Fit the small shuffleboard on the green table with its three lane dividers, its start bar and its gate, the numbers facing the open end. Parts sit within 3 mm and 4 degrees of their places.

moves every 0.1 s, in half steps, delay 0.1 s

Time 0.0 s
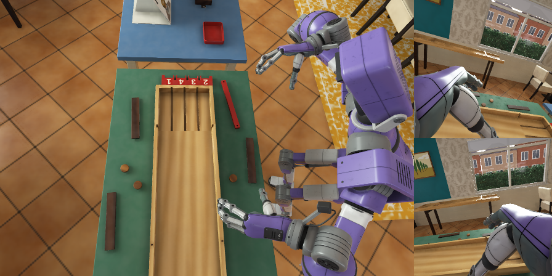C565 R567654371464568436407476527096t515488623i521606624m504606625r487607622e612678452 L535658277470562573595511530096t515512623i521394624m504394625r487393622e603697228

hold
R500496500 L500496500
R501484499e504482501 L500484500e508480494
R503468500e509466503 L503468500e514460491
R503454500e510454501 L503454500e515448490
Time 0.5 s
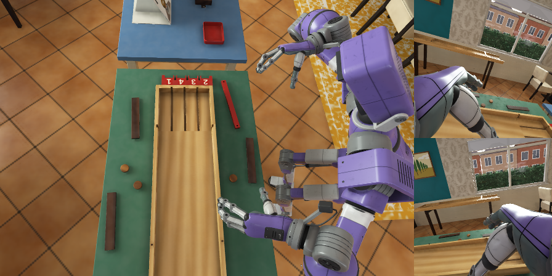C565 R568651371464568436407476527096t515488623i521606624m504606625r487607622e613674452 L535654277470562573595511530096t515512623i521394624m504394625r487393622e605693227

R500448500e508448500 L501446499e514440488
R500444500501500501500e507446498 L500444500501500501500e512438490
R500448500e508450500 L500450500e510444493
R500454500e508454500 L500452500e508448494
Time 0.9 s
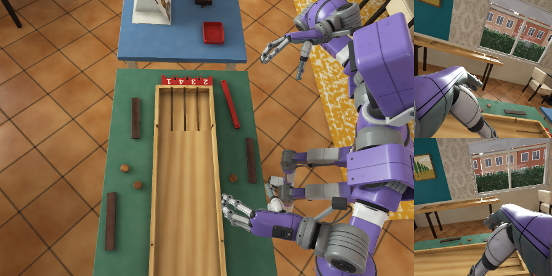C565 R568639371464568437407475527096t515488623i521606624m504606625r487607622e614662452 L536643277470561573595512529096t515512623i521394624m504394625r487393622e607680225

R500458500e508460500 L500458500e507452496
R500456500e508458500 L500456500e508452497
R500456500e510456501 L500456500e508450497
R500452500e513452501 L500452500e510444495
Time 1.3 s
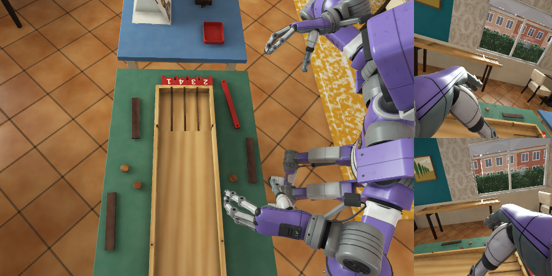C565 R568629371464568437407475527096t515488623i521606624m504606625r487607622e616653452 L536633277470561573595512529096t515512623i521394624m504394625r487393622e609669224

R499462501e514460502 L499464501e510454498
R497476500499500499500e518470504 L497476500499500499500e507468501
R497494500 L497494500e504486501
L497502500
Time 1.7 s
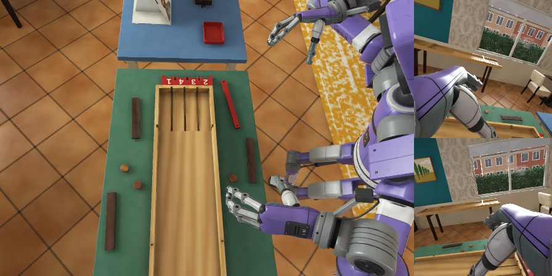C565 R567624371464568436407476527096t515488623i521606624m504606625r487607622e619646452 L535627277470562573595511529096t515512623i521394624m504394625r487393622e611662224

R500502500
hold
hold
hold
Li499500500m500505500r500501500
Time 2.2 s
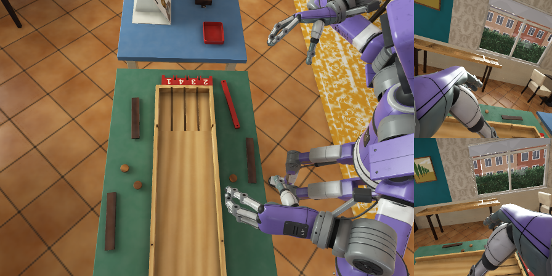C565 R567624371464568436407476527096t515488623i521606624m504606625r487607622e619647452 L535628278470562573595511529096t515512623i521394624m504394625r487393622e611662224

Li497500500m500529496r500518501
Li495500500m501553477r501547490
Li495500500m502553460r502563461
Lm502532455r502545449
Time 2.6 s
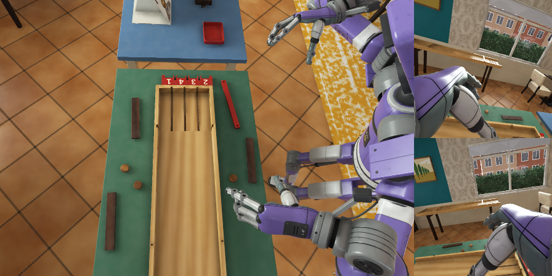C565 R567624371464568436407476527096t515488623i521606624m504606625r487607622e619647452 L535628278470562573595511529077t515512623i516395624m505445604r488441610e611662224

Lr502519456
Lm500501489r501502479
Lm500501497
hold
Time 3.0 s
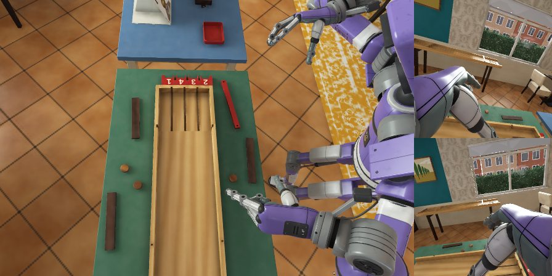C565 R567624371464568436407476527096t515488623i521606624m504606625r487607622e619647452 L535628278470562573595511529072t515512623i515395624m506456575r490460566e611662224

hold
Lm500500499
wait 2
R503500494494498497500
R507502484486494492500e501506501
R511504474477490487500e504508501
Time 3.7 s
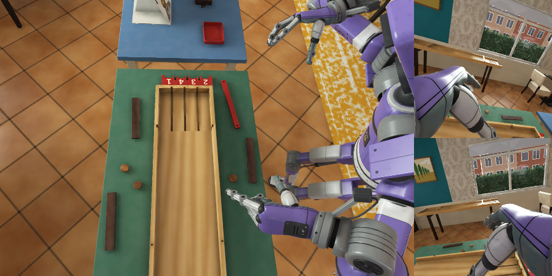C565 R568624370466567434406478526096t515488623i521606624m504606625r487607622e619647452 L535628277470562573595511529072t515512623i515395624m506456574r490460566e611662224

R516504466467486480500e506512503
R520500458457482473500e507518504
R527494454445480465500e507522501
R534482452435478455500e511526505
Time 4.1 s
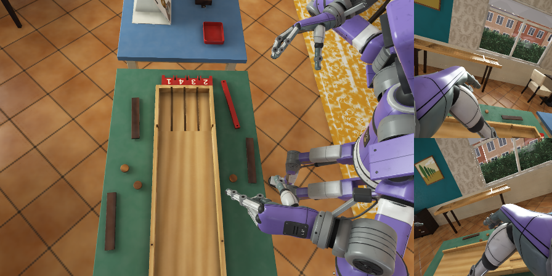C565 R572624361485550415402501518096t515488623i521606624m504606625r487607622e620651453 L535628278470562573595511529072t515512623i515395624m506456574r490460566e611662224

R536472457428478445500e511524503
R532458467419478437500e514532505
R525444479410478426500e516534504
R514432500403478416500e518534504
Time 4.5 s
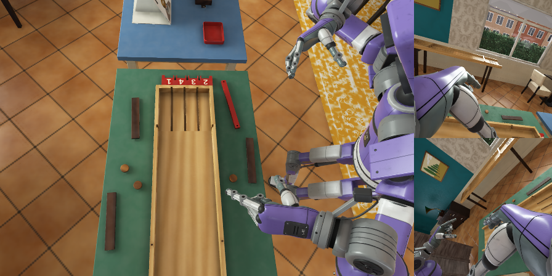C565 R580615352510497401411544490096t515488623i521606624m504606625r487607622e623657453 L535628277470562573595511529072t515512623i515395624m506456574r490460566e611662224

R495424523400478408500e521534504
R472426547394480400500e523536502
R445436572391480397500e526536502
R423456596387480393500
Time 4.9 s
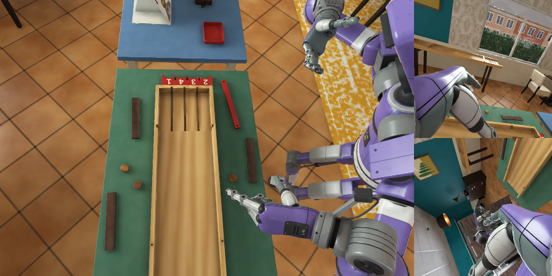C565 R577597360494426433458562434096t515488623i521606624m504606625r487607622e628663454 L535628277470562573595511529072t515512623i515395624m506456574r490460566e611662224

R400484615385482392500
R388522625384484393500
R385560631384488396500
R388596631381492399500
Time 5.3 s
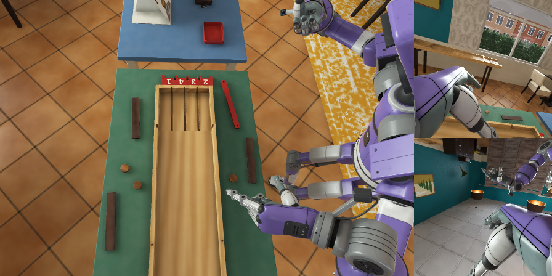C565 R553596387433426500499501400096t515488623i521606624m504606625r487607622e634670454 L535628277470562573595511529072t515512623i515395624m506456574r490460566e611662224

R402628624384498404500e527526501
R421652610390506413500e528522502
R443670598393512415500e528520502
R470670579403518425500e525516499
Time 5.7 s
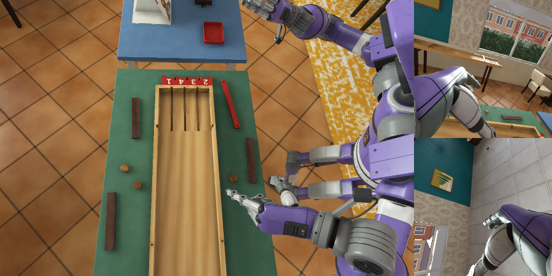C565 R533627414406501533475432431096t515488623i521606624m504606625r487607622e640675455 L535628278470562573595511529072t515512623i515395624m506456574r490460566e611662224

R489670564412522430500e523514499
R507654548425524437500e520512499
R519638535436526445500e517510500
R526620525446526452500e514506500
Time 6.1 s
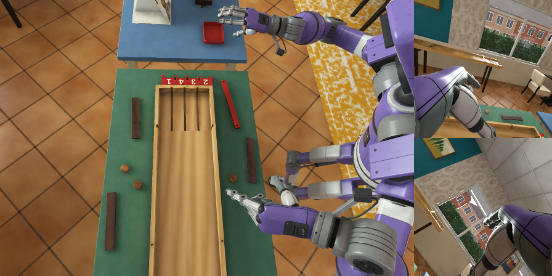C565 R533664426427564525432428485096t515488623i521606624m504606625r487607622e645678454 L535628278470562573595511529072t515512623i515395624m506456574r490460566e611662224

R529598519458522460500e511506500
R527572512469518471500e508504500
R521548506478512479500
R511526503490506488500
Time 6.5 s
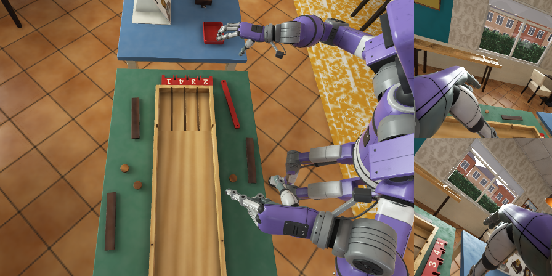C565 R539684429450586512416448516096t515488623i521606624m504606625r487607622e647679455 L535628278470562573595511529072t515512623i515395624m506456574r490460566e611662224

R504510501497504494500
hold
R499500499500500500500
hold
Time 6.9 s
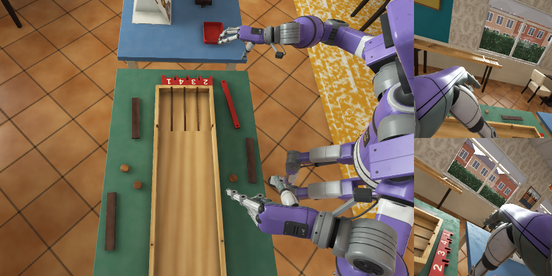C565 R540686429453588511414452519096t515488623i521606624m504606625r487607622e647679454 L535628277470562573595511529072t515512623i515395624m506456574r490460566e611662224

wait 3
B501500501
B508498505
B520495511
B533492518
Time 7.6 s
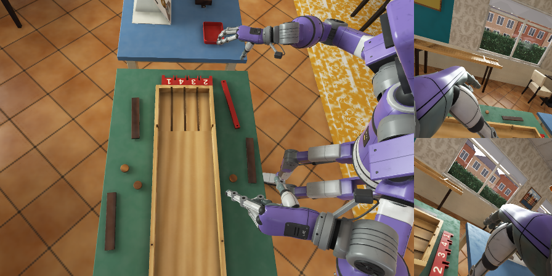C565 R537686428453588510414452518096t515488623i521606624m504606625r487607622e642680456 L534627277469562572594512531072t515512623i515395624m506457574r490460566e609662224

R493504504 B544490525
B552489530
B558488534
B563487537
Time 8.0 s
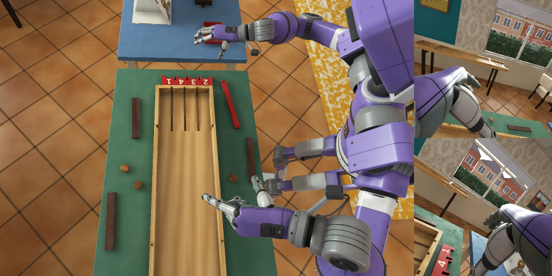C565 R509686426452588506413452511096t515488623i521606624m504606625r487607622e612679462 L519628274463562569591511539072t515512623i515395624m506457574r490460566e599662229

B563487537
B561487535
B557488533
B552489530
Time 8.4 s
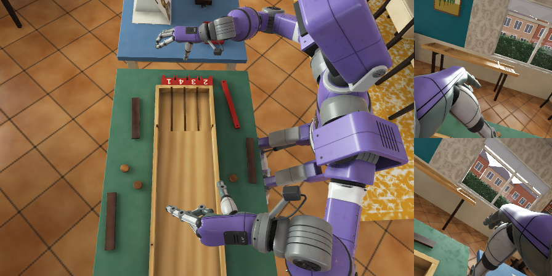C565 R475686419452588501412452501096t515488623i521606624m504606625r487607622e574679466 L501628270456562565587511548072t515512623i515395624m506457574r490460566e586662233

B544491526
B532493519
B521495512
hold
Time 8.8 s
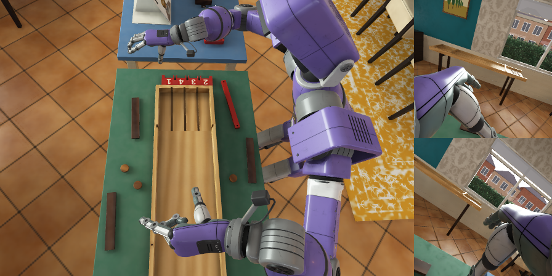C565 R455687413452588498412452496096t515488623i521606624m504606625r487607622e552679466 L490628266452562562584511553072t515512623i515395624m506457574r490460566e578662234

hold
hold
hold
hold
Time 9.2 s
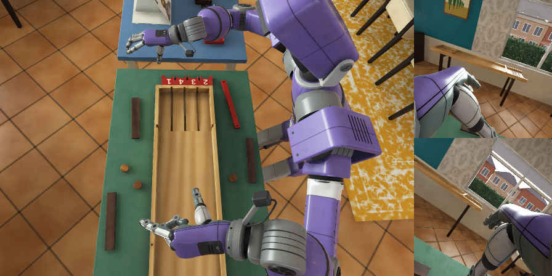C565 R456686413452588498412452496096t515488623i521606624m504606625r487607622e552679466 L492628266452562562584511554072t515512623i515395624m506457574r490460566e578662234

hold
hold
hold
hold
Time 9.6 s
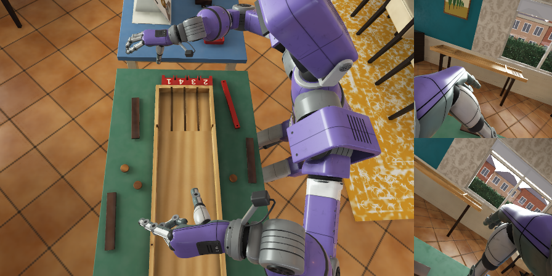C565 R456686413452588498412452496096t515488623i521606624m504606625r487607622e552679466 L491628266452562562584511554072t515512623i515395624m506457574r490460566e578662234

hold
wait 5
R499500510501500496500t500503501i500497501m500497500r500497500 L497506509497500500500t500497501i500509502
R496500521500500492500t500508501i500492501m500491500r500491500 L492516520496502502500t500491502i500514502
R495498531500500489500t500512501i500489501m500488500r500488500 L483532539493504502500t500489501i500516497
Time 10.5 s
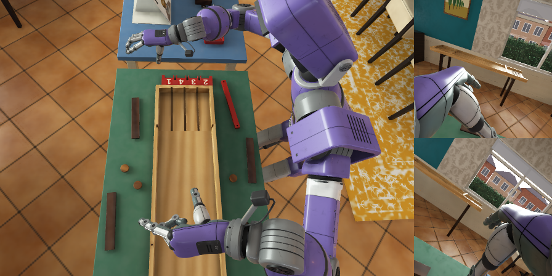C565 R456686415454589498411454496096t515489623i521604625m504605625r488605622e552678467 L491629267452563561584512553068t515511623i515400625m506457574r490460566e578662234

R494498536501498487500t500512500i500488500m500488500r500488500 L475546553489504500500t500488501i500512493
R495498531501498487500t500511500i500489500m500488500r500488500 L469558570486504500500t500491498i500511486
R496500521500500492500t500512500i500489500m500488500r500488500 L467564579483506500500t500491493i501510486
R499500510t500514500i500488500m500488500r500488500 L466566580482506502500t500489485i500503492e470502505
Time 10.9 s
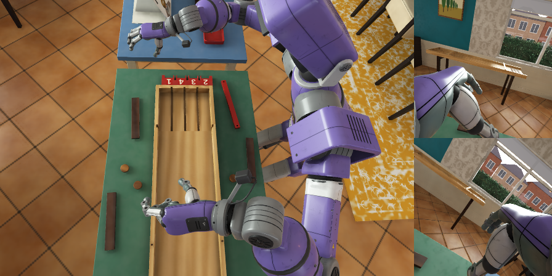C565 R455686421462592498408462495070t515504624i521589625m504589625r488589622e552674469 L485640279454568557585517549044t515496624i515419615m506457574r490460566e577662234

Rt500512500i500489500m500488500r500488500 L464568579483506503500t500489484i500503495e451522517
Rt500511500i500488500m500488500r500488500 L464568582483506503500t500494492i500500499e437540529
Rt500509500i500488500m500488500r500488500 L464566582483506500500t499498502i501506497m500500499r500500499
Rt500509500i500494500m500495500r500495500 L464568584483506500500t500502501i500501499m501500500
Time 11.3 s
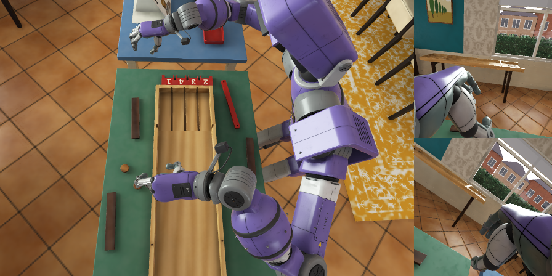C565 R455686422462593498408462495040t515519624i521574626m504574625r488574622e552674469 L478654296455574550587524542030t516485609i516423608m506457574r490460566e564669240

Rt500503500i500494500m500495500r500495500 L464568582482506502500t500499498i500501499m501500500
Rt500503500i500497500m500497500 L466568583482506502500t501492495i501504499m500500498r500500498
Rm500499500 L464566582482506499500t501497496i500499501m499500500r500500501
Rt501510498i500494499m500497499 L463568583483506495500t500498500i500503500m499500500r500500501
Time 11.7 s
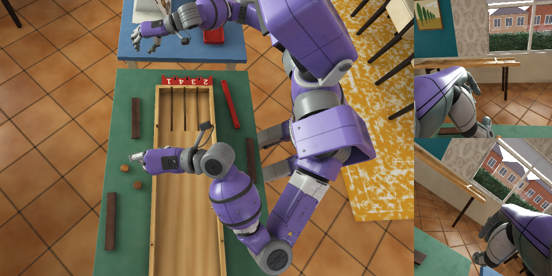C565 R455686422462593498408462495027t515525624i521567626m504567625r488567622e552674469 L470669314457580541589530535025t516481608i517427606m507456573r490460565e550679252

Rt500501500i500499500m500499500 L463568580483506489500t500502499i499497501m500500502
Rt500507498i500496499m500497499 L463566580481506485500m500500501
Rt499497501i500503500m500500501 L464566582481506482500
L463568583481506482500e443502578
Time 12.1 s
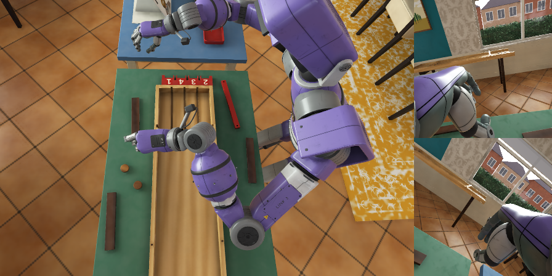C565 R455686422462593498408462495019t515530623i521563625m504565625r488567622e552674469 L462684331466589532593526527026t516482607i516424608m506457574r490460566e537684269

Rm500501500 L463568583481506482500e447496579
L461566582481506482500
L461568582481506482500
L460568583481506482500
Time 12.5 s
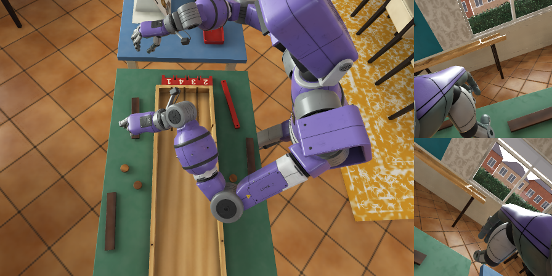C565 R455686422462593498408462495024t515527624i521566625m504566625r488567622e552674469 L455699349480596519597516519027t516482607i516424608m506457574r490460566e527684287

L461568582481506482500
L464568579481506482500
L467568573484506485500
L475570556488504489500e488478580
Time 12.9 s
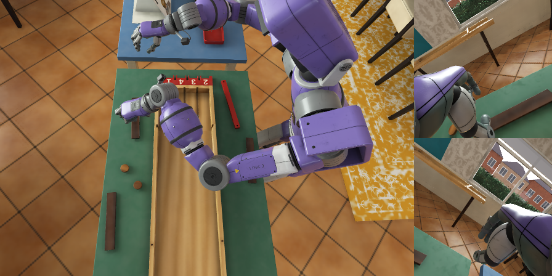C565 R455686422462593498408462495024t515527625i521566625m504566625r488567622e552674469 L448714365494600505599505513027t516482607i516424608m506457574r490460566e521680310

L483572539491502492500e490478557
L488566519e494486533
L496560507500500497500e499496516
L499540501e502500504
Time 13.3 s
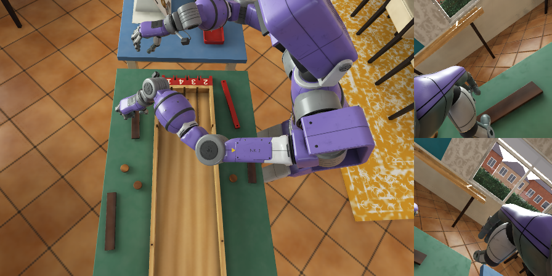C565 R455686422462593498408462495024t515527625i521566625m504566625r488567622e552674469 L444728373500600499599500511027t516482607i516424608m506457574r490460566e519676319

L499528499
hold
hold
hold
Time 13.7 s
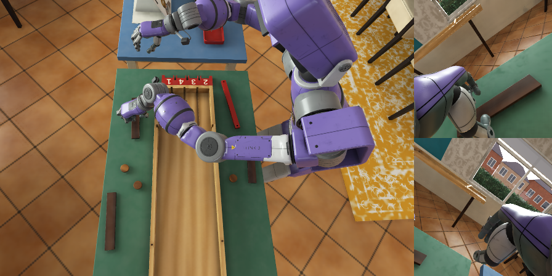C565 R455686422462593498408462495024t515527625i521566625m504566625r488567622e552674469 L444733373500600500599500511027t516482607i516424608m506457574r490460566e520677319

hold
L501510499e499496499
L500522497e500496500
L497528497e499496504
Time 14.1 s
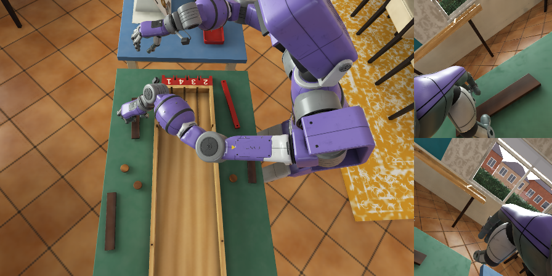C565 R455686422462593498408462495024t515527625i521566625m504566625r488567622e552674469 L444735372500600500599500511027t516482607i516424608m506457574r490460566e520676319

L497530497500498500500t500497500i500503500e499496507
L499524499t501495500i501505500e500494506
L500516500e500496503
Li501505500e500498500
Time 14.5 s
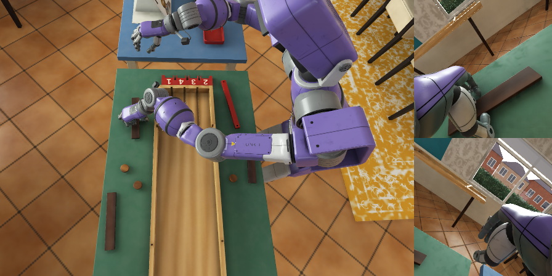C565 R455686422462593498408462495024t515527625i521566625m504566625r488567622e552674469 L444740372500600500599500512021t517478607i517428607m506457574r490460566e519676321

Li500505500
Lt500499500
Lt499504500i500504501
Lt500499500i500501500
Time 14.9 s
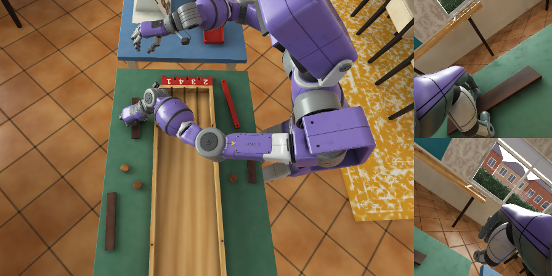C565 R455686422462593498408462495024t515527625i521566625m504566625r488567622e552674469 L444740372500600500599500512018t517478607i517432607m506457574r490460566e519675321

Lt500494498i501505498m500500498r500500498
Lt501487497i502510496m500500497r500500497
Lt501487496i502511495m500500497
L500502500t501488496i502512495m500500497r500500497
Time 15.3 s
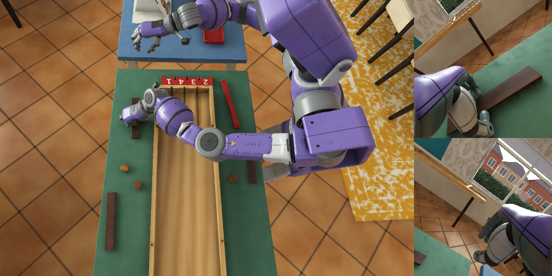C565 R455686422462593498408462495024t515527625i521566625m504566625r488567622e552674469 L444741372500600500599500512016t517476606i518433607m506457572r490460563e519676321

Lt501488496m500500497r500500497
R500500500501500499500 Lm500500497
R501498496500500497500 L500498500m500500497r500500497
R503496491500500494500 L499490499
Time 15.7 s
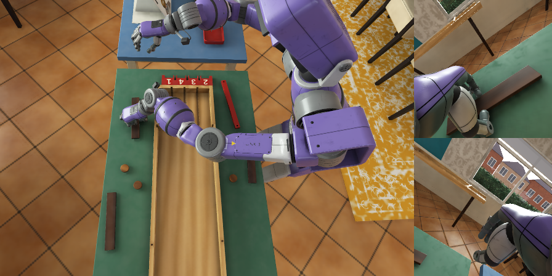C565 R455686422463593498407463495024t515527625i521566625m504566625r488567622e552674469 L444740372500600500599500512015t517475606i517433607m506456568r490460560e519676320

R504492484500498492500 L499478499501500501500t501490497i502512495m500500497r500499497
R506488479503498489500 L500468500500500506500
R511484471502500486500 L503458500499500513500m500500497r500499498
R513482468501500482500 L503452500499500518500m500499498r500499498
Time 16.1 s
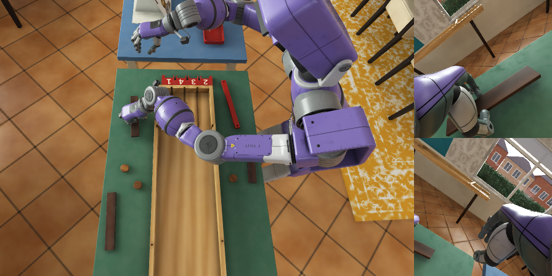C565 R457684417471596499405471494024t515527625i521566625m504566625r488567622e546673467 L444734372495600500599505512015t517475606i517433608m506456565r490459557e518674316

R513482466501500482500 L504446501497502527500r500499499
R513482466501500482500 L507442501495502534500m500499499r500499499e496492463
R512482467501500482500 L514444502495502537500e498492465
R512480467501500482500 L520444502497502538500
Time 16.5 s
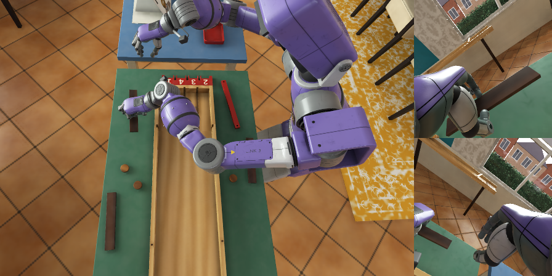C565 R460680410484599499401484494024t515527625i521566625m504566625r488567622e538672461 L445722372472596498596528510015t518475606i517433608m506455563r490457556e517673309

R512482467501500482500 L530446503497502538500
R512482467502500483500 L537450505497500538500
R512482467502500483500 L538452506495500540500
R512484467501500482500 L538454506495502540500e503500491
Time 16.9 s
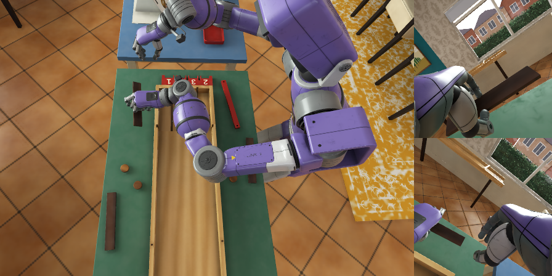C565 R463676403497600500400497494024t515527625i521566625m504566625r488567622e529669454 L451710373446584496584554508015t518475606i517433608m506455563r490457556e518674304

R512484467501500482500 L540454505495502540500e500498494
R512484467501500482500e470472474 L540454505497500538500
R512484464501500482500e470462480 L541454506497500538500
R510484466502500483500e473460480 L540454507495502540500
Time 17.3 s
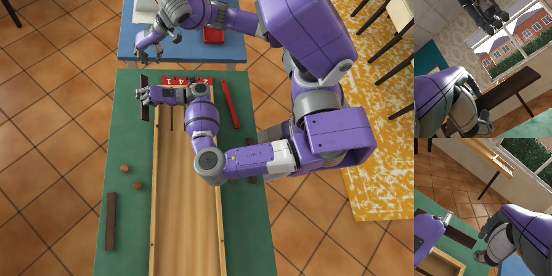C565 R466673396510599501401510494024t515527625i521566625m504566625r488567622e523663448 L459699374424565495565576506015t518475606i517433608m506455563r490457556e518674303

R506492464501500482500e474462478 L538456506494502538500e507516504
R503496465500500483500e477464478 L536456506495502537500e514530502
R503504467500500486500e484472482 L534460505497500535500t499491497r500499500e517534502
R505514472501500487500e490478488 L533462503497500535500e514528502
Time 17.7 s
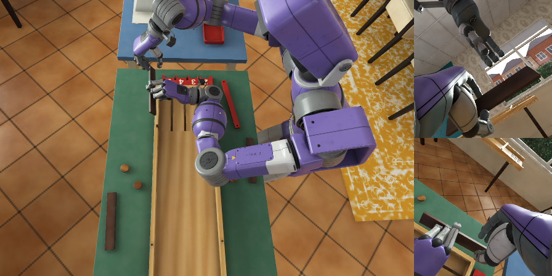C565 R468672389523597501403523494024t515527625i521566625m504566625r488567622e518656444 L466689375409541495541591503015t517475606i517433608m506455563r490457556e520679303

R505524480e497484500 L524470504498500528500e511520503
R510534487500500497500e505492510 L517480502498500520500e507516501
R510532493e508496515 L509488503e507512498
R508530497t500504500i500498500m500498500r500497500e507502513 Le507512498
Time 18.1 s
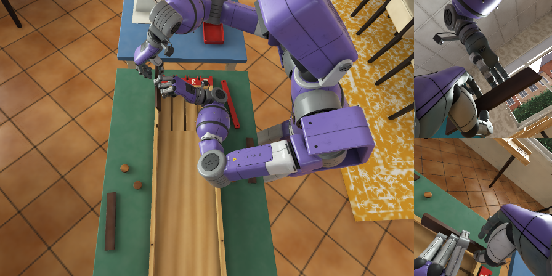C565 R470678386526596502404526495024t515527625i521566625m504566625r488567622e518654445 L470683375404527494527596502015t517475607i517433608m506455563r490457556e522682304

R506518497t500506500i500496500m500496500r500495500
R504512498i500496500r500495500
Rt500505500i500496500m500496500r500495500 L499500499500500503500
R500502500t500505500i500496500m500496500r500495500 L500500500
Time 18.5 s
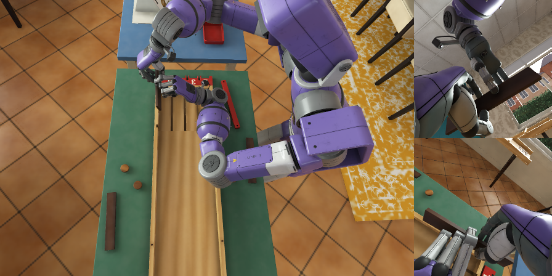C565 R471681385526597502404526495014t515533625i521562625m504562625r488562622e519655446 L470683375404527494526596502015t517475607i517433608m506455563r490457556e523683304

Rt500505500i500496500m500496500r500495500 L500500500500500500500
Rt500505500i500496500m500496500r500495500
Rt500500499i500495500m500496500r500494500
Rt500500499i500495500m500496500r500500499
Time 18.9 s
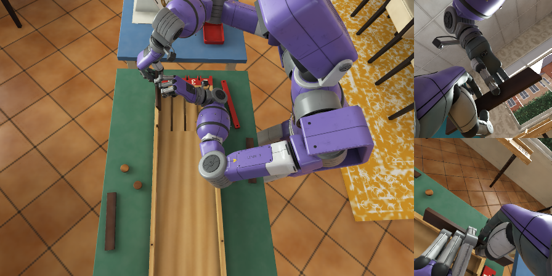C565 R471681385526597502404526494007t515536625i521557625m504557625r487557622e519655446 L470683375404527494526596502015t516475607i517433608m506455563r490457556e523683304

Ri500495500m500495500
Rm500495500
Rt501505499i500498499m500500499r501500500 Lt501493498i502510496
Rt501514496i500495497m500499498r500499500 Lt500498500i500503499
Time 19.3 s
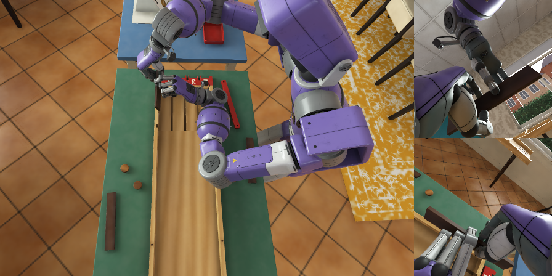C565 R470681385526597502404526495005t515534625i521554626m504554626r488557621e519655446 L470683375404526494526596502015t516474606i518433608m506455563r490457556e523683304

Rt502520493i499491496m500498498 Lt500501500i500499500
Ri499490496m500495498r500499499 Lt500501500
Ri499489496r500498500 Lt500502500i500498500
Rt501515494 Lt500503500i500498500
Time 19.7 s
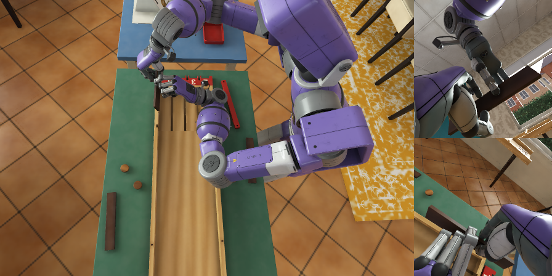C565 R470681385526597502404526495003t515537624i521555626m504555625r488556621e519655446 L470683375404526494526596502018t517476607i517431608m506455563r490457556e523683304

Rr500499500 Lt499506501i499494500m500500502r500501502
Rr500498499 Lt499505499i499494499m500501505r500501505
Lm500500506r500501505
Lt500501499m500500506r500501505
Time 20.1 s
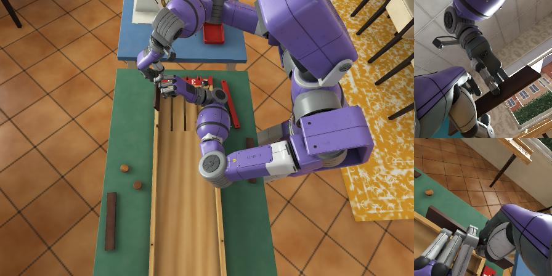C565 R470681385526597502404526495003t515537624i521555625m504555625r487555621e519655446 L470683375404526494526596502026t516482606i516425607m506456567r490458560e523683304

L503500500m500500506r500501505
L510498498m500501505r500501504
L520494494t501501500i500499500r500501503e511516488
R501504501 L531492482500500497500t500501500e523530475
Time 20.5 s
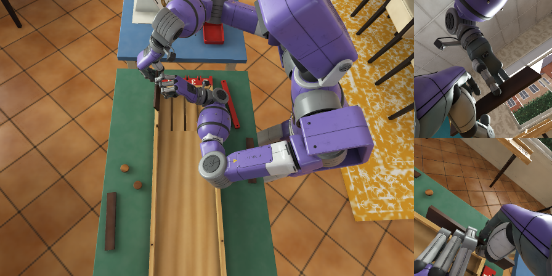C565 R470681385526597502404526495003t515537624i521555625m504555625r487555621e519655446 L472683375404527494527596502026t516482606i516424607m506457574r490459565e524684303

R504512501501500501500 L537490466501500493500r500501501e533538462
R511530503503498506500 L528490444502500486500e535532442
R519550507505494513500 L518492423502500480500e529512426
R527574509506492520500 L509494406502498474500e523490409
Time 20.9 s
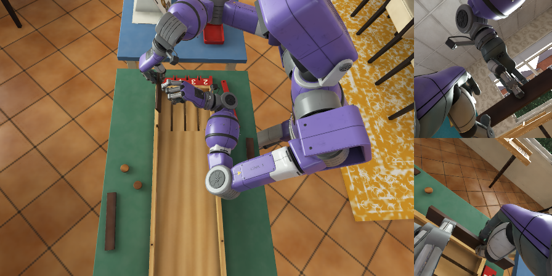C565 R472687386522598504403522493003t515537624i521555625m504555625r487555621e521658449 L478681364407536495536593503027t516483606i516424607m506457574r490460566e530690291

R533592512508492524500 L504498394502498469500e525478400
R536600512508492524500 L494504393503498467500e531470397
R533598512508492521500 L484510394503498467500e535464401
R524584509505494515500 L470520403503498467500e537460411
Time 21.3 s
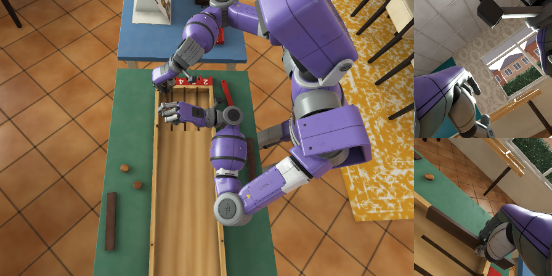C565 R479707389504599511401506488003t515537624i521555625m504555625r487555621e530667456 L478683341418557495557582505027t516483606i516424607m506457574r490460566e537684269

R516572507503496511500 L458532408503498467500e536456421
R509550503 L449538411502498469500e533454433
R504534501 L447540414503498467500e532456442
R500518500 L444540414503498467500e528458453
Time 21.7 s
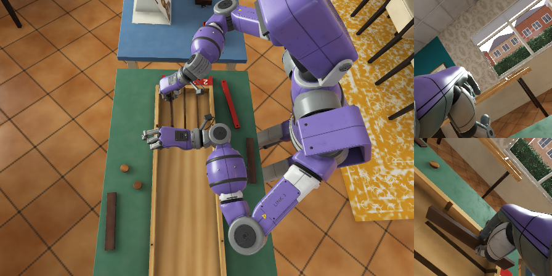C565 R481719389499599512401501486003t515537624i521555625m504555625r487555621e534672458 L468691322434575495575566507027t516483606i516424607m506457574r490460566e544675254

L442542413503498467500e523460461
R500502500 L444544414503500467500e518464470
L444542414503500467500e511468480
L442544413502498466500e500470489
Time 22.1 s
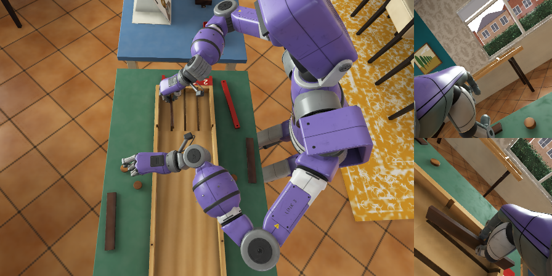C565 R481720389499599512401501486003t515537624i521555625m504555625r487555621e534672458 L456701303455589497589545509027t516483606i516424607m506457574r490460566e548667248

L444546414502498466500
L442546413503500467500
L442546413503500467500
L442546413503498467500
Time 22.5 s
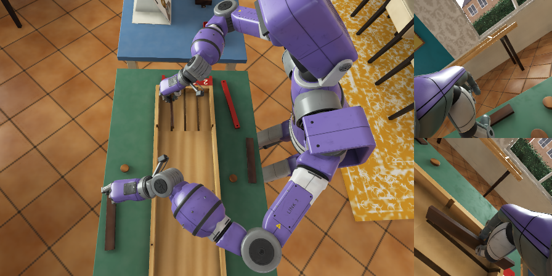C565 R481720389499599512401501486003t515537624i521555625m504555625r487555621e534672458 L445711285478598498597522510027t516483606i516424607m506457574r490460566e544662249

Rt500515495m501495497 L445546418502498469500
L454550432502500474500
L465556450501500482500
L479564469500500489500
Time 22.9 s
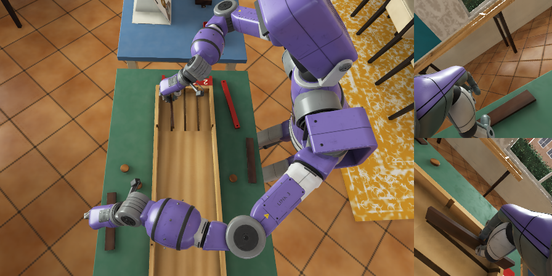C565 R481720389499599512401501486003t515536624i521554625m504554624r487555621e534672458 L435722270497600501599503511027t516483606i516424607m506457574r490460566e534663258

L491564486
L498554496497500497500
L500538500
L500522503
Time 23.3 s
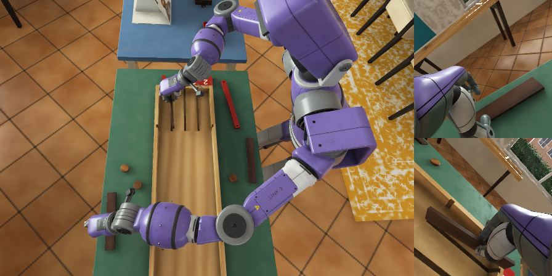C565 R481720389499599512401501486003t515536624i521554625m504554624r487555621e534672458 L434733268500600500599500511027t516483606i516424607m506457574r490460566e531667263

hold
L500502500
hold
hold
R500504500499502504500 L501510501
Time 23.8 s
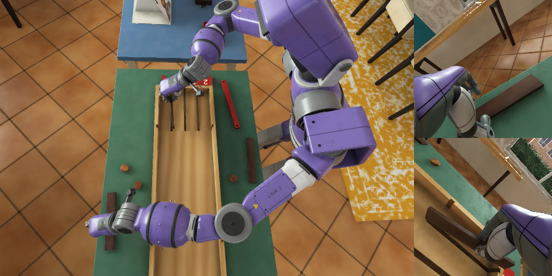C565 R481720389499599512401501486003t515536624i521554625m504554624r487555621e534672458 L434734268500600500599500511027t516483606i516424607m506457574r490460566e531668264

R500508500496504510500 L501520501e497502506
R501512501496506513500 L501528501
R501512501496506513500 L499526501t501497500i500503500
R501514501497504509500 L500522500t501495500i500505500
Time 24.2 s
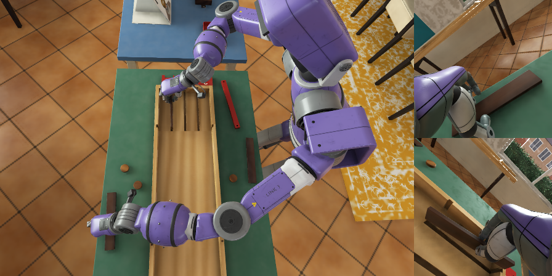C565 R481722390492599510401493490003t515536624i521554625m504554624r487555621e537675458 L434739268500600500599500511027t516482606i516424607m506457574r490460566e530669266

R500514500500502503500 L500514500
R501510499500502500500 L500506500t500497500i500505500
R504506498500502500500 Lt500498500i500505500
R504504501500504500500m500496499
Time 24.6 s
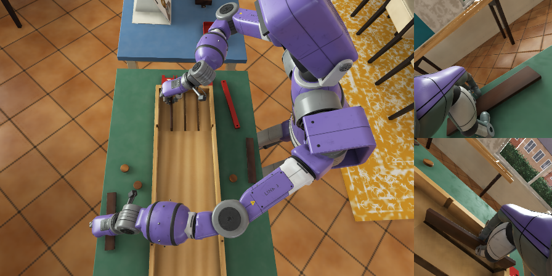C565 R481724389490599510401491492003t515536624i521554625m504554624r487555621e537676458 L434740268500600500599500511019t517477606i517430607m506457574r490460566e530670267

Lt500498500i500504501
R499506504 Lt500499500i500500501
R496508504500498500500 Lt500498499i500503499m500500499r500500499
R496508504 Lt501494498i501506497m500500497r500500497
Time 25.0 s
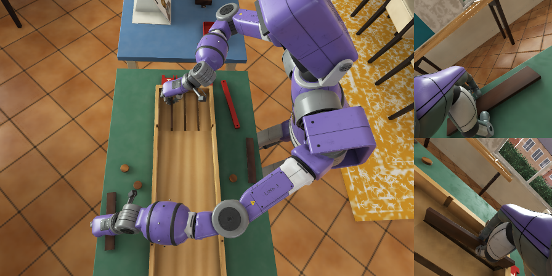C565 R481726390491599510401491493003t515536624i521554625m504554625r487555621e538676458 L434740268500600500599500511017t516477607i517432608m506457574r490460566e530670267

Lt501492497i502509496
Lm500500497r500500497
Lt501491497i502510497m500500497r500500497
Lm500500497
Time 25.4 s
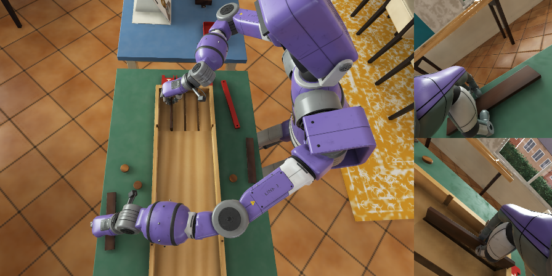C565 R481726390491599510401491492003t515536624i521554625m504554625r487555621e538677458 L434741268500600500599500511015t517475606i518433607m506457570r490460562e530670267

Li501510497m500500497r500500497
Lm500500497r500499497
R501506501
R501510501497498500500 Lm500500497r500499498
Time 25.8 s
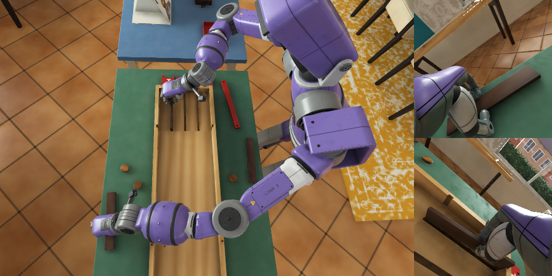C565 R481727390490599510401491492003t515536624i521554625m504554625r487555621e538677458 L434740268500600500599500511015t517475606i517433608m506457566r490459558e530670267

R500508503
R501504501499498501500 Lt500492497m500499498r500499498
R503502503500498500500
R503504503499498499500
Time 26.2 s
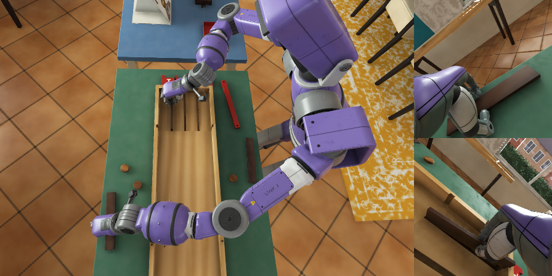C565 R481728390490599508401491491003t515536624i521554625m504554625r487555621e539677459 L434740268500600500599500511015t517475606i517433608m506456564r490458556e530670267

R500508503493500499500 Lm500499499r500499499
R499514504487502499500
R499518504484502499500
R499518504484500499500
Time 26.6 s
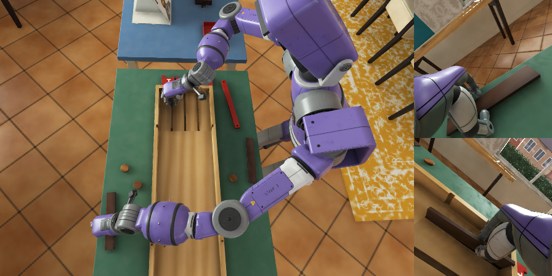C565 R481730391491600501401491492003t515536624i521554625m504554625r487555621e542677461 L434740268500600500599500511016t517475606i517433608m506455563r490457555e530670267

R499512501
R499506501496500499500
R500502500
hold
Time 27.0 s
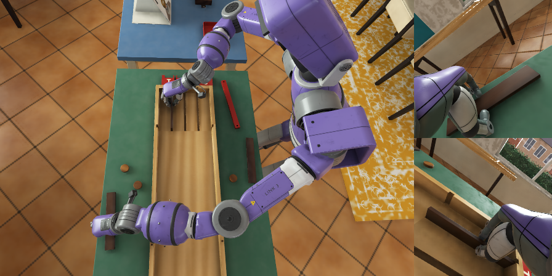C565 R481732391491600496401491492003t515536624i521554625m504554625r487555621e544677463 L434740268500600500599500511016t517475606i517433608m506455563r490457555e530670267

hold
Rt501512496i499491496m500497498r501500500 L500498500t500491497i502511495
R503502500t500504499i500497499m500499499r501500500 L500490500
Rt500499500i500501500m500501500r500501500 L500476500501500501500i502512495
R503502500t500499500i500501500m500501500r499501500 L500462500500500506500
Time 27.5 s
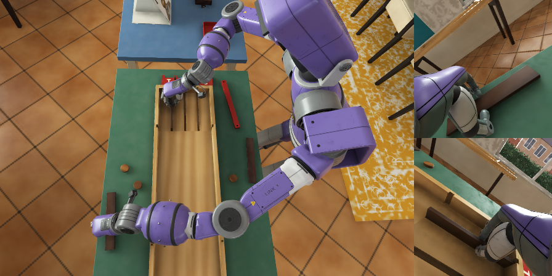C565 R481732391491600496401491492004t515536624i521555626m504555625r488555621e544677463 L434739268500600500599500511016t517475606i517433608m506455563r490457555e530669265

R503500500t500498500i500502500m500502500r499502500 L501446501500500511500
R503496500t500497500i500502500m500502500r500503500 L504434504499500518500
R500482500t500494500i500507500m500507500r500506500 L510428512497502527500
R499466499t500498500i500504499m500504500r500503500 L516428529495502534500
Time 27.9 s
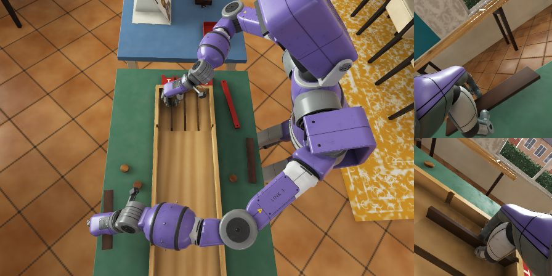C565 R482731391492600496401491492010t515533624i521558626m504558625r487558621e544676463 L435727269489599499599511511016t517475607i517433608m506455563r490457555e537666255

R497448494t500494500i500508499m500508500r500507500e484478502 L524436550498502537500
R491434489500500497500t500497500i500505500m500505500e474474495 L529446569498502540500
R481424474501500493500r500505501e457476479 L532454580498502540500
R471420458503500489500e439478459 L535456585497502538500e530532495
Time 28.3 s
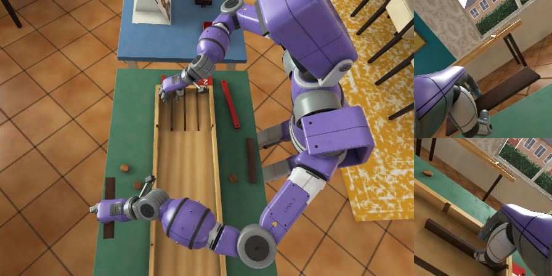C565 R480719389493600496401492492023t515528624i521566625m504566625r487565621e538672462 L439713280462592497592538509016t517475607i517433608m506455563r490457555e547669249

R462418447502502486500e428476443 L535460585497502538500e520536505
R457414440502502486500e423470430 L535460588497502541500e513542512
R457418438504500484500e427464423 L534462587497500538500e506546522
R454414435504500484500 L535460591495502540500e501550531
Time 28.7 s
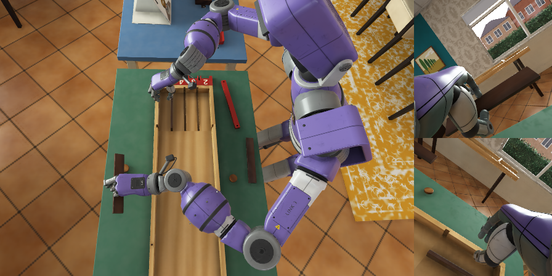C565 R473702378503600498400503493024t515528624i521567625m504567625r487567622e523665447 L446703298437578496577563507016t517475607i517433608m506455563r490457555e550677251

R456418439504500484500 L532460585497502538500e497548535
R454416438502500483500 L535464588498502540500e493550543
R457420438501502484500 L534464587495500540500e489548547
R460426435502502486500 L532464585495500540500
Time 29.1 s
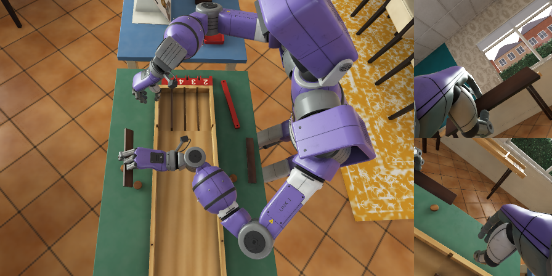C565 R463684365516599500401516493024t515528624i521567625m504567625r487567622e511654429 L453694317418556495556583505016t517475607i517433608m506455563r490457555e549687259

R470442433504500487500 L529464583497502538500
R480466437503500489500 L526468574497502533500
R493494449501500493500e493474446 L523474560497500527500e484524543
R503518465500502497500e498484479 L514484541498500520500
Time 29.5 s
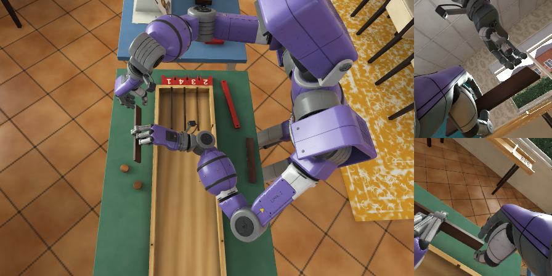C565 R458673351526597502404526494024t515528624i521567625m504567625r487567622e507646412 L459685333406533495533594502016t517475607i517433608m506455563r490457555e547695270

R508530480 L506490522
R510534490500500500500t500503500i500497500m500498500r500496500
R508528497t500505500i500495500m500495500r500494500 L500500500
R504518498i500495500r500494500
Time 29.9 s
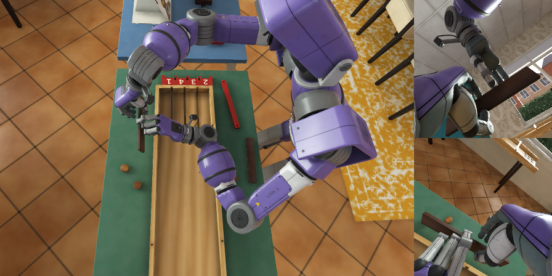C565 R460679347527596502404527495022t515529624i521565625m504566625r487565622e507647411 L460683337404527494527596502016t517475607i517433608m506455563r490457555e546695272

Rt500504500i500495500m500495500r500494500
R500502500t500504500i500495500m500495500r500494500
Rt500504500i500494500m500495500r500494500
Rt500504500i500494500m500495500r500494499
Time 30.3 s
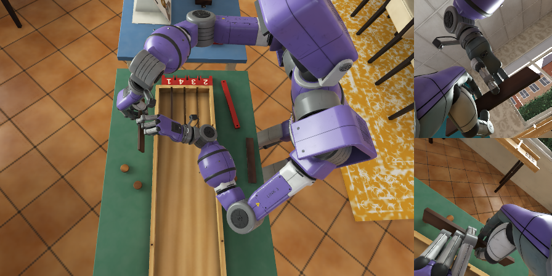C565 R460681347526596502404526495010t515534624i521559626m504559625r487557622e507648411 L460683337404527494527596502016t517475607i517433608m506455563r490457555e546695272

Rt500499500i500494500m500495500r500498499
Ri500494500m500495500
Ri500499500m500495500
Rt501510497i499495498m500499499r500499500
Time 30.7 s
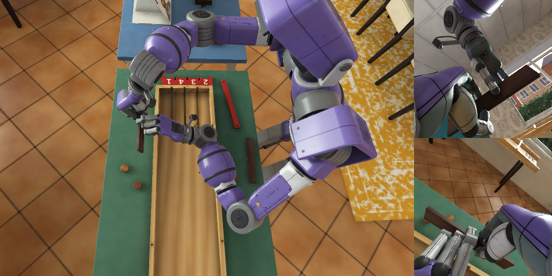C565 R460681347526596502404526495006t515533625i522554627m504554626r487554621e507648411 L460683337404527495527596502016t517475607i517433608m506455563r490457555e546695272

Rt502519494i499492496m500499498 B499500500
Rt502525491i499490495m500498497r501498499 B493499500
Rt502523492i499490495r501498499 B483498500
Rt502522492i499490495m501496498 L504498501 B471496499
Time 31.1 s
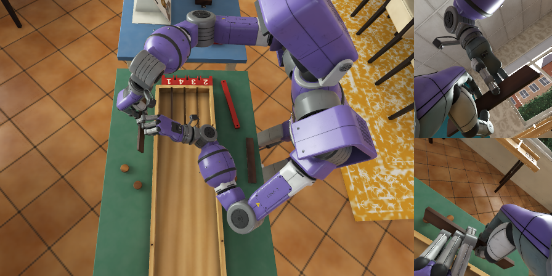C565 R461681347527596502404527495003t515535624i521552626m504554624r488554621e510648412 L461684337404527495527596502016t517475607i517433608m506455563r490457555e549695272

Ri499490495 B459494499
Rt502521492i499490495 B449492499
Ri499490495m500497499 B441492499
Ri499490495 B437491499
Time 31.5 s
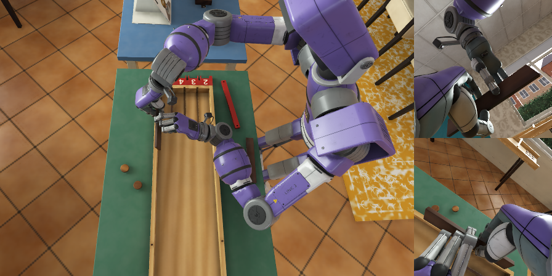C565 R480681351527596502404527495003t515535624i521552626m505553624r488554621e530648416 L480683342404527495527596502016t517475607i517433608m506455563r490457555e569695276

Ri499490495 B435491499
Ri499490494 B437491498
B440492498
B444492499
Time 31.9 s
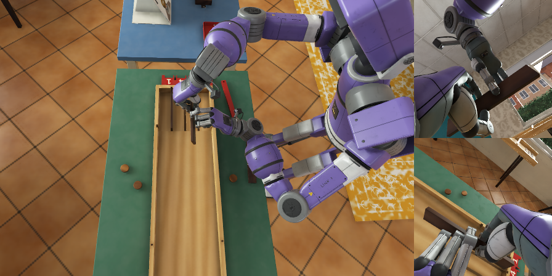C565 R507681357526596502404526496003t515535624i522553626m504554625r488554621e557648422 L507683347404527495527596502016t517475606i517433608m506455563r490457555e595695282

B452493499
B460494499
B472496499
L496504499500500500500 B485498500
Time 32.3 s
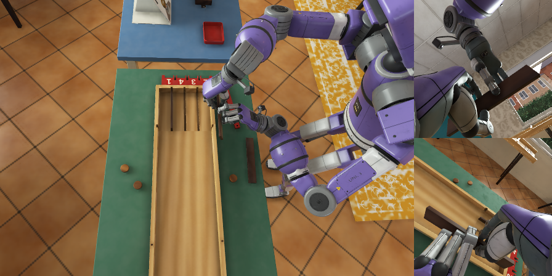C565 R527681361526597502404526496003t515536624i522553625m504554625r488554621e575648425 L527683352404527495527596501016t517475607i517433608m506455563r490457555e613695285

hold
hold
hold
hold
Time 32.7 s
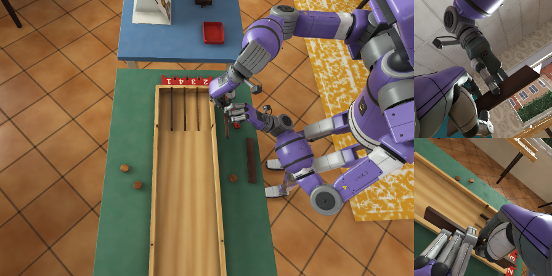C565 R528681361527596502404527496003t515536624i522553625m504554625r488554621e576648425 L528684352404527495527596501016t517475607i517433608m506455563r490457555e614695285

hold
hold
hold
Lt499493498i502510495
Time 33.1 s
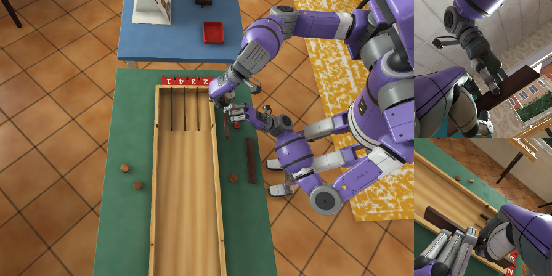C565 R529681361526596502404527496003t515536624i522553625m504554625r488554621e576648425 L528683352404527495527596501016t517475607i517433608m506455563r490457555e614695285

Rt502519493i498489496r500498499 Lt500497499i501504498
R500500500 Lt500501500i500499500
L500500500
Rt502518494 Lt500502500i500499500
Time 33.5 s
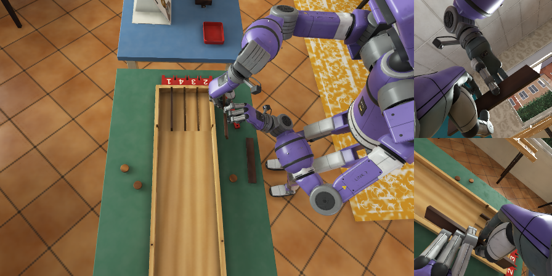C565 R529681361526596502404526496003t515536624i521554626m504554625r488554621e576648425 L528683352404527496527596501017t517475607i517432608m506455563r490457555e614695285

Rt502517494 Lt500503500i500498500
Lt499506501i499494500m500500501r500500501
Lt499506500i499493500m500501505r500501505
Lt499503500m500500506r500501506
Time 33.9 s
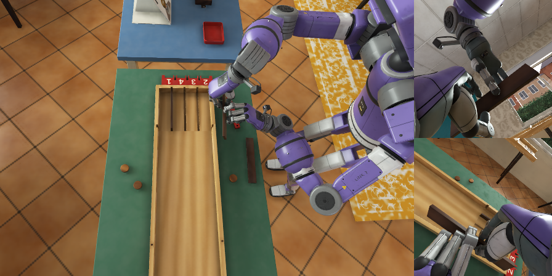C565 R529681362526596502404526496003t515536624i521554626m504554625r488554621e576648425 L528683352404527495527596501023t516480607i517428608m506455563r490457556e614695285

Lt500501499m500500506r500501505
Lm500500506r500501505
L508498497m500501505r500501504
L520494494t500501500r500501504
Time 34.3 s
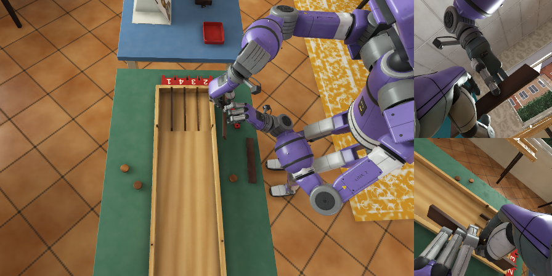C565 R529681362526596502404526496003t515536624i521554626m504554625r488554621e576648425 L529683352404527495527596501027t516482606i516424608m506456572r490459563e614695285

R499502501 L531492485500500497500
R497506506501498501500 L536488474500500492500
R488520519502498504500 L530490457501500484500m500500501
R480534533503496508500 L517492442501500476500e522464441
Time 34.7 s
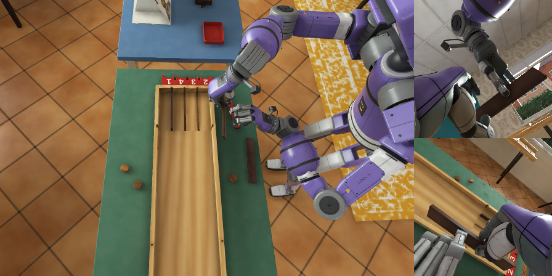C565 R528682362526597502403526495003t515536624i521554626m504554625r488554621e576649427 L535681347405531496531595501028t516483607i516424608m506456574r490460566e619694278

R469552548505496513500 L506494429500502467500e522446430
R461564559505494515500t501516494r500499500 L502494419502502463500e526434426
R457572566505492518500 L502496416500502462500e530428427
R457570566505492518500 L503498424500502462500e531424435
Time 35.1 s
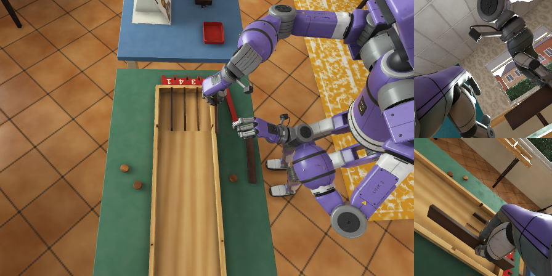C565 R521694373516598506402517492003t515536624i521554626m504554625r488554621e579656436 L537681332415553497553585502028t516483607i516424608m506456575r490460566e624681263

R459572566506494517500 L511508436502500460500
R459572563506494517500 L517520453502500460500
R467570549503494514500 L526538481500502459500
R476566537503496511500 L535550500500502459500
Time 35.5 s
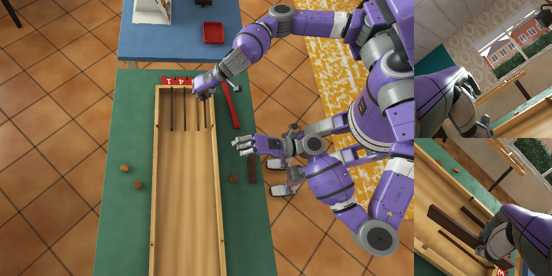C565 R512709387504599511401505487003t515536624i521554626m504554625r488554621e583663444 L540685319433574498574567502028t516483607i516424608m506456575r490460566e629669255

R488552522502498507500 L540560513502500460500
R495536509 L540564519502500460500
R499520501 L542564520502502460500
R500512500 L543566521500502459500e483506509
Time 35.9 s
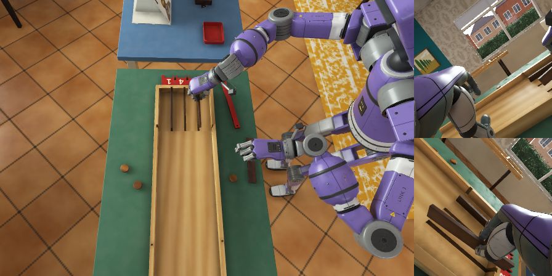C565 R509719391500599512401501486003t515536624i521554626m504554625r488554621e584667445 L550698322458591499591542501028t516483607i516424608m506456575r490460566e628671256

L543566521500502459500e481508512
Re497494500 L539564520500502462500e483512515
L537568519500502465500e488518516
L532568516499500469500e489520514
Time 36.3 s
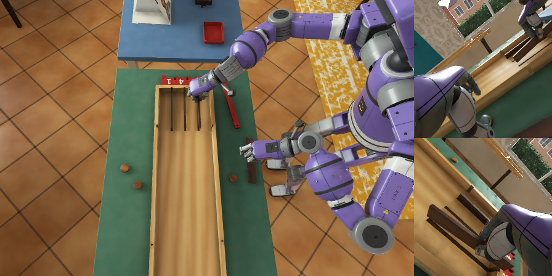C565 R509720391499599512401501486003t515536624i521554626m504554625r488554621e584667445 L560713327485599500599515500028t516483607i516424608m506456575r490460566e624673259

L524572512501500476500
Rt500516494r500498499 L513568507501500487500
L506560503500500494500
L503548500
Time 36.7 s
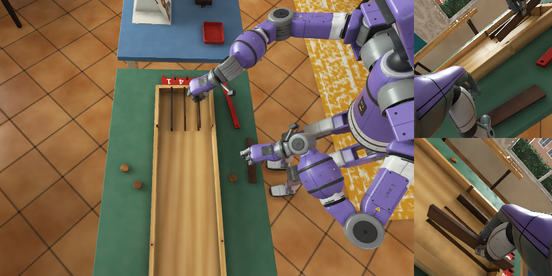C565 R509720391499599512401501486003t515536624i521554626m504554625r487553621e584667445 L565728329500600500600500500028t516483607i516424608m506456575r490460566e625678261

L500532500
L500516500
hold
hold
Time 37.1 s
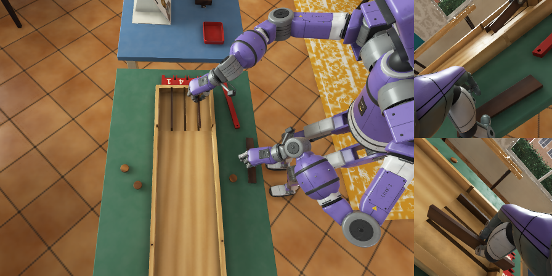C565 R509720391499599512401501486003t515536624i521554626m504554625r487553621e584667445 L565734329500600500600500500028t516483607i516424608m506456575r490460566e626680262

hold
R500506500500500506500 L500510500
R500510500497500511500 L499520499
R500514500496502513500 L500526500
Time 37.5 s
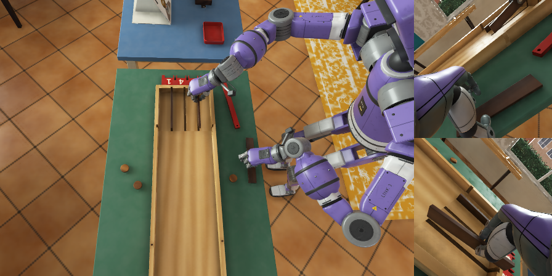C565 R509721391497599512401499486003t515536624i521554626m504554625r487553621e585668446 L565735329500600500600500500028t516483607i516424608m506456575r490460566e626681262

R500512500498502514500 L500526500t500497500i500503500
R501514499 L500522500t501495500i501505500
R500514500 L499514499i501505500
R500510500 L500506500t501497500i501505500
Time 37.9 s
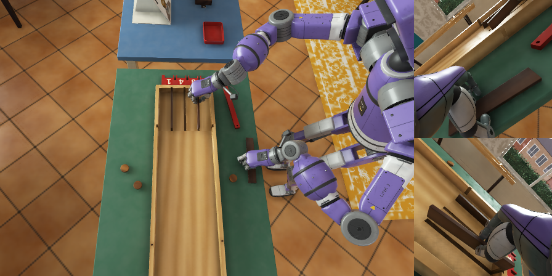C565 R509724391489599511401491487003t515536624i521554626m504554625r487553621e587671447 L565740329500600500600500500023t517480607i517428608m506456575r490460566e627683263

R503506500500502500500 Lt500498500i500505500
R504504498499504501500 Li500505500
R503504500 Lt500498500i500505500
R499506504 Lt500500499i500502499
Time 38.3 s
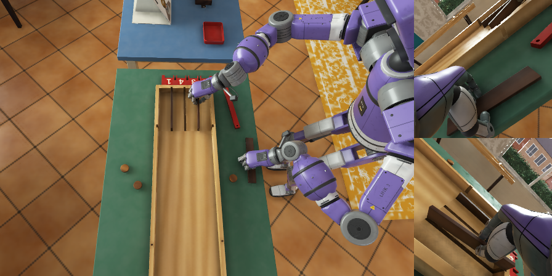C565 R509725391489599510401490489003t515536624i521554626m504554625r487553621e587672447 L565740329500600500600500500018t517477607i517433608m506456574r490460566e627683263

R496508507500498500500 Lt500496499i501504498m500500498r500500498
Lt500492497i501507496m500500497r500500497
R499502501 Lt500491497i501508496m500500497
Lt501490497i502510496m500500497r500500497
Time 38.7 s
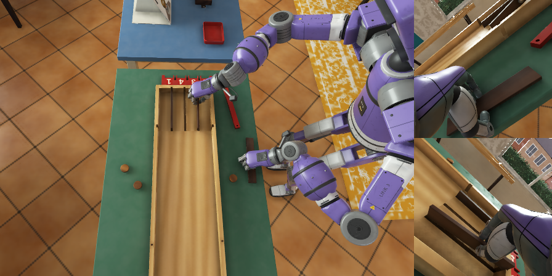C565 R509726392489599510401490488003t515536624i521554626m504554625r487553621e587672447 L565740329500600500600500500016t517476606i517433607m506456572r490459564e627683263

Lt501491497m500500497r500500497
Lm500500497
Lm500500497r500500497
R500502500
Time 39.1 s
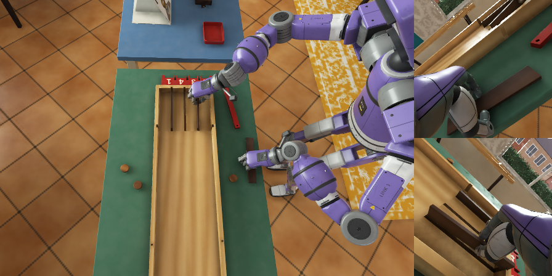C565 R509726392489599510401490488003t515536624i521554626m504554625r487553621e587672447 L565740329500600500600500500016t517475607i518433608m506456569r490459561e627683263

R500506500499500499500 Lm500500497r500499497
R499510501
R501510501499498499500 Lm500500497r500499498
hold
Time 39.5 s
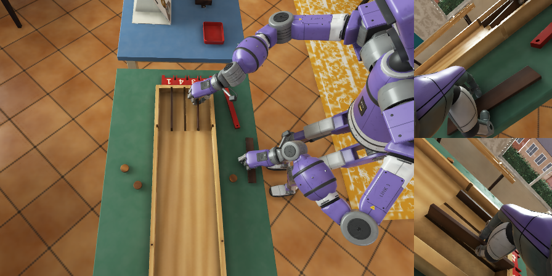C565 R509728392490599509401491488003t515536624i521554626m504554625r487553621e588673447 L565740329500600500600500500016t517475607i518433608m506456565r490459557e627683263

R503502500500496500500
R501502501 Lm500499498r500499499
R499508501494500500500
R497514503487502499500
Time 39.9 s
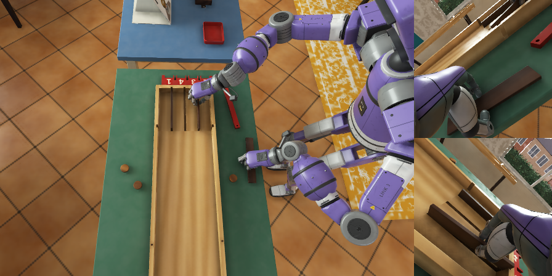C565 R509728392489599509401491486003t515536624i521554626m504554625r487553621e588673448 L565740329500600500600500500016t517475607i518433608m506455563r490458556e627683263

R499518504484502499500
R499516504484502499500
R499512501490500499500
hold
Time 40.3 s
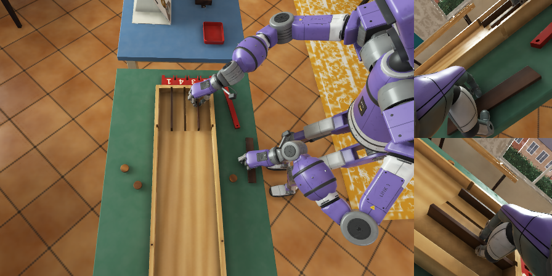C565 R509732392490600498401490488003t515536624i521554626m504554625r487553621e590675450 L565740329500600500600500500016t517475607i518433608m506455562r490457556e627683263

R500506500
hold
hold
Rt500508498i500494498m500499500r500499500 L500496500t500490496i501512495
R503504500t500499500i500499500m500499500r500499500 L500490500
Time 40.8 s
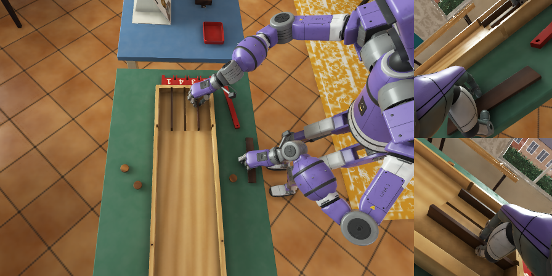C565 R509732392490599498401490488003t515536624i521554626m504554625r487553621e590675450 L565740329500600500600500500016t517475607i518433608m506455562r490457556e627683263

R503504500500500500500i500501500m500501500r500501500 L499480499501500501500i502512495
R503506500t500499500i500502500m500502500r500502500 L499470499502500504500e497484492
R503502500t500499500i500502500m500503500r500503500 L500466500500500511500
R503494500t500497500i500503500m500503500r500503500 L504466501499500518500
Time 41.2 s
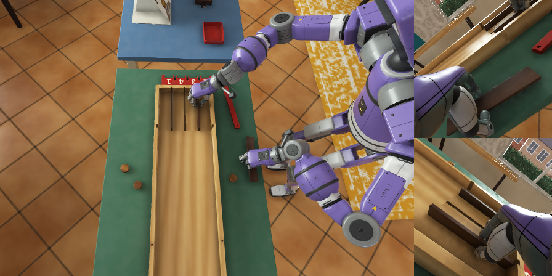C565 R509732392490599497401490488007t515534624i521557626m504556625r487555621e590675450 L564734329496600500600504500016t517475607i518433608m506455562r490457556e627680261

R501482501t500493500i500510500m500507500r500508500e496486507 L506468500498500528500
R500466500t500499500i500504499m500503500r500504500e495478509 L506470500500500535500
R500450500499500499500t500495500i500507499m500507500r500508500 L507470501500500538500
R503440500t500498500m500505500r500506500 L506470500500500538500
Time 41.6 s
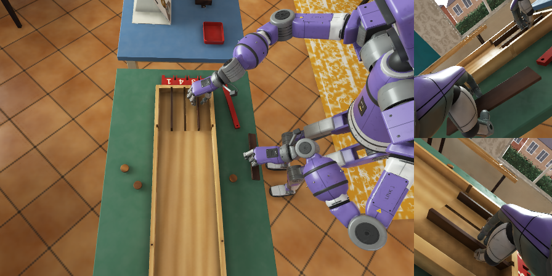C565 R509725392490600497401490488017t515530624i521563625m504561625r487561621e590672452 L565727329472596500596528500016t517475607i518433608m506455562r490457556e632681259

R507440501501502496500m500505500 L504472501500500538500
R509444503501502493500 L503470503500500538500
R510446504501502490500 L497470509501498534500
R513446504501502490500 L489470520501498528500
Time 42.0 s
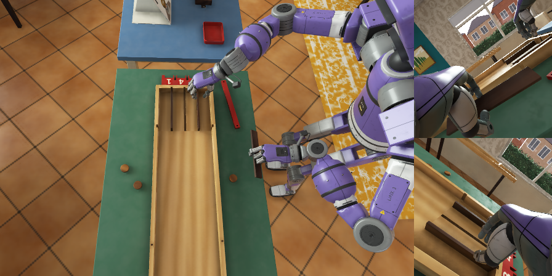C565 R511713393495600498401495489024t515528624i521566625m504566625r487567621e588666454 L564720330448585500585552500016t517475607i518433608m506455562r490457556e638684259

R516448504501502490500e492466506 L478468532499498521500e477524525
R516448504501502490500 L469466542498500514500
R514450505501502490500 L463464548499500510500
R513452504503500489500 L463464548500498508500
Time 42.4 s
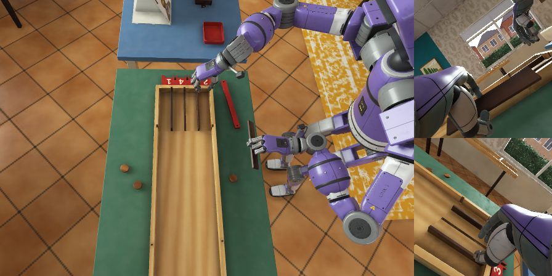C565 R515702394502600498400502491024t515528624i521567625m504566625r487567621e587660455 L558713338438578499578562500016t517475607i518433608m506455562r490457556e631689266

R513448504503502489500 L462462549500498508500
R514450502501502490500 L462464549500500508500
R516450504501502490500 L463464551499500510500e450516550
R514448505501502490500 L463464551499498513500e452512551
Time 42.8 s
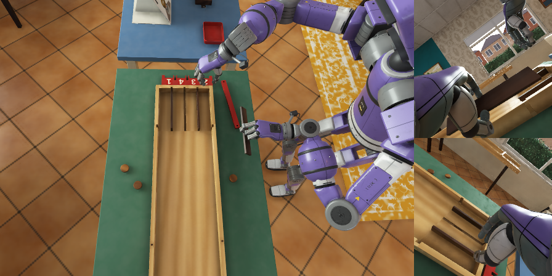C565 R518691395509600499401509492024t515528624i521567625m504566625r487567621e586655455 L550705348433574498574567501016t517475607i518433608m506455562r490457556e621694277

R514448505501502490500 L462464552500498517500
R514450502501502490500 L463466551501500523500
R514450502501502490500 L465466552499500527500
R514450502501502490500 L465466552498500531500
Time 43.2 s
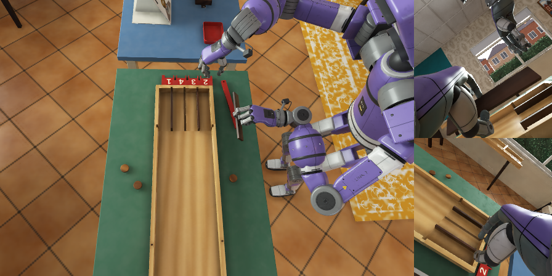C565 R522680396516599500401516494024t515528624i521567625m504566625r487567621e584649454 L541697360422563497563578501016t517475607i518433608m506455562r490457556e614697288

R513456498503502489500e493468487 L465466549500500533500e470504549
R511462488503502489500 L465468549500500533500e469500548
R508478477503502491500 L465468549501500531500e472498550
R506492470501502493500 L465468549501500531500e472496553
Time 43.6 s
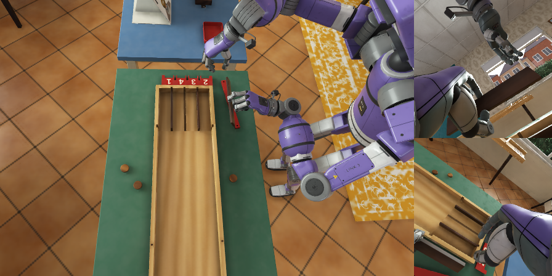C565 R525673393523597501403523496024t515528624i521567625m504566625r487567621e582643450 L533689370410543497543590501016t517475607i518433608m506455562r490457556e608698299

R508510471501500493500 L470474540499500527500
R508524474 L475480532499500521500
R509532484 L485488519499500513500
R510534493t500503500i500498500m500497500r500498500 L492492512500500506500
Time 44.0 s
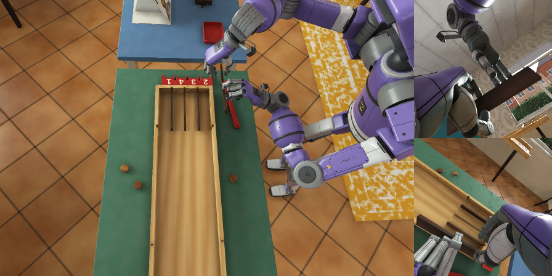C565 R526677388526596501404527496024t515528624i521567625m504566625r487567621e581645447 L528684377404528496528596501016t517475607i518433608m506455562r490457556e604697307

R508530497t500505500i500496500m500495500r500496500
R506522497t500505500m500495500
Rt500505500i500496500m500495500r500496500 L500502500500500500500
Rt500504500i500496500m500495500r500496500
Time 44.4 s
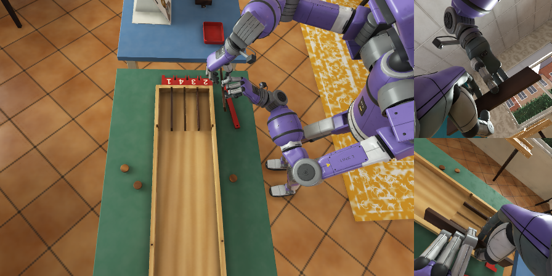C565 R528681388526596501404526496014t515533624i521562625m504561625r487563621e581648447 L527684378404527496527596501016t517475607i518433608m506455562r490457556e604697308

Rt500504500i500496500m500495500r500496500 L500500500
Rt500504500i500496500m500495500r500496500
Rt500505500i500496500m500495500r500496500
Rt500499500i500496500m500500499r500496500
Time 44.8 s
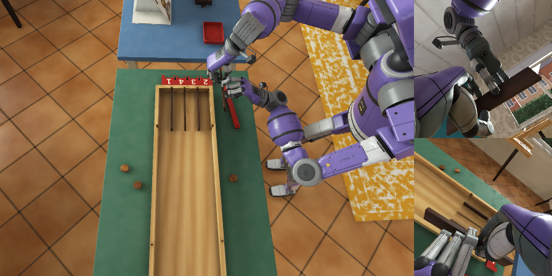C565 R527681388526596501404526496006t515536625i521558625m504556626r487558621e581648447 L527684378404527496527596501016t517475607i518433608m506455562r490457556e604697308

Ri500495500m500500499r500496500
Rt500500499i500495500r500495500
Rt500507498i500499499m500499500r500495500 Lt501492497i501509497
Rt501515496i499496498m500497499 Lt500497499i500503499
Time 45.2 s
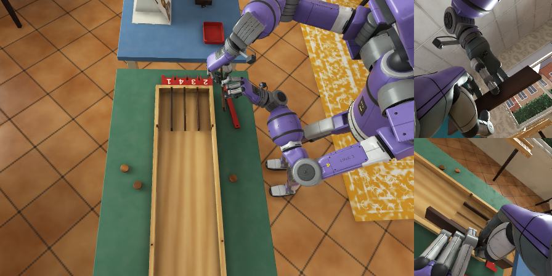C565 R527681388526596501404526496006t515534625i521554626m504556625r487553622e581648447 L527684378404527496527596501016t517475607i518433608m506455562r490457556e604697308

Rt502522493i499493496m500495498r501498499 Lt500501500i500499500
Ri499491496r501496498 Lt500502500
Ri499490496m500495498 Lt500503500i500498500
Rt501517494i499488496r500497499 Lt500504500i500496500m500500501r500500501
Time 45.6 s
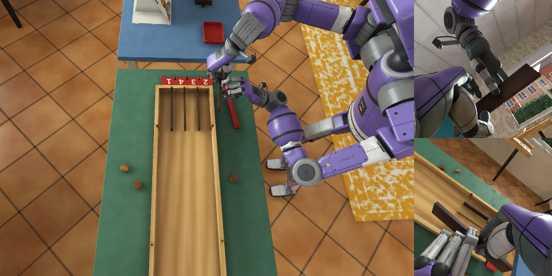C565 R527681388526596501404526496003t516538624i521557625m504555625r487552621e581648447 L527684378404527496527596501018t517477607i518432608m506455562r490457556e604697308

Lt499505500i499493500m500501505r500501505
Rt500517493i500488495m501496498 Lm500501508
Lm500501508r500501505
Lm500500506r500501505
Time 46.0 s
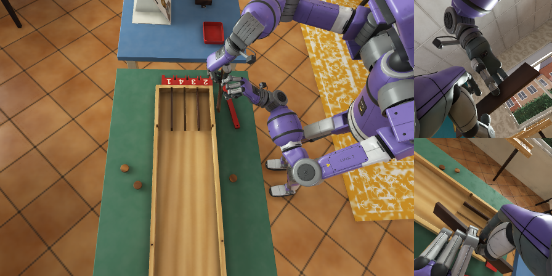C565 R527681388526596501404526496003t516537624i521556625m504554625r487551621e581648447 L527684378404527496527596501026t516482607i517425608m506456570r490458561e604697308

L503500500m500500504r500501505
L511498497
L521494492
R497504500t499517494i499489496r501498499 L531490482500500497500m500500501
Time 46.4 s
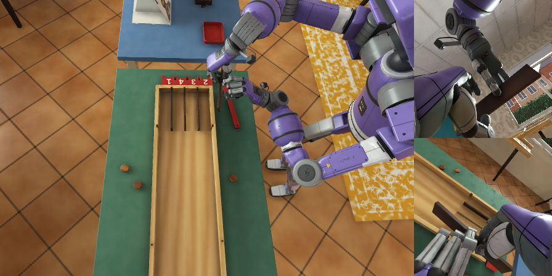C565 R527681388526596501404526496003t516537624i521556625m504554625r487552621e581648447 L530683377404527496527596501026t516482607i517425608m506456573r490459566e605697306

R493508502 L534488469500500492500
R479522502502498504500 L527492451500500483500e513494452
R463536501505496510500 L514494436501500476500e512484440
R446554502506494514500 L505494422502498469500e514478430
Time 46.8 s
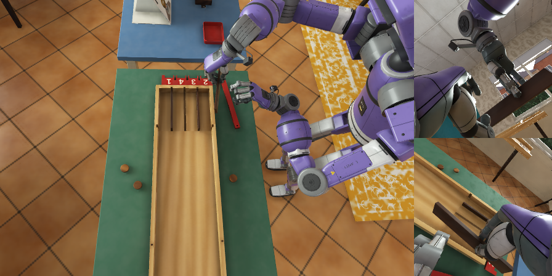C565 R523686388523597503403523495003t516537624i521556625m504554625r488551621e581650446 L535682367408538496538592501026t516482607i517425608m506456574r490459566e608696296

R432568505505494518500 L503494412502498463500e516470425
R425576506505492518500 L500496409502500460500e516462422
R424576505506492520500 L497496410502500460500e518454423
R428576503506492520500 L492502410502500460500e518448426
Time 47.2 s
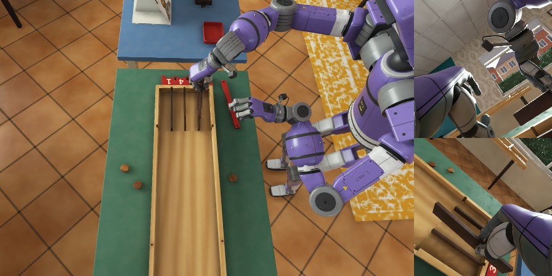C565 R507701389511599508401512490003t516537624i521556625m504554625r488551621e580656441 L536682348422562497562578502026t516482607i517425608m506456574r490459566e611689280

R435574505506494520500 L483506410502500460500e518444432
R449570504505494515500 L476512414503500462500e518444440
R465562502503496511500 L471514420502500463500
R482546502 L476514436502500469500
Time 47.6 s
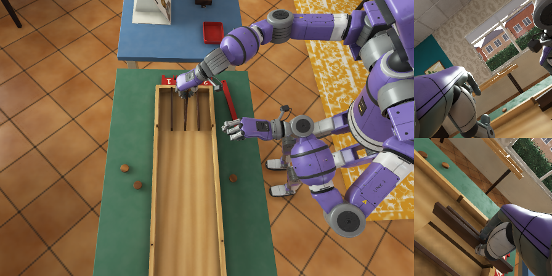C565 R496716390501599512401502486003t516537624i521556625m504554625r488551621e579662434 L532685330442582497581558503026t516482607i517425608m506456574r490459566e615677267

R494532500t498516494 L482512452502500477500
R500516500 L489506471501500487500
R500508500 L495502487500500494500
hold
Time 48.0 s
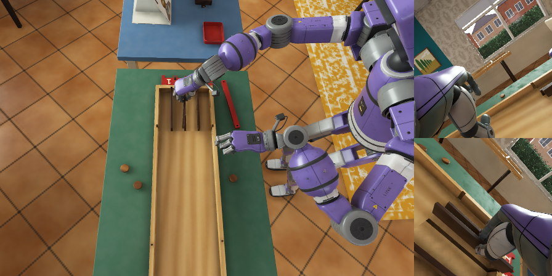C565 R495720391500599513401501486003t516537624i521556625m504554625r488552621e580664432 L529686323452588498588548503026t516482607i517425608m506456574r490459566e616673264

hold
L500500500
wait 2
R500502500499496501500
R500506500500492503500
R503510500500490503500
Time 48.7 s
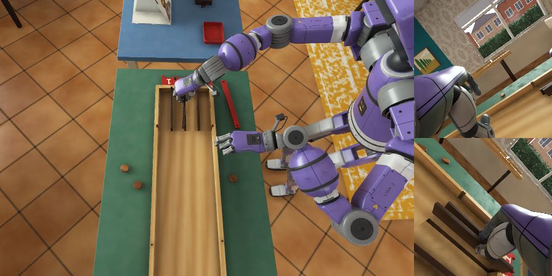C565 R495721390499599512401501484003t516537624i521556625m504554625r488552621e580665433 L529686323452588498588548504026t516482607i517425608m506456574r490459566e616673264

R501510499500490503500
R500512500
R500514500500498500500
R503510500
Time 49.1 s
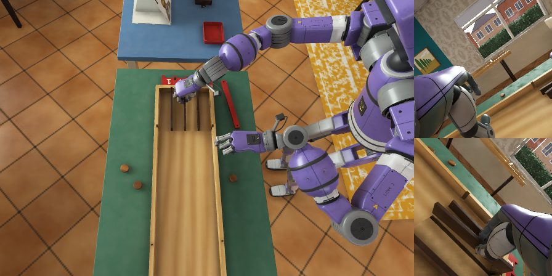C565 R495723390496599512402499479003t516537624i521556625m504554625r488552621e581666434 L529686323452588498588548504026t516482607i517425608m506456574r490459566e616673264

R503504500500502500500
R503502500500504500500
R503504500t497516494
R499506504
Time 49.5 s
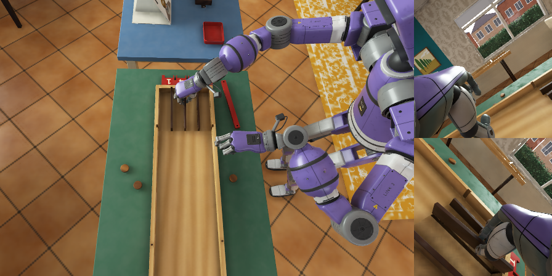C565 R495724390497599512402499480003t515537624i521556625m504554625r488552621e581667434 L529686323452588498588548504026t516482607i517425608m506456574r490459566e616673264

R496508507500498500500
R496506504
R499504501
hold
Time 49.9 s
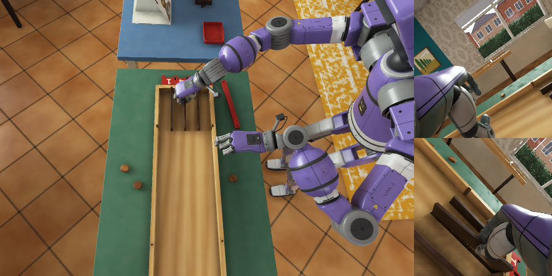C565 R495726391497599512402499480003t515537624i521556625m504554625r488552621e581667434 L529686323452588498588548504026t516482607i517425608m506456574r490459566e616673264

hold
hold
R501504501497500500500
R502510504496500502500
R502510504496498502500
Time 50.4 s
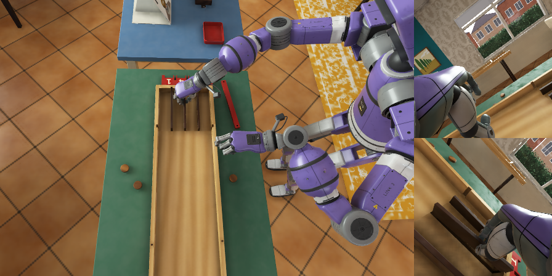C565 R495726391497599511402499480003t515537624i521556625m504554625r488552621e581668434 L529686323452588498588548504026t516482607i517425608m506456574r490459566e616673264

hold
R501502501500498500500
R501504501500498500500
R500508503494500500500
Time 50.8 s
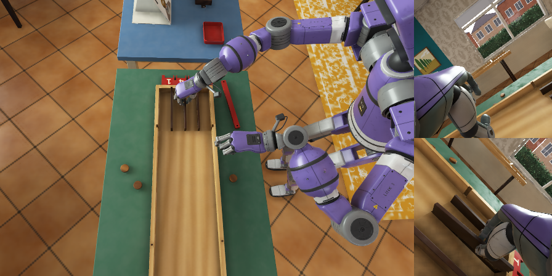C565 R495727391496599510402498478003t515537624i521556625m504554625r488552621e582668435 L529686323452588498588548504026t516482607i517425608m506456574r490459566e616673264

R499514504487502499500e505502510 L500500500
R499518504484502499500
R499516504484500499500
R500510503489500500500
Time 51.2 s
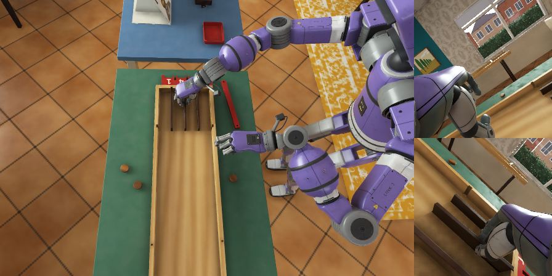C565 R495730392496600501402497479003t515537624i521556625m504554625r488552621e583670437 L529686323452588498588548503026t516482607i517425608m506456574r490459566e616673264

R500506500
hold
R500502500
hold
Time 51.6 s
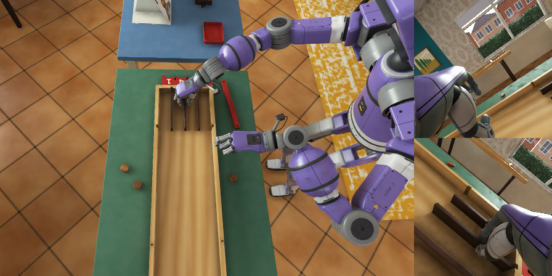C565 R495731392496600498402496479003t515537624i521556625m504554625r488552621e583670438 L529686323452588498588548504026t516482607i517425608m506456574r490459566e616673264

hold
Rt498508498i500494498m500498500r500499499 L502504510501500499500t500499499i500501499
R503502500t500501500i500499500m500499500r500499500 L505510524504500498500t500496499i500505499m500500499r500500499
Rt500499500i500501500m500501500r500501500 L510520545510498498500t500498500i500502500m500500501r500501500
R503504500t500499500i500502500m500502500r500502500 L513530565514498497500t500497500i500503500m500500499
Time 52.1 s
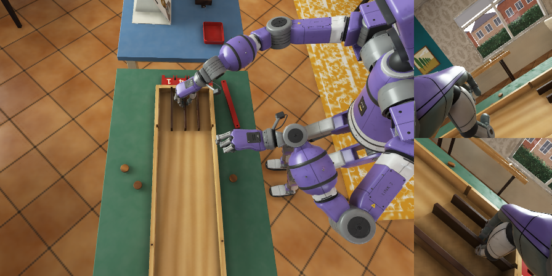C565 R495731392496600498402496480005t515536625i521557626m504555625r487552622e583670438 L530689328453588501588547506022t516479606i517428607m506456574r490460565e615676266

R503502500t500498499i500502499m500503499r500503500 L517538584517498497500t501493498i501506498m500500497r500500498e476542549
R503494500t500497500i500502500m500503500r500503500 L520542596518498498500t500501500i500501500m501500500r500500501e475544556
R500480500t500494500i500506500m500507500r500509500 L521544597520498497500t501497499i501503499m500500499r500499499
R500466500r500509500 L523544598520500494500t500503501i499496501m500500502r500500501
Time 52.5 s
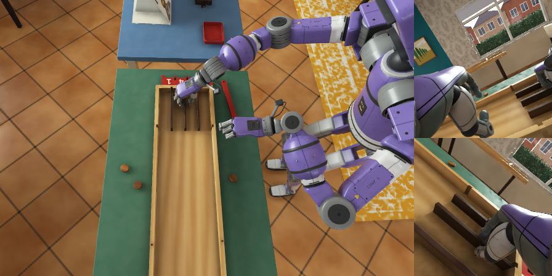C565 R496730392496600498402496480013t515533625i521561626m504560625r487557622e583670439 L535697348455588512589544513018t516477606i517431607m507456573r490460565e610686278

R503446503500500503500 L521544597518500490500r500500501
R507432510500502506500i500501500 L518544597517498485500e480536577
R513414515497504511500i500499500 L518544600514498480500e476528584
R523410522498506517500 L517542599512498476500e476522587
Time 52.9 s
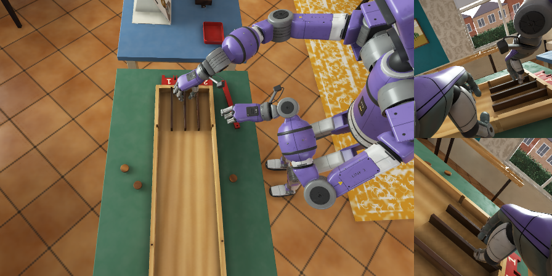C565 R497716394491600498402491481020t515530625i521565626m504564625r487564622e584665446 L539707369464591523593532519021t517478606i517428607m506456574r490460566e606694295

R532402527498508523500 L518542600512498470500e480518591
R533402532498510526500 L517542596512498470500e486514588
R535398533497510527500 L515546589511500471500e492512581
R535400533497510527500 L514550579509500476500e501512569
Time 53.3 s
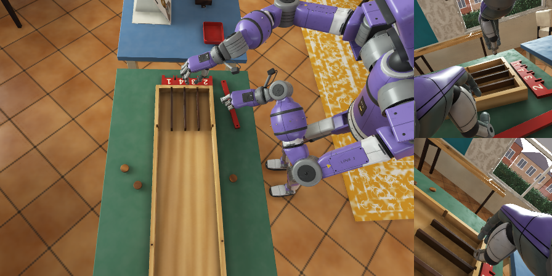C565 R504694400472596497405472488019t515529625i521564626m504564625r487564622e591661461 L544717390484594530597509522021t517478606i517428607m506456574r490460566e603697313

R533402532497510527500 L510554556507500484500e507512548
R532412527496510524500 L508560535504500490500e513514526
R526430522499508518500 L503558514e514514511
R517450516499506513500 L500548503
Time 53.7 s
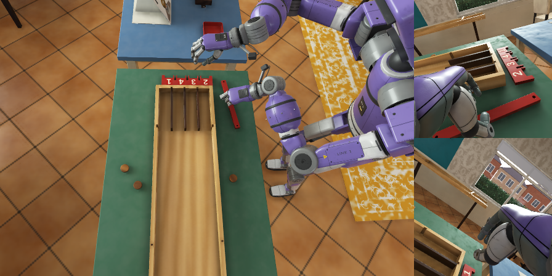C565 R510675406455589498411455495019t515529625i521564626m504564625r487564622e596657470 L546729399493594533598500522021t517478606i517428607m506456574r490460566e605700321

R509472511499502507500 L500534500
R503490503500500503500 L499516499
L499506499
R500500500
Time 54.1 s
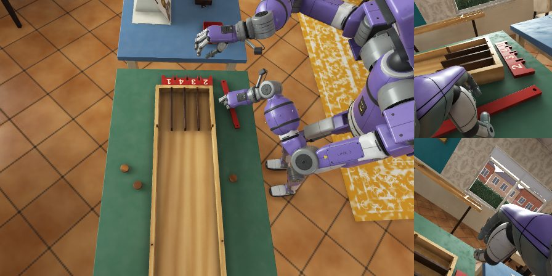C565 R511671407452588498412452496019t515529625i521564626m504564625r487564622e597656471 L546734399492594533598500522021t517478606i517428607m506456574r490460566e606701321

hold
hold
L501510501
L501520501
L500526500
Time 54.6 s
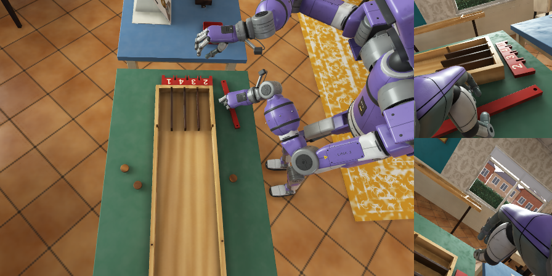C565 R511671407452588498412452496019t515529625i521564626m504564625r487564622e597656471 L546735399492594533598500522021t517478606i517428607m506456574r490460566e607702321

L500526500t500497500i500502500
L501522499t501495500i501505500
L500514500
L500506500i501505500
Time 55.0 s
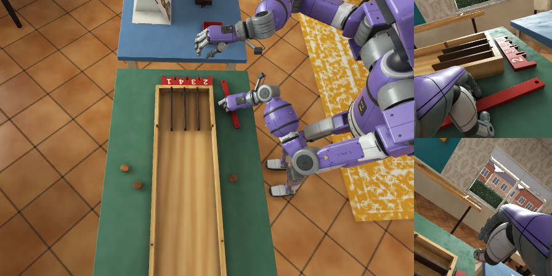C565 R511671407452588498412452496019t515529625i521564626m504564625r487564622e597656471 L546740399492594533598500522016t517475606i517431607m506456574r490460566e609703321

Li500505500
Lt500499500
Lt500498500i500504500
Lt500497500i501505500
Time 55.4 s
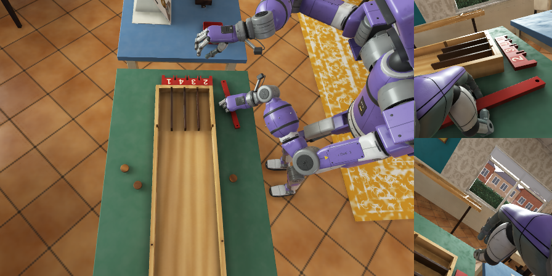C565 R511671407452588498412452496019t515529625i521564626m504564625r487564622e597656471 L546740399492594533598500522011t517473606i518436608m506456574r490460566e609703321

Lt500496500
Lt500498499i500502499r500500499
Lt501494497i501506497m500500497r500500497
Lt501489495i502510494
Lt501489495i502511494m500500497r500500497
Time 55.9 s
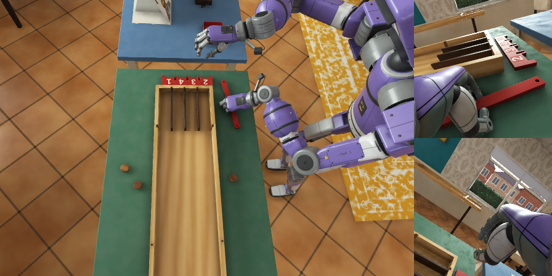C565 R511671407452588498412452496019t515529625i521564626m504564625r487564622e597656471 L546740399492594533598500522008t518471606i518438608m506456572r490460564e609703321

Lt501487494i502513493m500500497r500500497
L500496500m500500497r500500497
L500490500m500500497r500500497
L500476500m500500497r500500497
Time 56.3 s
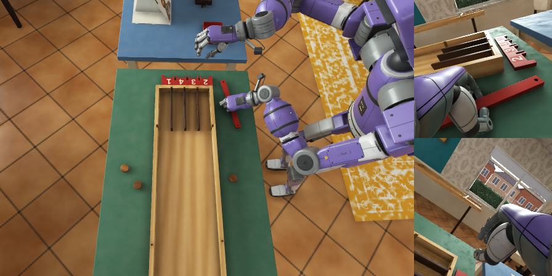C565 R511671407452588498412452496019t515529625i521564626m504564625r487564622e597656471 L546739399492594533598500522008t518470607i518438608m506456568r490460560e608703321

L500464500e486488498
L500450500500498500500m500500497r500499497e482484499
L499438499500496500500
L500434492501490499500m500500497
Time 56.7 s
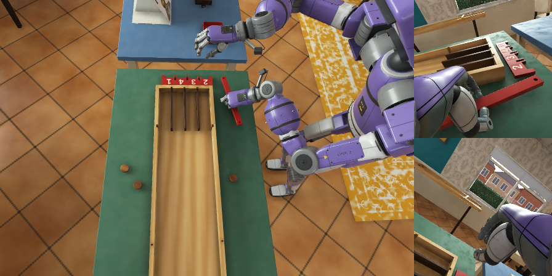C565 R511671407452588498412452496019t515529625i521564626m504564625r487564622e597656471 L546729399492594533597500523008t518470607i518438608m506456565r490459557e605700321

L499438477500484500500m500499498r500499499
L500450453500480500500
L502458431499476499500e498496468
L503472409499472499500r499499499e504500452
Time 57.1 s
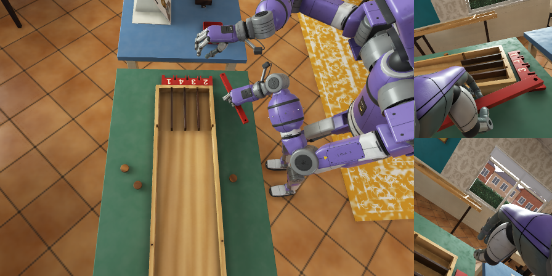C565 R511672407452588498412452496019t515529625i521564626m504564625r487564622e597656471 L546718389487594532593500537009t518470607i518438608m506455563r490458556e604699318

L503482395500472500500e512504440
L501488388500472500500e521504434
L501488388499472499500e521502437
L503488390499472499500e522500439
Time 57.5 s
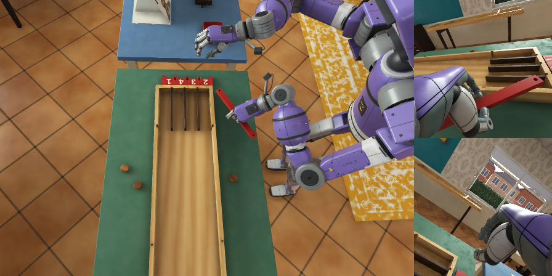C565 R511671407452588498412452496019t515529625i521564626m504564625r487564622e597656471 L546714367481594529583500555009t518470607i518438608m506455563r489457555e608700305

L504488388499472499500e525498438
L501486388499472499500e525494441
L503488390499472499500e525492441
L503488390499472501500e527490443
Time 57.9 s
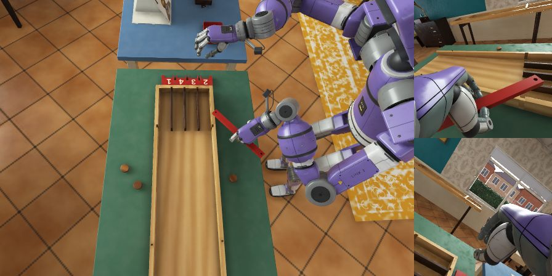C565 R511672407452588498412452496019t515529625i521564626m504564625r487564622e597656471 L546711342476594524570499571009t518470607i518438608m506455563r489457555e613699292

L503488392499474501500e530488445
L501490391499474499500e530486448
L501492391499472499500e531484450
L501496391500472500500e531484452
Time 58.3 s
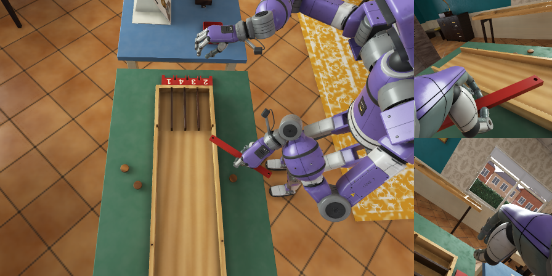C565 R511671407452588498412452496019t515529625i521564626m504564625r487564622e597656471 L546709318471594519554500584009t518470607i518438608m506455563r489457555e620696280

L501500391500472500500e535484454
L503500390499472499500e534482458
L503500390499472499500e533480459
L501502388497472500500
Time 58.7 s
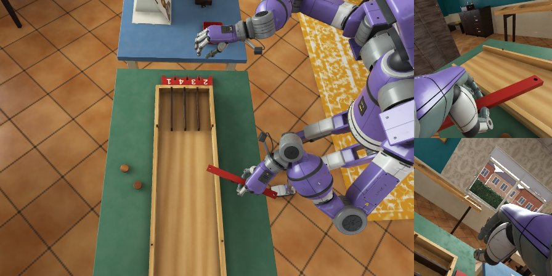C565 R511671407452588498412452496019t515529625i521564626m504564625r487564622e597656471 L546709294469594513536499593009t518470607i518438608m506455563r489457555e627692270

L501500391499474501500
L503500390500474500500
L503500390500472500500e520478473
L501502394500472500500t500488494e515478476
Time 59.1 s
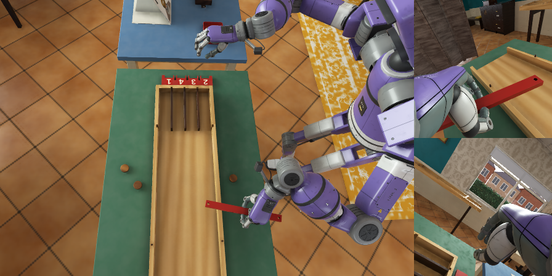C565 R511671407452588498412452496019t515529625i521564626m504564625r487564622e597656471 L547710271467594506517499599009t518470607i518438608m506455563r489457555e633688264

L501500394497472500500
L502500405497476500500
L500500418499480501500
L500500445500486500500
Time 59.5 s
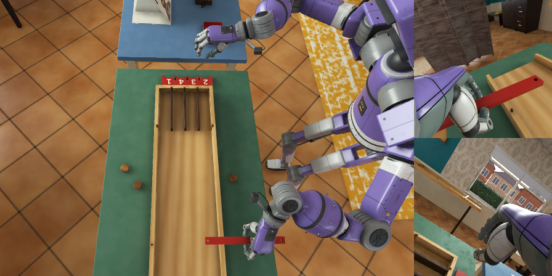C565 R511671407452588498412452496019t515529625i521564626m504564625r487564622e597656471 L547710250466594500499500600009t518470607i518438608m506455563r489457555e634685261

L501500470500492500500
L501498487
hold
hold
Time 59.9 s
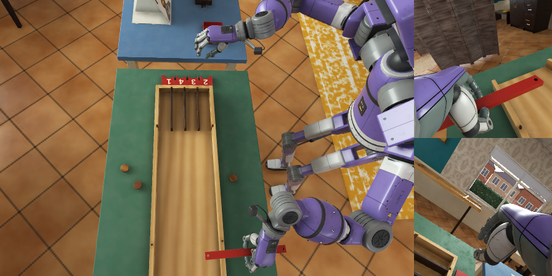C565 R511671407452588498412452496019t515529625i521564626m504564625r487564622e597656471 L547709246466594499495500600009t518470607i518438608m506455563r489457555e634684261

hold
Rt500499500i500502500
Rt500490502i499512502m500493496r500496497
Rt500476502i497527502m501482477r501482484 L500500500
Rt500465499i496533499m502480461r503474463
Rt500468497i495529496m502489458r503482453
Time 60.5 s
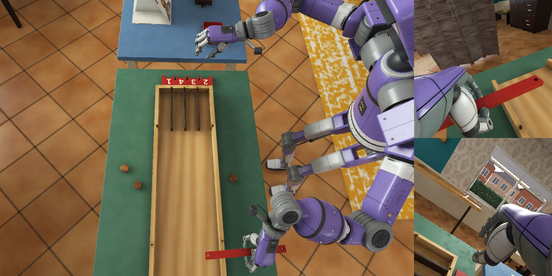C565 R511671407452588498412452496037t515514627i519583628m505550611r488552612e597656471 L547710246466594499495500600009t518470607i518438608m506455563r489457555e634684261

Rm501497476
Rm500499490r500502483
Rm500500495r500501493
hold
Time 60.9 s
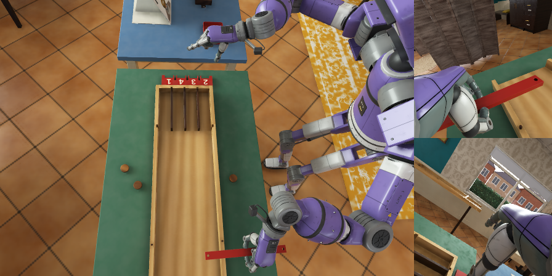C565 R511671407452588498412452496070t515488623i515605624m506543577r490540569e597656471 L547710246466594499495500600009t518470607i518438608m506455563r489457555e634684261

Rm500501498 B504499500
B514497500
B528494500
B541491501
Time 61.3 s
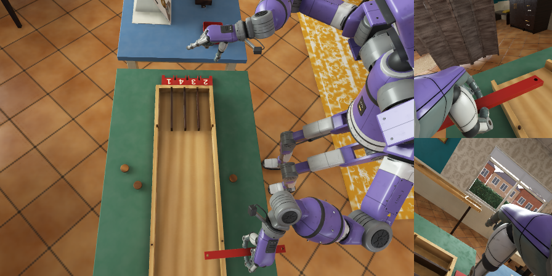C565 R508671408452588498413452496071t515488623i515605624m506544574r490540566e592656472 L544709246466594499495500600009t518470607i518438608m506455563r489457555e629684262

B552489501
B557488501
B558487500
B554488500
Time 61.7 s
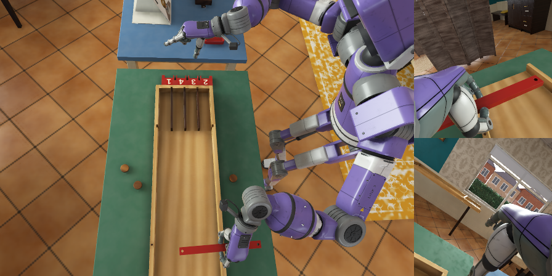C565 R485672411452588498412452496071t515488623i515605624m506544574r490540566e568656476 L521710250466594499495500600009t518470607i518438608m506455563r489457555e605684266

B547490501
Lt499488494i503514492 B535492501
B521495500
hold
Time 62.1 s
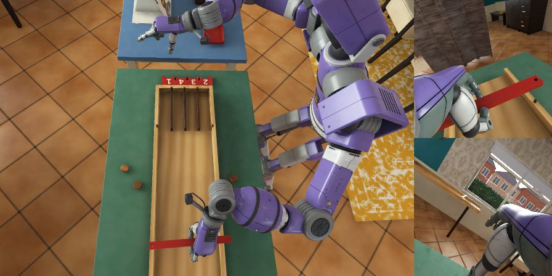C565 R465672415453588498412453496071t515488623i515605624m506544574r490540566e551656479 L502710253467594499495500600009t518470607i518438608m506455563r489457555e589684268

hold
hold
hold
hold
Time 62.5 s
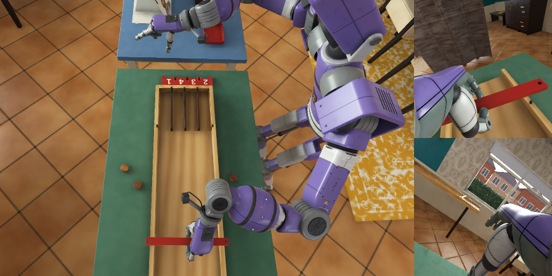C565 R466671415452588498412452496071t515488623i515605624m506544574r490540566e552656479 L502709253466594499495500600008t517470607i519438608m506455563r489457555e589684268

hold
hold
R504504501501496499500 L501508499
R504510504504492498500 L501522499
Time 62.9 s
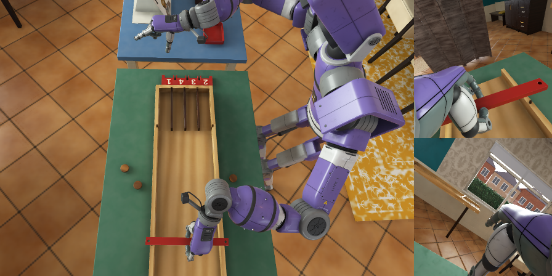C565 R465671415452588498412452496071t515488623i515605624m506544574r490540566e552656479 L502710253466594499495500600008t517470607i519438608m506455563r489457555e589684268

R509518508507484498500 L500536500
R513526510508476497500 L503546500
R517534514511470497500 L503542500
R519538515513464495500 L501534499
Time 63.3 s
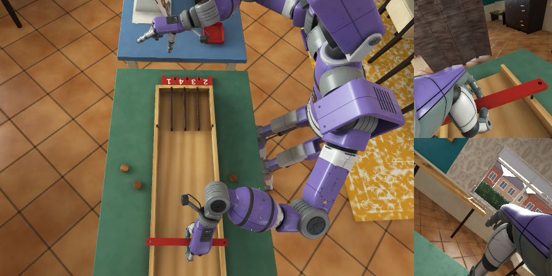C565 R468676416454589496413455481071t515488623i515605624m506544574r490540566e557656484 L502718253466594499495500600008t517470607i519438608m506455563r489457555e591687270

R519538515513464495500 L500522500
R519538518513464495500 L499512501
R519540518514462494500
R519538515514464494500 L500500500
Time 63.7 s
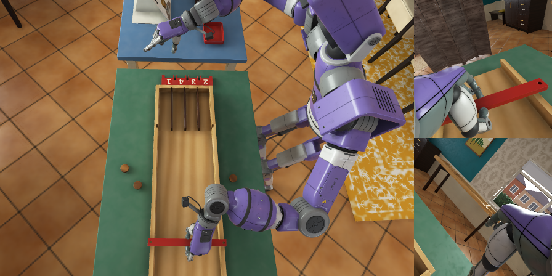C565 R472685420458591494420461454071t515488623i515605624m506544574r490540566e563654489 L502722253466594499495500600008t517470607i519438608m506455563r489457555e592689271

R520538516514464494500
R522536515514464491500
R522534515512464490500
R523532513514464488500
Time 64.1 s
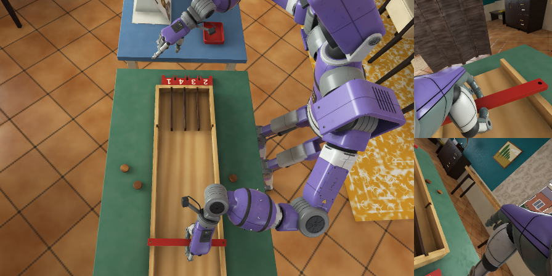C565 R477693423465594493434471431071t515488623i515605624m506544574r490540566e565652491 L502722253466594499495500600008t517470607i519438608m506455563r489457555e592689271

R526530513514466485500
R529528511514466485500 Lt501488495
R529528511514466485500
R527530509512466484500e487500490
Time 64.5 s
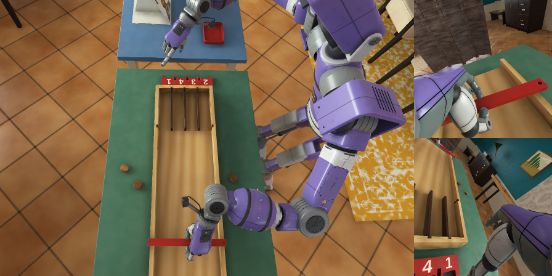C565 R483699426476597496452484414071t515488623i515605624m506544574r490540566e565652491 L502722253466594499495500600008t517470607i519438608m506455563r489457555e592689271

R527530509512466484500
R526528511514466485500
R527530512514466485500
R529530511514466485500
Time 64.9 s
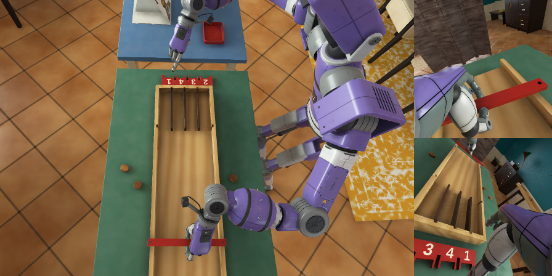C565 R489706428487599500474497403071t515488623i515605624m506544574r490540566e561653488 L502722253466594499495500600008t517470607i519438608m506455563r489457555e592688271

R526532511514468485500
R524534509514468485500
R520542508511474488500
R516548507508482491500
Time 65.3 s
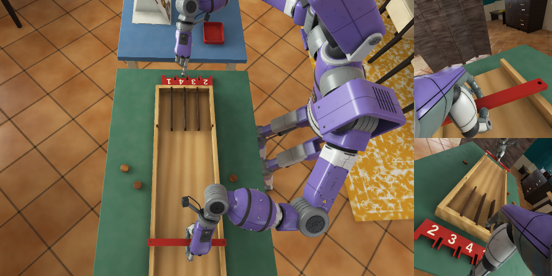C565 R495713431497600508498508400071t515488623i515605624m506544574r490540566e557655485 L502722253466594499495500600008t517470607i519438608m506455563r489457555e592688271

R510556504505490494500e490514488
R504556501503496497500
R501546499
R500534500
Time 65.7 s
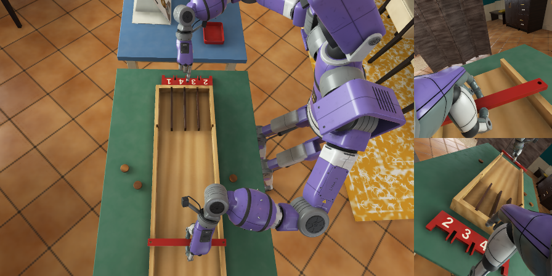C565 R497724431500599511505511401071t515488623i515605624m506544574r490540566e556659482 L502722253466594499495500600008t517470607i519438608m506455563r489457555e592689271

R500516500
hold
hold
R499508501 L501506499501496501500t502488494
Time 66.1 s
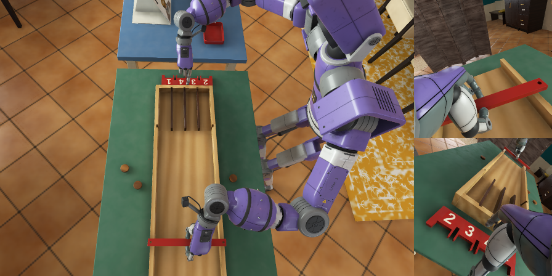C565 R497728431500599511505511401071t515488623i515605624m506544574r490540566e556660482 L502722253466594499495500600008t517470607i519438608m506455563r489457555e592688271

R499518501 L501510499504494501500
R500526500 L501514501506494500500
R500528500 L500512500506494500500
R500522500 L500512500
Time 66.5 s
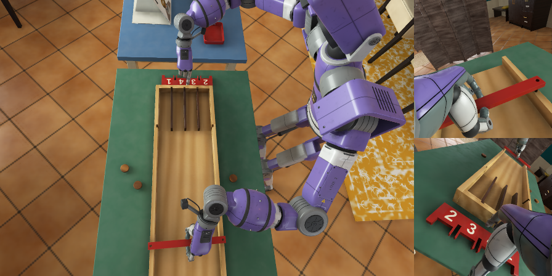C565 R497732431500599511505511401071t515488623i515605624m506544574r490540566e555662481 L502724253466594500491496600008t518470607i519438608m506455563r489457555e591690272

R499514501 L500510500
R500506506 L501506499
R500502511 L500504497
R500500517 L500504500
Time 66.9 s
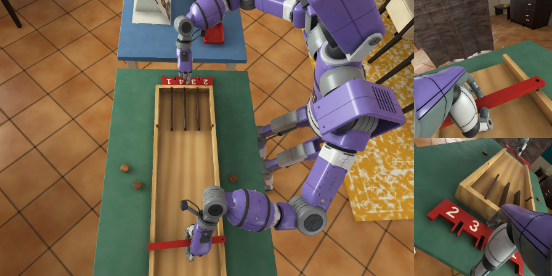C565 R497734433500599511505511401072t515488623i515606624m506544574r490540566e556663481 L502725253466594501490496599008t518470607i519438608m506455563r489457555e591690272

R499500521
R498500523 L500504503
R498498520 L502506504
R499492513
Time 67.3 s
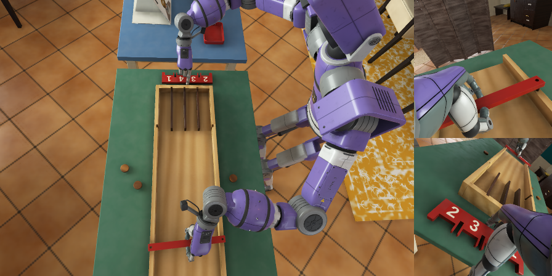C565 R496734437500599511505511401072t515488623i515606624m506544574r490540566e557663482 L502726253465594500490496599008t518470607i519438608m506455563r489457555e591690272

R499484507t500507501i500497501 L500508500
R497478500t500513501i500499500
R494478497t500515500
R491488492497500500500t500512495i500502499e493490496
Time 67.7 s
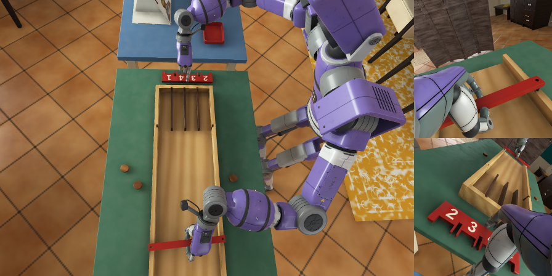C565 R496730438499599511505511401059t515500624i515604624m506544574r490540566e557661483 L502726253465594500490496599008t518470607i519438608m506455563r489457555e591690272

R488496489494500500500t500511489
R488502489494500500500t501511489i500492502
R491504489496500499500t501510499i500482503m500500498r500501498
R490504488496500499500t500500499i500490502m500500499r500501500
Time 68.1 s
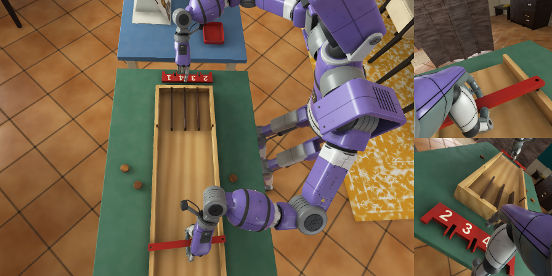C565 R494730436500600507505507400041t516514615i515597626m506544574r490540566e555661481 L502726253465594500490496599008t519470607i519438608m506455563r489457555e591690272

R488504489496500499500t500500494i500492497m500500501
R488504489496500502500i500492489m500500501r500500501
R488504489496500502500i500490486
R488504489496500499500t499503498i500492495
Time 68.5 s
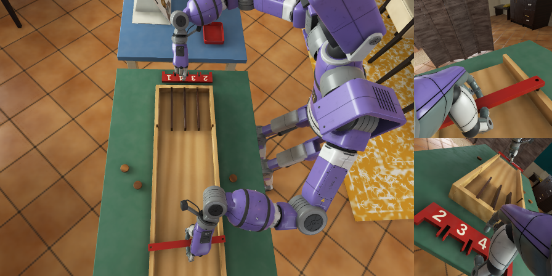C565 R492731433500600504505504400033t516515609i515582616m506544574r490541566e553663478 L502726253465594500490496599008t519470607i519438608m506455563r489457555e591690272

R490504488496500499500t500508498i501493502m500500497r500500497
R490504488494500500500t499499500i500498495m501500500r500499500
R490504490t500502500i500497496m500500499r500500499
R493502493t500495501i499506498m500500502r500500502
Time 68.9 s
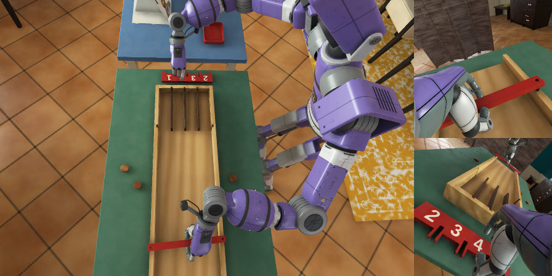C565 R489732431500600500505500400028t515517608i516577612m507544573r490540565e551664476 L502726253465594500490496599008t519470607i519438608m506455563r489457555e591690272

Rt501499500i500503500
Rt500497500i500501496m500500501
hold
hold
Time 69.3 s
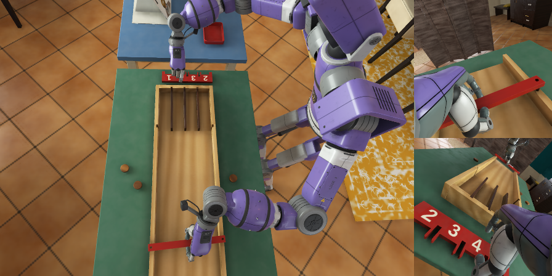C565 R489732430500600500505500400032t516515608i516579609m506544574r490540566e551664475 L502726253465594500490496599008t519470607i519438608m506455563r489457555e591690272

R499500499
hold
L500504500
L500498500500502500500
L500496500500504500500
L501494501500506500500
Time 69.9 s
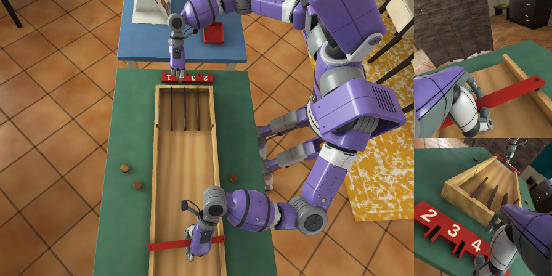C565 R489732430500600501505501400032t515515608i516579609m506544574r490540566e551664475 L502725253466594501492496600008t519470607i519438608m506455563r489457555e592690272

L501496501500508500500
hold
L500498500500504500500
hold
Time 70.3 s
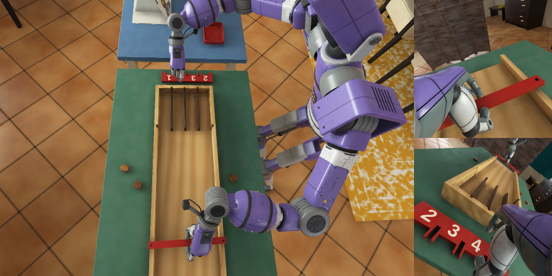C565 R489732430500600500505500400032t515515608i516579609m506544574r490540566e551664475 L502725253466594502496496600008t519470607i519438608m506455563r489457555e593689271

L500500500
hold
R500502500
R501510499
R501520496
R501530496
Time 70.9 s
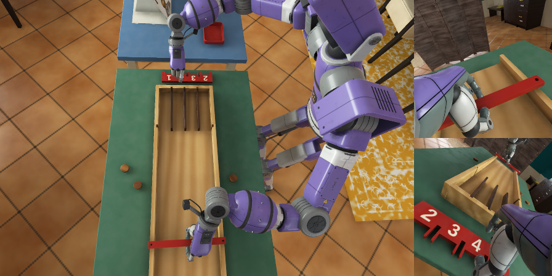C565 R489733430500600500505500400032t515515608i516579609m506544574r490540566e551665475 L502725253466594502496496600008t519470607i519438608m506455563r489457555e593689271

R501534496 L500502500
R501530496 L500506500
R500520497t501502498i501497499 L500508500499502499500
R500512500t501504498i501495499 L499506499
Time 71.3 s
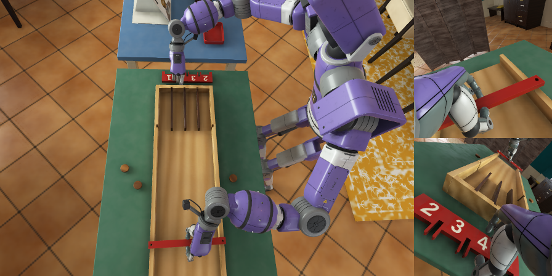C565 R489739429500600500505500400032t515515608i516579609m506544574r490540566e551668472 L502725253466594502496496600008t519470607i519438608m506455563r489457555e593689271

R500506500t501504498 L500504497500500500500
Rt500505500i500495500 L500502500
Rt500505500i500495500
Ri500495500 L500502503
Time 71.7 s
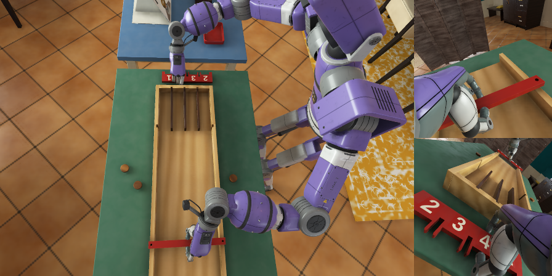C565 R489740429500600500505500400024t516519607i516573608m506544574r490540566e551669472 L502726253466594502497496600008t519470607i519438608m506455563r489457555e593690271

Rt500500499i500498499
Rt500505499i501494498m500500498r500500498 L501502501
Rt501510497i502490496m500500497r500500497 L500502500
R500502500t501512497i502489496m500500497
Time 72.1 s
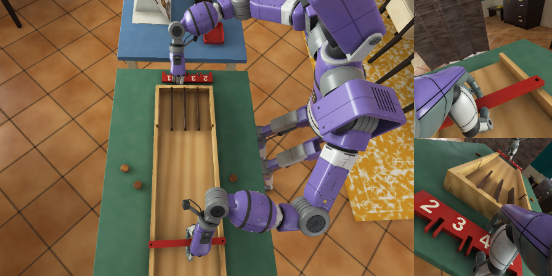C565 R489740429500600500505500400022t516521606i517571607m506544573r490540565e551669472 L502727253466594502497496600008t519470607i519438608m506455563r489457555e593690271

Ri502487496m500500497r500500497
Rt501513497m500500497r500500497
Rt501513496m500500497
Rm500500497r500500497 L500502500
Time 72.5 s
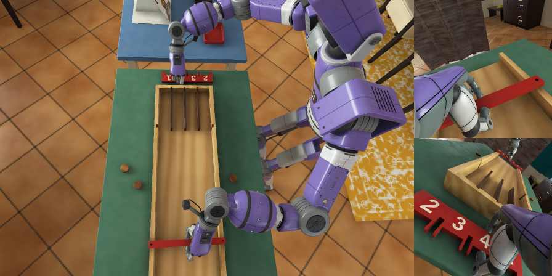C565 R489740429500600500505500400022t516521607i517571607m506544569r490541562e551669472 L502727253466594502497496600008t519470607i519438608m506455563r489457555e593690271

L500506500
Rm500500497r500500497 L501510499e501498496
L500508497
Rm500500497r500501498 L499504499
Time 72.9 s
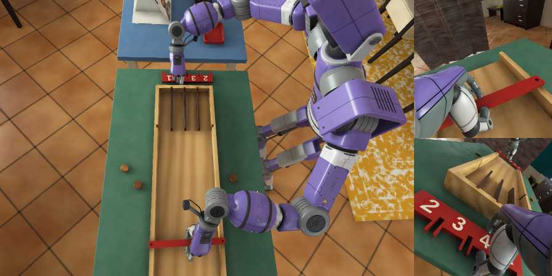C565 R489740429500600500505500400022t516521607i517571607m506544566r490541558e551669472 L502728253466594502497496600008t519470607i519438608m506455563r489457555e593690271

hold
L500504500
Rm500501499r499501499
hold
Lt500491497i501511495
L499504501t500497499i500504499
L500504503t500501500i500499500
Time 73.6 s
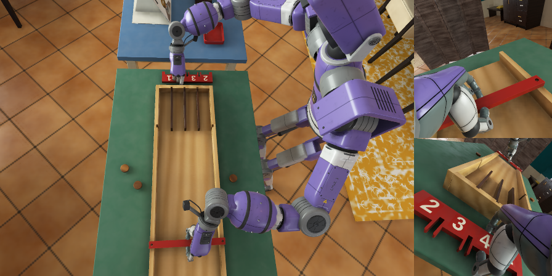C565 R489740429500600500505500400022t516521607i517571608m506545563r489542556e551669472 L502728253466594502497497600009t518470607i518438608m506455563r489457555e593690271

hold
L500504503t500503500i500498500
L499500501t500503501i500498500
L499494501t499506500i499494499m500500502r500501502
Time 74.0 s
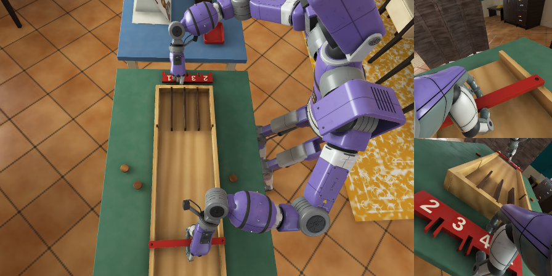C565 R489740429500600500505500400022t516521607i517571608m506545563r489542556e551669472 L502729253466594502497496600013t518473607i518435608m506455563r489457555e593690271

L499482501t499506499i499492499m500501506r501502506
L500468500t499504499i499494500m500500506r501502508
L500456500m500500506r501502506
L500452500t499500500m500500505r500501505
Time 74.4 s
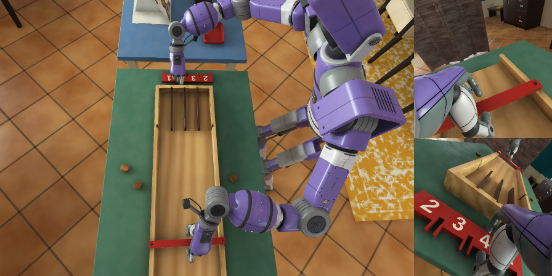C565 R489740429500600500505500400022t516521607i517571608m506545563r489542556e551669472 L502722253466594502497496600021t517478606i517428608m506456569r490460563e593688270

L500460500m500501505r500500503
L500474500
L499488499
hold
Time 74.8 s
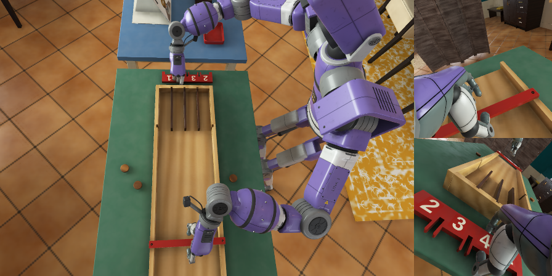C565 R489740429500600500505500400022t516521607i517571608m506545563r489542556e551669472 L502716253466594502497496600021t517478606i517428608m506457574r490460566e592687269

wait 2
Lt500500501i499499502m500500501
Lt501505508i499492510m499499511r500501505
Lt501516516i501480516m498488532r499498527
Lt501527516i502475514m498460547r497472551
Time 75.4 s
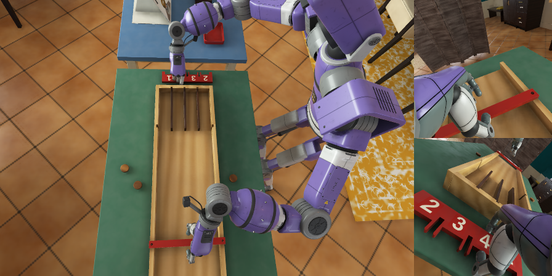C565 R489740429500600500505500400022t516521607i517571608m506545563r489542556e551669472 L502716253466594502497496600032t517484615i516418619m506456588r490462574e591687269

Lt498528508i504479507m498441538r496443549
Lt499517501i504490501m500457519r498442528
Lt498507499i503494499m500476502r500459505
Lt499503499m500489499r501482498
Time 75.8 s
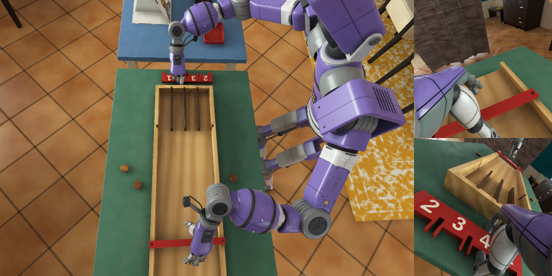C565 R489740429500600500505500400022t516521607i517571608m506545563r489542556e551669472 L502716253466594502497496600096t516510623i521397625m504402626r487402623e591687269

Lr500491499
hold
Lt500501500r500499500
hold
hold
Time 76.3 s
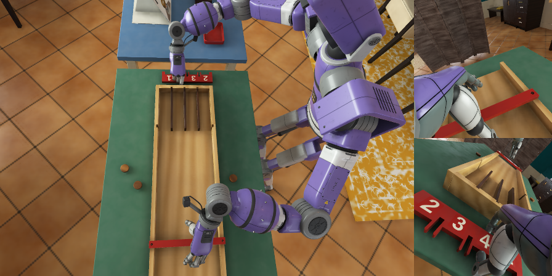C565 R489740429500600500505500400022t516521607i517571608m506545563r489542556e551669472 L502716253466594502497496600096t515513623i521394624m504394625r487393622e591687269

hold
hold
hold
Re506516497
Rt502512496i502488496r500501499e510528495
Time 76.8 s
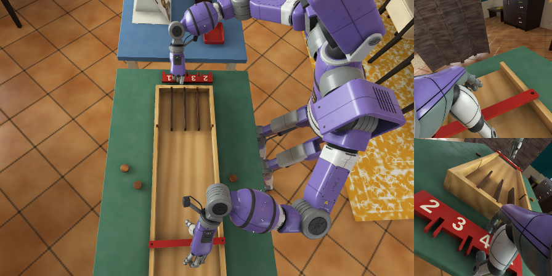C565 R489740429500600500505500400022t516521607i517571608m506545563r489542556e551670472 L502716253466594502497496600096t515512623i521394624m504394625r487393622e591687269

Re511532491
Re510532490
R500502500500500500500e511532488 L500500500
Ri501489496e510534487
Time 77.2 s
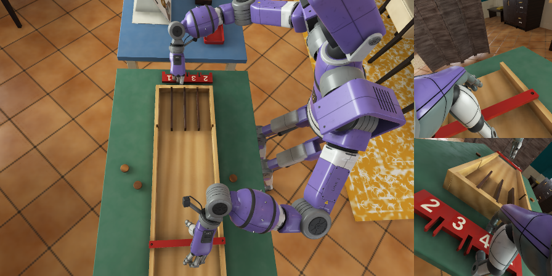C565 R489740429500600500505500400022t517521607i517571608m506545563r489543555e553677470 L502716253466594502497496600096t515512623i521394624m504394625r487393622e592687269

Re509532484
Re508532483 Lt500498500i500504501m500502500r500501500
R500498500 L500496506500502500500t500493501i500510501m500507500r500507500
R500492500 L499494513499506499500t500488501i500515501m500512500r500512500
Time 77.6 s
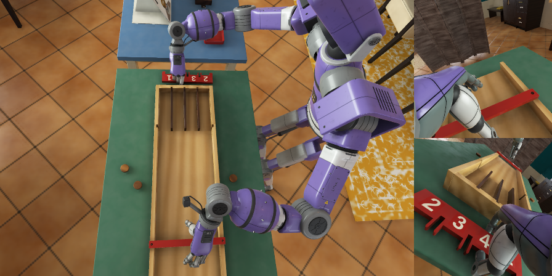C565 R489740429500600500505500400022t518521607i517571608m506545563r489543555e555683468 L502716254466594503497496600096t515510623i521399625m504396625r487396622e592687269

R500480500 L497490527498512496500t500485501i500512500m500512500r500511500
R500466500 L495486540498516496500t500486500i500511500m500512500r500511500
R499452501 L494482553498520493500t500487500i500511500m500512500r500512500e490492499
R499442501 L493478562498526493500t500487500i500512500m500512500r500512500
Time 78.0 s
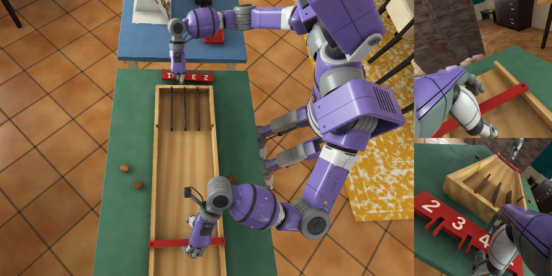C565 R489734429500600500505500400022t518521607i517571608m506545563r489543555e555680470 L502713262470595505509498600063t515492624i521415626m504412625r487411622e590686269

R500440500497504503500 L495476564498526493500t500487500i500511500m500512500r500512500
R503442500493508504500 L495478564498526490500t500489500i500512500m500512500r500512500
R503440503490512510500 L493476565498526490500t500491500i500505500m500512500r500512500
R503440503486518515500 L493476565500528492500t500498500i500505500m500505500r500505500
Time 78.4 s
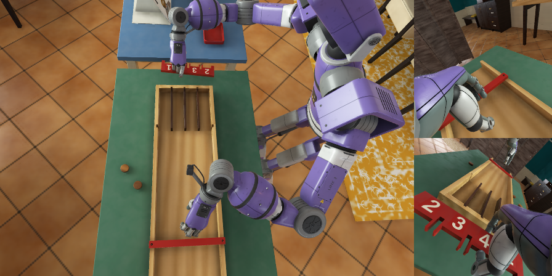C565 R489721429495600497500497400022t518521607i517571608m506545563r489543555e558678475 L501708276477597508527498596035t515478624i521429626m504427625r487426622e586685270

R499444499481520520500t500511497 L492476567498528493500t500498500m500504500r500505500
R494450495477520522500 L493476565498526493500t500501500m500501500r500502500
R487460488475518523500 L493476565500526492500t500493499i500504499m500503499
R482470481474516522500 L493476565500528492500t500497500i500501500m500501500e465492514
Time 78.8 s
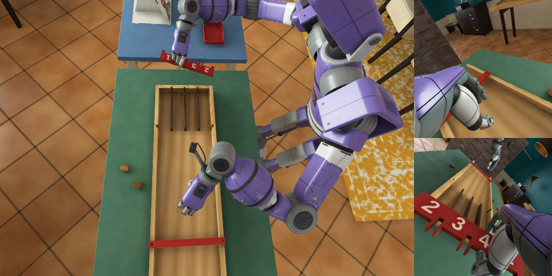C565 R487710428478596483487480403022t517521607i517571608m506545563r489543555e566678482 L500703290485598511546497589030t515477624i521432625m504431625r487431622e580685274

R477480475472514523500 L492476564498526493500t500494499i500503499m500502499e464490515
R474484472471512525500 L492476564497526492500t500501500i500499500m500500501
R471488473470512524500 L493476565498526490500i500499500
R469490471470512524500 L493476568500528492500e460486520
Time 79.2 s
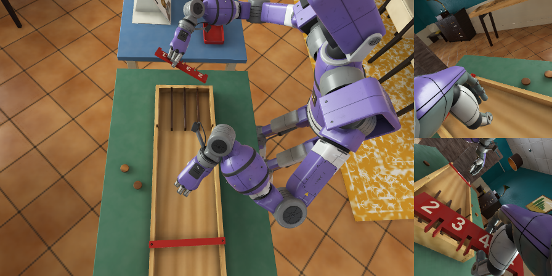C565 R481705421460585467484458411022t517521607i517571608m506545563r489543555e571685481 L499698304493599511562495578026t515474624i521433625m504432626r487431622e571683278

R471490470471512525500 L493476565498528493500e462470508
R471488470471512525500 L493474565498528493500e460458504
R471488470472512523500 L493476565500526492500e461454507
R471490470472510523500 L493478565500526492500e461454510
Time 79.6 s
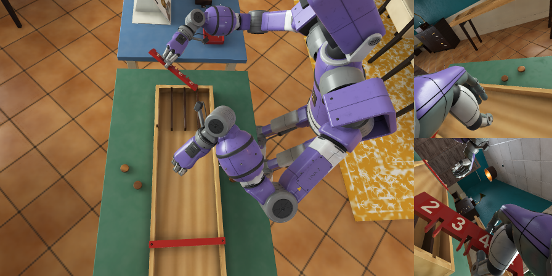C565 R474702415443568455486437423022t517521607i517571608m506545563r489543555e573694473 L498693318501599510576493564027t515474624i521432625m504432626r487431622e563676280

R469488468471510525500 L493476565500526492500e459452514
R471490467470512524500 L492476567500526492500e459452517
R474488467472514523500 L493476565498526493500e461450518
R479490467472514523500 L492476567498528493500e462448522
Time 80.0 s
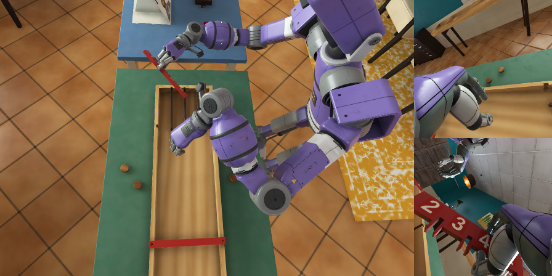C565 R467699407428547448493421439022t517521607i517571608m506545563r489543555e573704459 L496688333509599508587488548027t515474624i521432625m504432626r487431622e554665283

R493486466476518519500 L493474565500528492500e465444522
R513484466479524513500 L493474568500526492500e465444528
R536482465485530508500 L496476565498526493500e468446531
R554476463487536505500 L495474567498526493500e468452536
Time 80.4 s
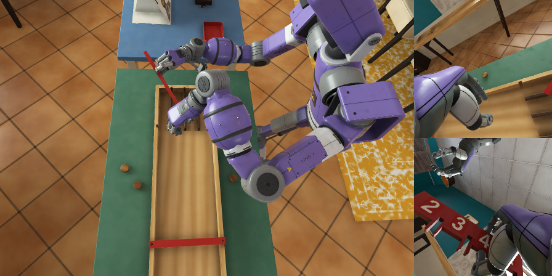C565 R469695400416531456492412453022t517521607i517571608m506545563r489543555e581713446 L495682347516599504594484531027t515474624i521432625m504432626r487431622e547654289

R564474461487538502500 L495476567500526492500e470466543
R565474463489538500500 L493478568500526492500
R565470463487538502500 L493478568498528493500
R567472464487538502500 L495482567498526493500
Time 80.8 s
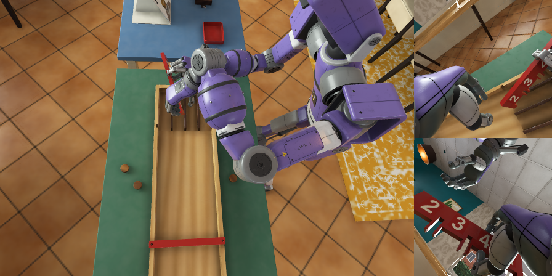C565 R482690393406527478482408464022t517521607i517571608m506545563r489543555e594716448 L494678361523597499597478512027t515474624i521432625m504432626r487431622e540648300

R563476466489536500500 L497492558500522494500
R554480469492532500500 L501504548498518496500
R537484475494524500500 L505518535500510497500
R526490484496516499500 L508530527500504500500
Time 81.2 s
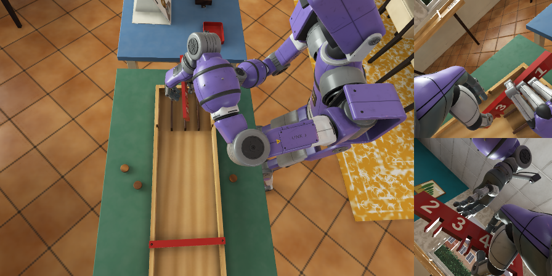C565 R493685387404526498475406476022t517521607i517571608m506545563r489543555e600719441 L495678371526596495597474499027t515474624i521432625m504432626r487431622e537647308

R514494491497508500500e507504484 L508536518500502500500
L509534514i500501500m500503499r500502500
L507526510t500497500i500504500m500506499r500506500
L506516505
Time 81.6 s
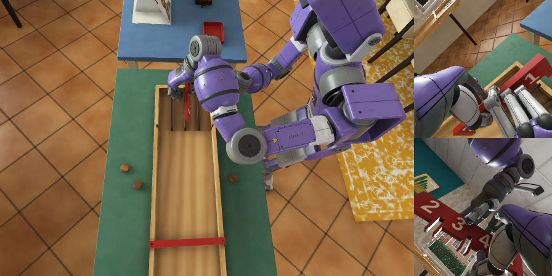C565 R495684386404526502474406478022t517521607i517571608m506545563r489543555e601719439 L497685374526596494597474499025t515474624i521433625m504434625r487433622e537651310

L501506501t500497500i500504500m500505500r500506500
L500502500t500497500i500504500m500504500r500506500
Li500504500m500504500r500506500
Lt500497500i500505500m500505500r500506500
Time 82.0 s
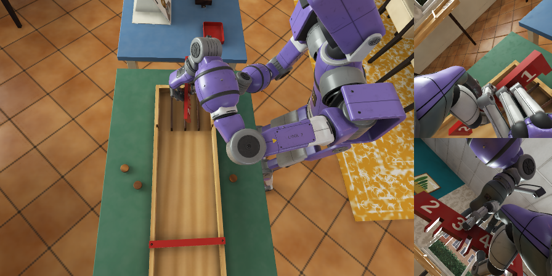C565 R495684386404526501474406478022t517521607i517571608m506545563r489543555e601719439 L497686375526596494597474499016t515470624i521438625m504440625r487441622e537652310

Rt499511496 L500500500t500497500i500505500m500504500r500506500
Lt499496500i500505500m500505500r500506500
Lt499501500i500505500m500505500r500501499
Li500505500m500505500
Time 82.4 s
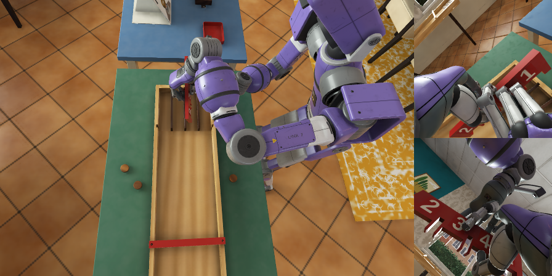C565 R495684386404526501474406478022t516521607i517571608m506545563r489543555e601719439 L497686375526596494597474499010t515470625i521444625m504445626r487445622e537652310

Rt500509497i502490497 Li500505500m500499500
Rt500504499i501496499 Lt500492499i500502499m500501499r500501500
Rt500499500i500501500 Lt501484496i499505497m500503498
Lt502478493i499509495m500506497r500502499
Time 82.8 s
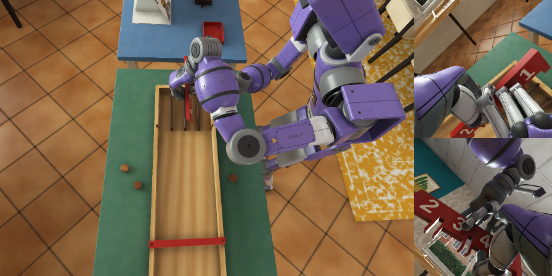C565 R495684386404526501474406478022t516521607i517572608m506545563r489543555e601719439 L497686375526596494597474499008t515469624i521446626m504446626r487445622e537652310

Rt500498500i499502500 Lt502481494r501503499
Rt500497500i500502500 Li500510496m501507497
Rt498496500i499505499m500500501r500500501 Lr501502499
Rt499495501i499505500m500499505r500498505
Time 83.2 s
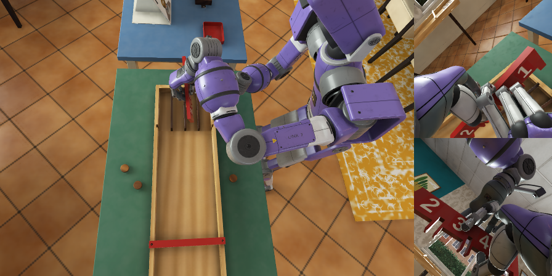C565 R495684386404526501474406478027t516517607i516575608m506545563r489543555e601719439 L497686375526596494597474499007t516468624i522445625m504446625r488447621e537652310

Rt500498500m500500506r500499505 Lr500501500
Ri500501500m500500506r500499505
Rm500500506r500499505
R509498503m500499505r501499505
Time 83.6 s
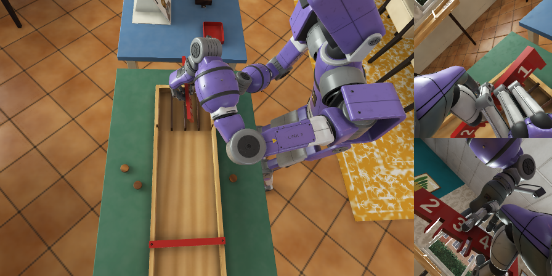C565 R495684386404526501474406478031t516515607i516578608m506544571r489541562e601719439 L497686375526596494597474499007t516468624i522446625m504446625r488447621e537652310

R519494507r501499504
R527488518
R533484532 L500500500500502500500
R527482553 L499504499500510503500
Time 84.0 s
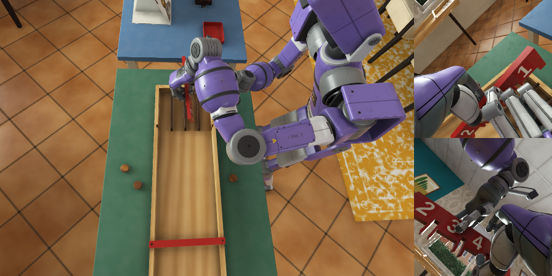C565 R501682390404526501474406478030t516515607i516578608m506543574r490540566e605719443 L497686375526596494597474498007t516468624i522446625m504446625r488447621e538652310

R513482570 L500506497502518504500
R500478588 L500510494500526506500
R493478598e512468580 L498512493499532507500e509502473
R483484591e509470566 L498516490500536508500
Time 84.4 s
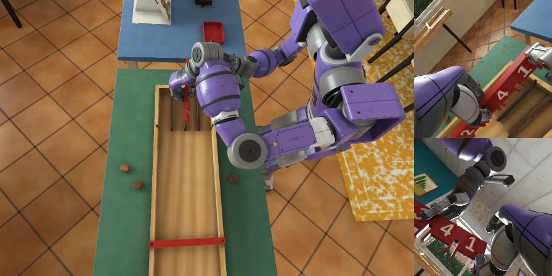C565 R502678408404526501474406478030t516515607i516578608m506543574r490540566e608713459 L496688373520597490596478480007t516468624i522446625m504446625r488447621e539653306

R471498569 L498514490502538507500
R449516540 L498516490502538507500
R430534513 L497514492502538510500
R429540496 L498516490500538508500
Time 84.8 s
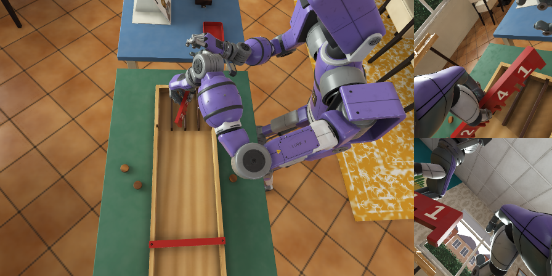C565 R492681418404526501474406478030t516515607i516578608m506543574r490540566e605712462 L495691371510599486588484454007t516468624i522446625m504446625r488447621e542656299

R437536488e467522444 L498516490500538508500
R457526490 L498514490500536508500
R476516494 L498514490500538508500
R491506497 L500514492502538507500
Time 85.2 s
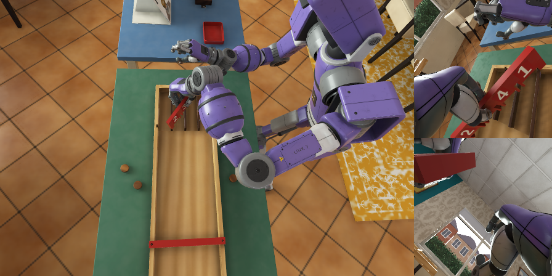C565 R482686416403526501474406478030t516515607i516578608m506543574r490540566e599715453 L495694369500599484572489432007t516468624i522446625m504446625r488447621e545658294

L498514490503538508500
L498516490502538510500
L500516489500538508500
L498514490500538508500
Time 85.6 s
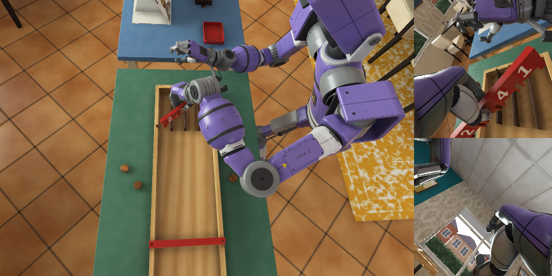C565 R481687416404526501474406478030t516515607i516578608m506543574r490540566e599715453 L494698367489599487550494414007t516468624i522446625m504446625r488447621e548661290

L497514489500538508500
L497516489500538508500e511502486
L500516489500538508500
L500516489500538508500
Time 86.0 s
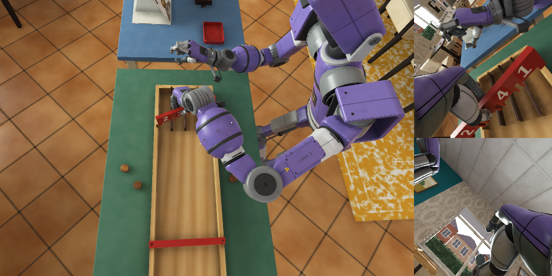C565 R481687416404526501474406478030t516515607i516578608m506543574r490540566e599715453 L493701365480598491525497403007t516468624i522446625m504446625r488447621e550662287

L498518490500538508500
L497520492502532507500
L497526492500526506500
L498532493500518503500
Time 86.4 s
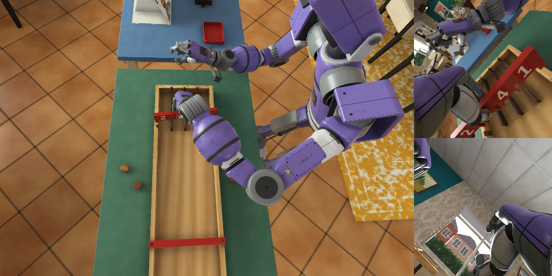C565 R481687416404526501474406478030t516515607i516578608m506543574r490540566e599715453 L492706363473596498501498400007t516468624i522446625m504446625r488447621e552664286

L500534497500510503500
L500528500
L501518501
L500508500
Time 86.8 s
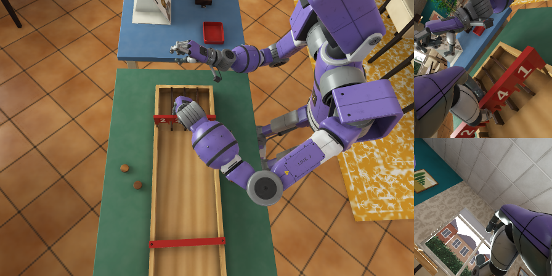C565 R481687416404526501474406478030t516515607i516578608m506543574r490540566e599715453 L492711363472596499497498400007t516468624i522446625m504446625r488447621e553667287

L500504500t500483494r500502499
hold
hold
L501504501500498503500
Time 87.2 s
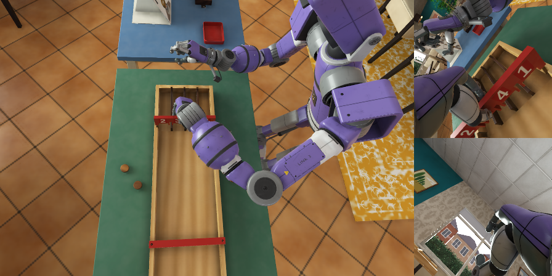C565 R481687416404526501474406478030t516515607i516578608m506543574r490540566e599715453 L492712363472596499497498400007t516468624i522446625m504447625r488447621e553668287

L503508506499498507500
L503510508499498510500
L502508507500496511500
L502512504499498507500
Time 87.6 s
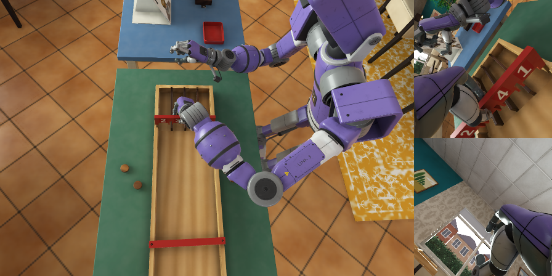C565 R481687416404526501474406478030t516515607i516578608m506543574r490540566e599715453 L493714365466594498499497400007t516468624i522446625m504447625r488447621e554669286

L501514501
L501510499500502500500
L501504496500504500500
L500502494500504500500
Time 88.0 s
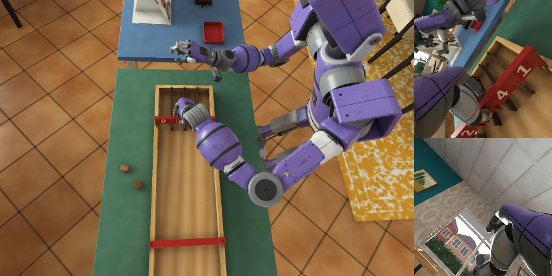C565 R481687416404526501474406478030t516515607i516578608m506543574r490540566e599715453 L493716364465594498498497400007t516468624i522445625m504447625r488447621e554670286

L500502494500506500500
L500502494500506500500
L500502494500504500500
L501504501500500500500
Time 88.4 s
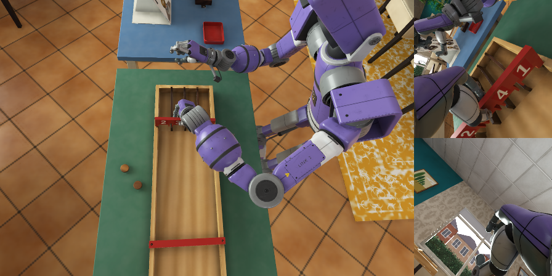C565 R481687416404526501474406478030t516515607i516578608m506543574r490540566e599715453 L493716363465594499494497400007t516468624i522445625m504447625r488448621e555670285

L504504507501496499500
L506506508501498496500
L504508504501500493500
L501508499500498494500
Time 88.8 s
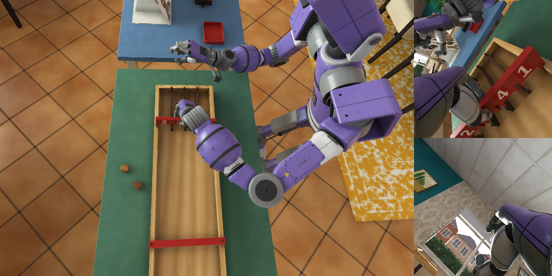C565 R481687416404526501474406478030t516515607i516578608m506543574r490540566e599715453 L493718364467594499496498400007t516468624i522446625m504447625r488447621e554671286

L501506496498496496500
L503504494499494499500
L501504493500496497500e500494494
L500504497
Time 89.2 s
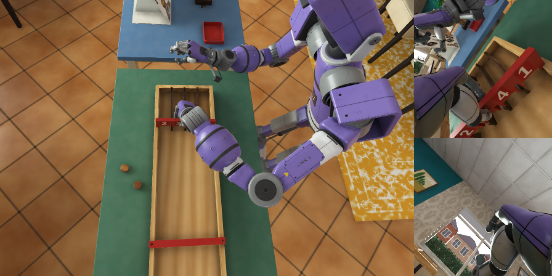C565 R481687416404526501474406478030t516515607i516578608m506543574r490540566e599715453 L493718363469595498499497400007t516468624i522446625m504447625r488447621e554670286

R500500500 L497504503500502497500
L497502503
L497500500
hold
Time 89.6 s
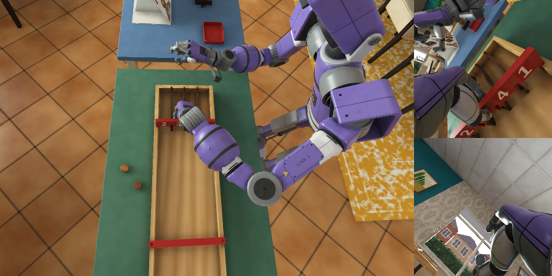C565 R481687416404526501474406478030t516515607i516578608m506543574r490540566e599715453 L493719364470595498498497400007t516468624i522446625m504447625r488447621e554670287

L499500501
hold
L500500500
hold
L500504500500502497500
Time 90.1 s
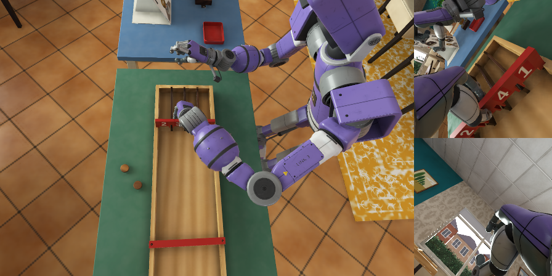C565 R481687416404526501474406478030t516515607i516578608m506543574r490540566e599715453 L493719364470595498498497400007t516468624i522446625m504447625r488447621e554670287

L499510501498502496500
L499518501497500497500
L500522500
L500522500
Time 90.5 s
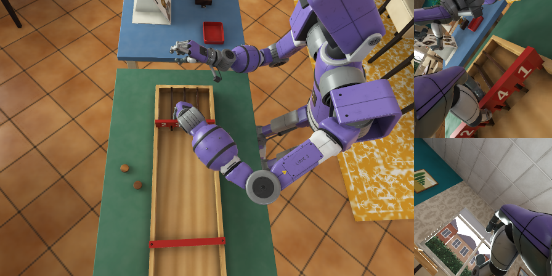C565 R481687416404526501474406478030t516515607i516578608m506543574r490540566e599715453 L493722364472596497497496400007t516468624i522446625m504447625r488447621e553672288

L500522500
L500516500
L500510500
hold
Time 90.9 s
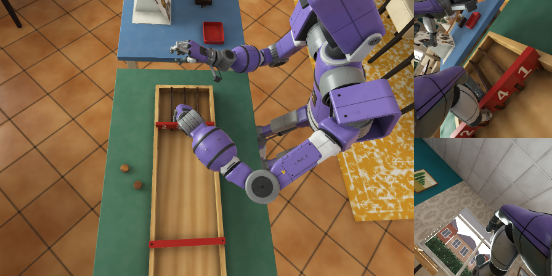C565 R481687416404526501474406478030t516515607i516578608m506543574r490540566e599715453 L493726364472596497497496400007t516468624i522446625m504447625r488447621e554673289

Lt499482495m500505498
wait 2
L501502499t499491497i499505498m500503499r500501500
L500502497t500500499i500501500m501500500r500501500
L500502497t500501500i500499500m500499500r500499500
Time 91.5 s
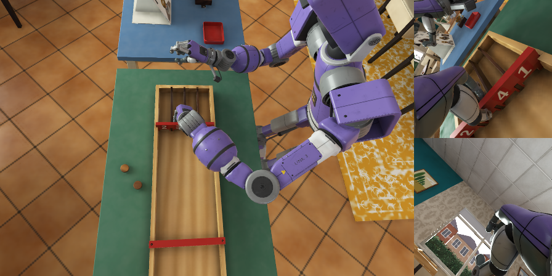C565 R481687416404526501474406478030t516515607i516578608m506543574r490540566e599715453 L493726364472596497497496400007t516468625i521445625m504446626r488447621e554673289

Lt500501500i500498500m500498500r500498500
L500500497t500502500i500498500m500498500r500497500
L500494497t500503500i500497500m500497500r500497500
L499480499t500507500i500489500m500491499r500488500
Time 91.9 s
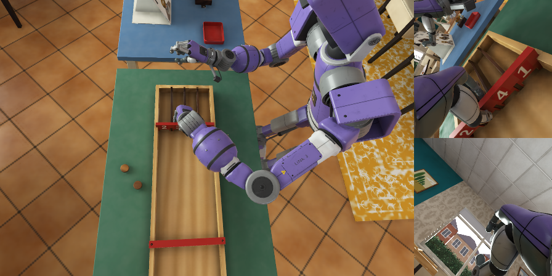C565 R481687416404526501474406478030t516515607i516578608m506543574r490540566e599716453 L493726363472596497497496400012t516471624i522442626m504444626r488445621e554673288

L500466500t500501500i500494499m500493499r500494500
L501452496503498500500t500504500i500492500m500491500r500490500
L501442487503492500500t500507500i500491500m500489501r500489500
L501438476506484503500t500513500i499487500m500485500r500489500
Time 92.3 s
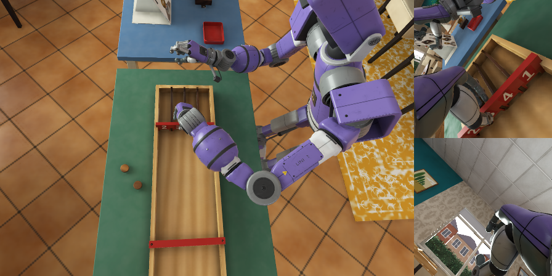C565 R481687416404526501474406478030t516515607i516578608m506543574r490540566e599715453 L493718362472596498498497400026t516475625i522434625m504434625r488435621e554669286

L502440463509478503500t500514500i499486500m500486500r500485500e524472457
L503442450513470504500t500508500
L503446445516466504500
L505452442516466504500i500499500
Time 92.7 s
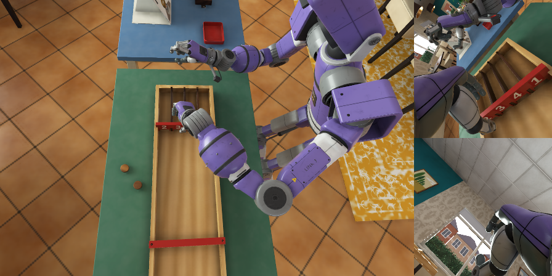C565 R481687416404526501474406478030t516515607i516578608m506543574r490540566e599715453 L493705354469595499517505402055t515488625i521419625m504419625r488419621e561664275

L503450442514466505500
L503452448513468504500
L504460455511472503500
L502472466509478503500
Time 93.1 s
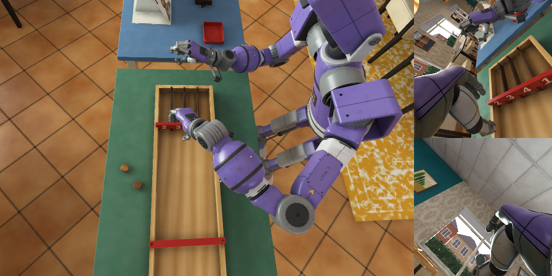C565 R481687416403526501474406478030t516515607i516578608m506543574r490540566e599715453 L494695342466594501540516410055t515489625i521418625m504419625r488418621e571661267

L501482479506486503500
hold
L500496497
L500500500
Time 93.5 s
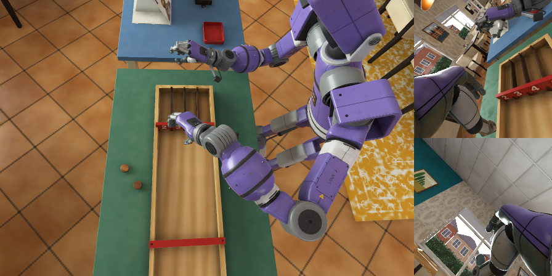C565 R481687416404526501474406478030t516515607i516578608m506543574r490540566e599715453 L494691338465594502548519414055t515489625i521418625m504419625r488418621e573660265

hold
hold
hold
hold
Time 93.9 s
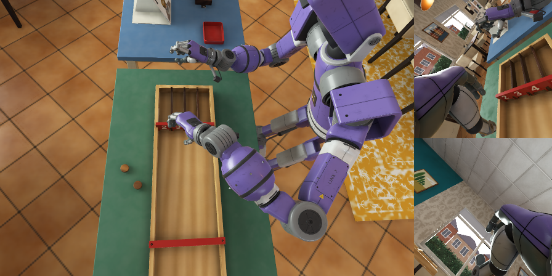C565 R481687416404526501474406478030t516515607i516578608m506543574r490540566e599715453 L494691338465594502547519414055t515489625i521418625m504419625r488418621e573660265

hold
hold
hold
hold
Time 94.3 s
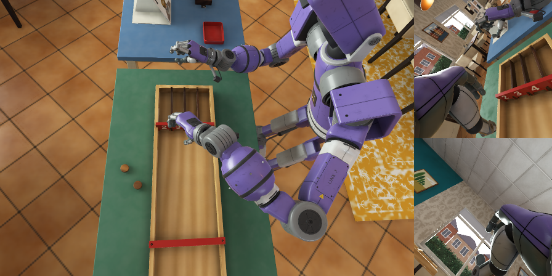C565 R481687416404526501474406478030t516515607i516578608m506543574r490540566e599715453 L494692338465594502547519414055t515489625i521418625m504419625r488418621e573660265

done
